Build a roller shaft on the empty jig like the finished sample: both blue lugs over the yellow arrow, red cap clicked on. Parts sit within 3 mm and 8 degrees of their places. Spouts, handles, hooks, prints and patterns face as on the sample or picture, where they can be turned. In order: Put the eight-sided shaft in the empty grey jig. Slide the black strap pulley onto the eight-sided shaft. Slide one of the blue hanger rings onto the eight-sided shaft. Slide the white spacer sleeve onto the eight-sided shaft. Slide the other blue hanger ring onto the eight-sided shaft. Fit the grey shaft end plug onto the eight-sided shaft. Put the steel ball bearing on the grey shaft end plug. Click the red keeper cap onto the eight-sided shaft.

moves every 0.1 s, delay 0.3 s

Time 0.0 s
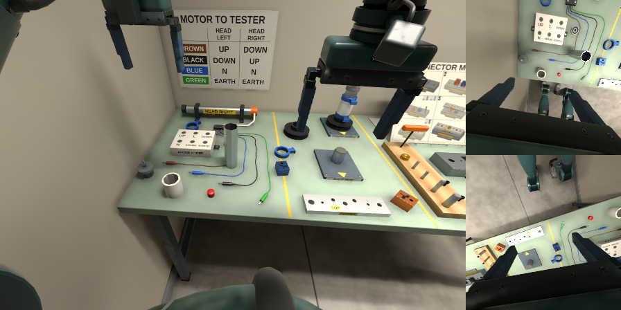C541 R543543314499600501401499517110e604501271 L459533360500600500598500483110e475483287

hold
B501499500
B503496501
B507492501
B510488502
B514484503
B517480503
B520476504
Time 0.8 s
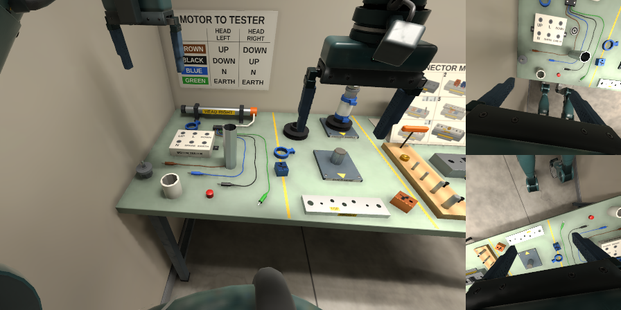C541 R543543314500600501401499517110e605501272 L459533360501600500598499483110e476483288

B523473504
B525470505
B527468505
B529465506
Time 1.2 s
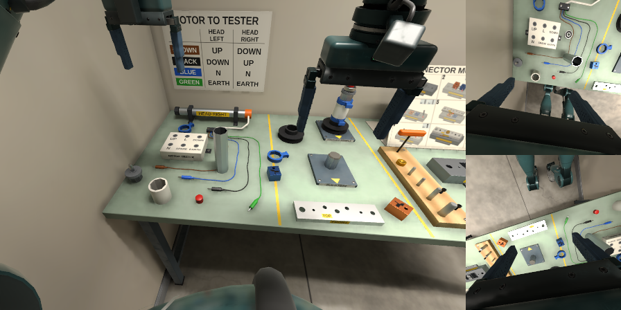C541 R543543314500600501401499517110e606501273 L459533360501600500598499483110e477483288

B531464506
B532462506
B533461506
B534461507
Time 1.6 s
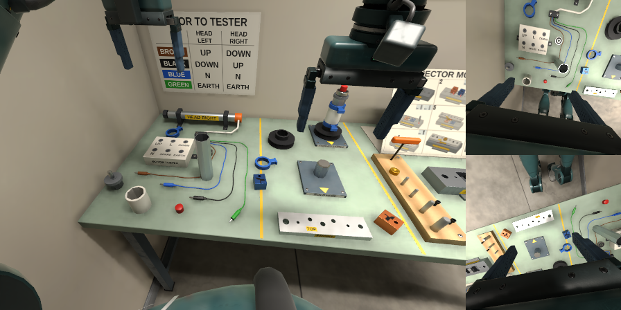C541 R543543314500600501401499517110e606501273 L459533360501600500598499483110e477483288

B534461507
B533461506
B532461506
B532463506
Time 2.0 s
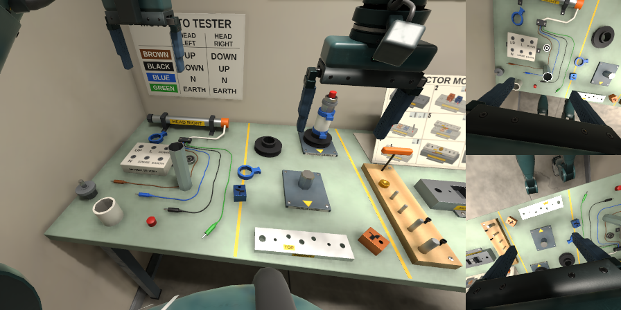C541 R543543314499600501401499517110e606501273 L459533360500600500598500483110e477483288

B531464506
B529466506
B526469505
B524472505
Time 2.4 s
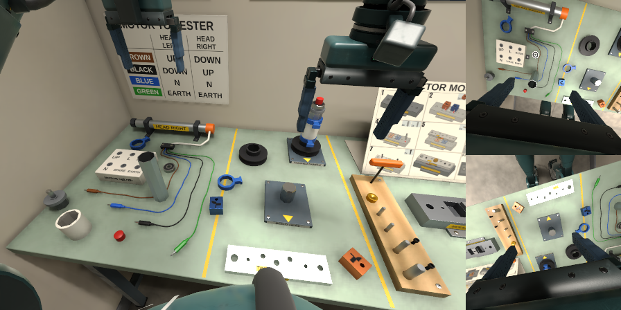C541 R543543314499600501401499517110e606501273 L459533360500600500598500483110e477483288

B522474504
B519477504
B516481503
B512486502
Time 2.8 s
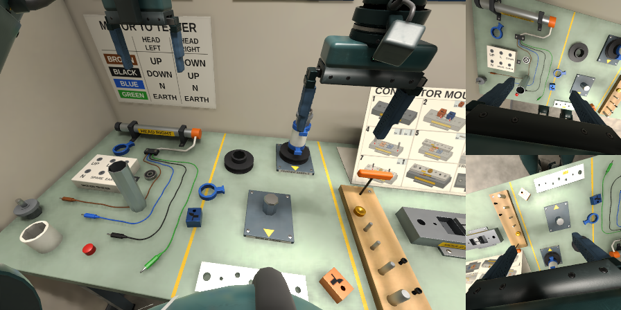C541 R543543314499600501401499517110e605501272 L459533360500600500598500483110e477483288

B509490502
B506493501
hold
hold
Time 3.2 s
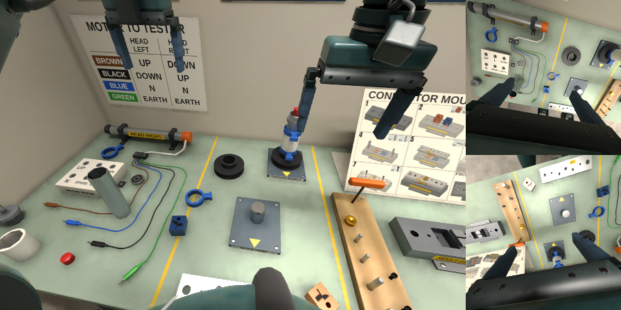C541 R543543314499600501401499517110e604501272 L459533360500600500598500483110e475483287

hold
hold
hold
hold
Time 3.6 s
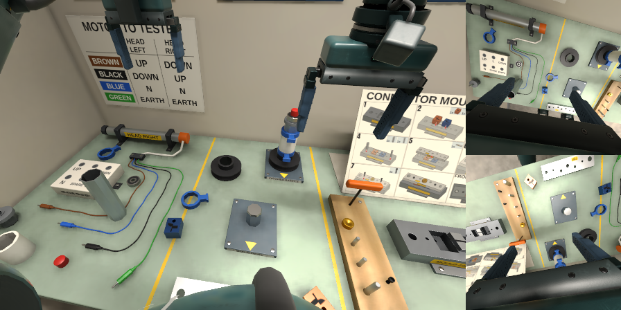C541 R543543314499600501401499517110e604501271 L459533360500600500598500483110e475483287

hold
hold
L499500501500499499500
L497500504501497498500
L493499508502495496500e496503506
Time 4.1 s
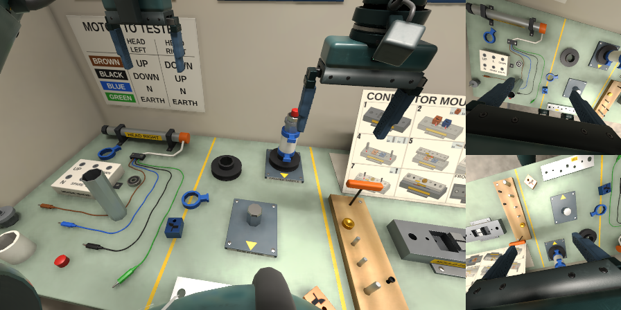C541 R543543314499600501401499517110e604501271 L459533360500600500598500483110e475483287

L489499512504492494500e495505509
L485498516505489493500e492506511
L481497520507486491500e489507514
L477496524508484490500e487509516
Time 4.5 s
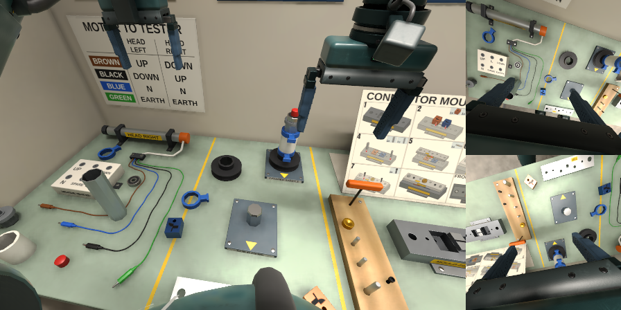C541 R543543314499600501401499517110e604501271 L457533362505600502599496488110e474484288

L471494526509483490500e485511518
L467492528511482490500e484513520
L463491530512481490500e482515519
L460489530513481491500e480517520
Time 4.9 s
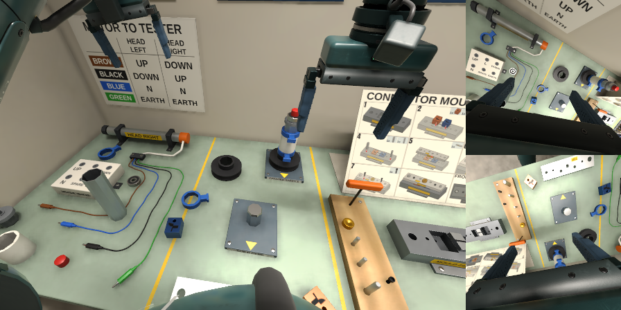C541 R543543314499600501401499517110e604501271 L447531373517597516598481510110e468488296

L458488529513482492500e480519520
L458487528514484493500e480520519
L460486526514485495500e480521518
L463486524513487496500e480523516
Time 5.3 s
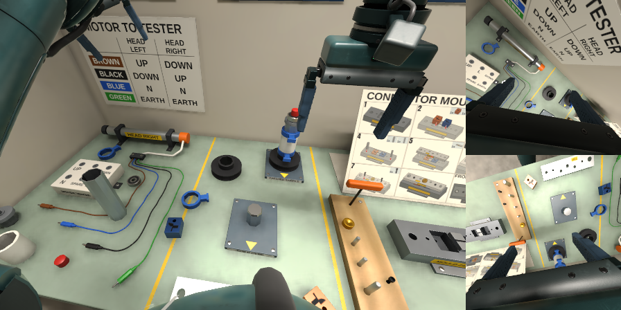C541 R543543314499600501401499517110e604501271 L430526385523590538588464531110e460495305

L468487522512490497500e480524514
L472489520511492499500e480524513
L478492518510494500500e482524512
L484496516508496500500e483524510
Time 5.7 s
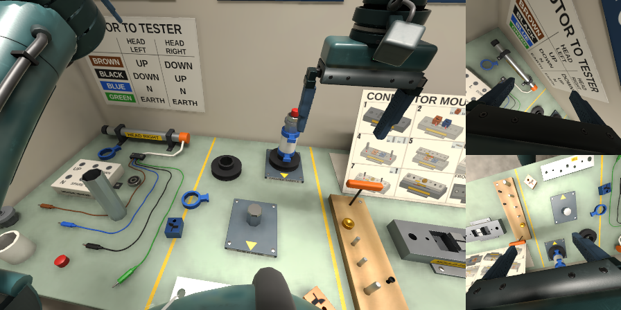C541 R543543314499600501401499517110e604501271 L414521395519579557579452539110e451504312

L489499515506498500500e484522507
L493502513505499500500e485520507
L496505511e487519505
L499507509502501500500e488517504
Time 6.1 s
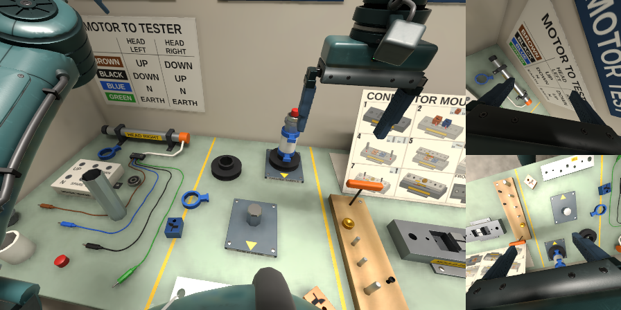C541 R543543314499600501401499517110e604501271 L407518402515573566576448539110e445512315

L501508508e490514503
L501508506e494511502
L501506504500501500500e496508500
L500504502e496506500
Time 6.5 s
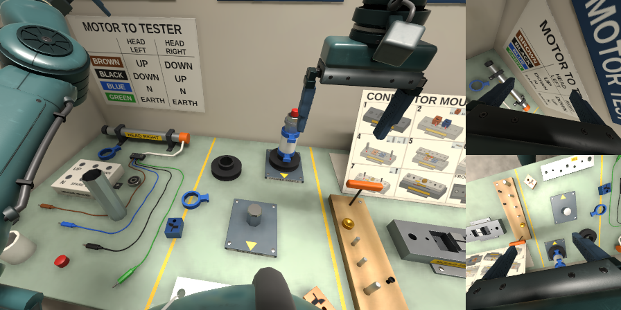C541 R543543314499600501401499517110e604501271 L406521406516571569576447537110e438521318

L500502501
hold
hold
hold
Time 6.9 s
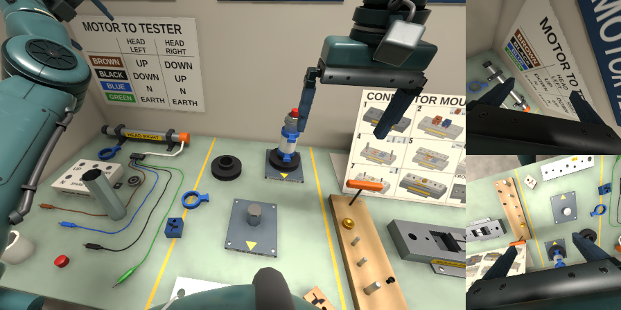C541 R543543314499600501401499517110e604501271 L406523408516571569576447537110e436523318

L500499500
L499497500
L499494499501499500500
L498491499502499500500
L498488499502499500500e495501499
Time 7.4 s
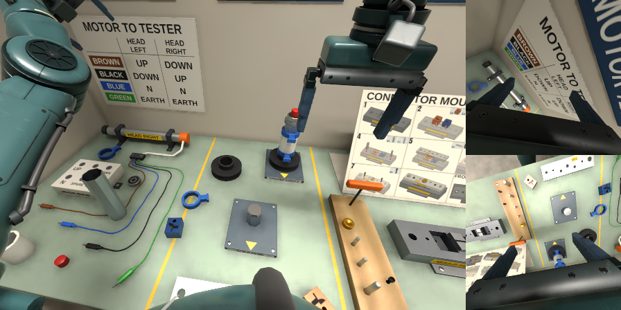C541 R543543314499600501401499517110e604501271 L406523408516571569576447536110e436523318

L497484498503498500500e494502499
L497482498503498500500e494499498
L498480498503498500500e493497497
L499478497503498500500e492497497
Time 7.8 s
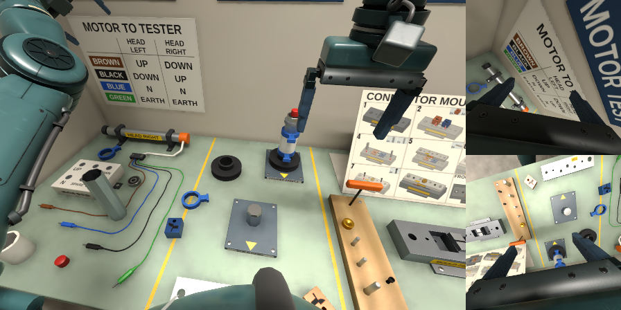C541 R543543314499600501401499517110e604501271 L405518407514568572576446536110e434523318

L500477496504498500500e492499498
L502476495504498500500e491498499
L503477495503498500500e490498497
L505479495502499500500e489497496
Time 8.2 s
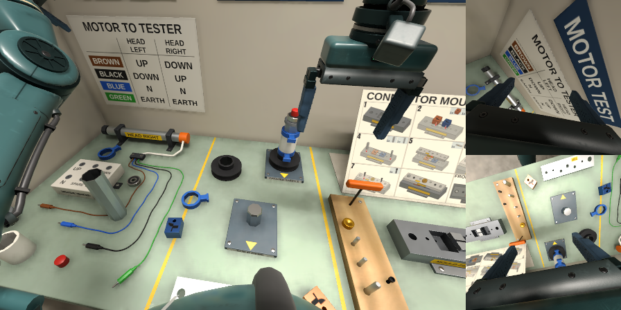C541 R543543314499600501401499517110e604501271 L405509406512565575575444536110e431521317

L507482495501499500500e488497496
L509485495e488498496
L510489495e488499497
L512494495498500500500e488499496
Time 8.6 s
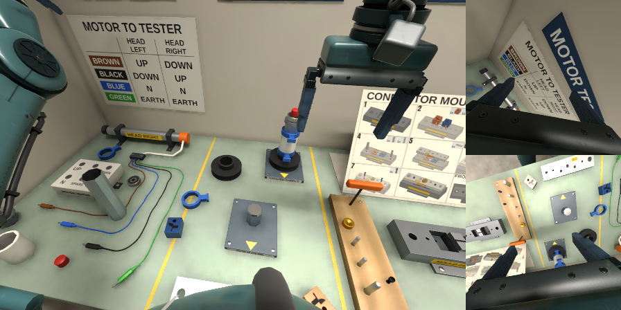C541 R543543314499600501401499517110e604501271 L407500403510562577574443536110e427520316

L513499495496500500500e488497496
L512505495495500500500e485498496
L512511495493500500500e486500495
L511517495491499499500e488500495
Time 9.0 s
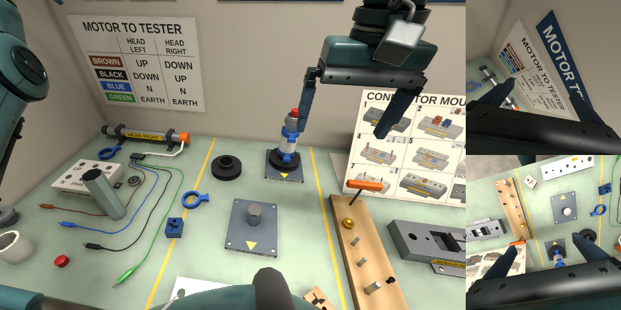C541 R543543314499600501401499517110e604501271 L412497401509565576574445538110e422519314

L510522494490498499500e486500495
L507527493489497498500e485500495
L504532492487497498500e486500494
L501535491486496497500e487500495
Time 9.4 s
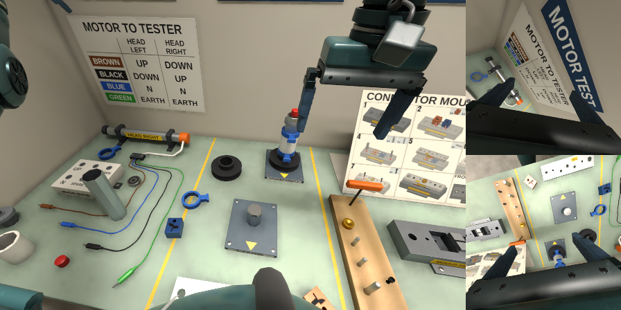C541 R543543314499600501401499517110e604501271 L417503399508573568573449546110e416519312

L499538490485495497500e487501494
L497539488484494497500e489502494
L494540486484494497500e488502494
L493540484484493497500e488503494
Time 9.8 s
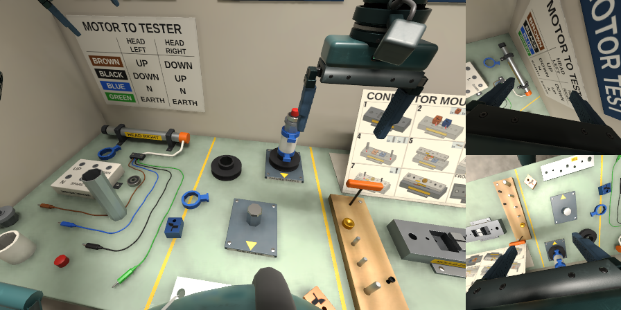C541 R543543314499600501401499517110e604501271 L417518395507585552568458560110e410520310

L491539483484492497500e489503493
L490537482485492497500e489503494
L489535482485492496500e490503493
L489533481486491496500e490503495
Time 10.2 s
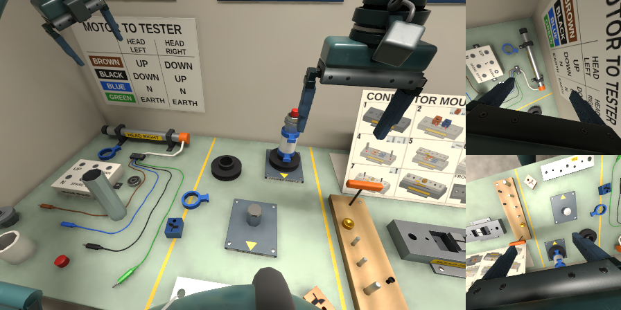C541 R543543314499600501401499517110e604501271 L415535389506595532560471575110e405521307

L489529482487491497500e492503496
L490526483488492498500e493502495
L492523484490493498500e492502494
L492519485491494498500e493502494
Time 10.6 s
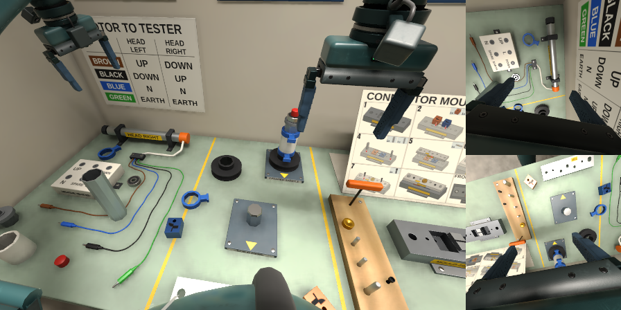C541 R543543314499600501401499517110e604501271 L410549381508599513548485586110e401523305

L493516487492494498500e495502496
L494512490493495498500e498501498
L495509492495497499500e498501498
L497506495497498500500
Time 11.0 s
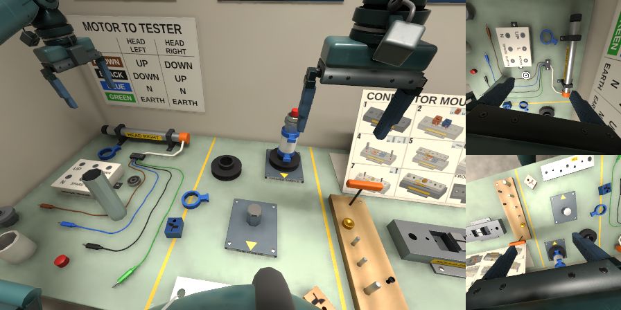C541 R543543314499600501401499517110e604501271 L406557375510600500539496592110e398523303

hold
hold
L500500500
hold
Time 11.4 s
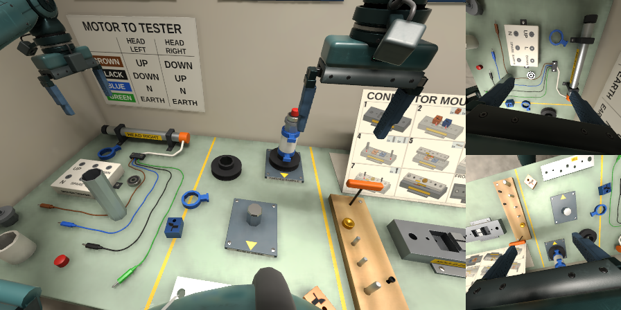C541 R543543314499600501401499517110e604501271 L405560373511599495536500593110e397524303

hold
R501501501499502500500 L502501495500499499500
R501502502498506500500 L505502489500498499491
R502504503496510501500 L508503479500497500500
R502506505494515502500 L512504469500496500480
R504509507492520503500 L517505457500495500500
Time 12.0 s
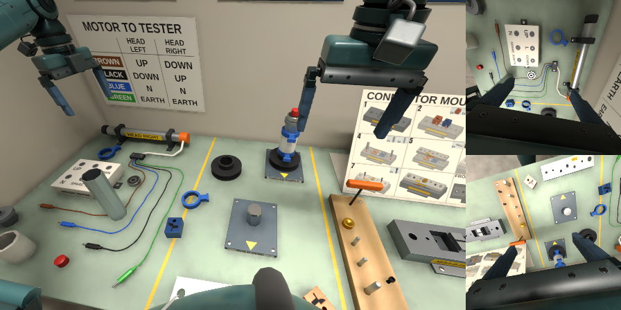C541 R544543315499600500402499519110e604501272 L406560372511599496535500594110e394524301

R504511509490524504500 L521506449500494499485
R504512511490527505500e501507504 L523507443500494499500
R503512512490529506500e503507502 L523508442499493499488
R503511512491530508500e507509500 L522510446499493499500
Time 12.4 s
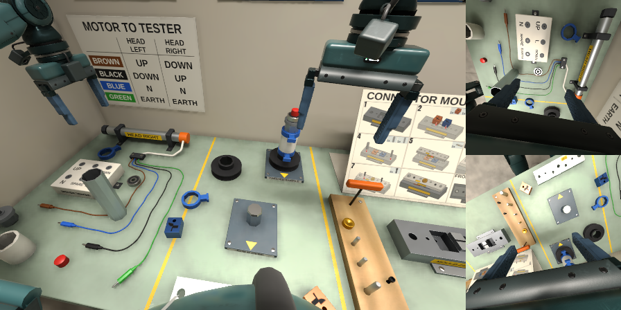C541 R545546317495599491409499542110e604503274 L411562357511599497530500595086e382529288

R503512512492529509500 L519512453499494499496
R503511513493529510500 L515512463499496499500
R503512514493529510500 L511511473499497500500
R503511515495529511500 L506509485
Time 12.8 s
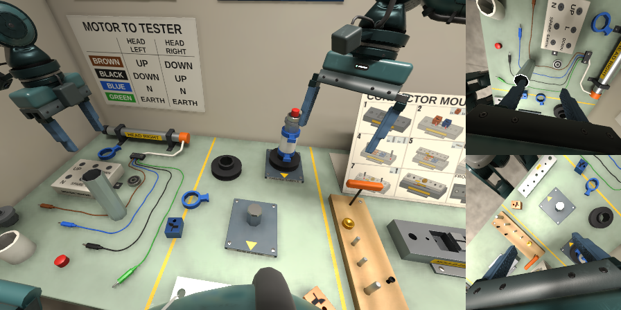C541 R546551322478596482435499576110e606507274 L420566334512599498520499598065e373533273

R503511516496529512500 L503507494
R503510515498528512500e516511488 L501504498500500499500
R503510515499526511500e515508486
R502508513500522509500
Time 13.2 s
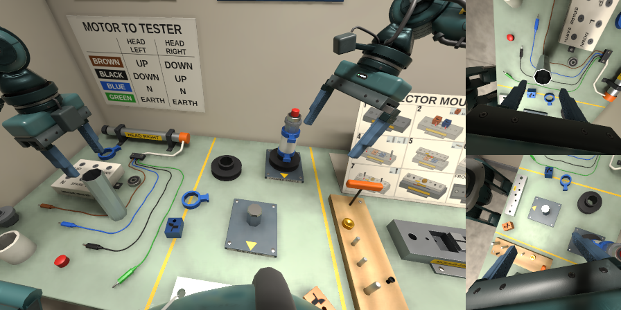C541 R547556328457589488472500596110e612514271 L424570324512599498517500599065e371535269

R502506511500518507500
R502504507500513505500
R502503505500508503500
hold
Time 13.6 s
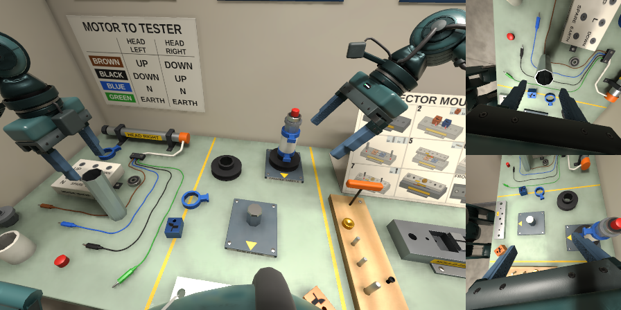C541 R549559333443582502504500600110e617516267 L424571324513599498517500599065e371535268

R500501501501501501500
hold
hold
hold
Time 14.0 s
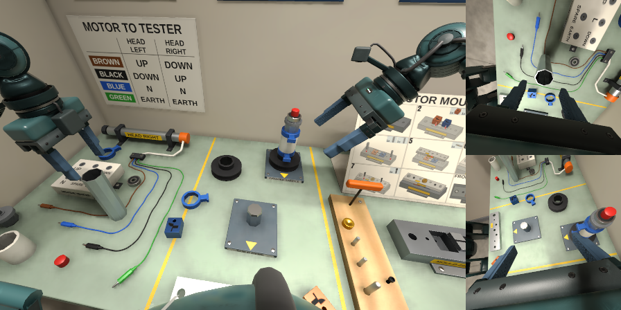C541 R549561336440579510517500599110e619518264 L424571324513599498517500599065e371535268

L499502500500503500500
L499504500500507500500
L498509500500510500500
L498513500500511501500
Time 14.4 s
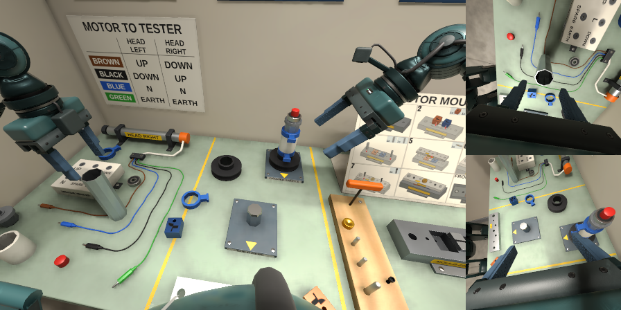C541 R549561336439579511517500598110e619518264 L424571324513599498517500599065e371535268

L498518500500510501500
L499522500500508500500
L499525500
L499526500
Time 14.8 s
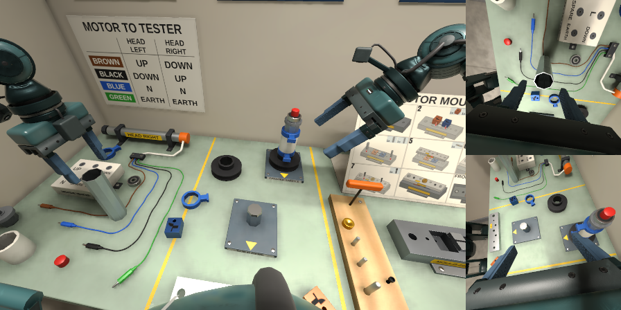C541 R549561336439579511517500598110e619518264 L423575324511599496531500595065e371536268

L500524500
L500520500
L500514500
L500509500
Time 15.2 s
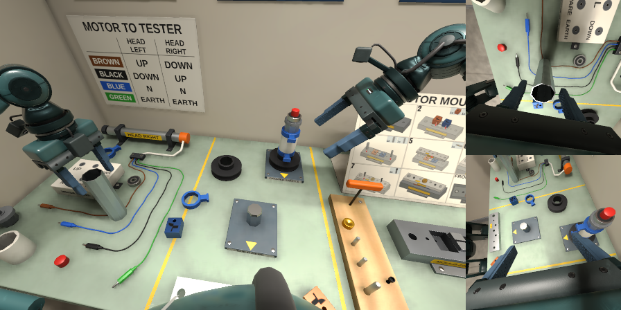C541 R549561336439579511517500598110e619518264 L423586324512599496536500593065e370537267

hold
L500501500
hold
L500500500500500500460
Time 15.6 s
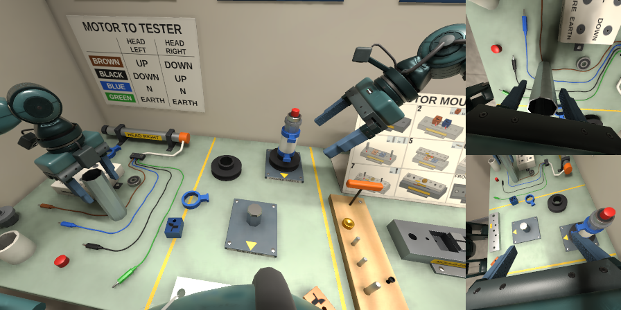C541 R549561336439579511517500598110e619518264 L423591324512599496536500593065e370538267

L500500500500500500460
L500500500500500500460
L500500500500500500460
L500500500500500500460
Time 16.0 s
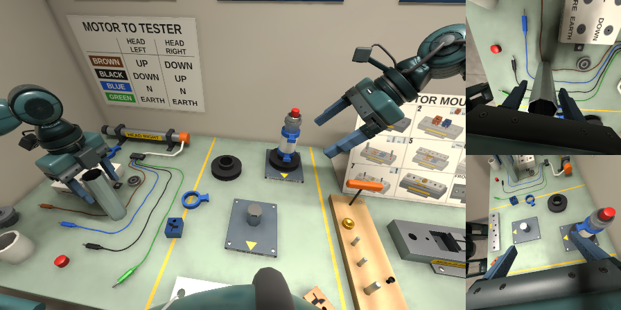C541 R549561336439579511517500598110e619518264 L423591324512599496536500593054e370538267

L500500500500500500490
L500500500500500500490
L500500500500500500490
hold
hold
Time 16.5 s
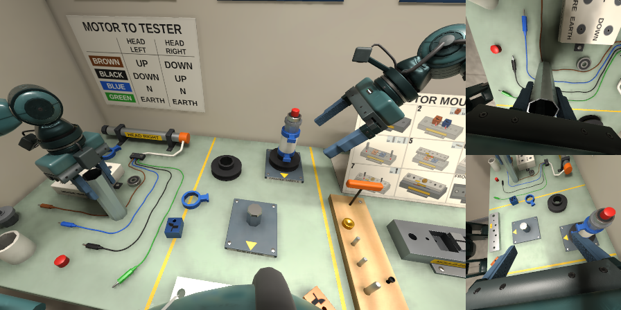C541 R549561336439579511517500598110e619518264 L423591324511599496536500593040e370538267

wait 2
L501496500
L503492500
L510487501500502500500
L519483502500504500500
L531479504500507500500e511489524
L543479504500509500500
L554480505500511500500
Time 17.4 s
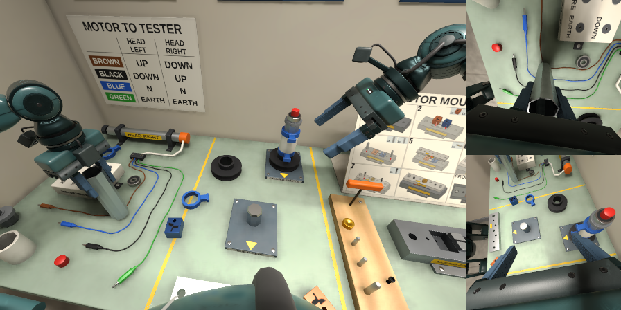C541 R549561336439579511517500598110e619518264 L426588324511599496537500593040e372537270

R500500500 L563484506500513500500
L567485507500513500500
L567485506500513499500e545484548
L567484506500514499500e548484543
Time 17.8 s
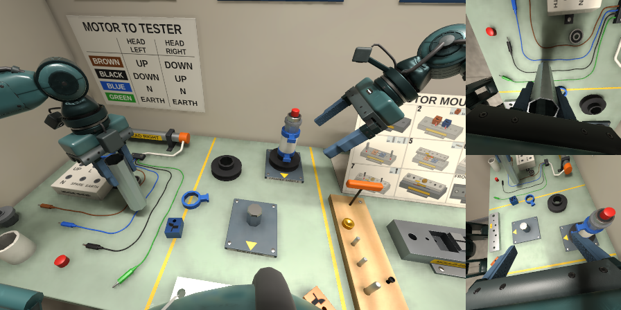C541 R549561336439579511517500598110e619518264 L445579326510599494550500587040e381531287

L567485506501514499500e553485539
L566486506501514500500e556487534
L564487505500513500500e557489528
L558491501500511499500e553492521
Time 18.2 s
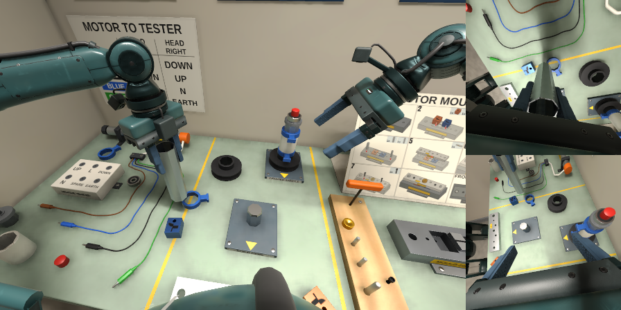C541 R549561336439579511517500598110e619518264 L469574328509599492564500577040e396527302

L550496498500509499500
L537501495501506499500
L526504493501504500500
L515505494
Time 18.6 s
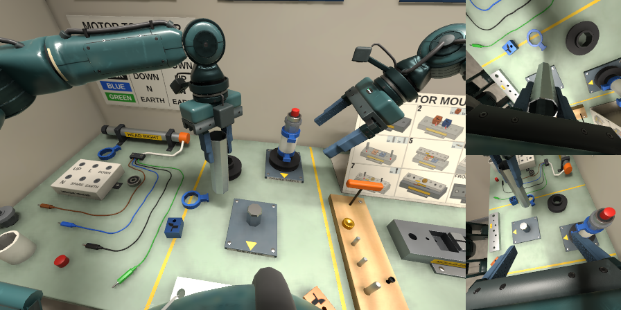C541 R549561336439579511517500598110e619518264 L499569329507599490578500562040e424521315

L507505495
L502503497
hold
hold
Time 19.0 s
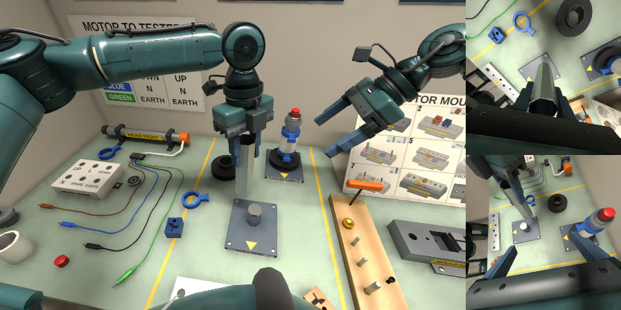C541 R549561336439579511517500598110e619518264 L509571326507599491582500558040e431522317

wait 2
L501500498
L504501494500501500500
L507503489
L509504485
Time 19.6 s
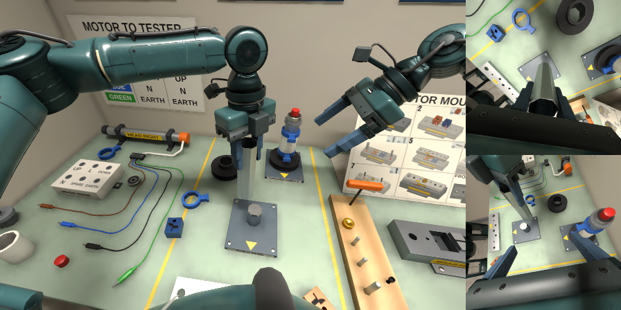C541 R549561336439579511517500598110e619518264 L509571326507599490581500558040e431522317

L511505484501500501500
L511504484501501501500
L508503488
L505502492
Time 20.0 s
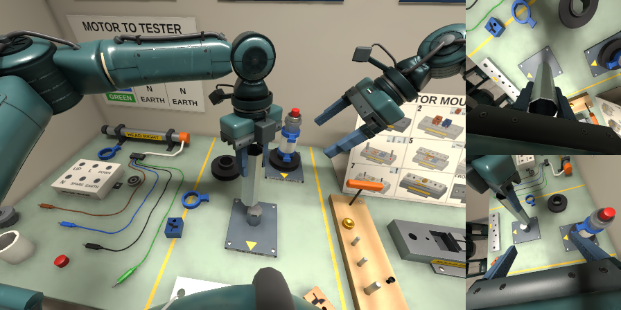C541 R549561336439579511517500598110e619518264 L512573321507599491582500557040e433522318

L502504496
L501505499
L500506500
L500506500
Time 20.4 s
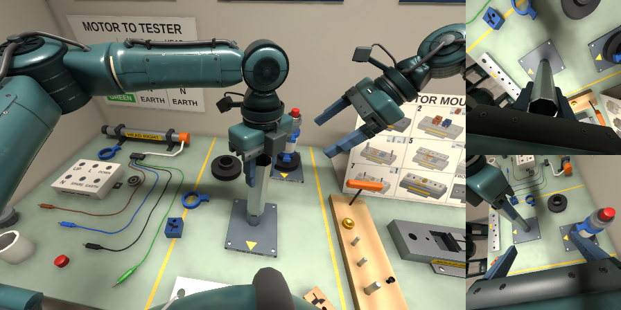C541 R549561336439579511517500598110e619518264 L515575316506599491582500557040e436523318

hold
L499506500500500500500
L499506501
hold
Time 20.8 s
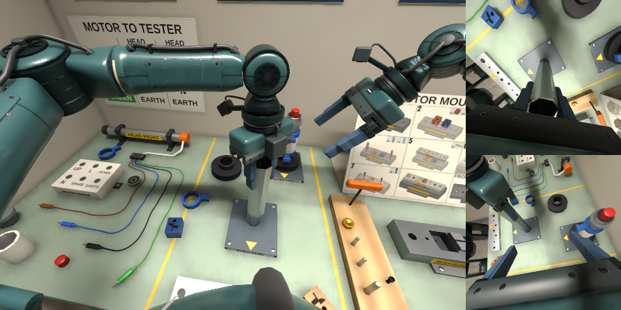C541 R549561336439579511517500598110e619518265 L515576316506599492582500557040e437523318

hold
hold
L499502501
L499498501
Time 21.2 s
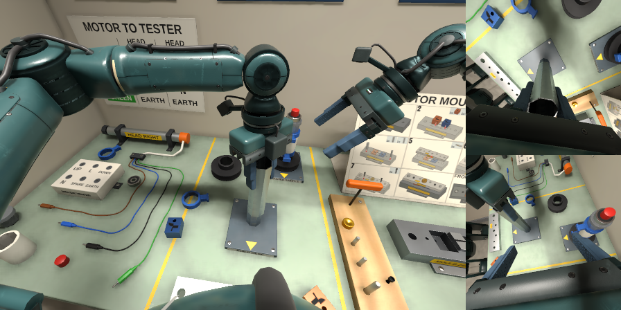C541 R549561336439579511517500598110e619518265 L515576316506599492582500557040e437523318

L499493501
L500490500e501490498
L500492499e502493499
L500497500e502498500
Le501500500
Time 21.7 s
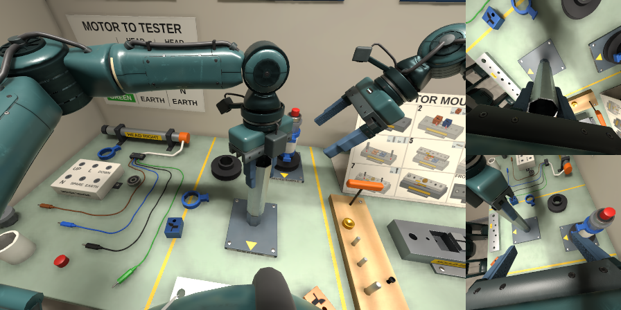C541 R549561336439579511517500598110e619518264 L515574316506599492582500557040e436522318

hold
hold
hold
hold
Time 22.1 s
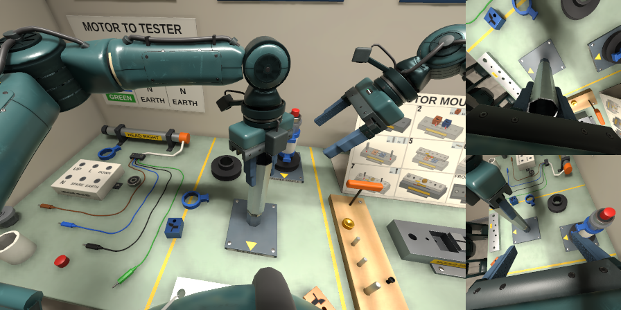C541 R549561336439579511517500598110e619518264 L515573316506599492582500557040e436521318

L500501500
L499502500
L499503500
L499503500
L500504500
L500505500
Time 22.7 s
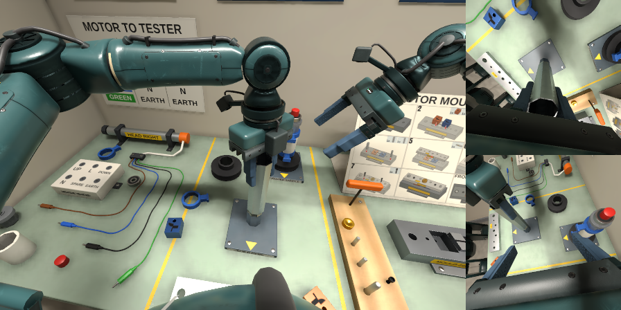C541 R549561336439579511517500598110e619518264 L515574316506599492582500557040e436521318

L500506500
L500506500
L500504500
hold
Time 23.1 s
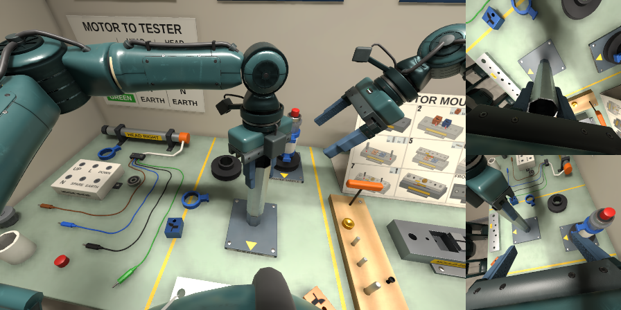C541 R549561336439579511517500598110e619518264 L515576316506599492582500557040e436523318

hold
hold
hold
L500503500
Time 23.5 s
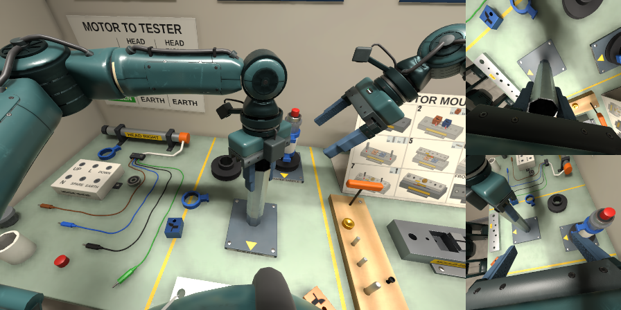C541 R549561336439579511517500598110e619518264 L515577316506599492582500557040e436523318

L500508500
L499515500
L499519500
L500520499
L500517499
L500512500500500501500
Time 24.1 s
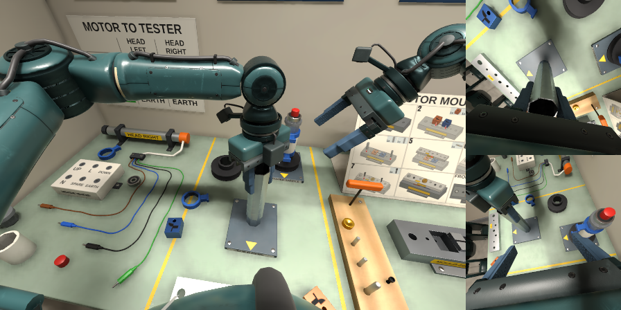C541 R549561336439579511517500598110e619518264 L514582316506599492582500557040e436526319

L500507500500500501524
hold
hold
hold
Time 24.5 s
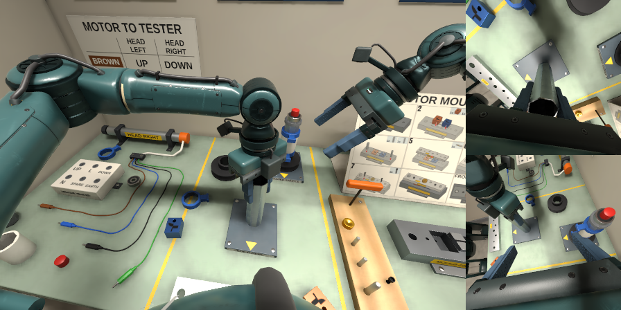C541 R549561336439579511517500598110e619518264 L514588316506600492582500557040e436529319

hold
hold
hold
hold
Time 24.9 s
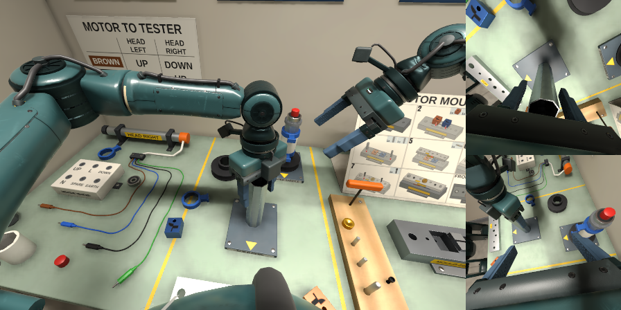C541 R549561336439579511517500598110e619518264 L515589316505600492582500557064e436529319

L500496500
L500491500
L500484500
R499500500 L499478501500499499500
R496503502 L496474506499497499500e494486497
R490507505500500500495 L491474512498494499500
R481513511 L484481522498490498500
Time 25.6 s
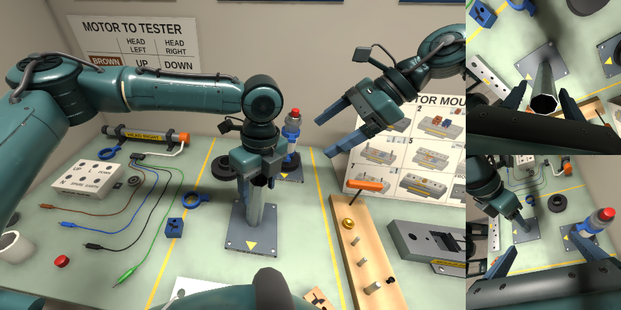C541 R549561336439579511517500598110e619518264 L514584316505600492582500557064e436526319

R471518516500500500490 L478490531497485498503
R461525521 L471501541496480497500
R454530525500500500494 L466508548496477495500
R450533527e460510538 L462513552496475494500
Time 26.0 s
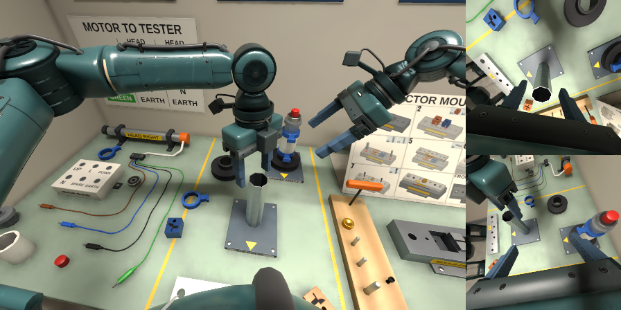C541 R543565339439579511517500599101e615519271 L510575323509599491575500566064e429524317

R448534528500500500493 L461514552497474494500
R447534529 L459515550498474494500e474510491
R448535529500501500495 L456514547498474494503
R452534526 L452514543499474494500
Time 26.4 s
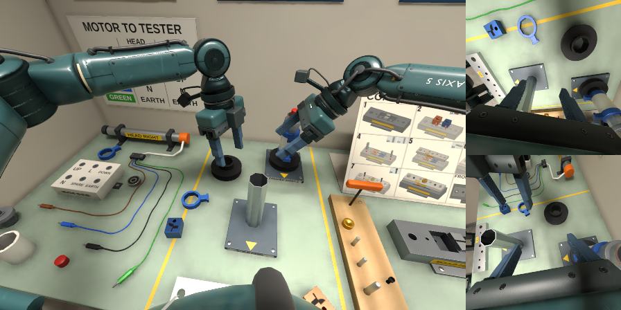C541 R524577350439579510517500599088e599524286 L496578343520597489549500587067e417530315

R458533523501500500497 L449515539499474494500
R467529518 L446515536500474493500
R476523513 L444515534501474493500
R487516508 L442514531502474494500e476509483
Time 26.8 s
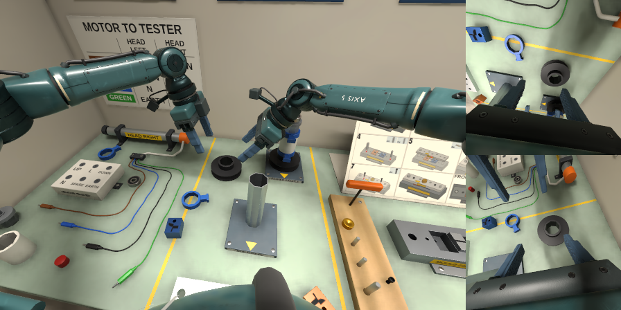C541 R504592361439579510517501599077e578535297 L477584363531595496513500599070e406535310

R494510504 L441514528502474494503e477506482
R499505502 L440514523503474494500e477507481
L438514519503474494500e477508479
L435513514504475494500e476507476
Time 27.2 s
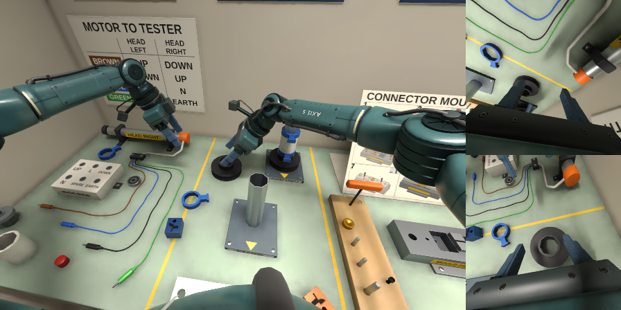C541 R495600366439579510517500599077e568541299 L453590377540591510475500597070e396539303

L434514509504475494500e476505473
R500500500 L433514505505474495500
L434513504505474496503
L438514503505477497500
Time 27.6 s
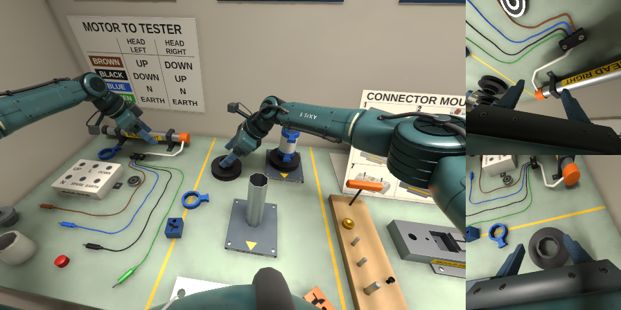C541 R494601366439579510517500599077e568541299 L427596385541586529441500581073e386541294

L445515503505480497500
L457515502504484498500
L469514501503488499500
L483511501502493500500
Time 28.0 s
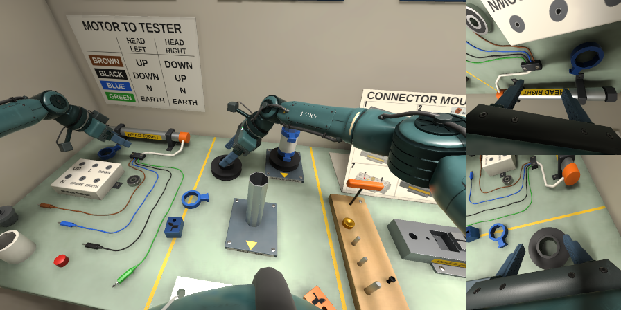C541 R494601366439579510517500599077e568541300 L400602387532582548417500555076e380544285

L492508501501497500500
hold
hold
hold
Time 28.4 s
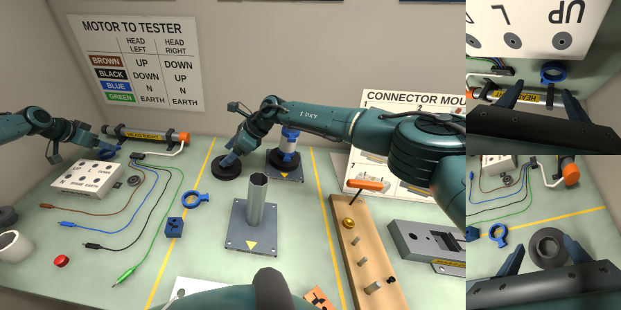C541 R494601366439579510517500599077e568541300 L388607387526579556409500542076e379546284

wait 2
R500504502
R500508503
R499515504
R499518503500501500500
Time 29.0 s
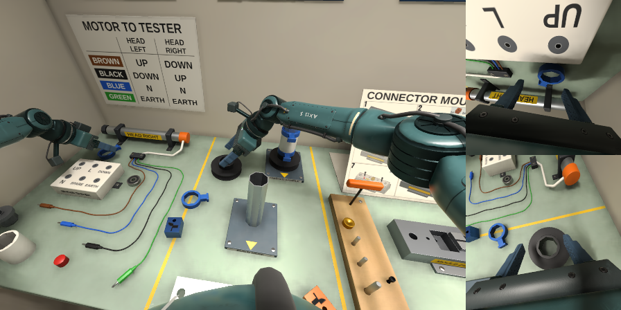C541 R494601366439579510517500599077e568541300 L388607387526579556409500542076e379546284

R500517502
R500512501
hold
hold
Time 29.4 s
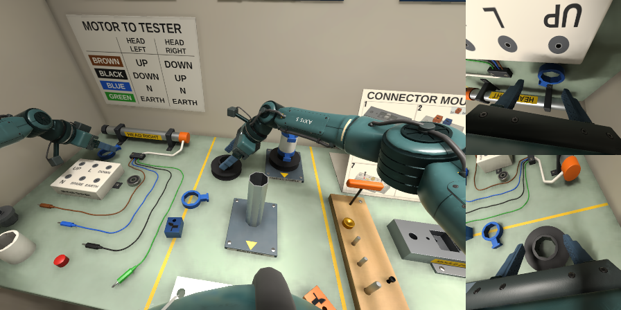C541 R494607368439579511518500598077e565546300 L388607387526579556409500542076e379546284

hold
R501500500500500500460
R500501500500500500460
R500500500500500500460
R500500500500500500460
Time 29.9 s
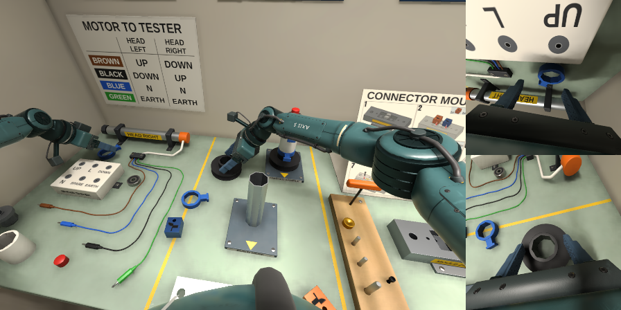C541 R494609368440579511518500598077e565547300 L388607388526579556409500542076e379546284

R500500500500500500460
R500500500500500500490
R500500500500500500490
R500500500500500500490
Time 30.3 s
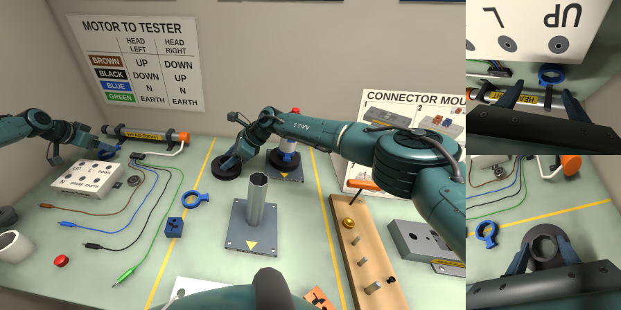C541 R494609368440579511518500598054e565547300 L388607387526579556409500542076e379546284

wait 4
R500496500
R500490499500499500500
R501479496500495500500
R503468492500491500500
R505455487500486500500
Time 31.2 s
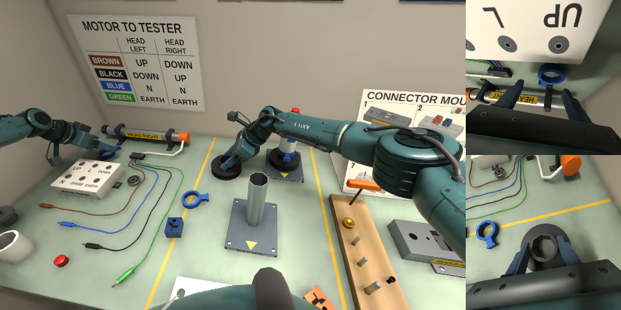C541 R494608368440579511517500598053e565546300 L388607387526579556409500542076e379546284

R506446482500482500500e508471499
R507440477500477500500e503467499
R509437472499473500500e499470498
R512442466499471500500
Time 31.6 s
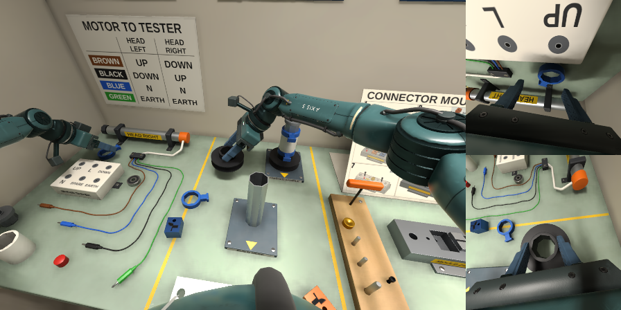C541 R496591363439579500499500600053e568537299 L388608387526579556409500542076e379546284

R515450461500471500500
R519462454500471500500
R521474447499471500500
R523488443499472500500
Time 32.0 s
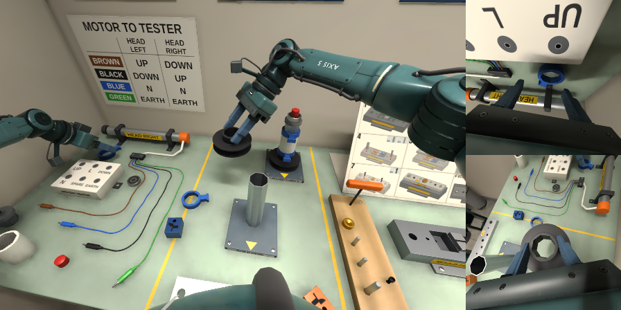C541 R501567349444579476460500592053e571526298 L388608387526579556409500542076e379546284

R523497444499475500500e530494490
R520504453499480500500
R515506464499484500500
R509507478499490500500
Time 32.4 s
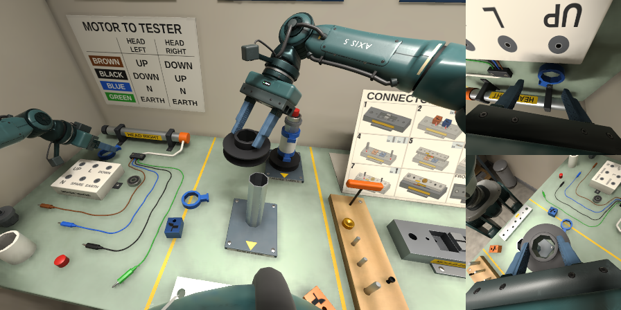C541 R509560326458580457428500570053e582521294 L388608387526579556409500542076e379546284

R504506489499495500500
R502504496
hold
R500500500
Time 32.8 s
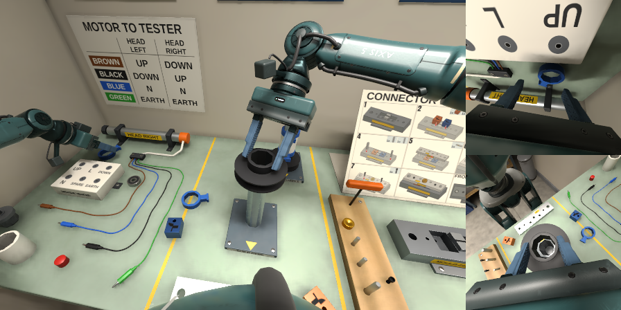C541 R513562316465579450419500558053e587522292 L388608387526579556409500542076e379546284

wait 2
R499502501
R498504501
R498505501
R499505501
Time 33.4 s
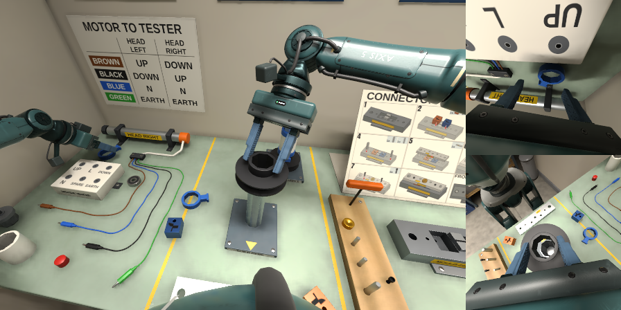C541 R514563316465579450418500557053e588523292 L388608387526579556409500542076e379546284

R499505501
R500506501
R500506500
R500506500
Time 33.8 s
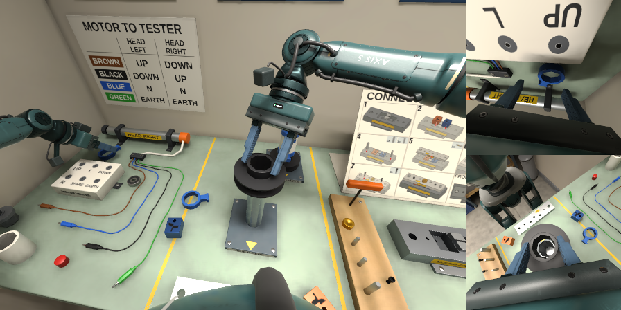C541 R513565316465579450418500557053e587524293 L388608387526579556409500542076e379546284

hold
hold
hold
hold
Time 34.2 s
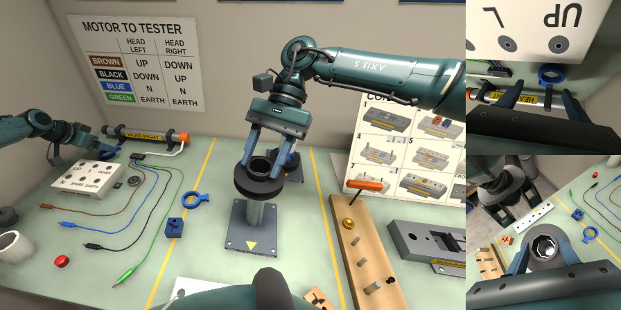C541 R513568316465579450418500557053e587525293 L388608388526579556409500542076e379546284

hold
R500505500
R500512500
R500523500
R500531500e500512502
R500537499
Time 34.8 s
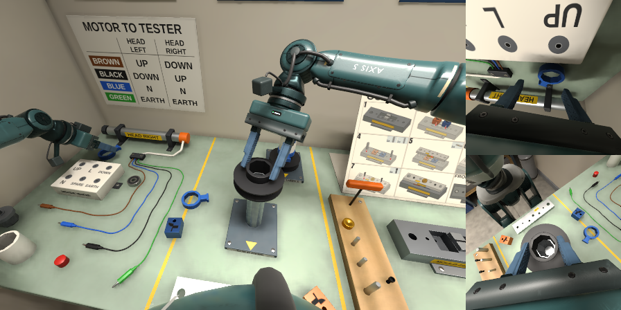C541 R513570316465579450418500557053e587526293 L388608388526579556409500542076e379546284

R500539499
R500541499
R500541500 L500501500
R500538500 L498503501
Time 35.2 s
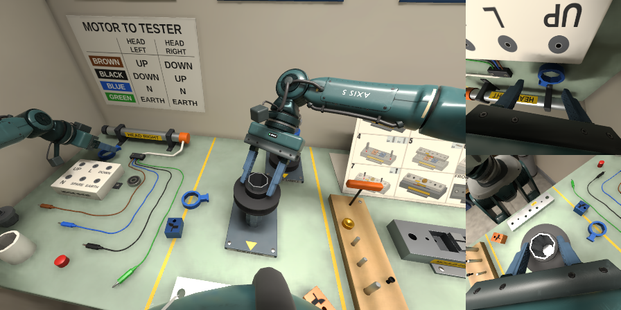C541 R513585316465579450418500557053e587533294 L388608387526579556409500542076e379546284

R500535500 L495507503
R499528499e496511501 L494512504
R499520499 L494516503
R499511499 L497515502
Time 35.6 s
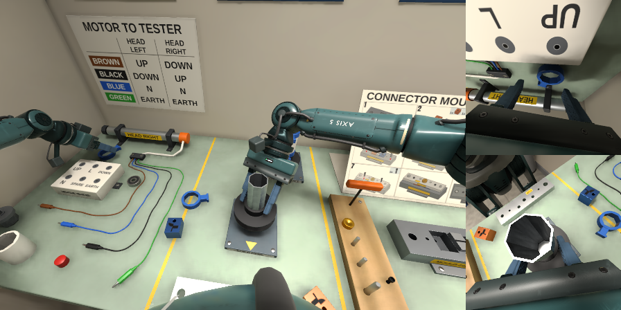C541 R513601316465579450418500557053e586542294 L387609388526579556409500542076e379547285

R499506499 L498511501
R499502499 L500505500
hold
hold
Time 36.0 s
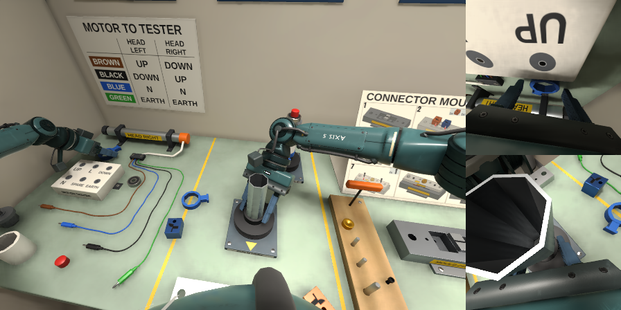C541 R513607316465579450418500557053e585544295 L386616389526579556409500542076e382550287

R499501499500500500523 L499500500500500500460
L500500500500500500460
L500500500500500500460
L500500500500500500460
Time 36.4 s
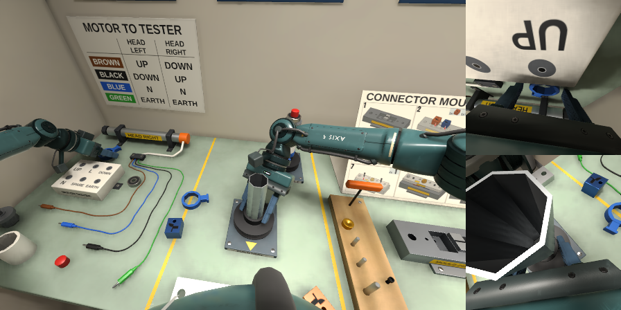C541 R513607316465579450418500557053e585544295 L386616389526579556409500542076e382550287

L500500500500500500460
L500500500500500500490
L500500500500500500490
L500500500500500500490
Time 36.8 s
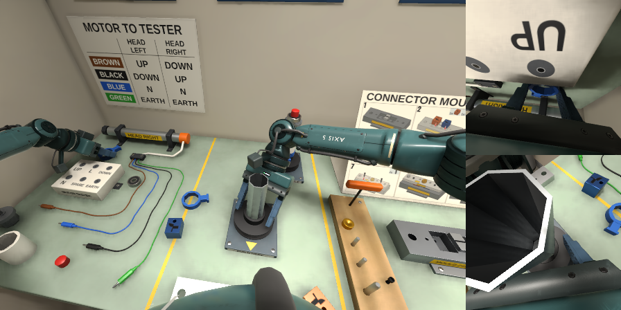C541 R513608316465579450418500557076e585545295 L386616389526579556409500542054e382550287

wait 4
R502498503 L500496500
R504495506 L502491499500501500500
R508490510 L507483497500504500500
R512486513500501500500 L514476494500508500500
R520483515502504499500 L523467489500515500500
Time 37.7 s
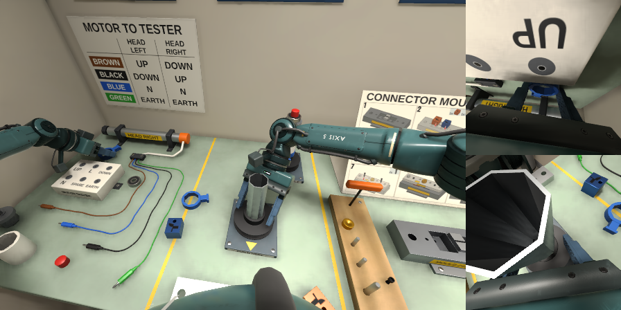C541 R514607317465579450418500557076e585544295 L386614389526579556410500543054e381549287

R527483514503508497500 L532461485499521499500
R535484506505513495500 L540457480499526499500
R540487497507518493500 L546456476500530499500
R543491484508524491500e553475463 L549455474500532500500
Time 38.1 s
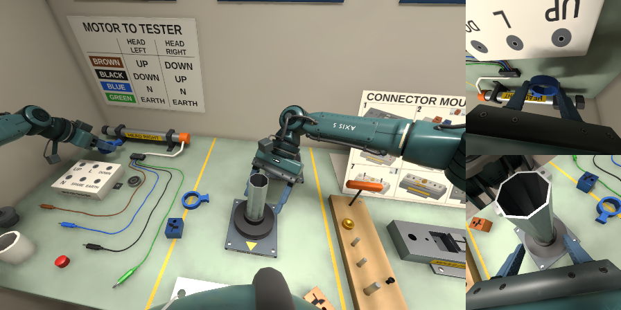C541 R520601322464580453420500560076e587542294 L393604385534579551417499556054e379546284

R541493471509527489500 L550455474500533500500e503488507
R532494461508528488500 L551457473499533499500e506488512
R521493455506527488500 L552460472499533499500e510490514
R512496456504523489500 L552468471499533500500e512491516
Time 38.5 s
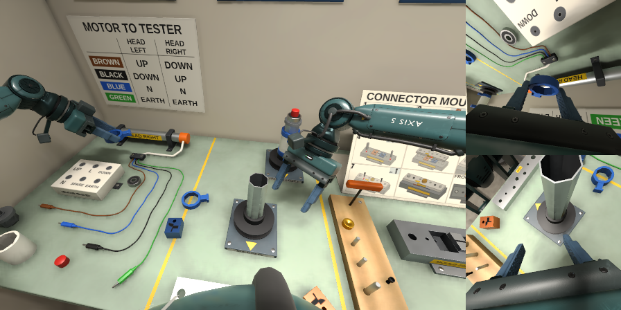C541 R539596317463590476446500584076e610530278 L414583374554579529453499588054e378541283

R506496463502519491500 L555475470500533500500
R502498473501513493500 L557484468500533499500
R500498483500508495500 L558492467499532499500
R500499492500504498500 L559497467499532500500
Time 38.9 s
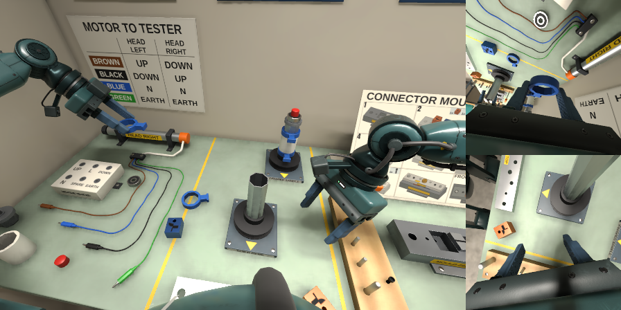C541 R545593300472596494477499597076e621522263 L436568361561579501499500600054e382536289

L559499466500532500500
L559500466500533500500e530497527
L559500466499532499500
R500500500 L558499467499532500500
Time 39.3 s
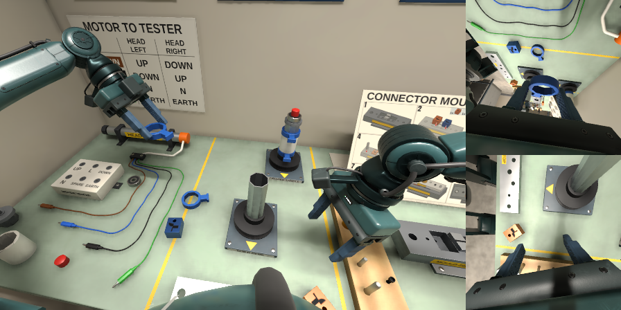C541 R545593295475597497485499599076e622520261 L460566347554579473545500589054e391537299

L558500467500532500500
L557500468500532500500
L556500469500532499500
L552502472500530499500e560495518
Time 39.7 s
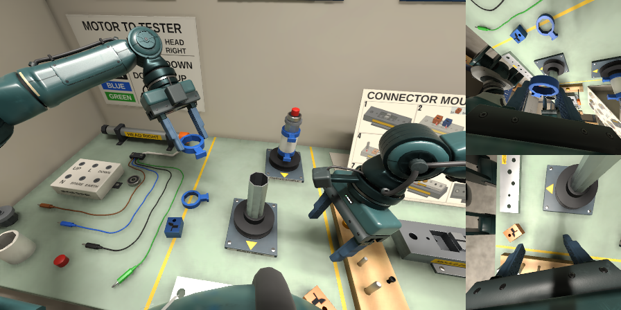C541 R545592295475597497485500599076e622520261 L482566334538579452577501564054e403535308

L547504475500526500500e557496512
L537505480500521500500
L527506485500515500500
L516506491500509500500
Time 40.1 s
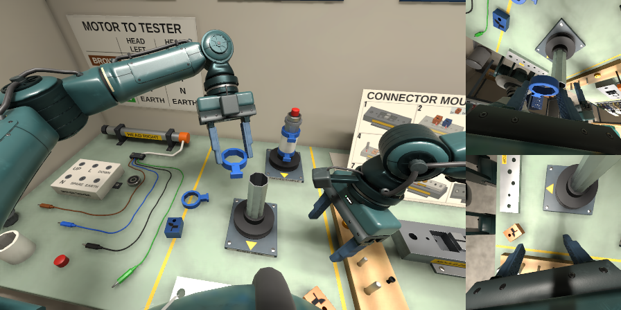C541 R545593295475597497485500599076e622520261 L506567320512579440598500519054e434535319

L508505496500504500500
L503503499
hold
L500500500
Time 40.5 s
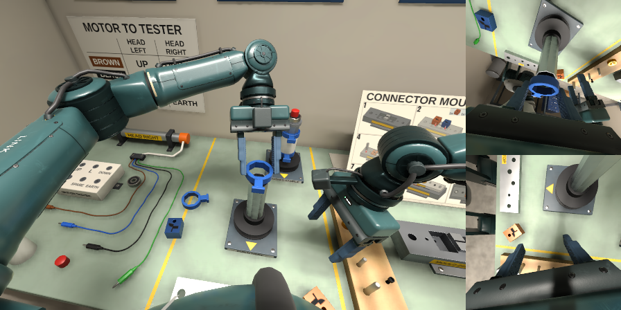C541 R545593295475597497485500599076e622521262 L515570315502579439600500503054e445536320

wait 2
L499502500500501500500
L499503500
L499504500500501500500
L499503499500501500500
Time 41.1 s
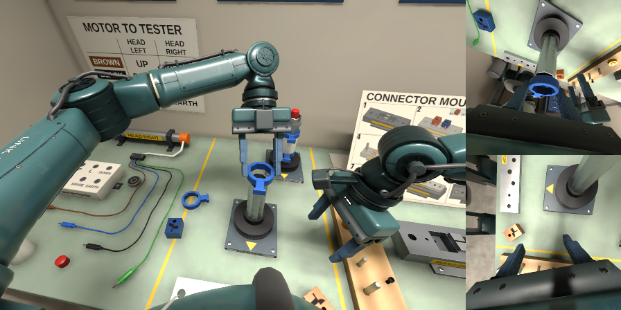C541 R545593295475597497485500599076e622521262 L515570315502579439600500503054e445536320

L500504499
L500506500
L500507500
L500506500
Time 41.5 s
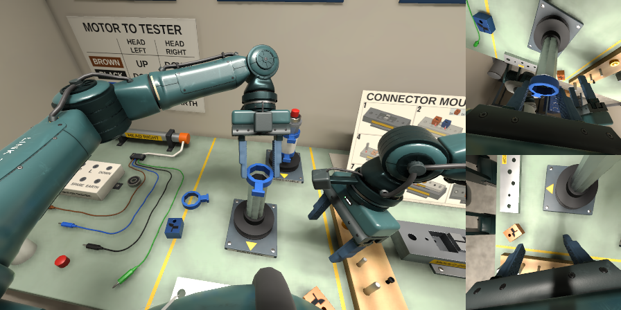C541 R545593295475597497485500599076e622521261 L514572315501579439600500502054e445537320

hold
hold
hold
hold
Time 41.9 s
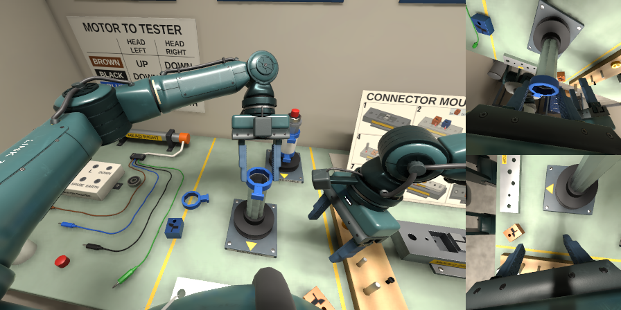C541 R545593295475597497485500599076e622521261 L514574315501579439600500502054e445539320

hold
L500505500
L500511500
L500521500
L500529500
L500536500
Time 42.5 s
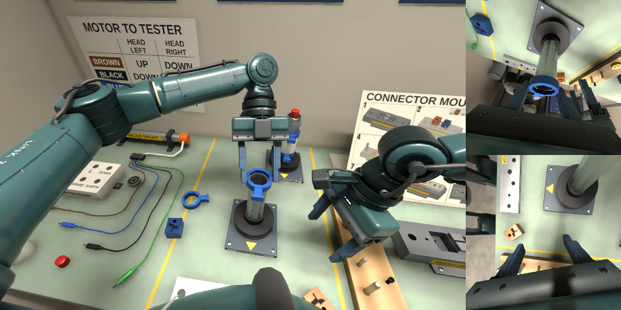C541 R545593295475597497485500599076e622521262 L514576315501579439600500502054e445539320

L499538500e499516499
L500537500e501513499
L500533500e500514498
L500526500
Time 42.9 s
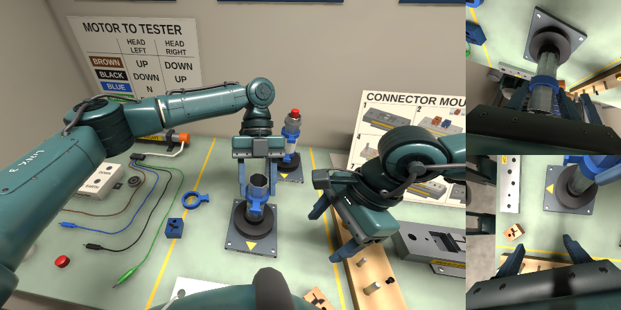C541 R545593295475597497485500599076e622521261 L514590315501579438600500502054e445546320

L500518500
L500511500
L500506500500501500522
hold
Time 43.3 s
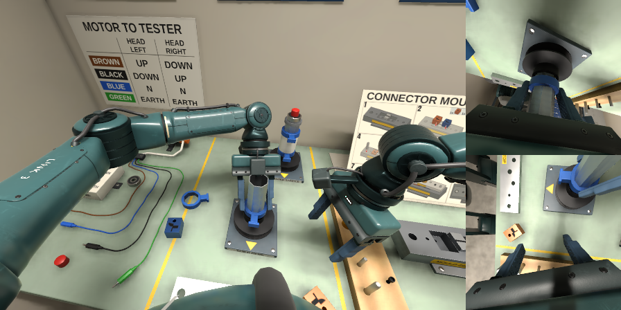C541 R545593295475597497485500599076e622520261 L514601315501579438600500502054e445551319

hold
hold
hold
hold
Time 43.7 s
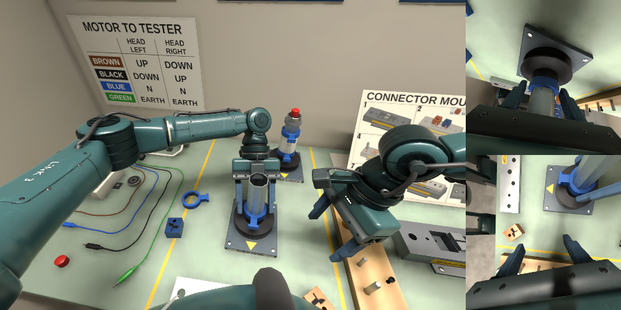C541 R545593295475597497485500599076e622520261 L514603315500579438600500501074e445552319

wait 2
L500497503
L500495507
L499490513
L497486517
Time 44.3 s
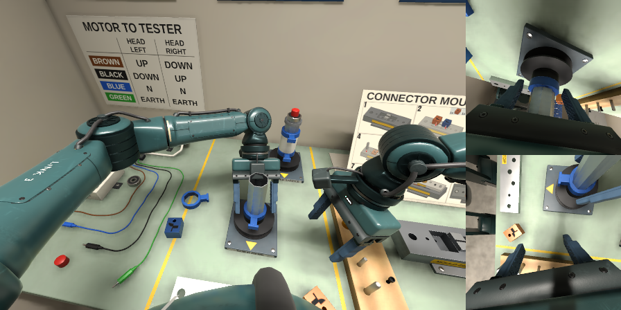C541 R545593295475597497485500599076e622520261 L514602315500579438600500501076e446552319

L491484521501498500500
L483484521501497500500
L470487518501496500500
L459490514501496500500e463490499
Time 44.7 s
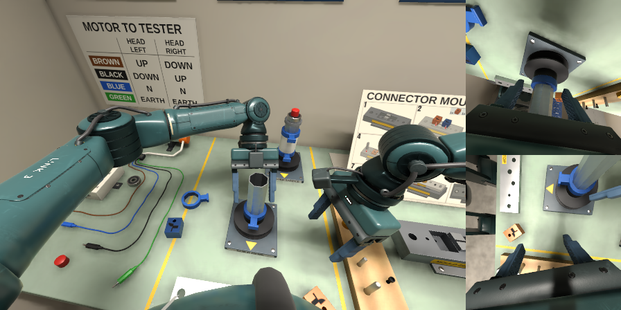C541 R545593295475597497485500599076e622520261 L513597322501579439600500502076e447549319

L447495508502494500500
L439498503502493500500
L435500500502492500500
L434500498502492501500
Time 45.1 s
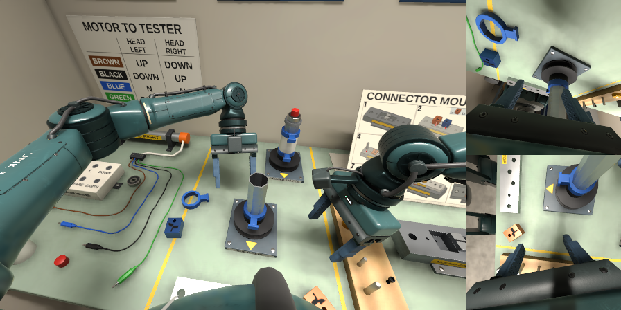C541 R545593295475597497485500599076e622520261 L497593328505580441600500509076e431545319

L434500496501492501500
L435500493501492501500e447493469
L435500490502492501500
L435499487502493501500
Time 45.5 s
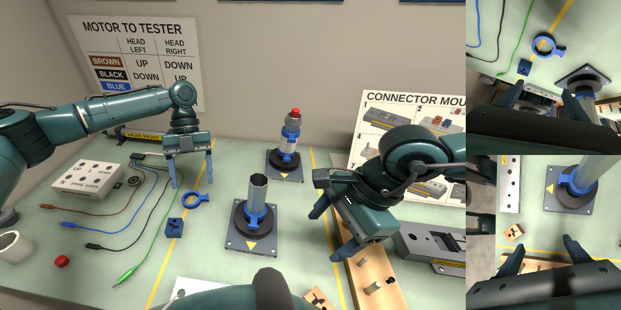C541 R545593295475597497485500599076e622521261 L469593328512582444598500520076e406545310

L435500485501493501500
L436501484501492501500
L436500482502492501500
L437500480502492501500
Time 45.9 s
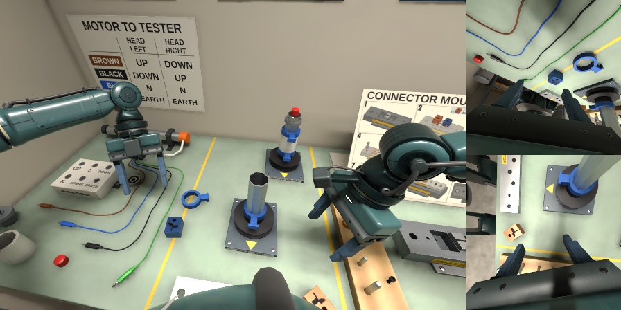C541 R545592295475597497485500599076e622520261 L442592323517584448595500531076e385542293

L438500477502492501500
L440500475502493501500
L441500472501493501500
L442501471501492502500
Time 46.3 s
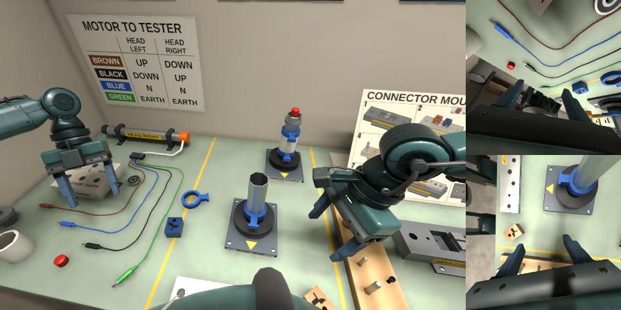C541 R545592295475597497485500599076e622520261 L418592317522585453591499541076e375541278

L446503473501493502500
L453505477501494501497
L464507482501495501497
L474508487501497501500
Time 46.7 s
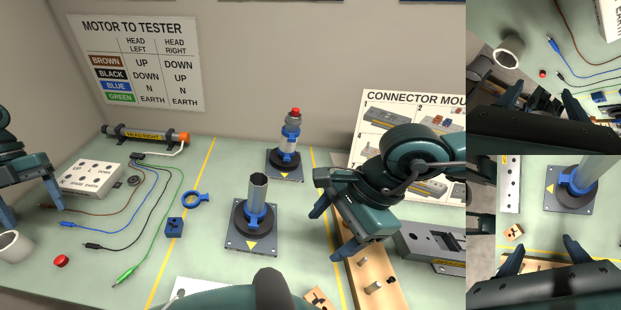C541 R545592295475597497485500599076e622520261 L391593304526587458585500552076e367538253

L485508493
L493507497500499501500
hold
hold
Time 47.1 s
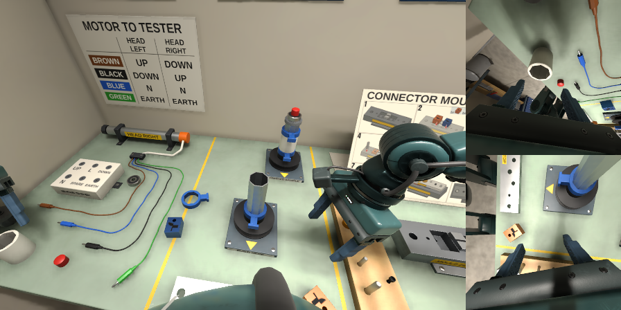C541 R545592295475597497485500599076e622520261 L379596298528588461582499557073e366536246

hold
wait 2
L499503500
L498507500
L498513499
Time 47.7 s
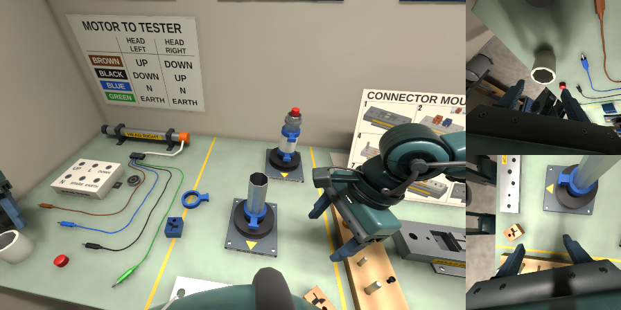C541 R545592295475597497485500599076e622520261 L378597298527588461582500557073e366536246

L498518499
L498520499
L499519500
L500515500
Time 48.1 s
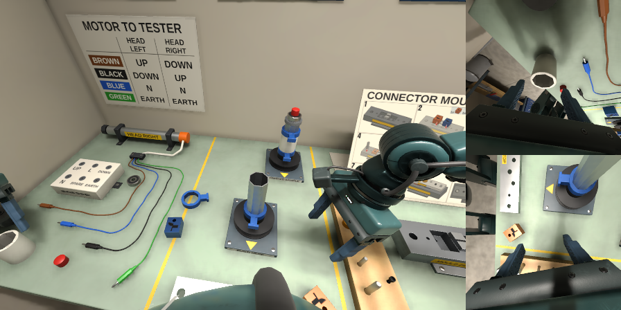C541 R545592295475597497485500599076e622520261 L378602298527588461582500557073e366536246

L500510500
hold
hold
hold
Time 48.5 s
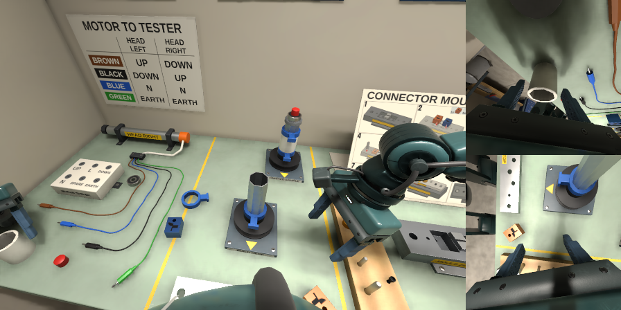C541 R545592295475597497485500599076e622520261 L377608298527588461582500557073e367536248

L500500500500500500460
L500500500500500500460
L500500500500500500460
L500500500500500500460
L500500500500500500460
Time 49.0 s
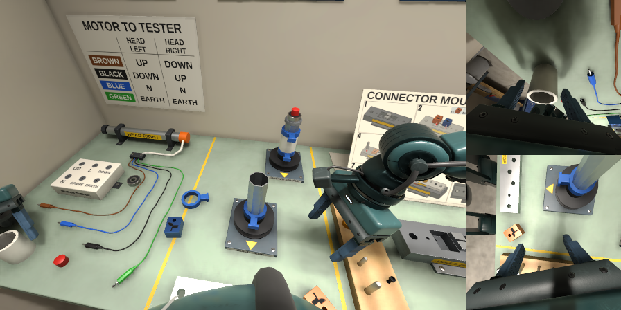C541 R545592295475597497485500599076e622520261 L377609298527588461582500557065e366536248

L500500500500500500490
L500500500500500500490
L500500500500500500490
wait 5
L501496500
L503492501
L509486502
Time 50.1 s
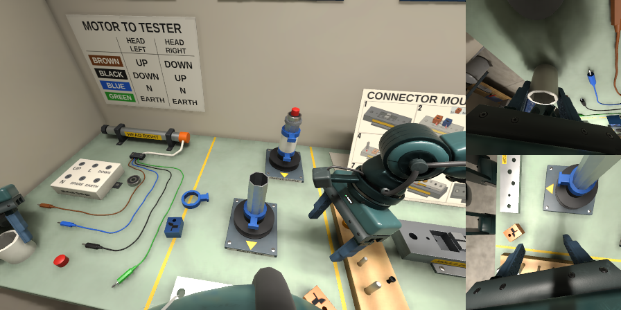C541 R545592295475597497485500599076e622520261 L377609298527588461582500557051e366536248

L518482504500499500500
L530478507500497500500
L541476509500496499500
L553476511500496499500
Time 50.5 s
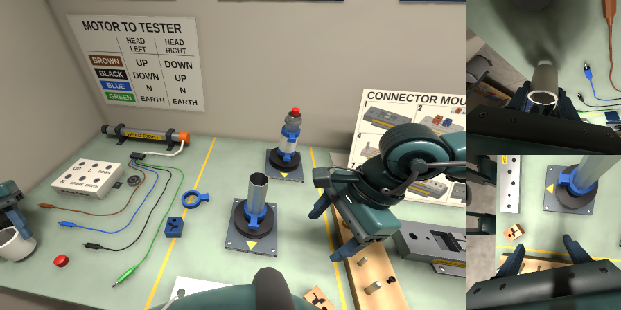C541 R545592295475597497485500599076e622520261 L380604298527588461582500557051e367536248

L561477513500496500500
L565478514500495500500
L565479514500495499500
L565479514500495499500
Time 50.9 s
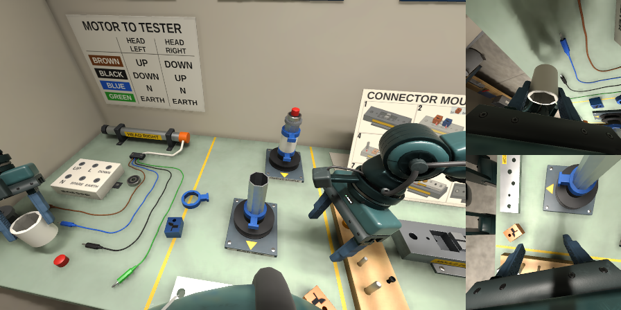C541 R545592295475597497485500599076e622520261 L399595302529588463579500562051e367536249

L566479514500495499500e509502540
Re500497500 L566478515500494499500e514498543
L565479514500494499500e518496546
L565479514500494500500e523496548
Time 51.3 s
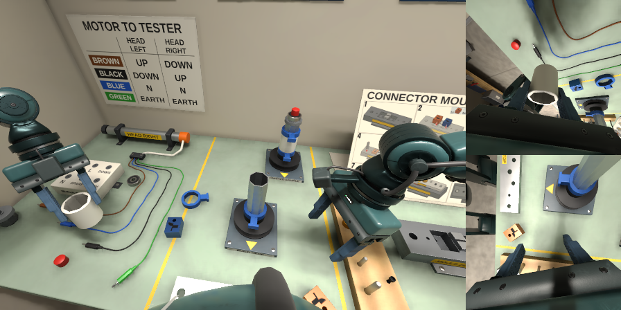C541 R545592295475597497485500599076e622520261 L426586307531588464575500567051e369539261

L566479514500495500500e527496549
L566478515500495499500e532493548
L565478515500495499500e537489546
L565478515500494499500
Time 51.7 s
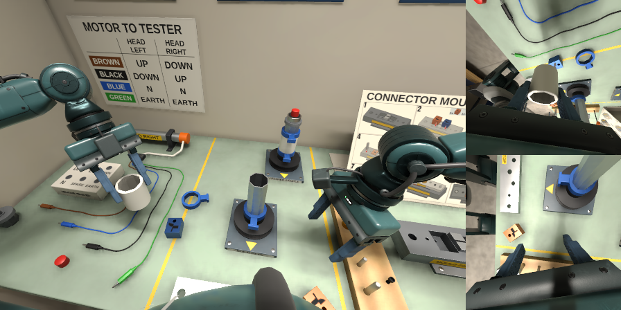C541 R545593295475597497485499599076e621520262 L457576313534588467569500573051e379538285

L564480514500494500500
L560483513501495500500
L555486513501496499500
L544491511501496499500
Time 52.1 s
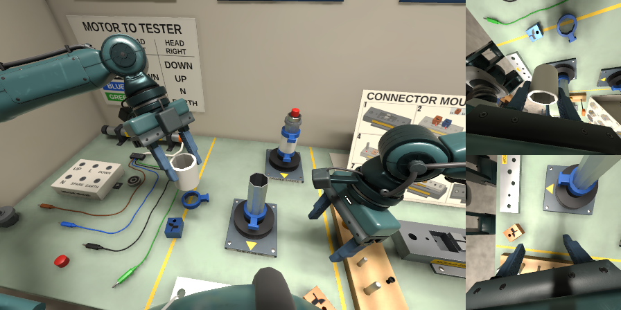C541 R545593295475597497485500599076e621520261 L484567319537588469563501578051e397533304

L532495508
L519499505500498500500
L509502503
L503503501
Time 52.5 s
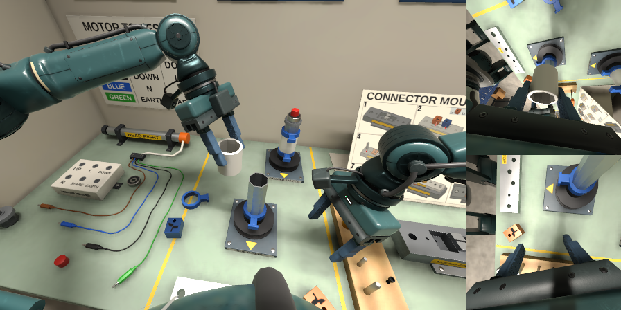C541 R545593295475597497485500599076e621520261 L503563322538588472559500581051e413530313

hold
hold
hold
hold
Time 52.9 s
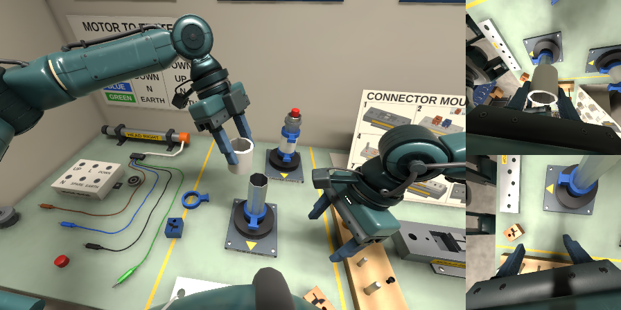C541 R545593295475597497485500599076e621520261 L506564323539588472558500581051e415530314

L502500499
L506500496
L511501492
L515502489e509496503
L517502487e510494503
L517502487500501499500e512498504
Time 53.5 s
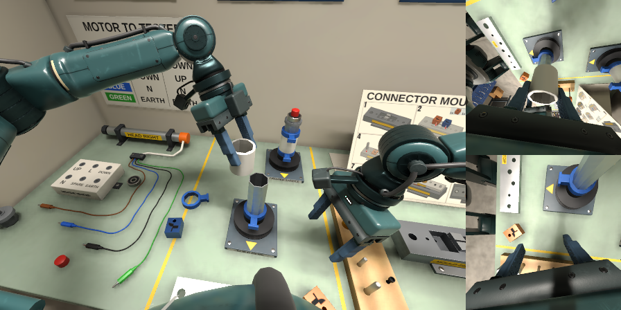C541 R545593295475597497485500599076e621520261 L507564322539588472558500581051e416530314

L513501490
L508501494
L504503497
L502505499
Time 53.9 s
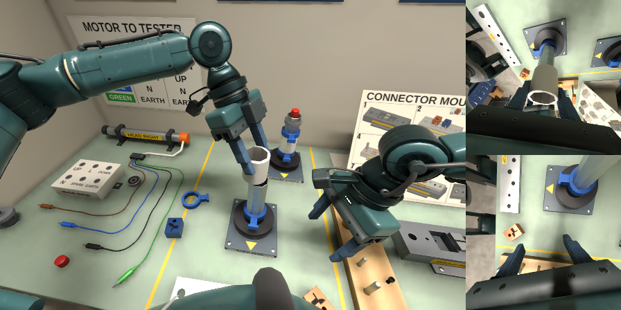C541 R545593295475597497485499599076e621520261 L514565317539588472559500581051e420529316

L500506500
L500506500
hold
hold
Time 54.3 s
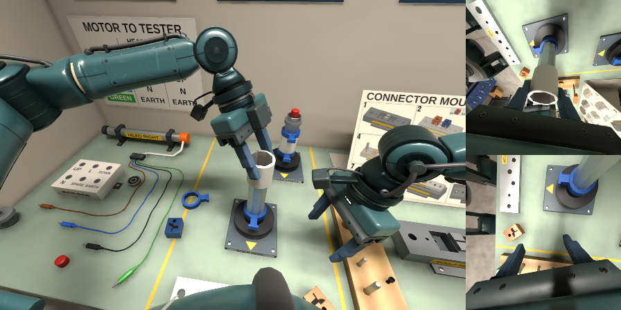C541 R545593295475597497485500599076e621520261 L516566316539587471559500581051e421530316

L500500500
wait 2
L500506500
L500513500
L499525500
L499534500
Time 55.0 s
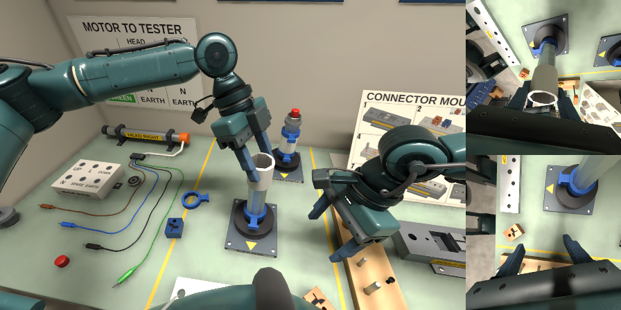C541 R545593295475597497485500599076e621520261 L516568316539588472559500581051e421531316

L500539500
L500538500
L500531500e500511500
L500523500
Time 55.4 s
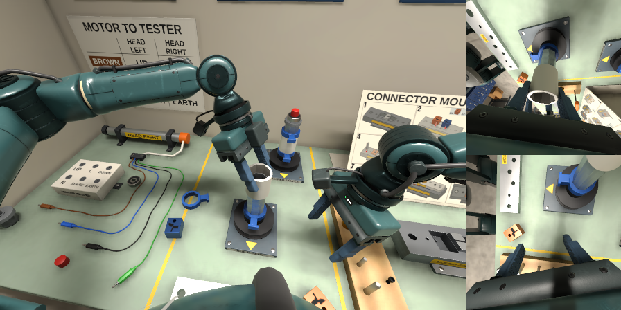C541 R545593295475597497485500599076e621520261 L516579316539587471559500581051e420537316

L500514500
L500507500500500501523
hold
L500502500
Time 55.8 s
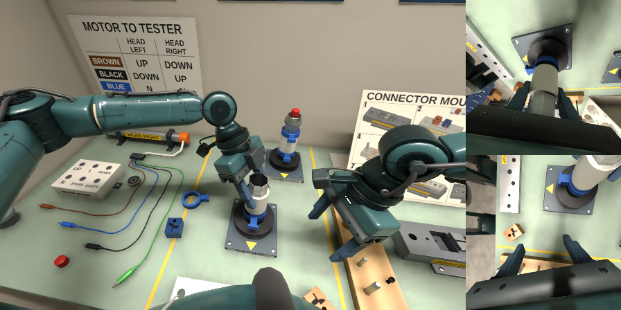C541 R545593295475597497485500599076e621520261 L516591316539587471559500581051e420541316

hold
hold
L500500500
hold
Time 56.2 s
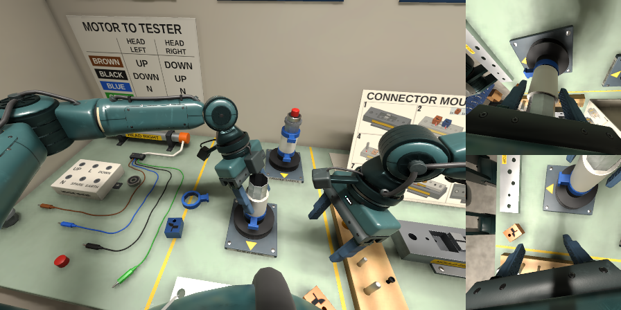C541 R545593295475597497485500599076e621520261 L516592316538588471559501581070e421541316

hold
L497497502
R499500500 L494494504
R494498499 L489490507
R488497497499499500500 L483487510
R478494495499499501500 L474485512501499501500
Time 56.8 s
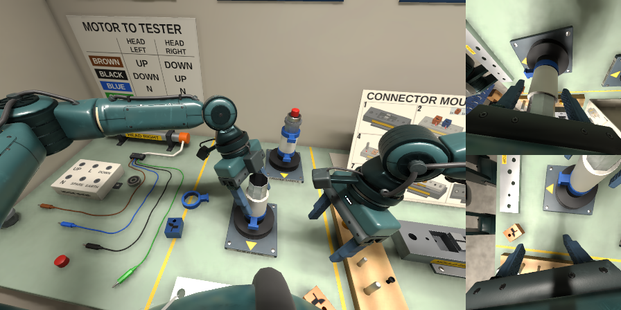C541 R545593295475597497485500599076e621520262 L515591316538588471559500581074e420541316

R467491493500498502500 L465486512502498502500
R455487490500498503500 L455489509503497503500
R446485489499497504500 L446493507503497505500
R441486493499497504500e459488535 L438499503504496507500e458492473
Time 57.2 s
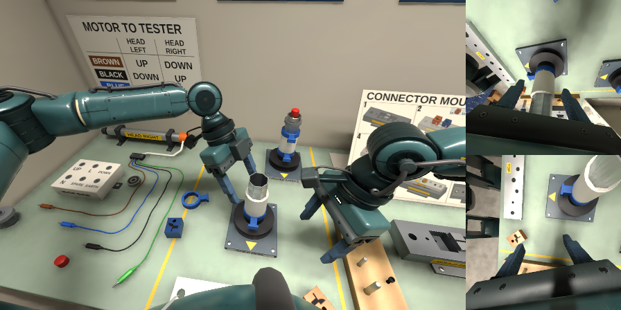C541 R536590293474597496483500599076e617518267 L504585321538589473558500582074e412538313

R439488499499497505500e453489534 L434503500505495508500e456493467
R438490506499496505500 L432505498505494509500e457495462
R440493514499496505500 L431506497504494509500
R444500524499497505500 L431506497504494510500
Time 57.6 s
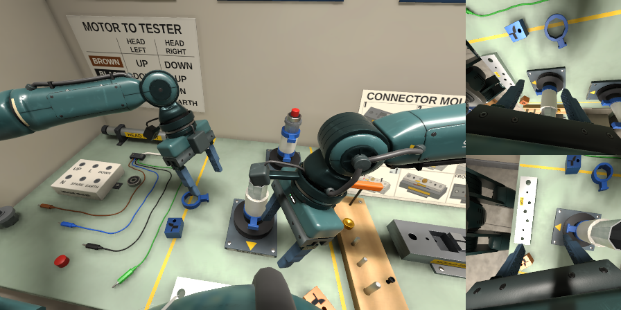C541 R512585291469595493479500598076e600513282 L480584323531593481553499585074e394536302

R450507533499497505500 L430506497504494510500
R457514540499497505500 L430506498504494510500
R463520544499497505500 L430506498504494510500
R470526549499496505500 L431505497504494510500
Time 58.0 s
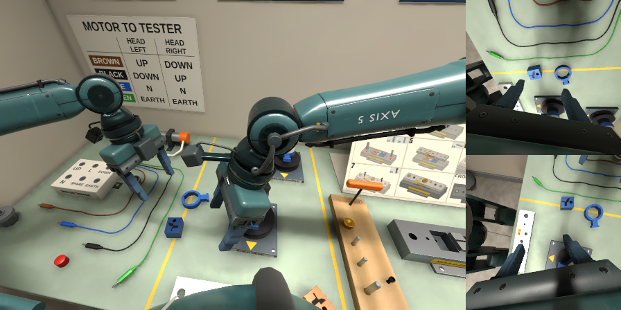C541 R491583298464593490474500597076e585514291 L454586322522597489546500589074e382536289

R477531551499496504500 L431505497504494510500
R482533548500497504500 L430505498503494510500
R485533542500498503500 L429505497503494510500
R489529533500498502500 L430505497503494510500
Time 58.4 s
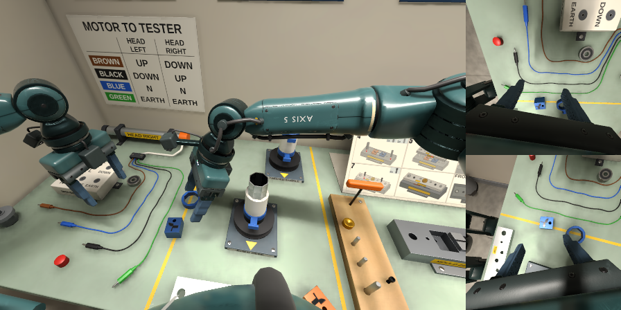C541 R475594319459590485468501595076e566532300 L421589322507600498537499593074e370538265

R493524525500499502500 L430505497503494510500
R497517515 L430504497503494510500
R499511507e496506498 L432504496502494510500e499504479
R501505503501500500500e498500500 L438507496502495510500e500505485
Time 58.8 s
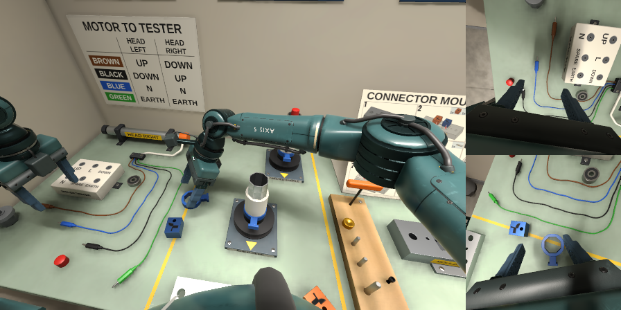C541 R469605333456588483465501594076e554544300 L392591321494600502528500596074e367538250

R501502501 L445509498502495508500e500503489
L457510499502496507500
L469510499501497505500
L483508499
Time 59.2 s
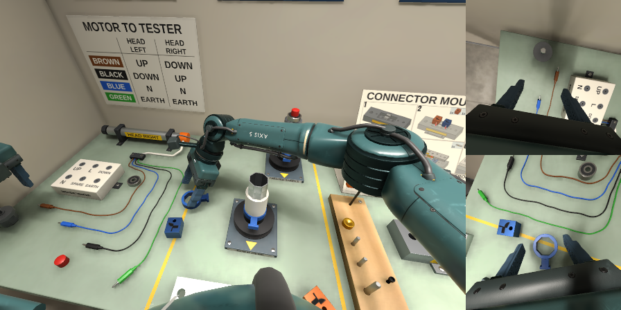C541 R469608335455588483466500594076e553546300 L368593320482598504522500598074e366540244

L492507500
L498504501500500501500
hold
hold
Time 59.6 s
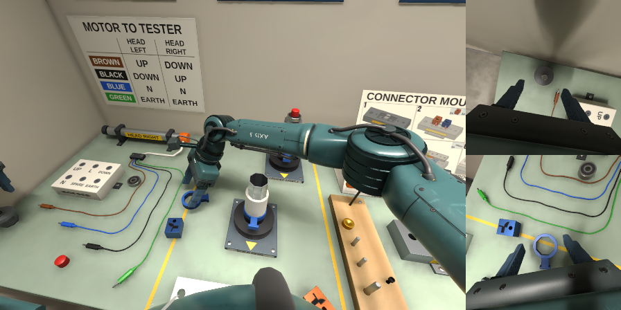C541 R469609335455588483466500594076e553546300 L356597319477597504518500598074e366540242

hold
hold
R500504500
R500508500
R501514499
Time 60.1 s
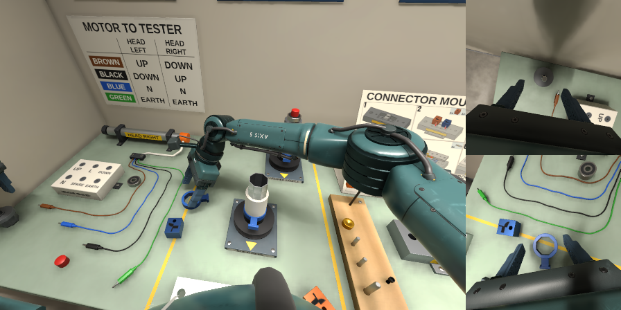C541 R469609335455588483466500594076e553546300 L356598319476597504518500598074e366540242

R501516499
R500514500
R500510501
R500506500
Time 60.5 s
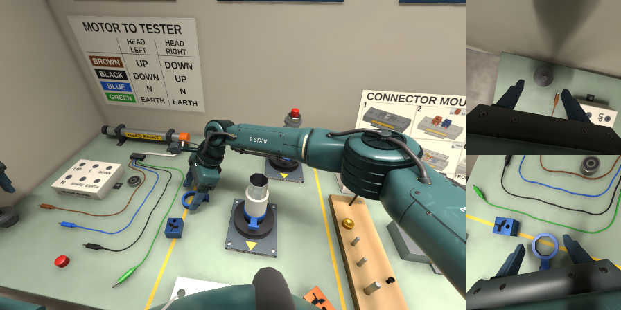C541 R470614335455588483465500594076e552549300 L356598319476597504518500598074e366540242

hold
hold
R500500500500500500460
R500500500500500500460
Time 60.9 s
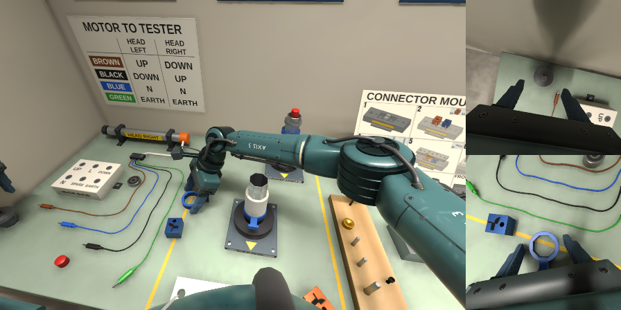C541 R469616335455588483466500594076e552550299 L356598319476597504518500598074e366540242

R500500500500500500460
R500500500500500500460
R500500500500500500460
R500500500500500500490
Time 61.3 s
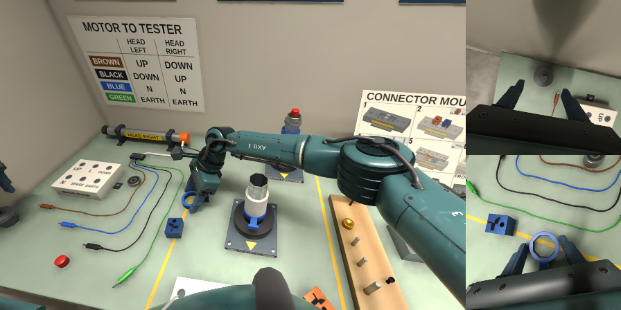C541 R469616335455588483466500594060e552550299 L356598319476597504518500598074e366540242

R500500500500500500490
R500500500500500500490
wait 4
R501495500
R501489501500501500500
R501479502500505500500
R502469502500510500500
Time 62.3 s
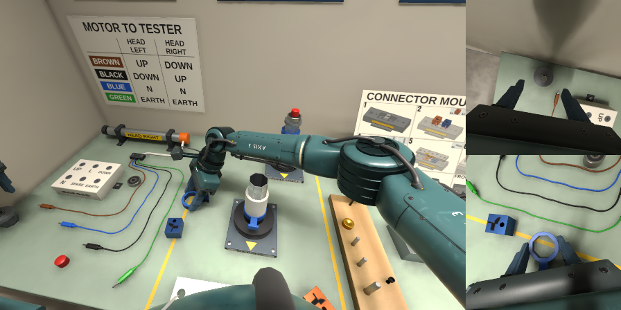C541 R469616335455588483466500594054e552550299 L356598319476597504518500598074e366540242

R504455504500517500500
R506444506500523500500
R508436507500528500500
R510433507499532500500e518440491
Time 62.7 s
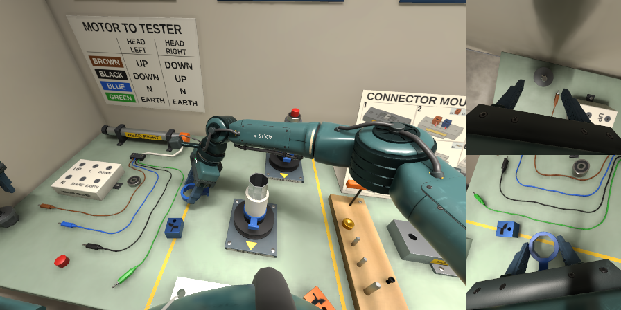C541 R470603336453588490479500598054e558541300 L356598319476597504518500598074e366540242

R513435506499535500500e514438486
R516439503500535500500
R524450496500535500500
R532461488499535500500
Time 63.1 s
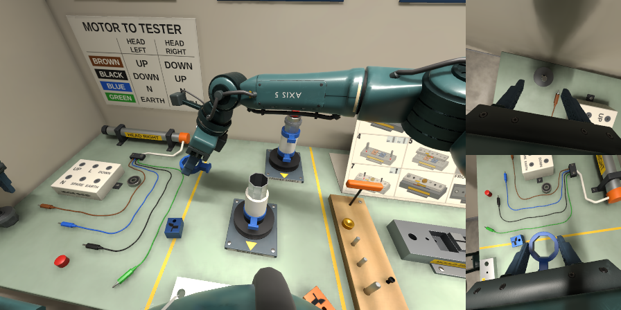C541 R475576338453588511524500597054e566517297 L356598319476597504518500598074e366540242

R542475479499536499500
R550486471500536499500
R553497464500536500500e518455454
R552505461499535500500e511461455
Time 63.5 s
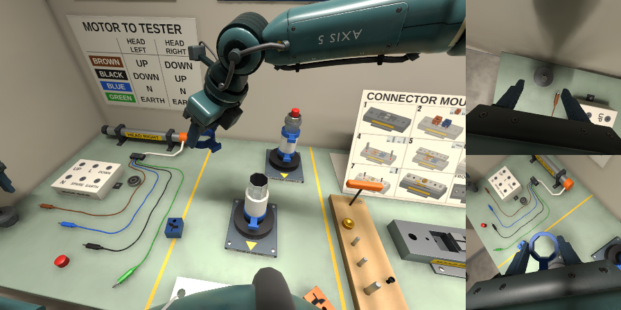C541 R485559335462588530563500578054e571500289 L356598319476597504518500598074e366540242

R544514462499533499500
R535521466499530499500
R522524472499525499500
R512524478500519500500e480492496
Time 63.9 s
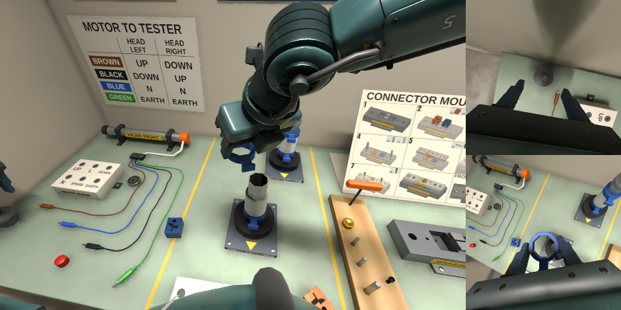C541 R506558320481587545593501538054e579481270 L356598319476597504518500598074e366540242

R505519487500511500500e487500506
R502513493499505500500e495505509
R500507497499502500500e498504506
R500503499500501500500e499502503
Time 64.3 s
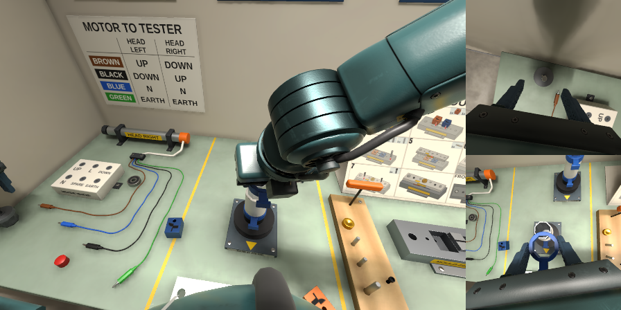C541 R514569308497588548600500505054e571474263 L356598319476597504518500598074e366540242

hold
hold
hold
R499500505
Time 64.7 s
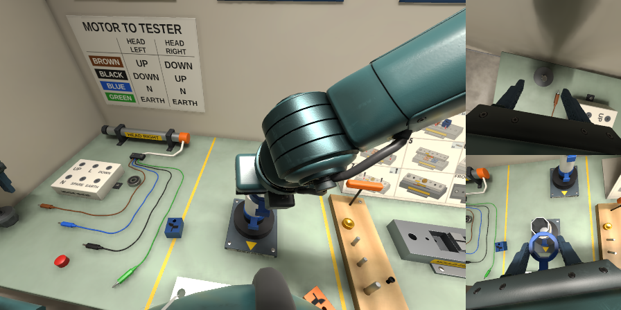C541 R514571308498588548600500503054e571475265 L356598319476597504518500598074e366540242

R499501511
R498502519
R498503525
R498503522
R499502515
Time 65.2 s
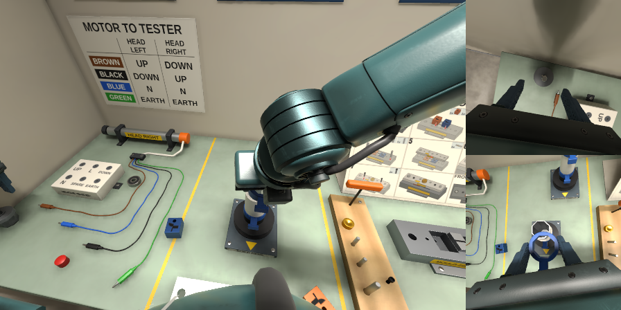C541 R514571312498588548600500503054e571476267 L356598319476597504518500598074e366540242

R499503507
R500505502
R500506500
R500505500
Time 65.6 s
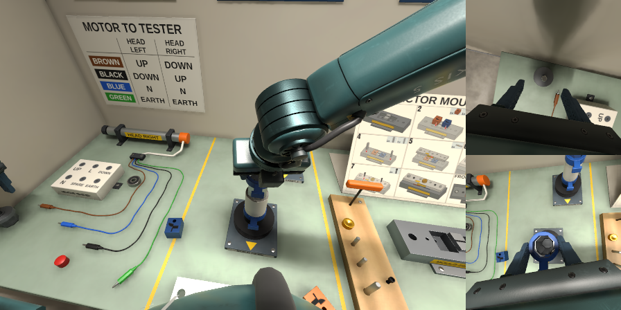C541 R514572319498588548600500503054e570479271 L356598319476597504518500598074e366540242

R500504500
hold
hold
hold
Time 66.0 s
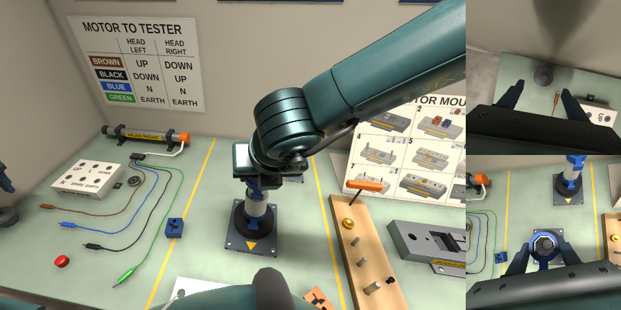C541 R513575319498588548600500503054e569480272 L356598319476597504518500598074e366540242

hold
R500504500 L495501501
R500508500 L491504501
R500514500 L488510502
R499518500e489504506 L488515502
R500517500 L492521501
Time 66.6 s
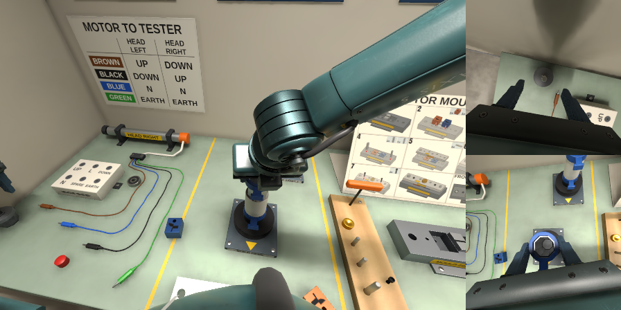C541 R514576319498588548600500503054e569480273 L355598320476597504518500598074e366540242

R500513499 L496525501501500500500
R500509499 L499526500
R500505500 L500523500
R500502500 L500517500
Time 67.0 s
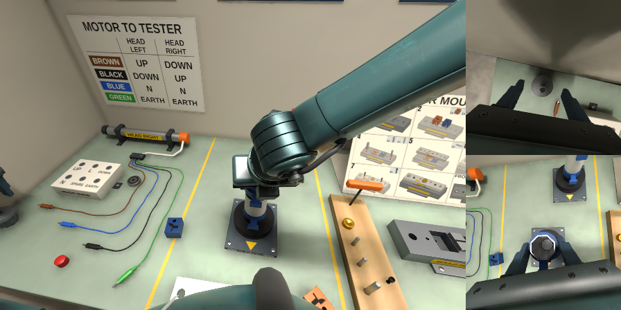C541 R514582319498588548600500503054e565482275 L351605320476597504518500598074e366539244

L499511500
hold
hold
L501500500
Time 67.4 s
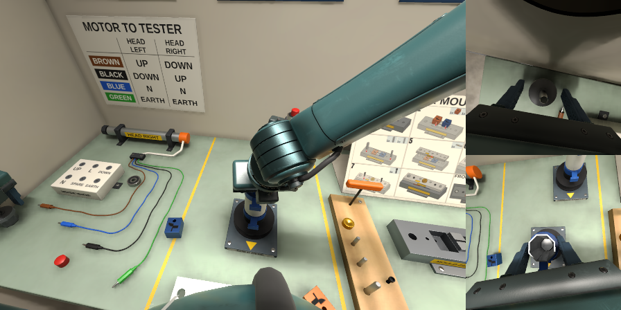C541 R513584319498588548600501503054e565482276 L351614320476597505518500598074e366539246

R500502500500500500522 L501500500500500500460
L500500500500500500460
L499500500500500500460
L500500500500500500460
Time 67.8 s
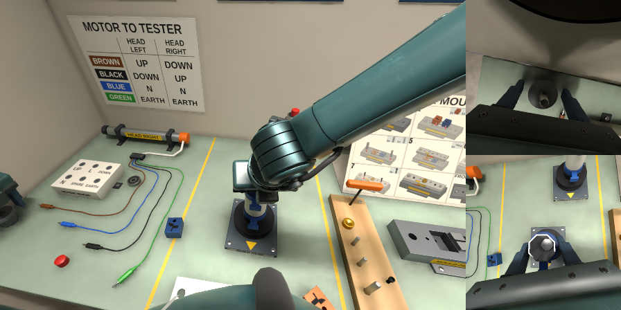C541 R513584319498588548600501503054e565482276 L351614320476597505518499598074e366539246

L500500500500500500460
L500500500500500500490
L500500500500500500490
L500500500500500500490
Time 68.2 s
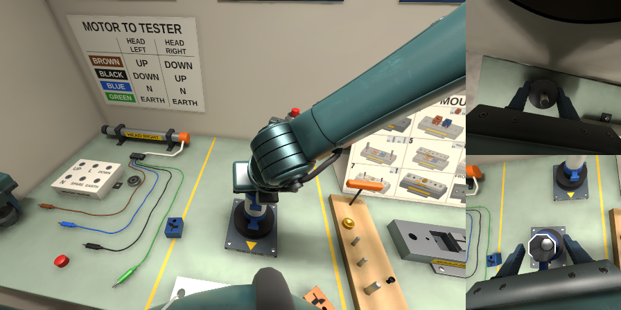C541 R513584319498588548600501503076e565483276 L351614320476597505518499598049e366539246

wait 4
R500496500 L501496500
R500490500 L502492500
R500482500 L508487501500502500500
R501475500 L516484502500505500500
R503467501 L528481503500508500500
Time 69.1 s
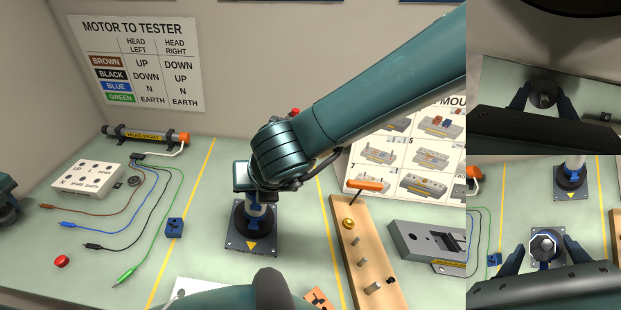C541 R513582319498588548600501503076e566482275 L351613320476597505518500598049e366539245

R508463502 L539479503500510500500
R518464505 L550480504500513500500e501502501
R529468509 L558482505500516500500e500503506
R543473513 L563483506500517500500e500502513
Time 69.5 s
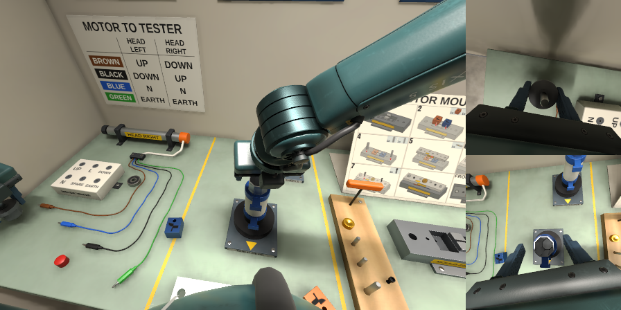C541 R515569319498588548600501503076e573478269 L362605321476597508528499596049e366539243

R554478516 L565483505499517500500
R561482517e556523482 L565483505499518499500
R564484518e558533484 L565484505499518499500
R565486518e551536483 L564484506500517499500
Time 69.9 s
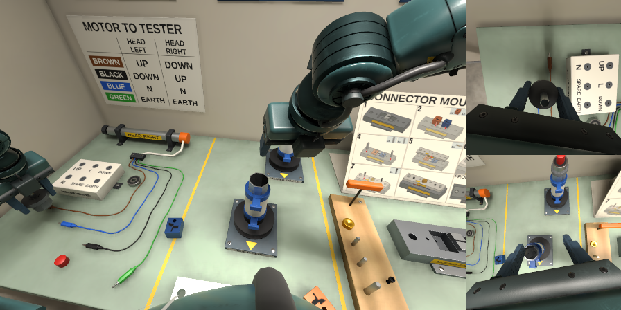C541 R532557324498588548600501503076e591480260 L387598323478597513550500587049e367540248

R563486518 L565484506500517500500
R554487515500500499500 L565484505500518500500
R543489513 L565484505500518499500
R530493509 L564484505500517499500
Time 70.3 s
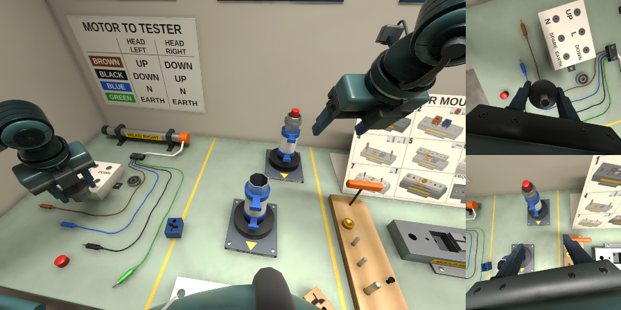C541 R559551331498588548600501503076e612493252 L414591325482597518570500571049e369538263

R519496506 L565484505500517500500e530486553
R509498503 L565483505500518500500e534485551
L564483505500518499500e539486547
L565484504500518499500e543488544
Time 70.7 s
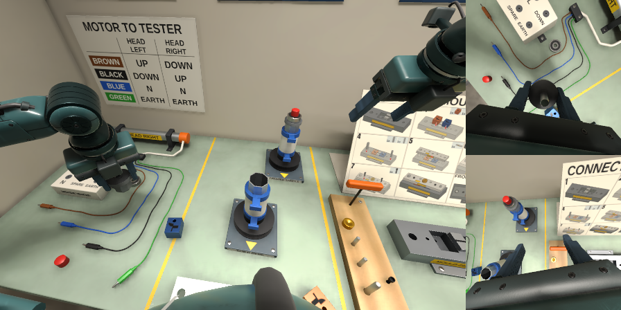C541 R573547335498588548600500503076e618498248 L442584326487597521586500551049e379535285

L565484505500518500500e549487541
L565484505500518500500e552488536
L565483505500517499500e553488530
L565483504500517499500e554489525
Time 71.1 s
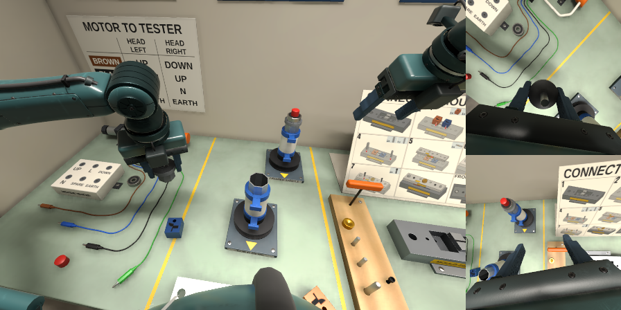C541 R573547335499588548600500503076e618498248 L469577328493597524596500527049e398529304

L564484504500517499500e556490520
L559487504500516499500e551491514
L552491503501515499500
L541495503501512500500
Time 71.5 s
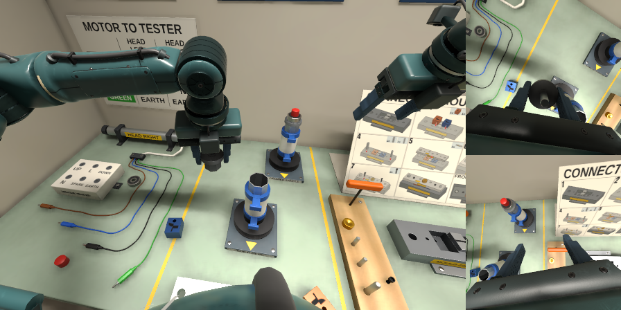C541 R573547335499588548600500503076e618498248 L496571329499597524600500502049e422524315

L530498502501508500500
L518501502500505500500
L509503501
hold
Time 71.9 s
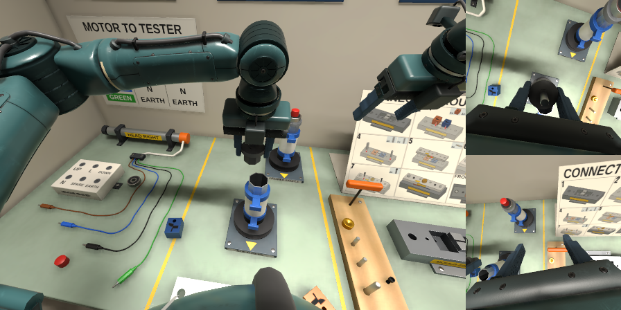C541 R573548335499588548600500503076e618498248 L513568330503597524599500486049e435523318

hold
hold
hold
hold
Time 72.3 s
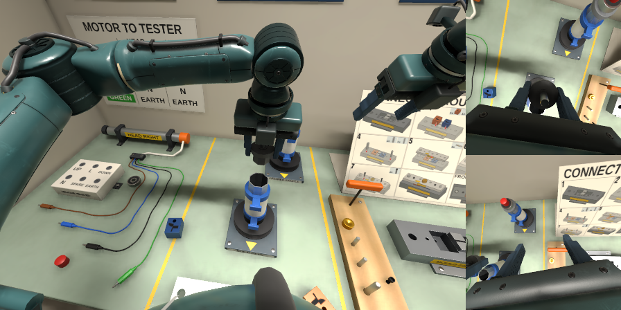C541 R573548335499588548600500503076e618498248 L517569330504597524598500483049e440523318

L499501497500501500500
L499501493
L498501487500502499500
L497502481500502500500
L496503479500502500500
L496502479500502500500
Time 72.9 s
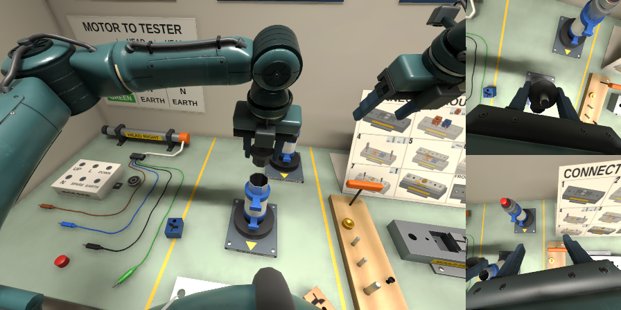C541 R573548335499588548600500503076e618498248 L516569328505597524598500482049e439523318

L497501484499502500500
L498501490
L499504495500501500500
L500507498
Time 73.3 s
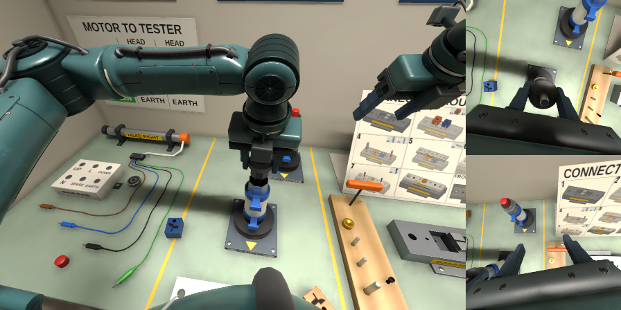C541 R573548335499588548600500503076e618498248 L515570319506597524598500478049e437524318

L500508500
L500508500e500501500
L500509500e500501500
R500500500 L500510500
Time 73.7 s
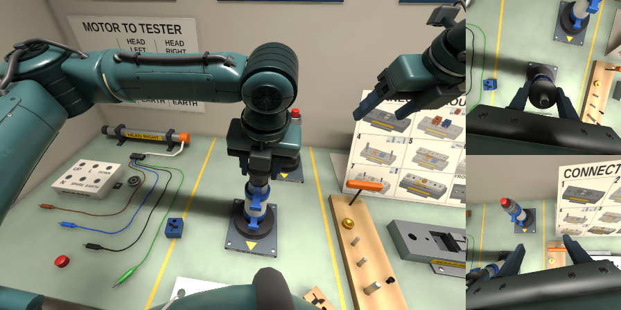C541 R573548335499588548600500503076e618498248 L514572318506597524597500477049e437524318

L500508500
hold
hold
hold
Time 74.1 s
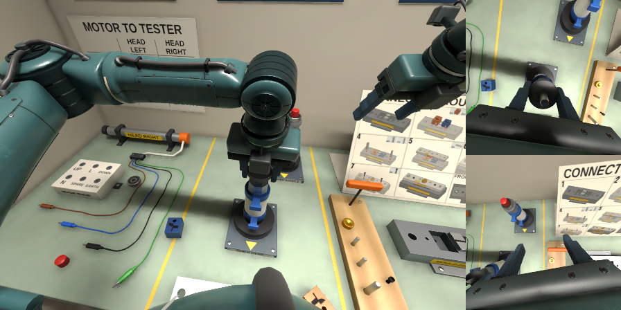C541 R573547335499588548600500503076e618498248 L515574318506597525597499477049e437525319

hold
L500509500
L500512500
L499517500
L499519500
L499519500
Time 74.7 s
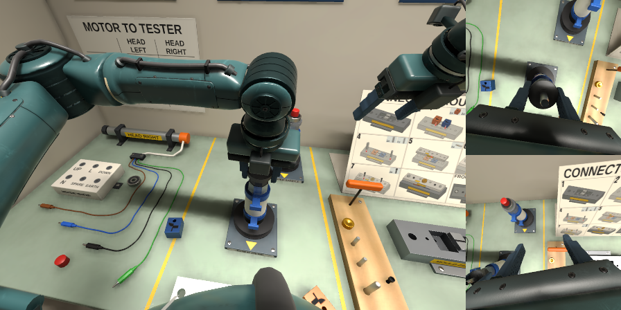C541 R573547335499588548600500503076e618498248 L515575318506597525597499477049e437525319

L499516500
hold
L499512500
L499506500
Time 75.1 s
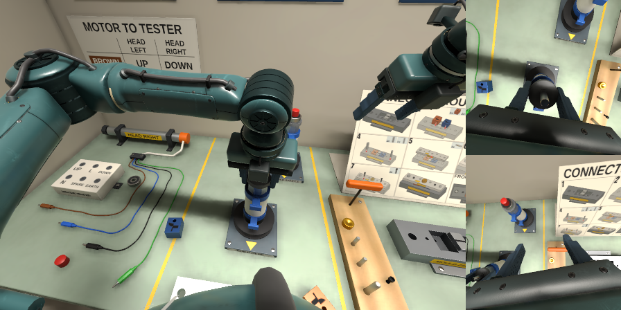C541 R573547335499588548600500503076e618498248 L515579318507597525597499477049e437528319

L499501500498500501524
L499500500
hold
L500499500
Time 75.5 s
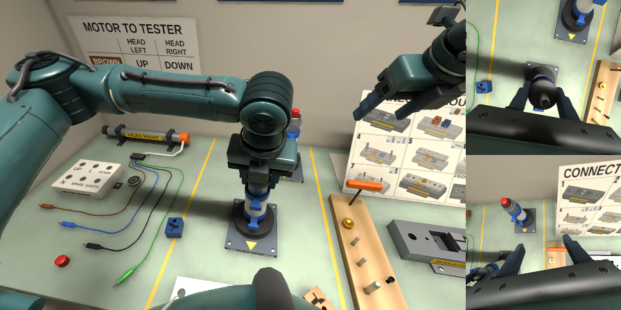C541 R573547335499588548600500503076e618498248 L515579318507597525597499477049e437528319

hold
hold
hold
hold
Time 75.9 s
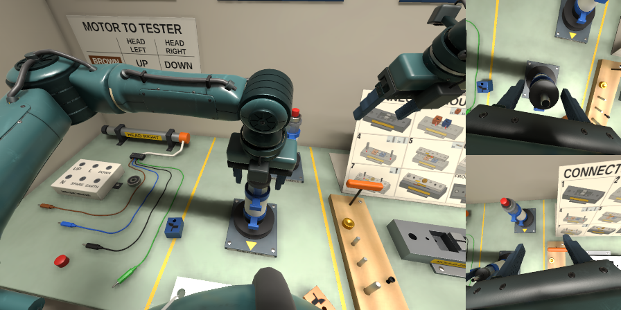C541 R573547335499588548600500503076e618498248 L514579318506597524597499477073e437528319

L501498503
L502495507
L502490513
L501487518500499500500
L495487523498495501500
L486491525496491501497
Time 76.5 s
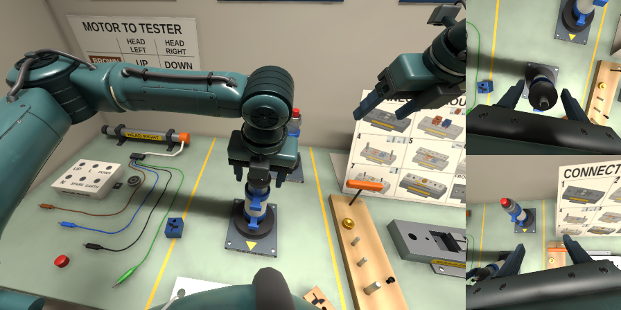C541 R573547335499588548600500503076e618498248 L515577320506597524597500477073e437527319

L472499523494485500500
L460507520491480500500e470506496
L448516517488475500500e459509492
L441522514487472499500
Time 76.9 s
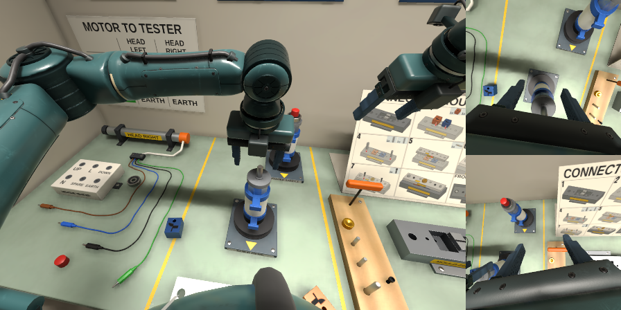C541 R573547335499588548600500503076e618498248 L511573329503598520599500486070e433526318

L438524512487470497500
L438524512487470496496
L438524513487470495500
L439524513488470493500
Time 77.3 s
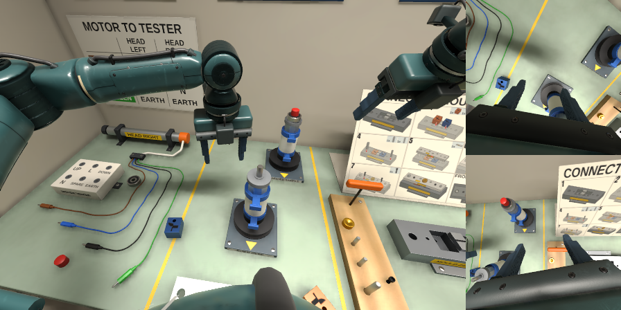C541 R573547335498588548600500503076e618498248 L489579336500600503597499523070e414532314

L440524513489470492500e458511470
L440524514490470491497
L441523515492470489500
L442523515493470489500
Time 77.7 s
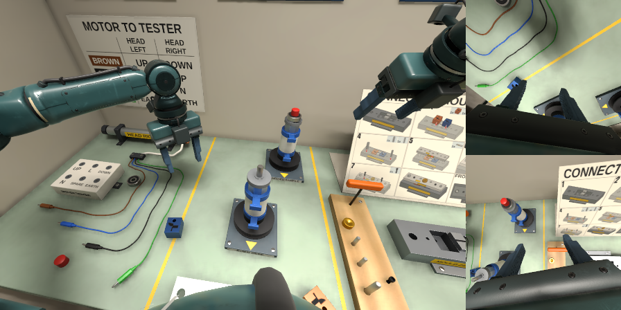C541 R573547335498588548600500503076e618498248 L464589342511599487578499563066e395539303

L446524515494472489500
L452524514496476490500
L462522511498481492500
L473518508499486494497
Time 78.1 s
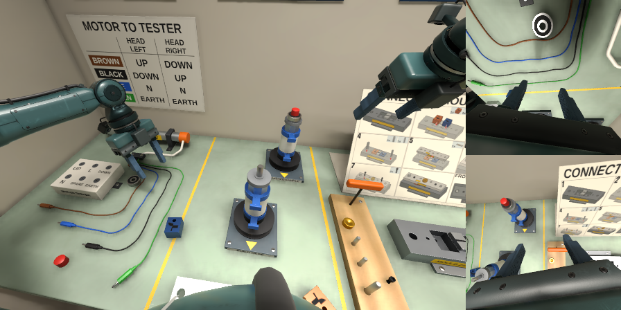C541 R573547335499588548600500503076e618498248 L439599349533593484543500590063e383544291

L485513505499492497500
L493509503500497499500
L499505501500499500500
hold
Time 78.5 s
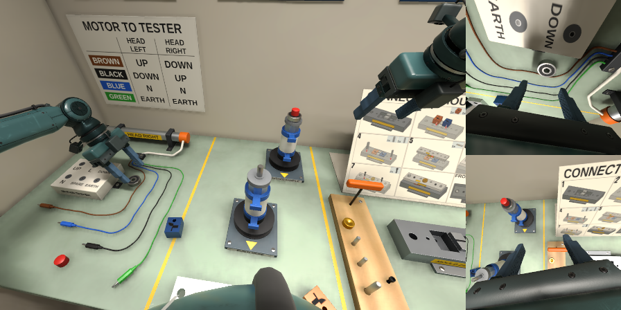C541 R573547335499588548600500503076e618498248 L425608353547588491519500598060e380547286

hold
hold
hold
L500503500
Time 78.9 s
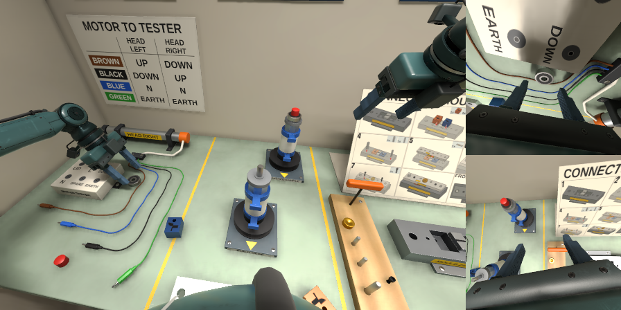C541 R573547335499588548600500503076e618498248 L424610354547588492517500598060e380547286

L500507500
L500511499
L500513499
L500512500
L500509500
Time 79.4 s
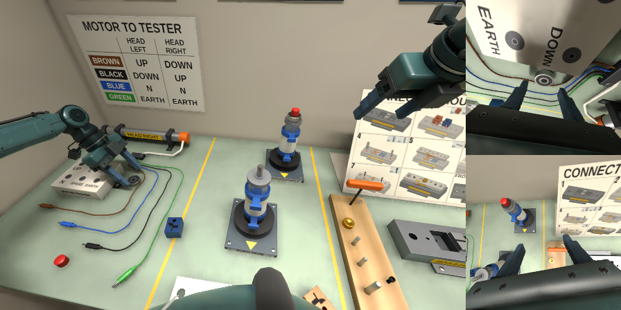C541 R573547335499588548600500503076e618498248 L424612354547588492517500598060e381548287

hold
hold
L500500500500500500460
L500500500500500500460
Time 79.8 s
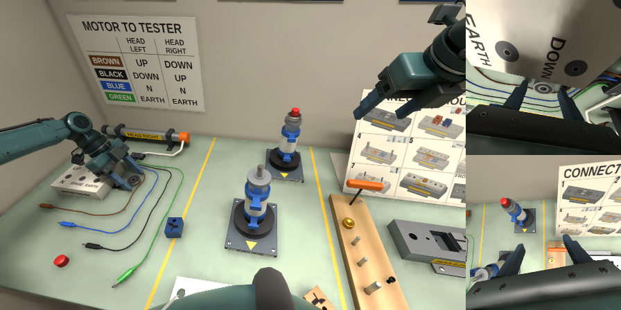C541 R573547335499588548600500503076e618498248 L424616354547588492517500598060e381549287

L500500500500500500460
L500500500500500500460
L500500500500500500460
hold
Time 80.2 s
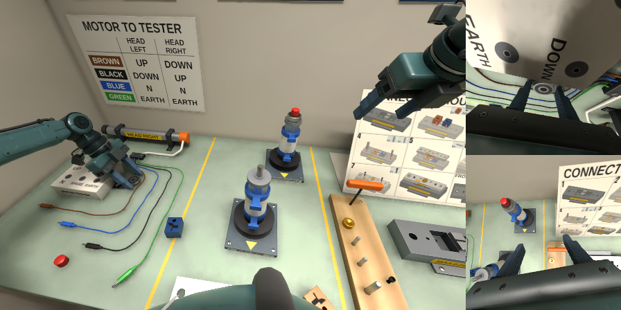C541 R573547335499588548600500503076e618498248 L424616354547588492517500598040e381549287

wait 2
L501496500
L502492499e499494500
L507485498500501500500
L514479495500502500500
L525472491500504500500
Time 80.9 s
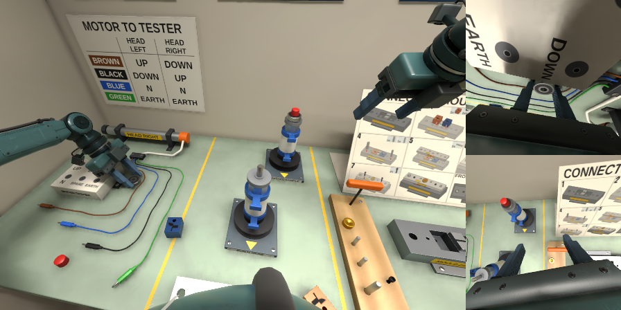C541 R573547335499588548600500503076e618498248 L424615353547588492517500598039e381548287

L534468488500505499500
L544466485500506499500
L550465482500506500500
L554466480500507500500e507490511
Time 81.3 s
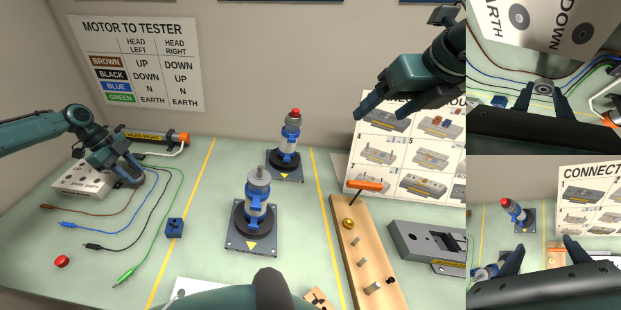C541 R573547335499588548600500503076e618498248 L432606351547588490521500598039e380545286

L555466480500508499500
L556466480499508499500
L555466480499507500500
L555466481500507500500
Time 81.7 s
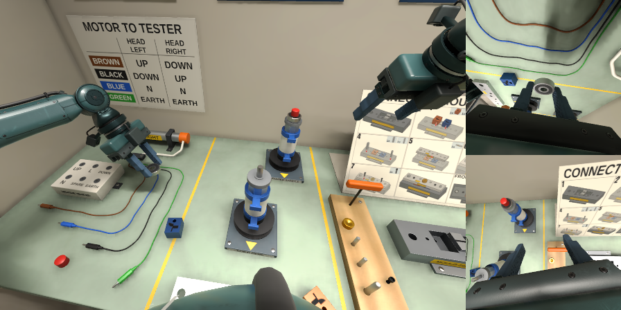C541 R573547335499588548600500503076e618498248 L452592343545588486530499595039e383542291

Re500500499 L555466481500507499500e527486526
L555466481500508499500
L554466480500508500500
L550470482500507500500
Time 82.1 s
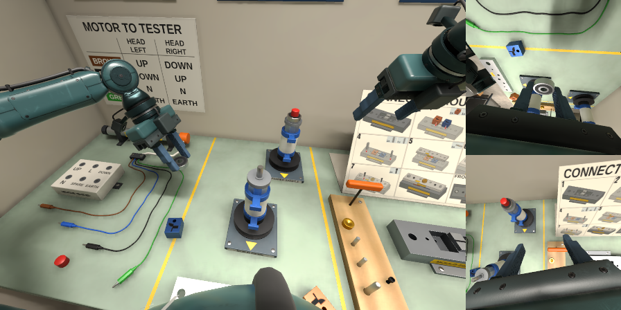C541 R573547335499588548600500503076e618498248 L475577334543588481541500591039e393538301

L545476484500506499500
L536484487500504499500
L526490490500503499500
L515496495
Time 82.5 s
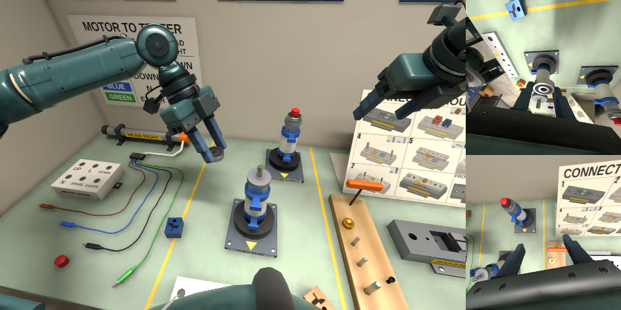C541 R573547335499588548600500503076e618498248 L495565327541588477549500587039e405533309

L508500498500501500500
hold
hold
hold
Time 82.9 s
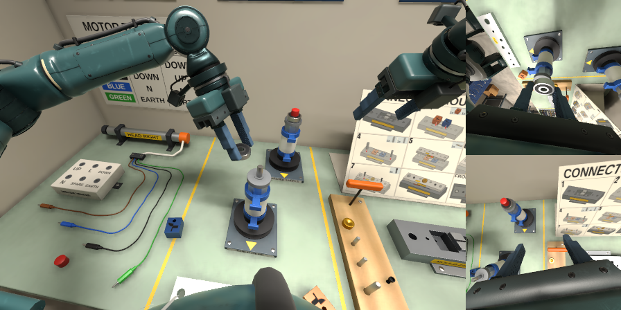C541 R573547335499588548600500503076e618498248 L507561322541588474554500584039e415530314

hold
hold
L504500497
L508501494
L514503490e509496503
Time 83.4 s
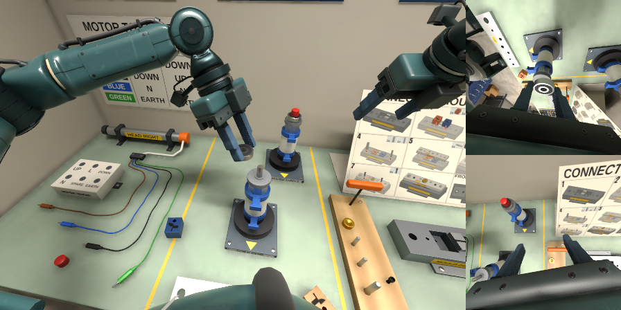C541 R573547335499588548600500503076e618498248 L507561322540588474554500584039e415530314

L518504487
L516503488
L511503491
L505504496
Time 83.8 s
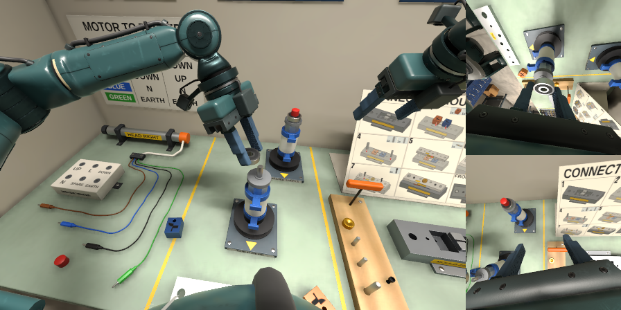C541 R573547335499588548600500503076e618498248 L512562318540588474554500584039e419529315

L502506499
L500507500
L500506500
L500504500
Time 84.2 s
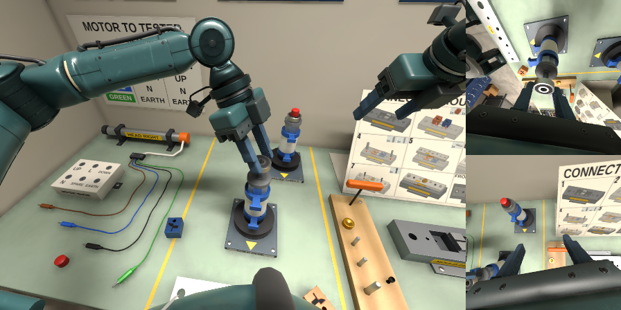C541 R573547335499588548600500503076e618498248 L515564316540588474554500584039e421530316

hold
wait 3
L500504500
L500507500
L500510500
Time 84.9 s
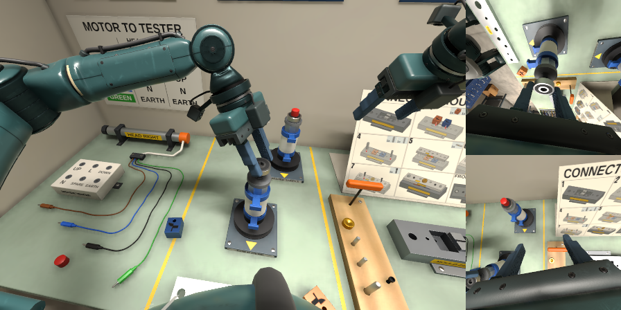C541 R573547335499588548600500503076e618498248 L515565316541588474554500584039e420530316

L499512499
L499514499
L500514500
L500512500
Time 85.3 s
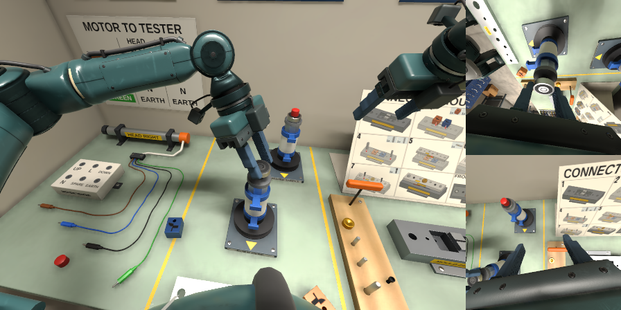C541 R573547335499588548600500503076e618498248 L516567316541588474554500584039e420531316

L500510500
hold
hold
L499503500
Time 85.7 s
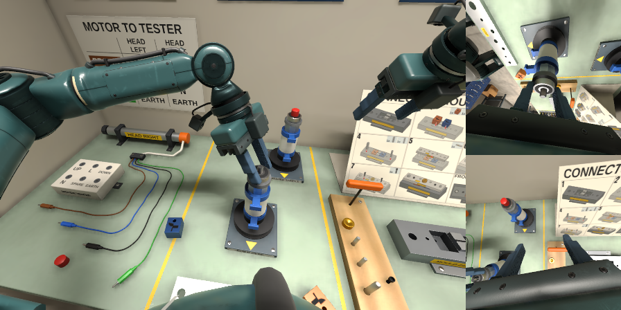C541 R573547335499588548600500503076e618498248 L516570316541588475554499584039e420533316

L499501499500500501521
L499500499
hold
hold
hold
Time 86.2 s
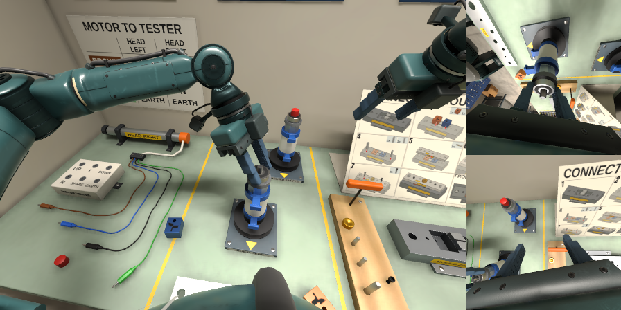C541 R573547335499588548600500503076e618498248 L515571316541588474554500584046e420533316

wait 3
L501496501
L500492501
L495489500
L489489500
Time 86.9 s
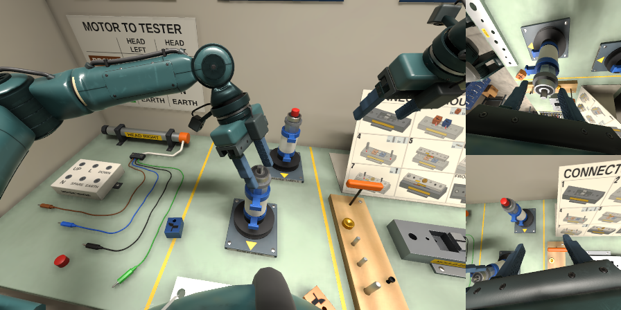C541 R573547335499588548600500503076e618498248 L515571316540588474554500584060e420533316

L479491502
L469495503500500500497e474498489
L457504503e461503482
L447513504
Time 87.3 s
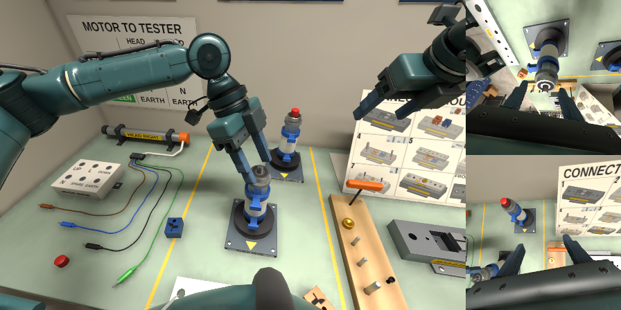C541 R573547335499588548600500503076e618498248 L513567316540588475554500584060e418532315

L441520503
L439522502499500500496
L438523498
L438523495
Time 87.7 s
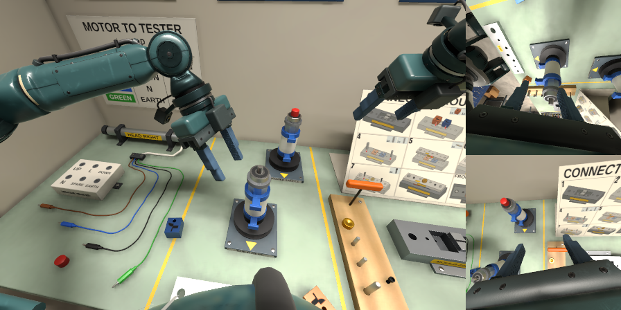C541 R573547335498588548600500503076e618498248 L493569318541588475554499584057e398535305

L439523491
L439524489500501501497
L440524486
L440524483
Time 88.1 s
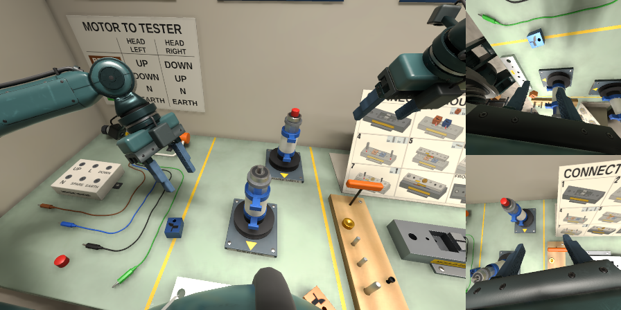C541 R573547335498588548600500503076e618498248 L467579317541588474553500585053e381540287

L441523480
L442523478500500500496
L444523474
L446523472e493493453
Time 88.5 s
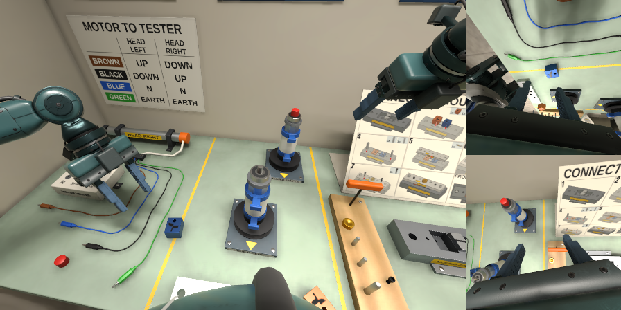C541 R573547335498588548600500503076e618498248 L442589311541588474554499584050e370540265

L451523474
L457523477
L467521481
L476517486499500501497
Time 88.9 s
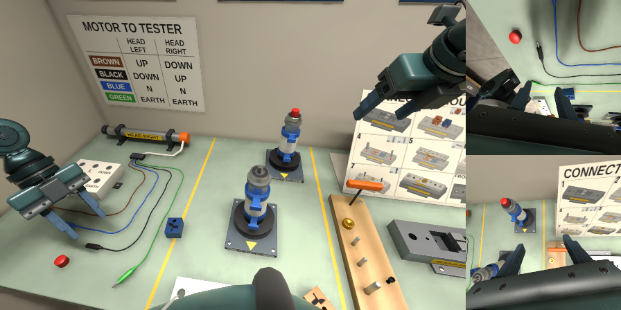C541 R573547335498588548600500503076e618498248 L419598301541588475554499584046e366536245

L487513493
L494509498
L498504499
hold
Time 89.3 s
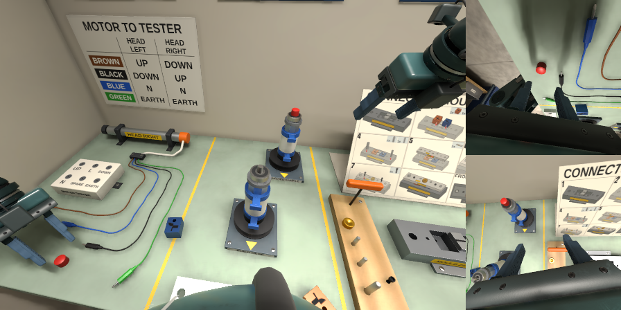C541 R573547335499588548600500503076e618498248 L406606294541588474554500584043e367534239

L500500500
hold
hold
L500504500
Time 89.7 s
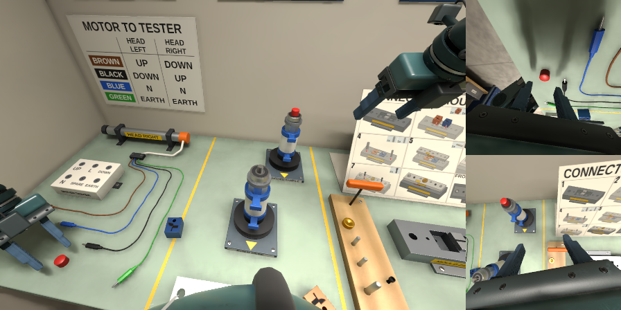C541 R573547335499588548600500503076e618498248 L405608293541588474554500584043e366534239

L500508500
L500513500
L500516499
L500515499
L500510500
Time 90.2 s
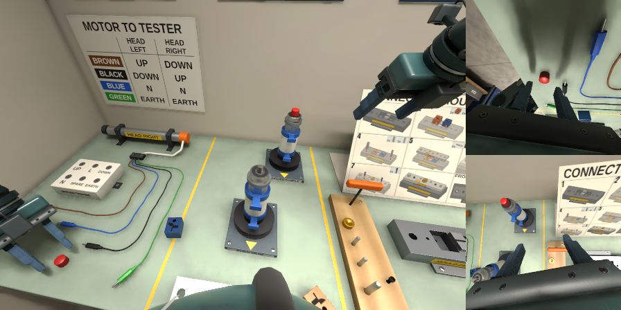C541 R573547335499588548600500503076e618498248 L405611293540588474554500584043e366534240

L500505500
hold
hold
L500500500500500500460
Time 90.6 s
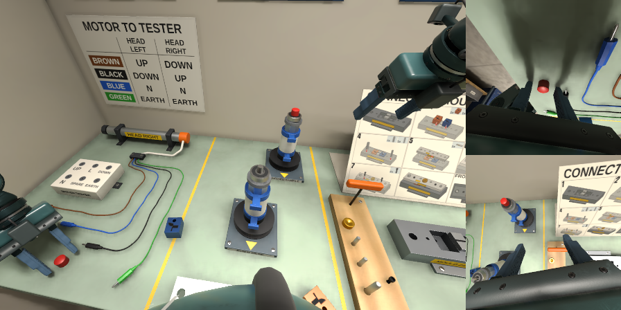C541 R573547335499588548600500503076e618498248 L405616293541588474554500584043e366534242

L500500500500500500460
L500500500500500500460
L500500500500500500467
hold
hold
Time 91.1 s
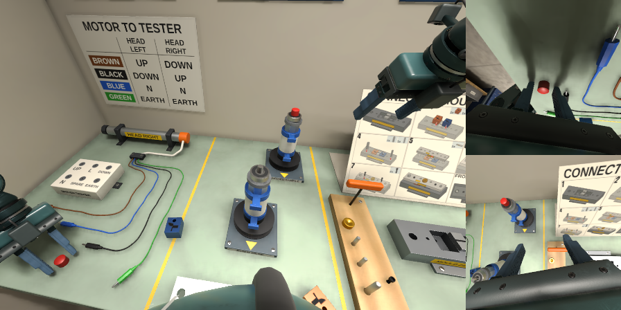C541 R573547335499588548600500503076e618498248 L405616293541588474554500584028e366534242

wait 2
L501496500
L502492501
L508485503
L516480505
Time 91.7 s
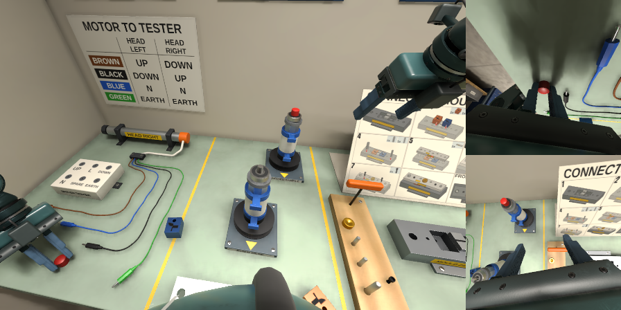C541 R573547335499588548600500503076e618498248 L405616293541588474554500584021e366534241

L527475508
L537471510
L547469513
L554470516
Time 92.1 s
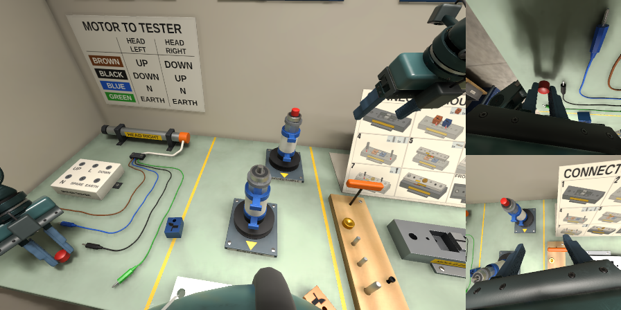C541 R573547335499588548600500503076e618498248 L410609294540588474554500584021e366534242

L558470517
L559470517
L559470517e511507552
Re500498499 L559471517e518502556
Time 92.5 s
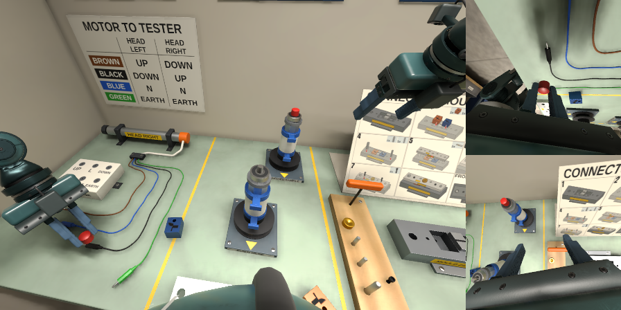C541 R573547335499588548600500503076e618498248 L430596300540588474554500584021e367538254

L559471517e524498558
L559471517e529496558
L559471517e536493555
L559470517
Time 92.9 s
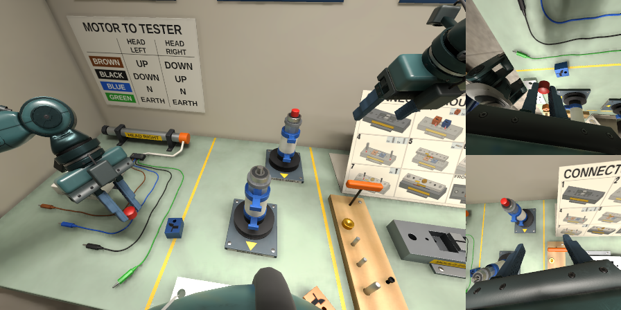C541 R573547335499588548600500503076e618498248 L455584307540588474554501584021e375539278

L559470517501500499500
L559471516
L555475515
L549480514
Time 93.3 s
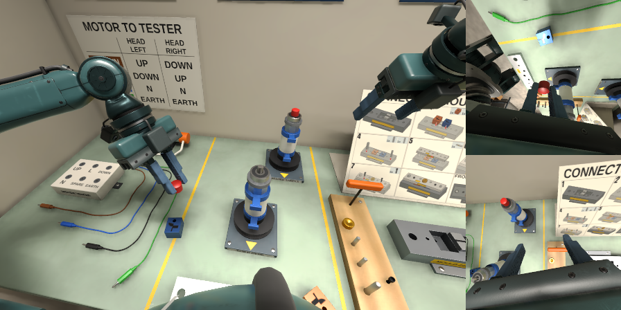C541 R573547335499588548600500503076e618497248 L479571313540588474554501584021e392535300

L538486511
L528492508
L517498505
L508501503e506495502
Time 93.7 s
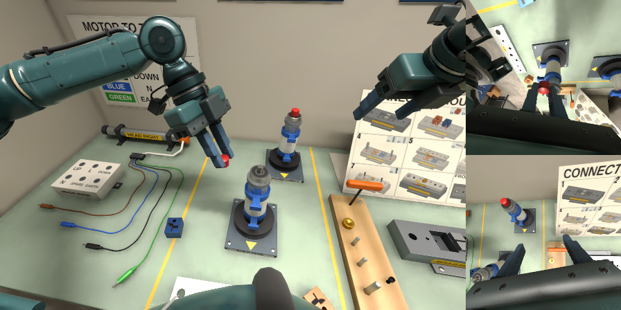C541 R573547335499588548600500503076e618498248 L499562318540588474554500584021e407531311

L502502502e501497500
hold
L500501500
hold
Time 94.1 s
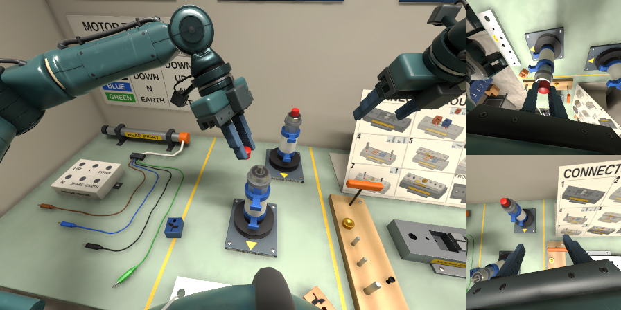C541 R573547335499588548600500503076e618498248 L508560321540588474554500584021e415529314

hold
L503501498
L507502495
L513503491
L516503489
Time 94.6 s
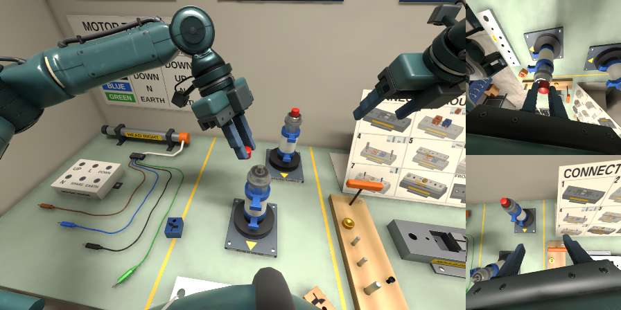C541 R573547335499588548600500503076e618498248 L508560321541588474554500584021e415529314

L514503491
L510503494
L505505497
L501506499
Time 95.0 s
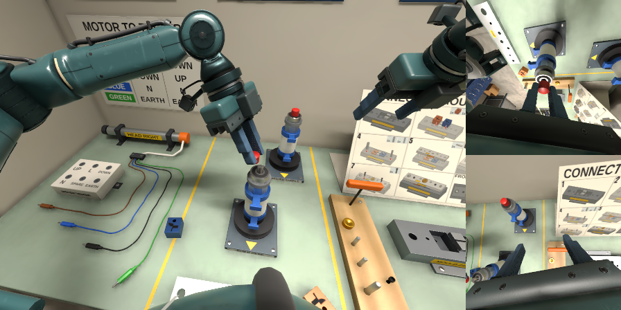C541 R573547335499588548600500503076e618498248 L513562317540588474554500584021e420529316

L500507500
L500507500
L500505500
hold
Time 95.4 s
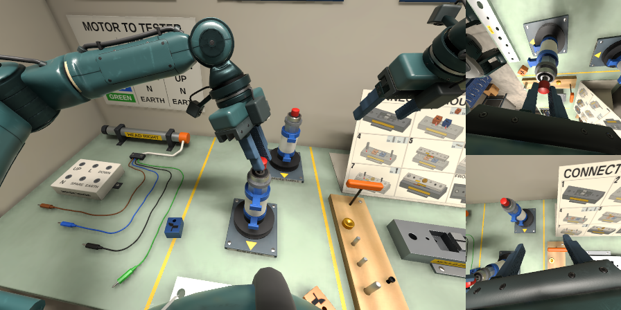C541 R573547335499588548600500503076e618498248 L515563316541588474554500584021e420530316

hold
hold
hold
L500502500
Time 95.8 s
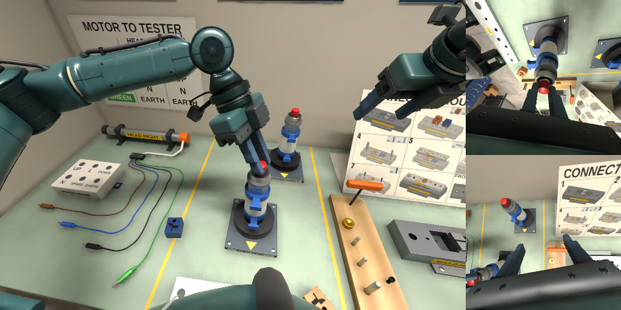C541 R573547335499588548600500503076e618498248 L515565316541588474554500584021e420531316

L500505500
L500508500
L500509500
L500512500
L500513500
hold
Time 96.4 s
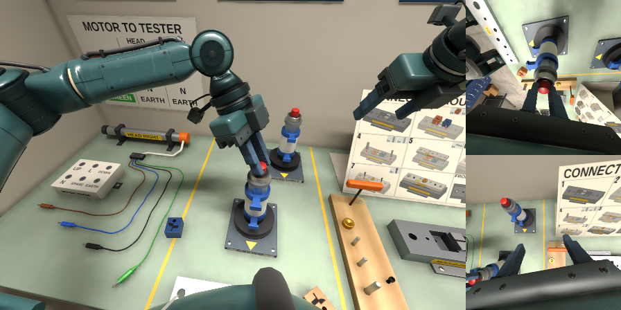C541 R573547335499588548600500503076e618498248 L515567316541587474554499584021e420532316

hold
L500505499
L500499499
L500498499
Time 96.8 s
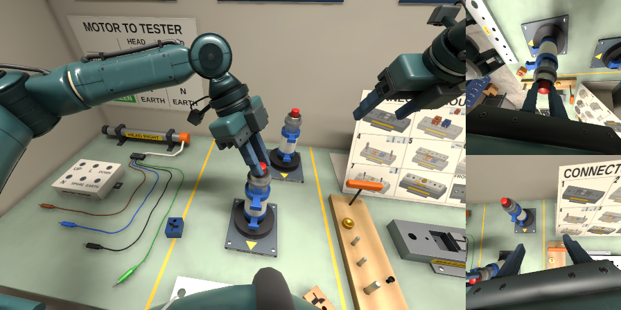C541 R573547335499588548600500503076e618498248 L515567316542587474554499584021e420532316

hold
L499497500
hold
hold
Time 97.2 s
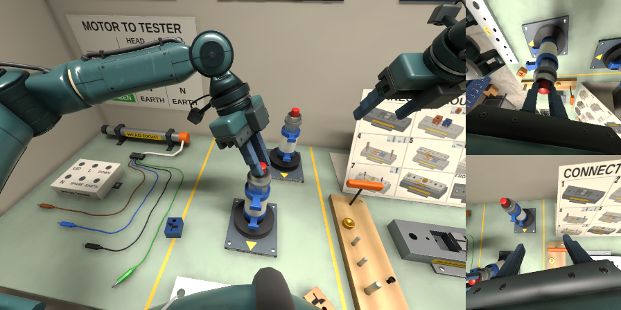C541 R573547335499588548600500503076e618498248 L515567316541588474554499584021e420532316

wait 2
L500501500
L500502500500500501523
L500502500
hold
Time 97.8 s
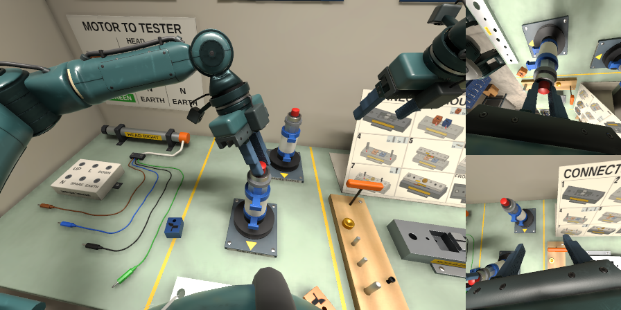C541 R573547335499588548600500503076e618498248 L515566316541588474554499584021e420532316

hold
hold
hold
L500497500
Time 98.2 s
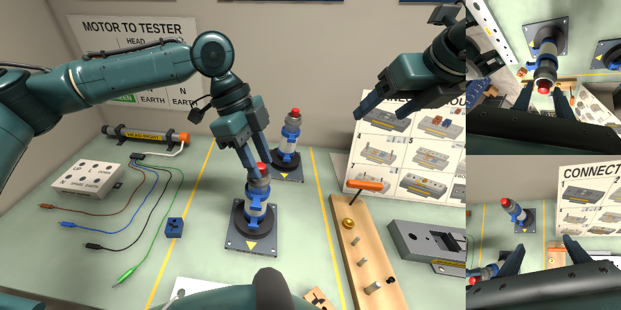C541 R573547335499588548600500503076e618498248 L515567316540588474554500584044e420532316

L498494500
L493491501
L486490504
L476490507
L467492510e474497489
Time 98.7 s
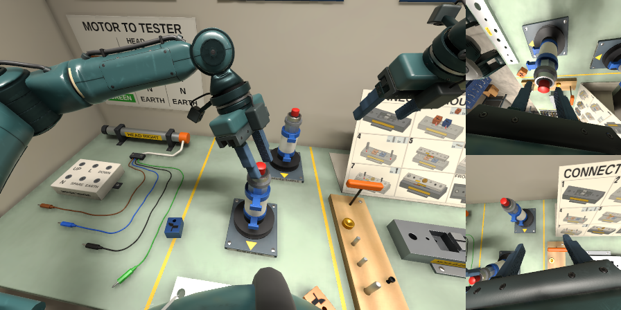C541 R573547335499588548600500503076e618498248 L515565316540588474554500584044e419531316

L458495512
L454499513
L458502512
L465503510
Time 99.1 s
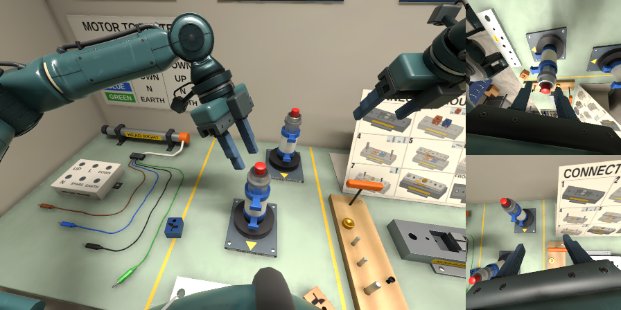C541 R573547335499588548600500503076e618498248 L504562319540588474554500584044e409530311

L475502507
L484501505
L493501502
hold
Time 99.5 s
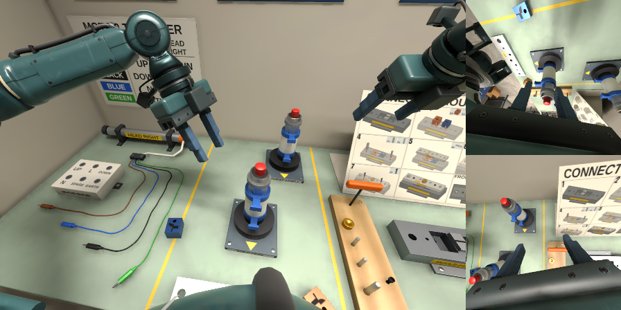C541 R573548335499588548600500503076e618498248 L487563324540588474554500584044e399533305

L500500500
hold
hold
hold
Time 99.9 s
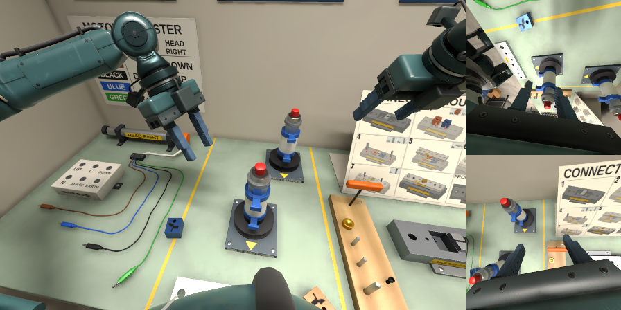C541 R573548335499588548600500503076e618498248 L484563325540588474554500584044e398533305

hold
hold
hold
hold
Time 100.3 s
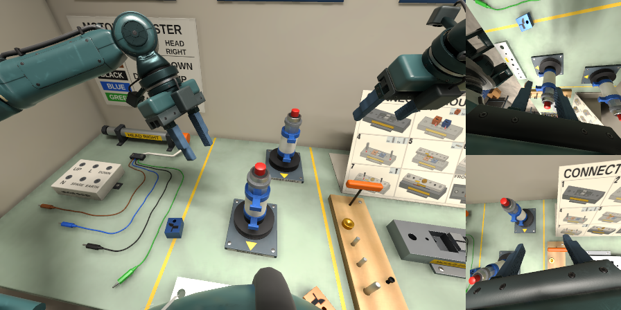C541 R573548335499588548600500503076e618498248 L484563325540588474554500584044e398533305

hold
hold
hold
hold
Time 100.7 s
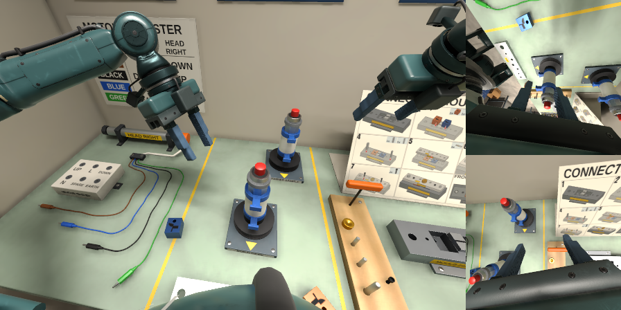C541 R573548335499588548600500503076e618498248 L484563325540588474554500584044e398533305

done
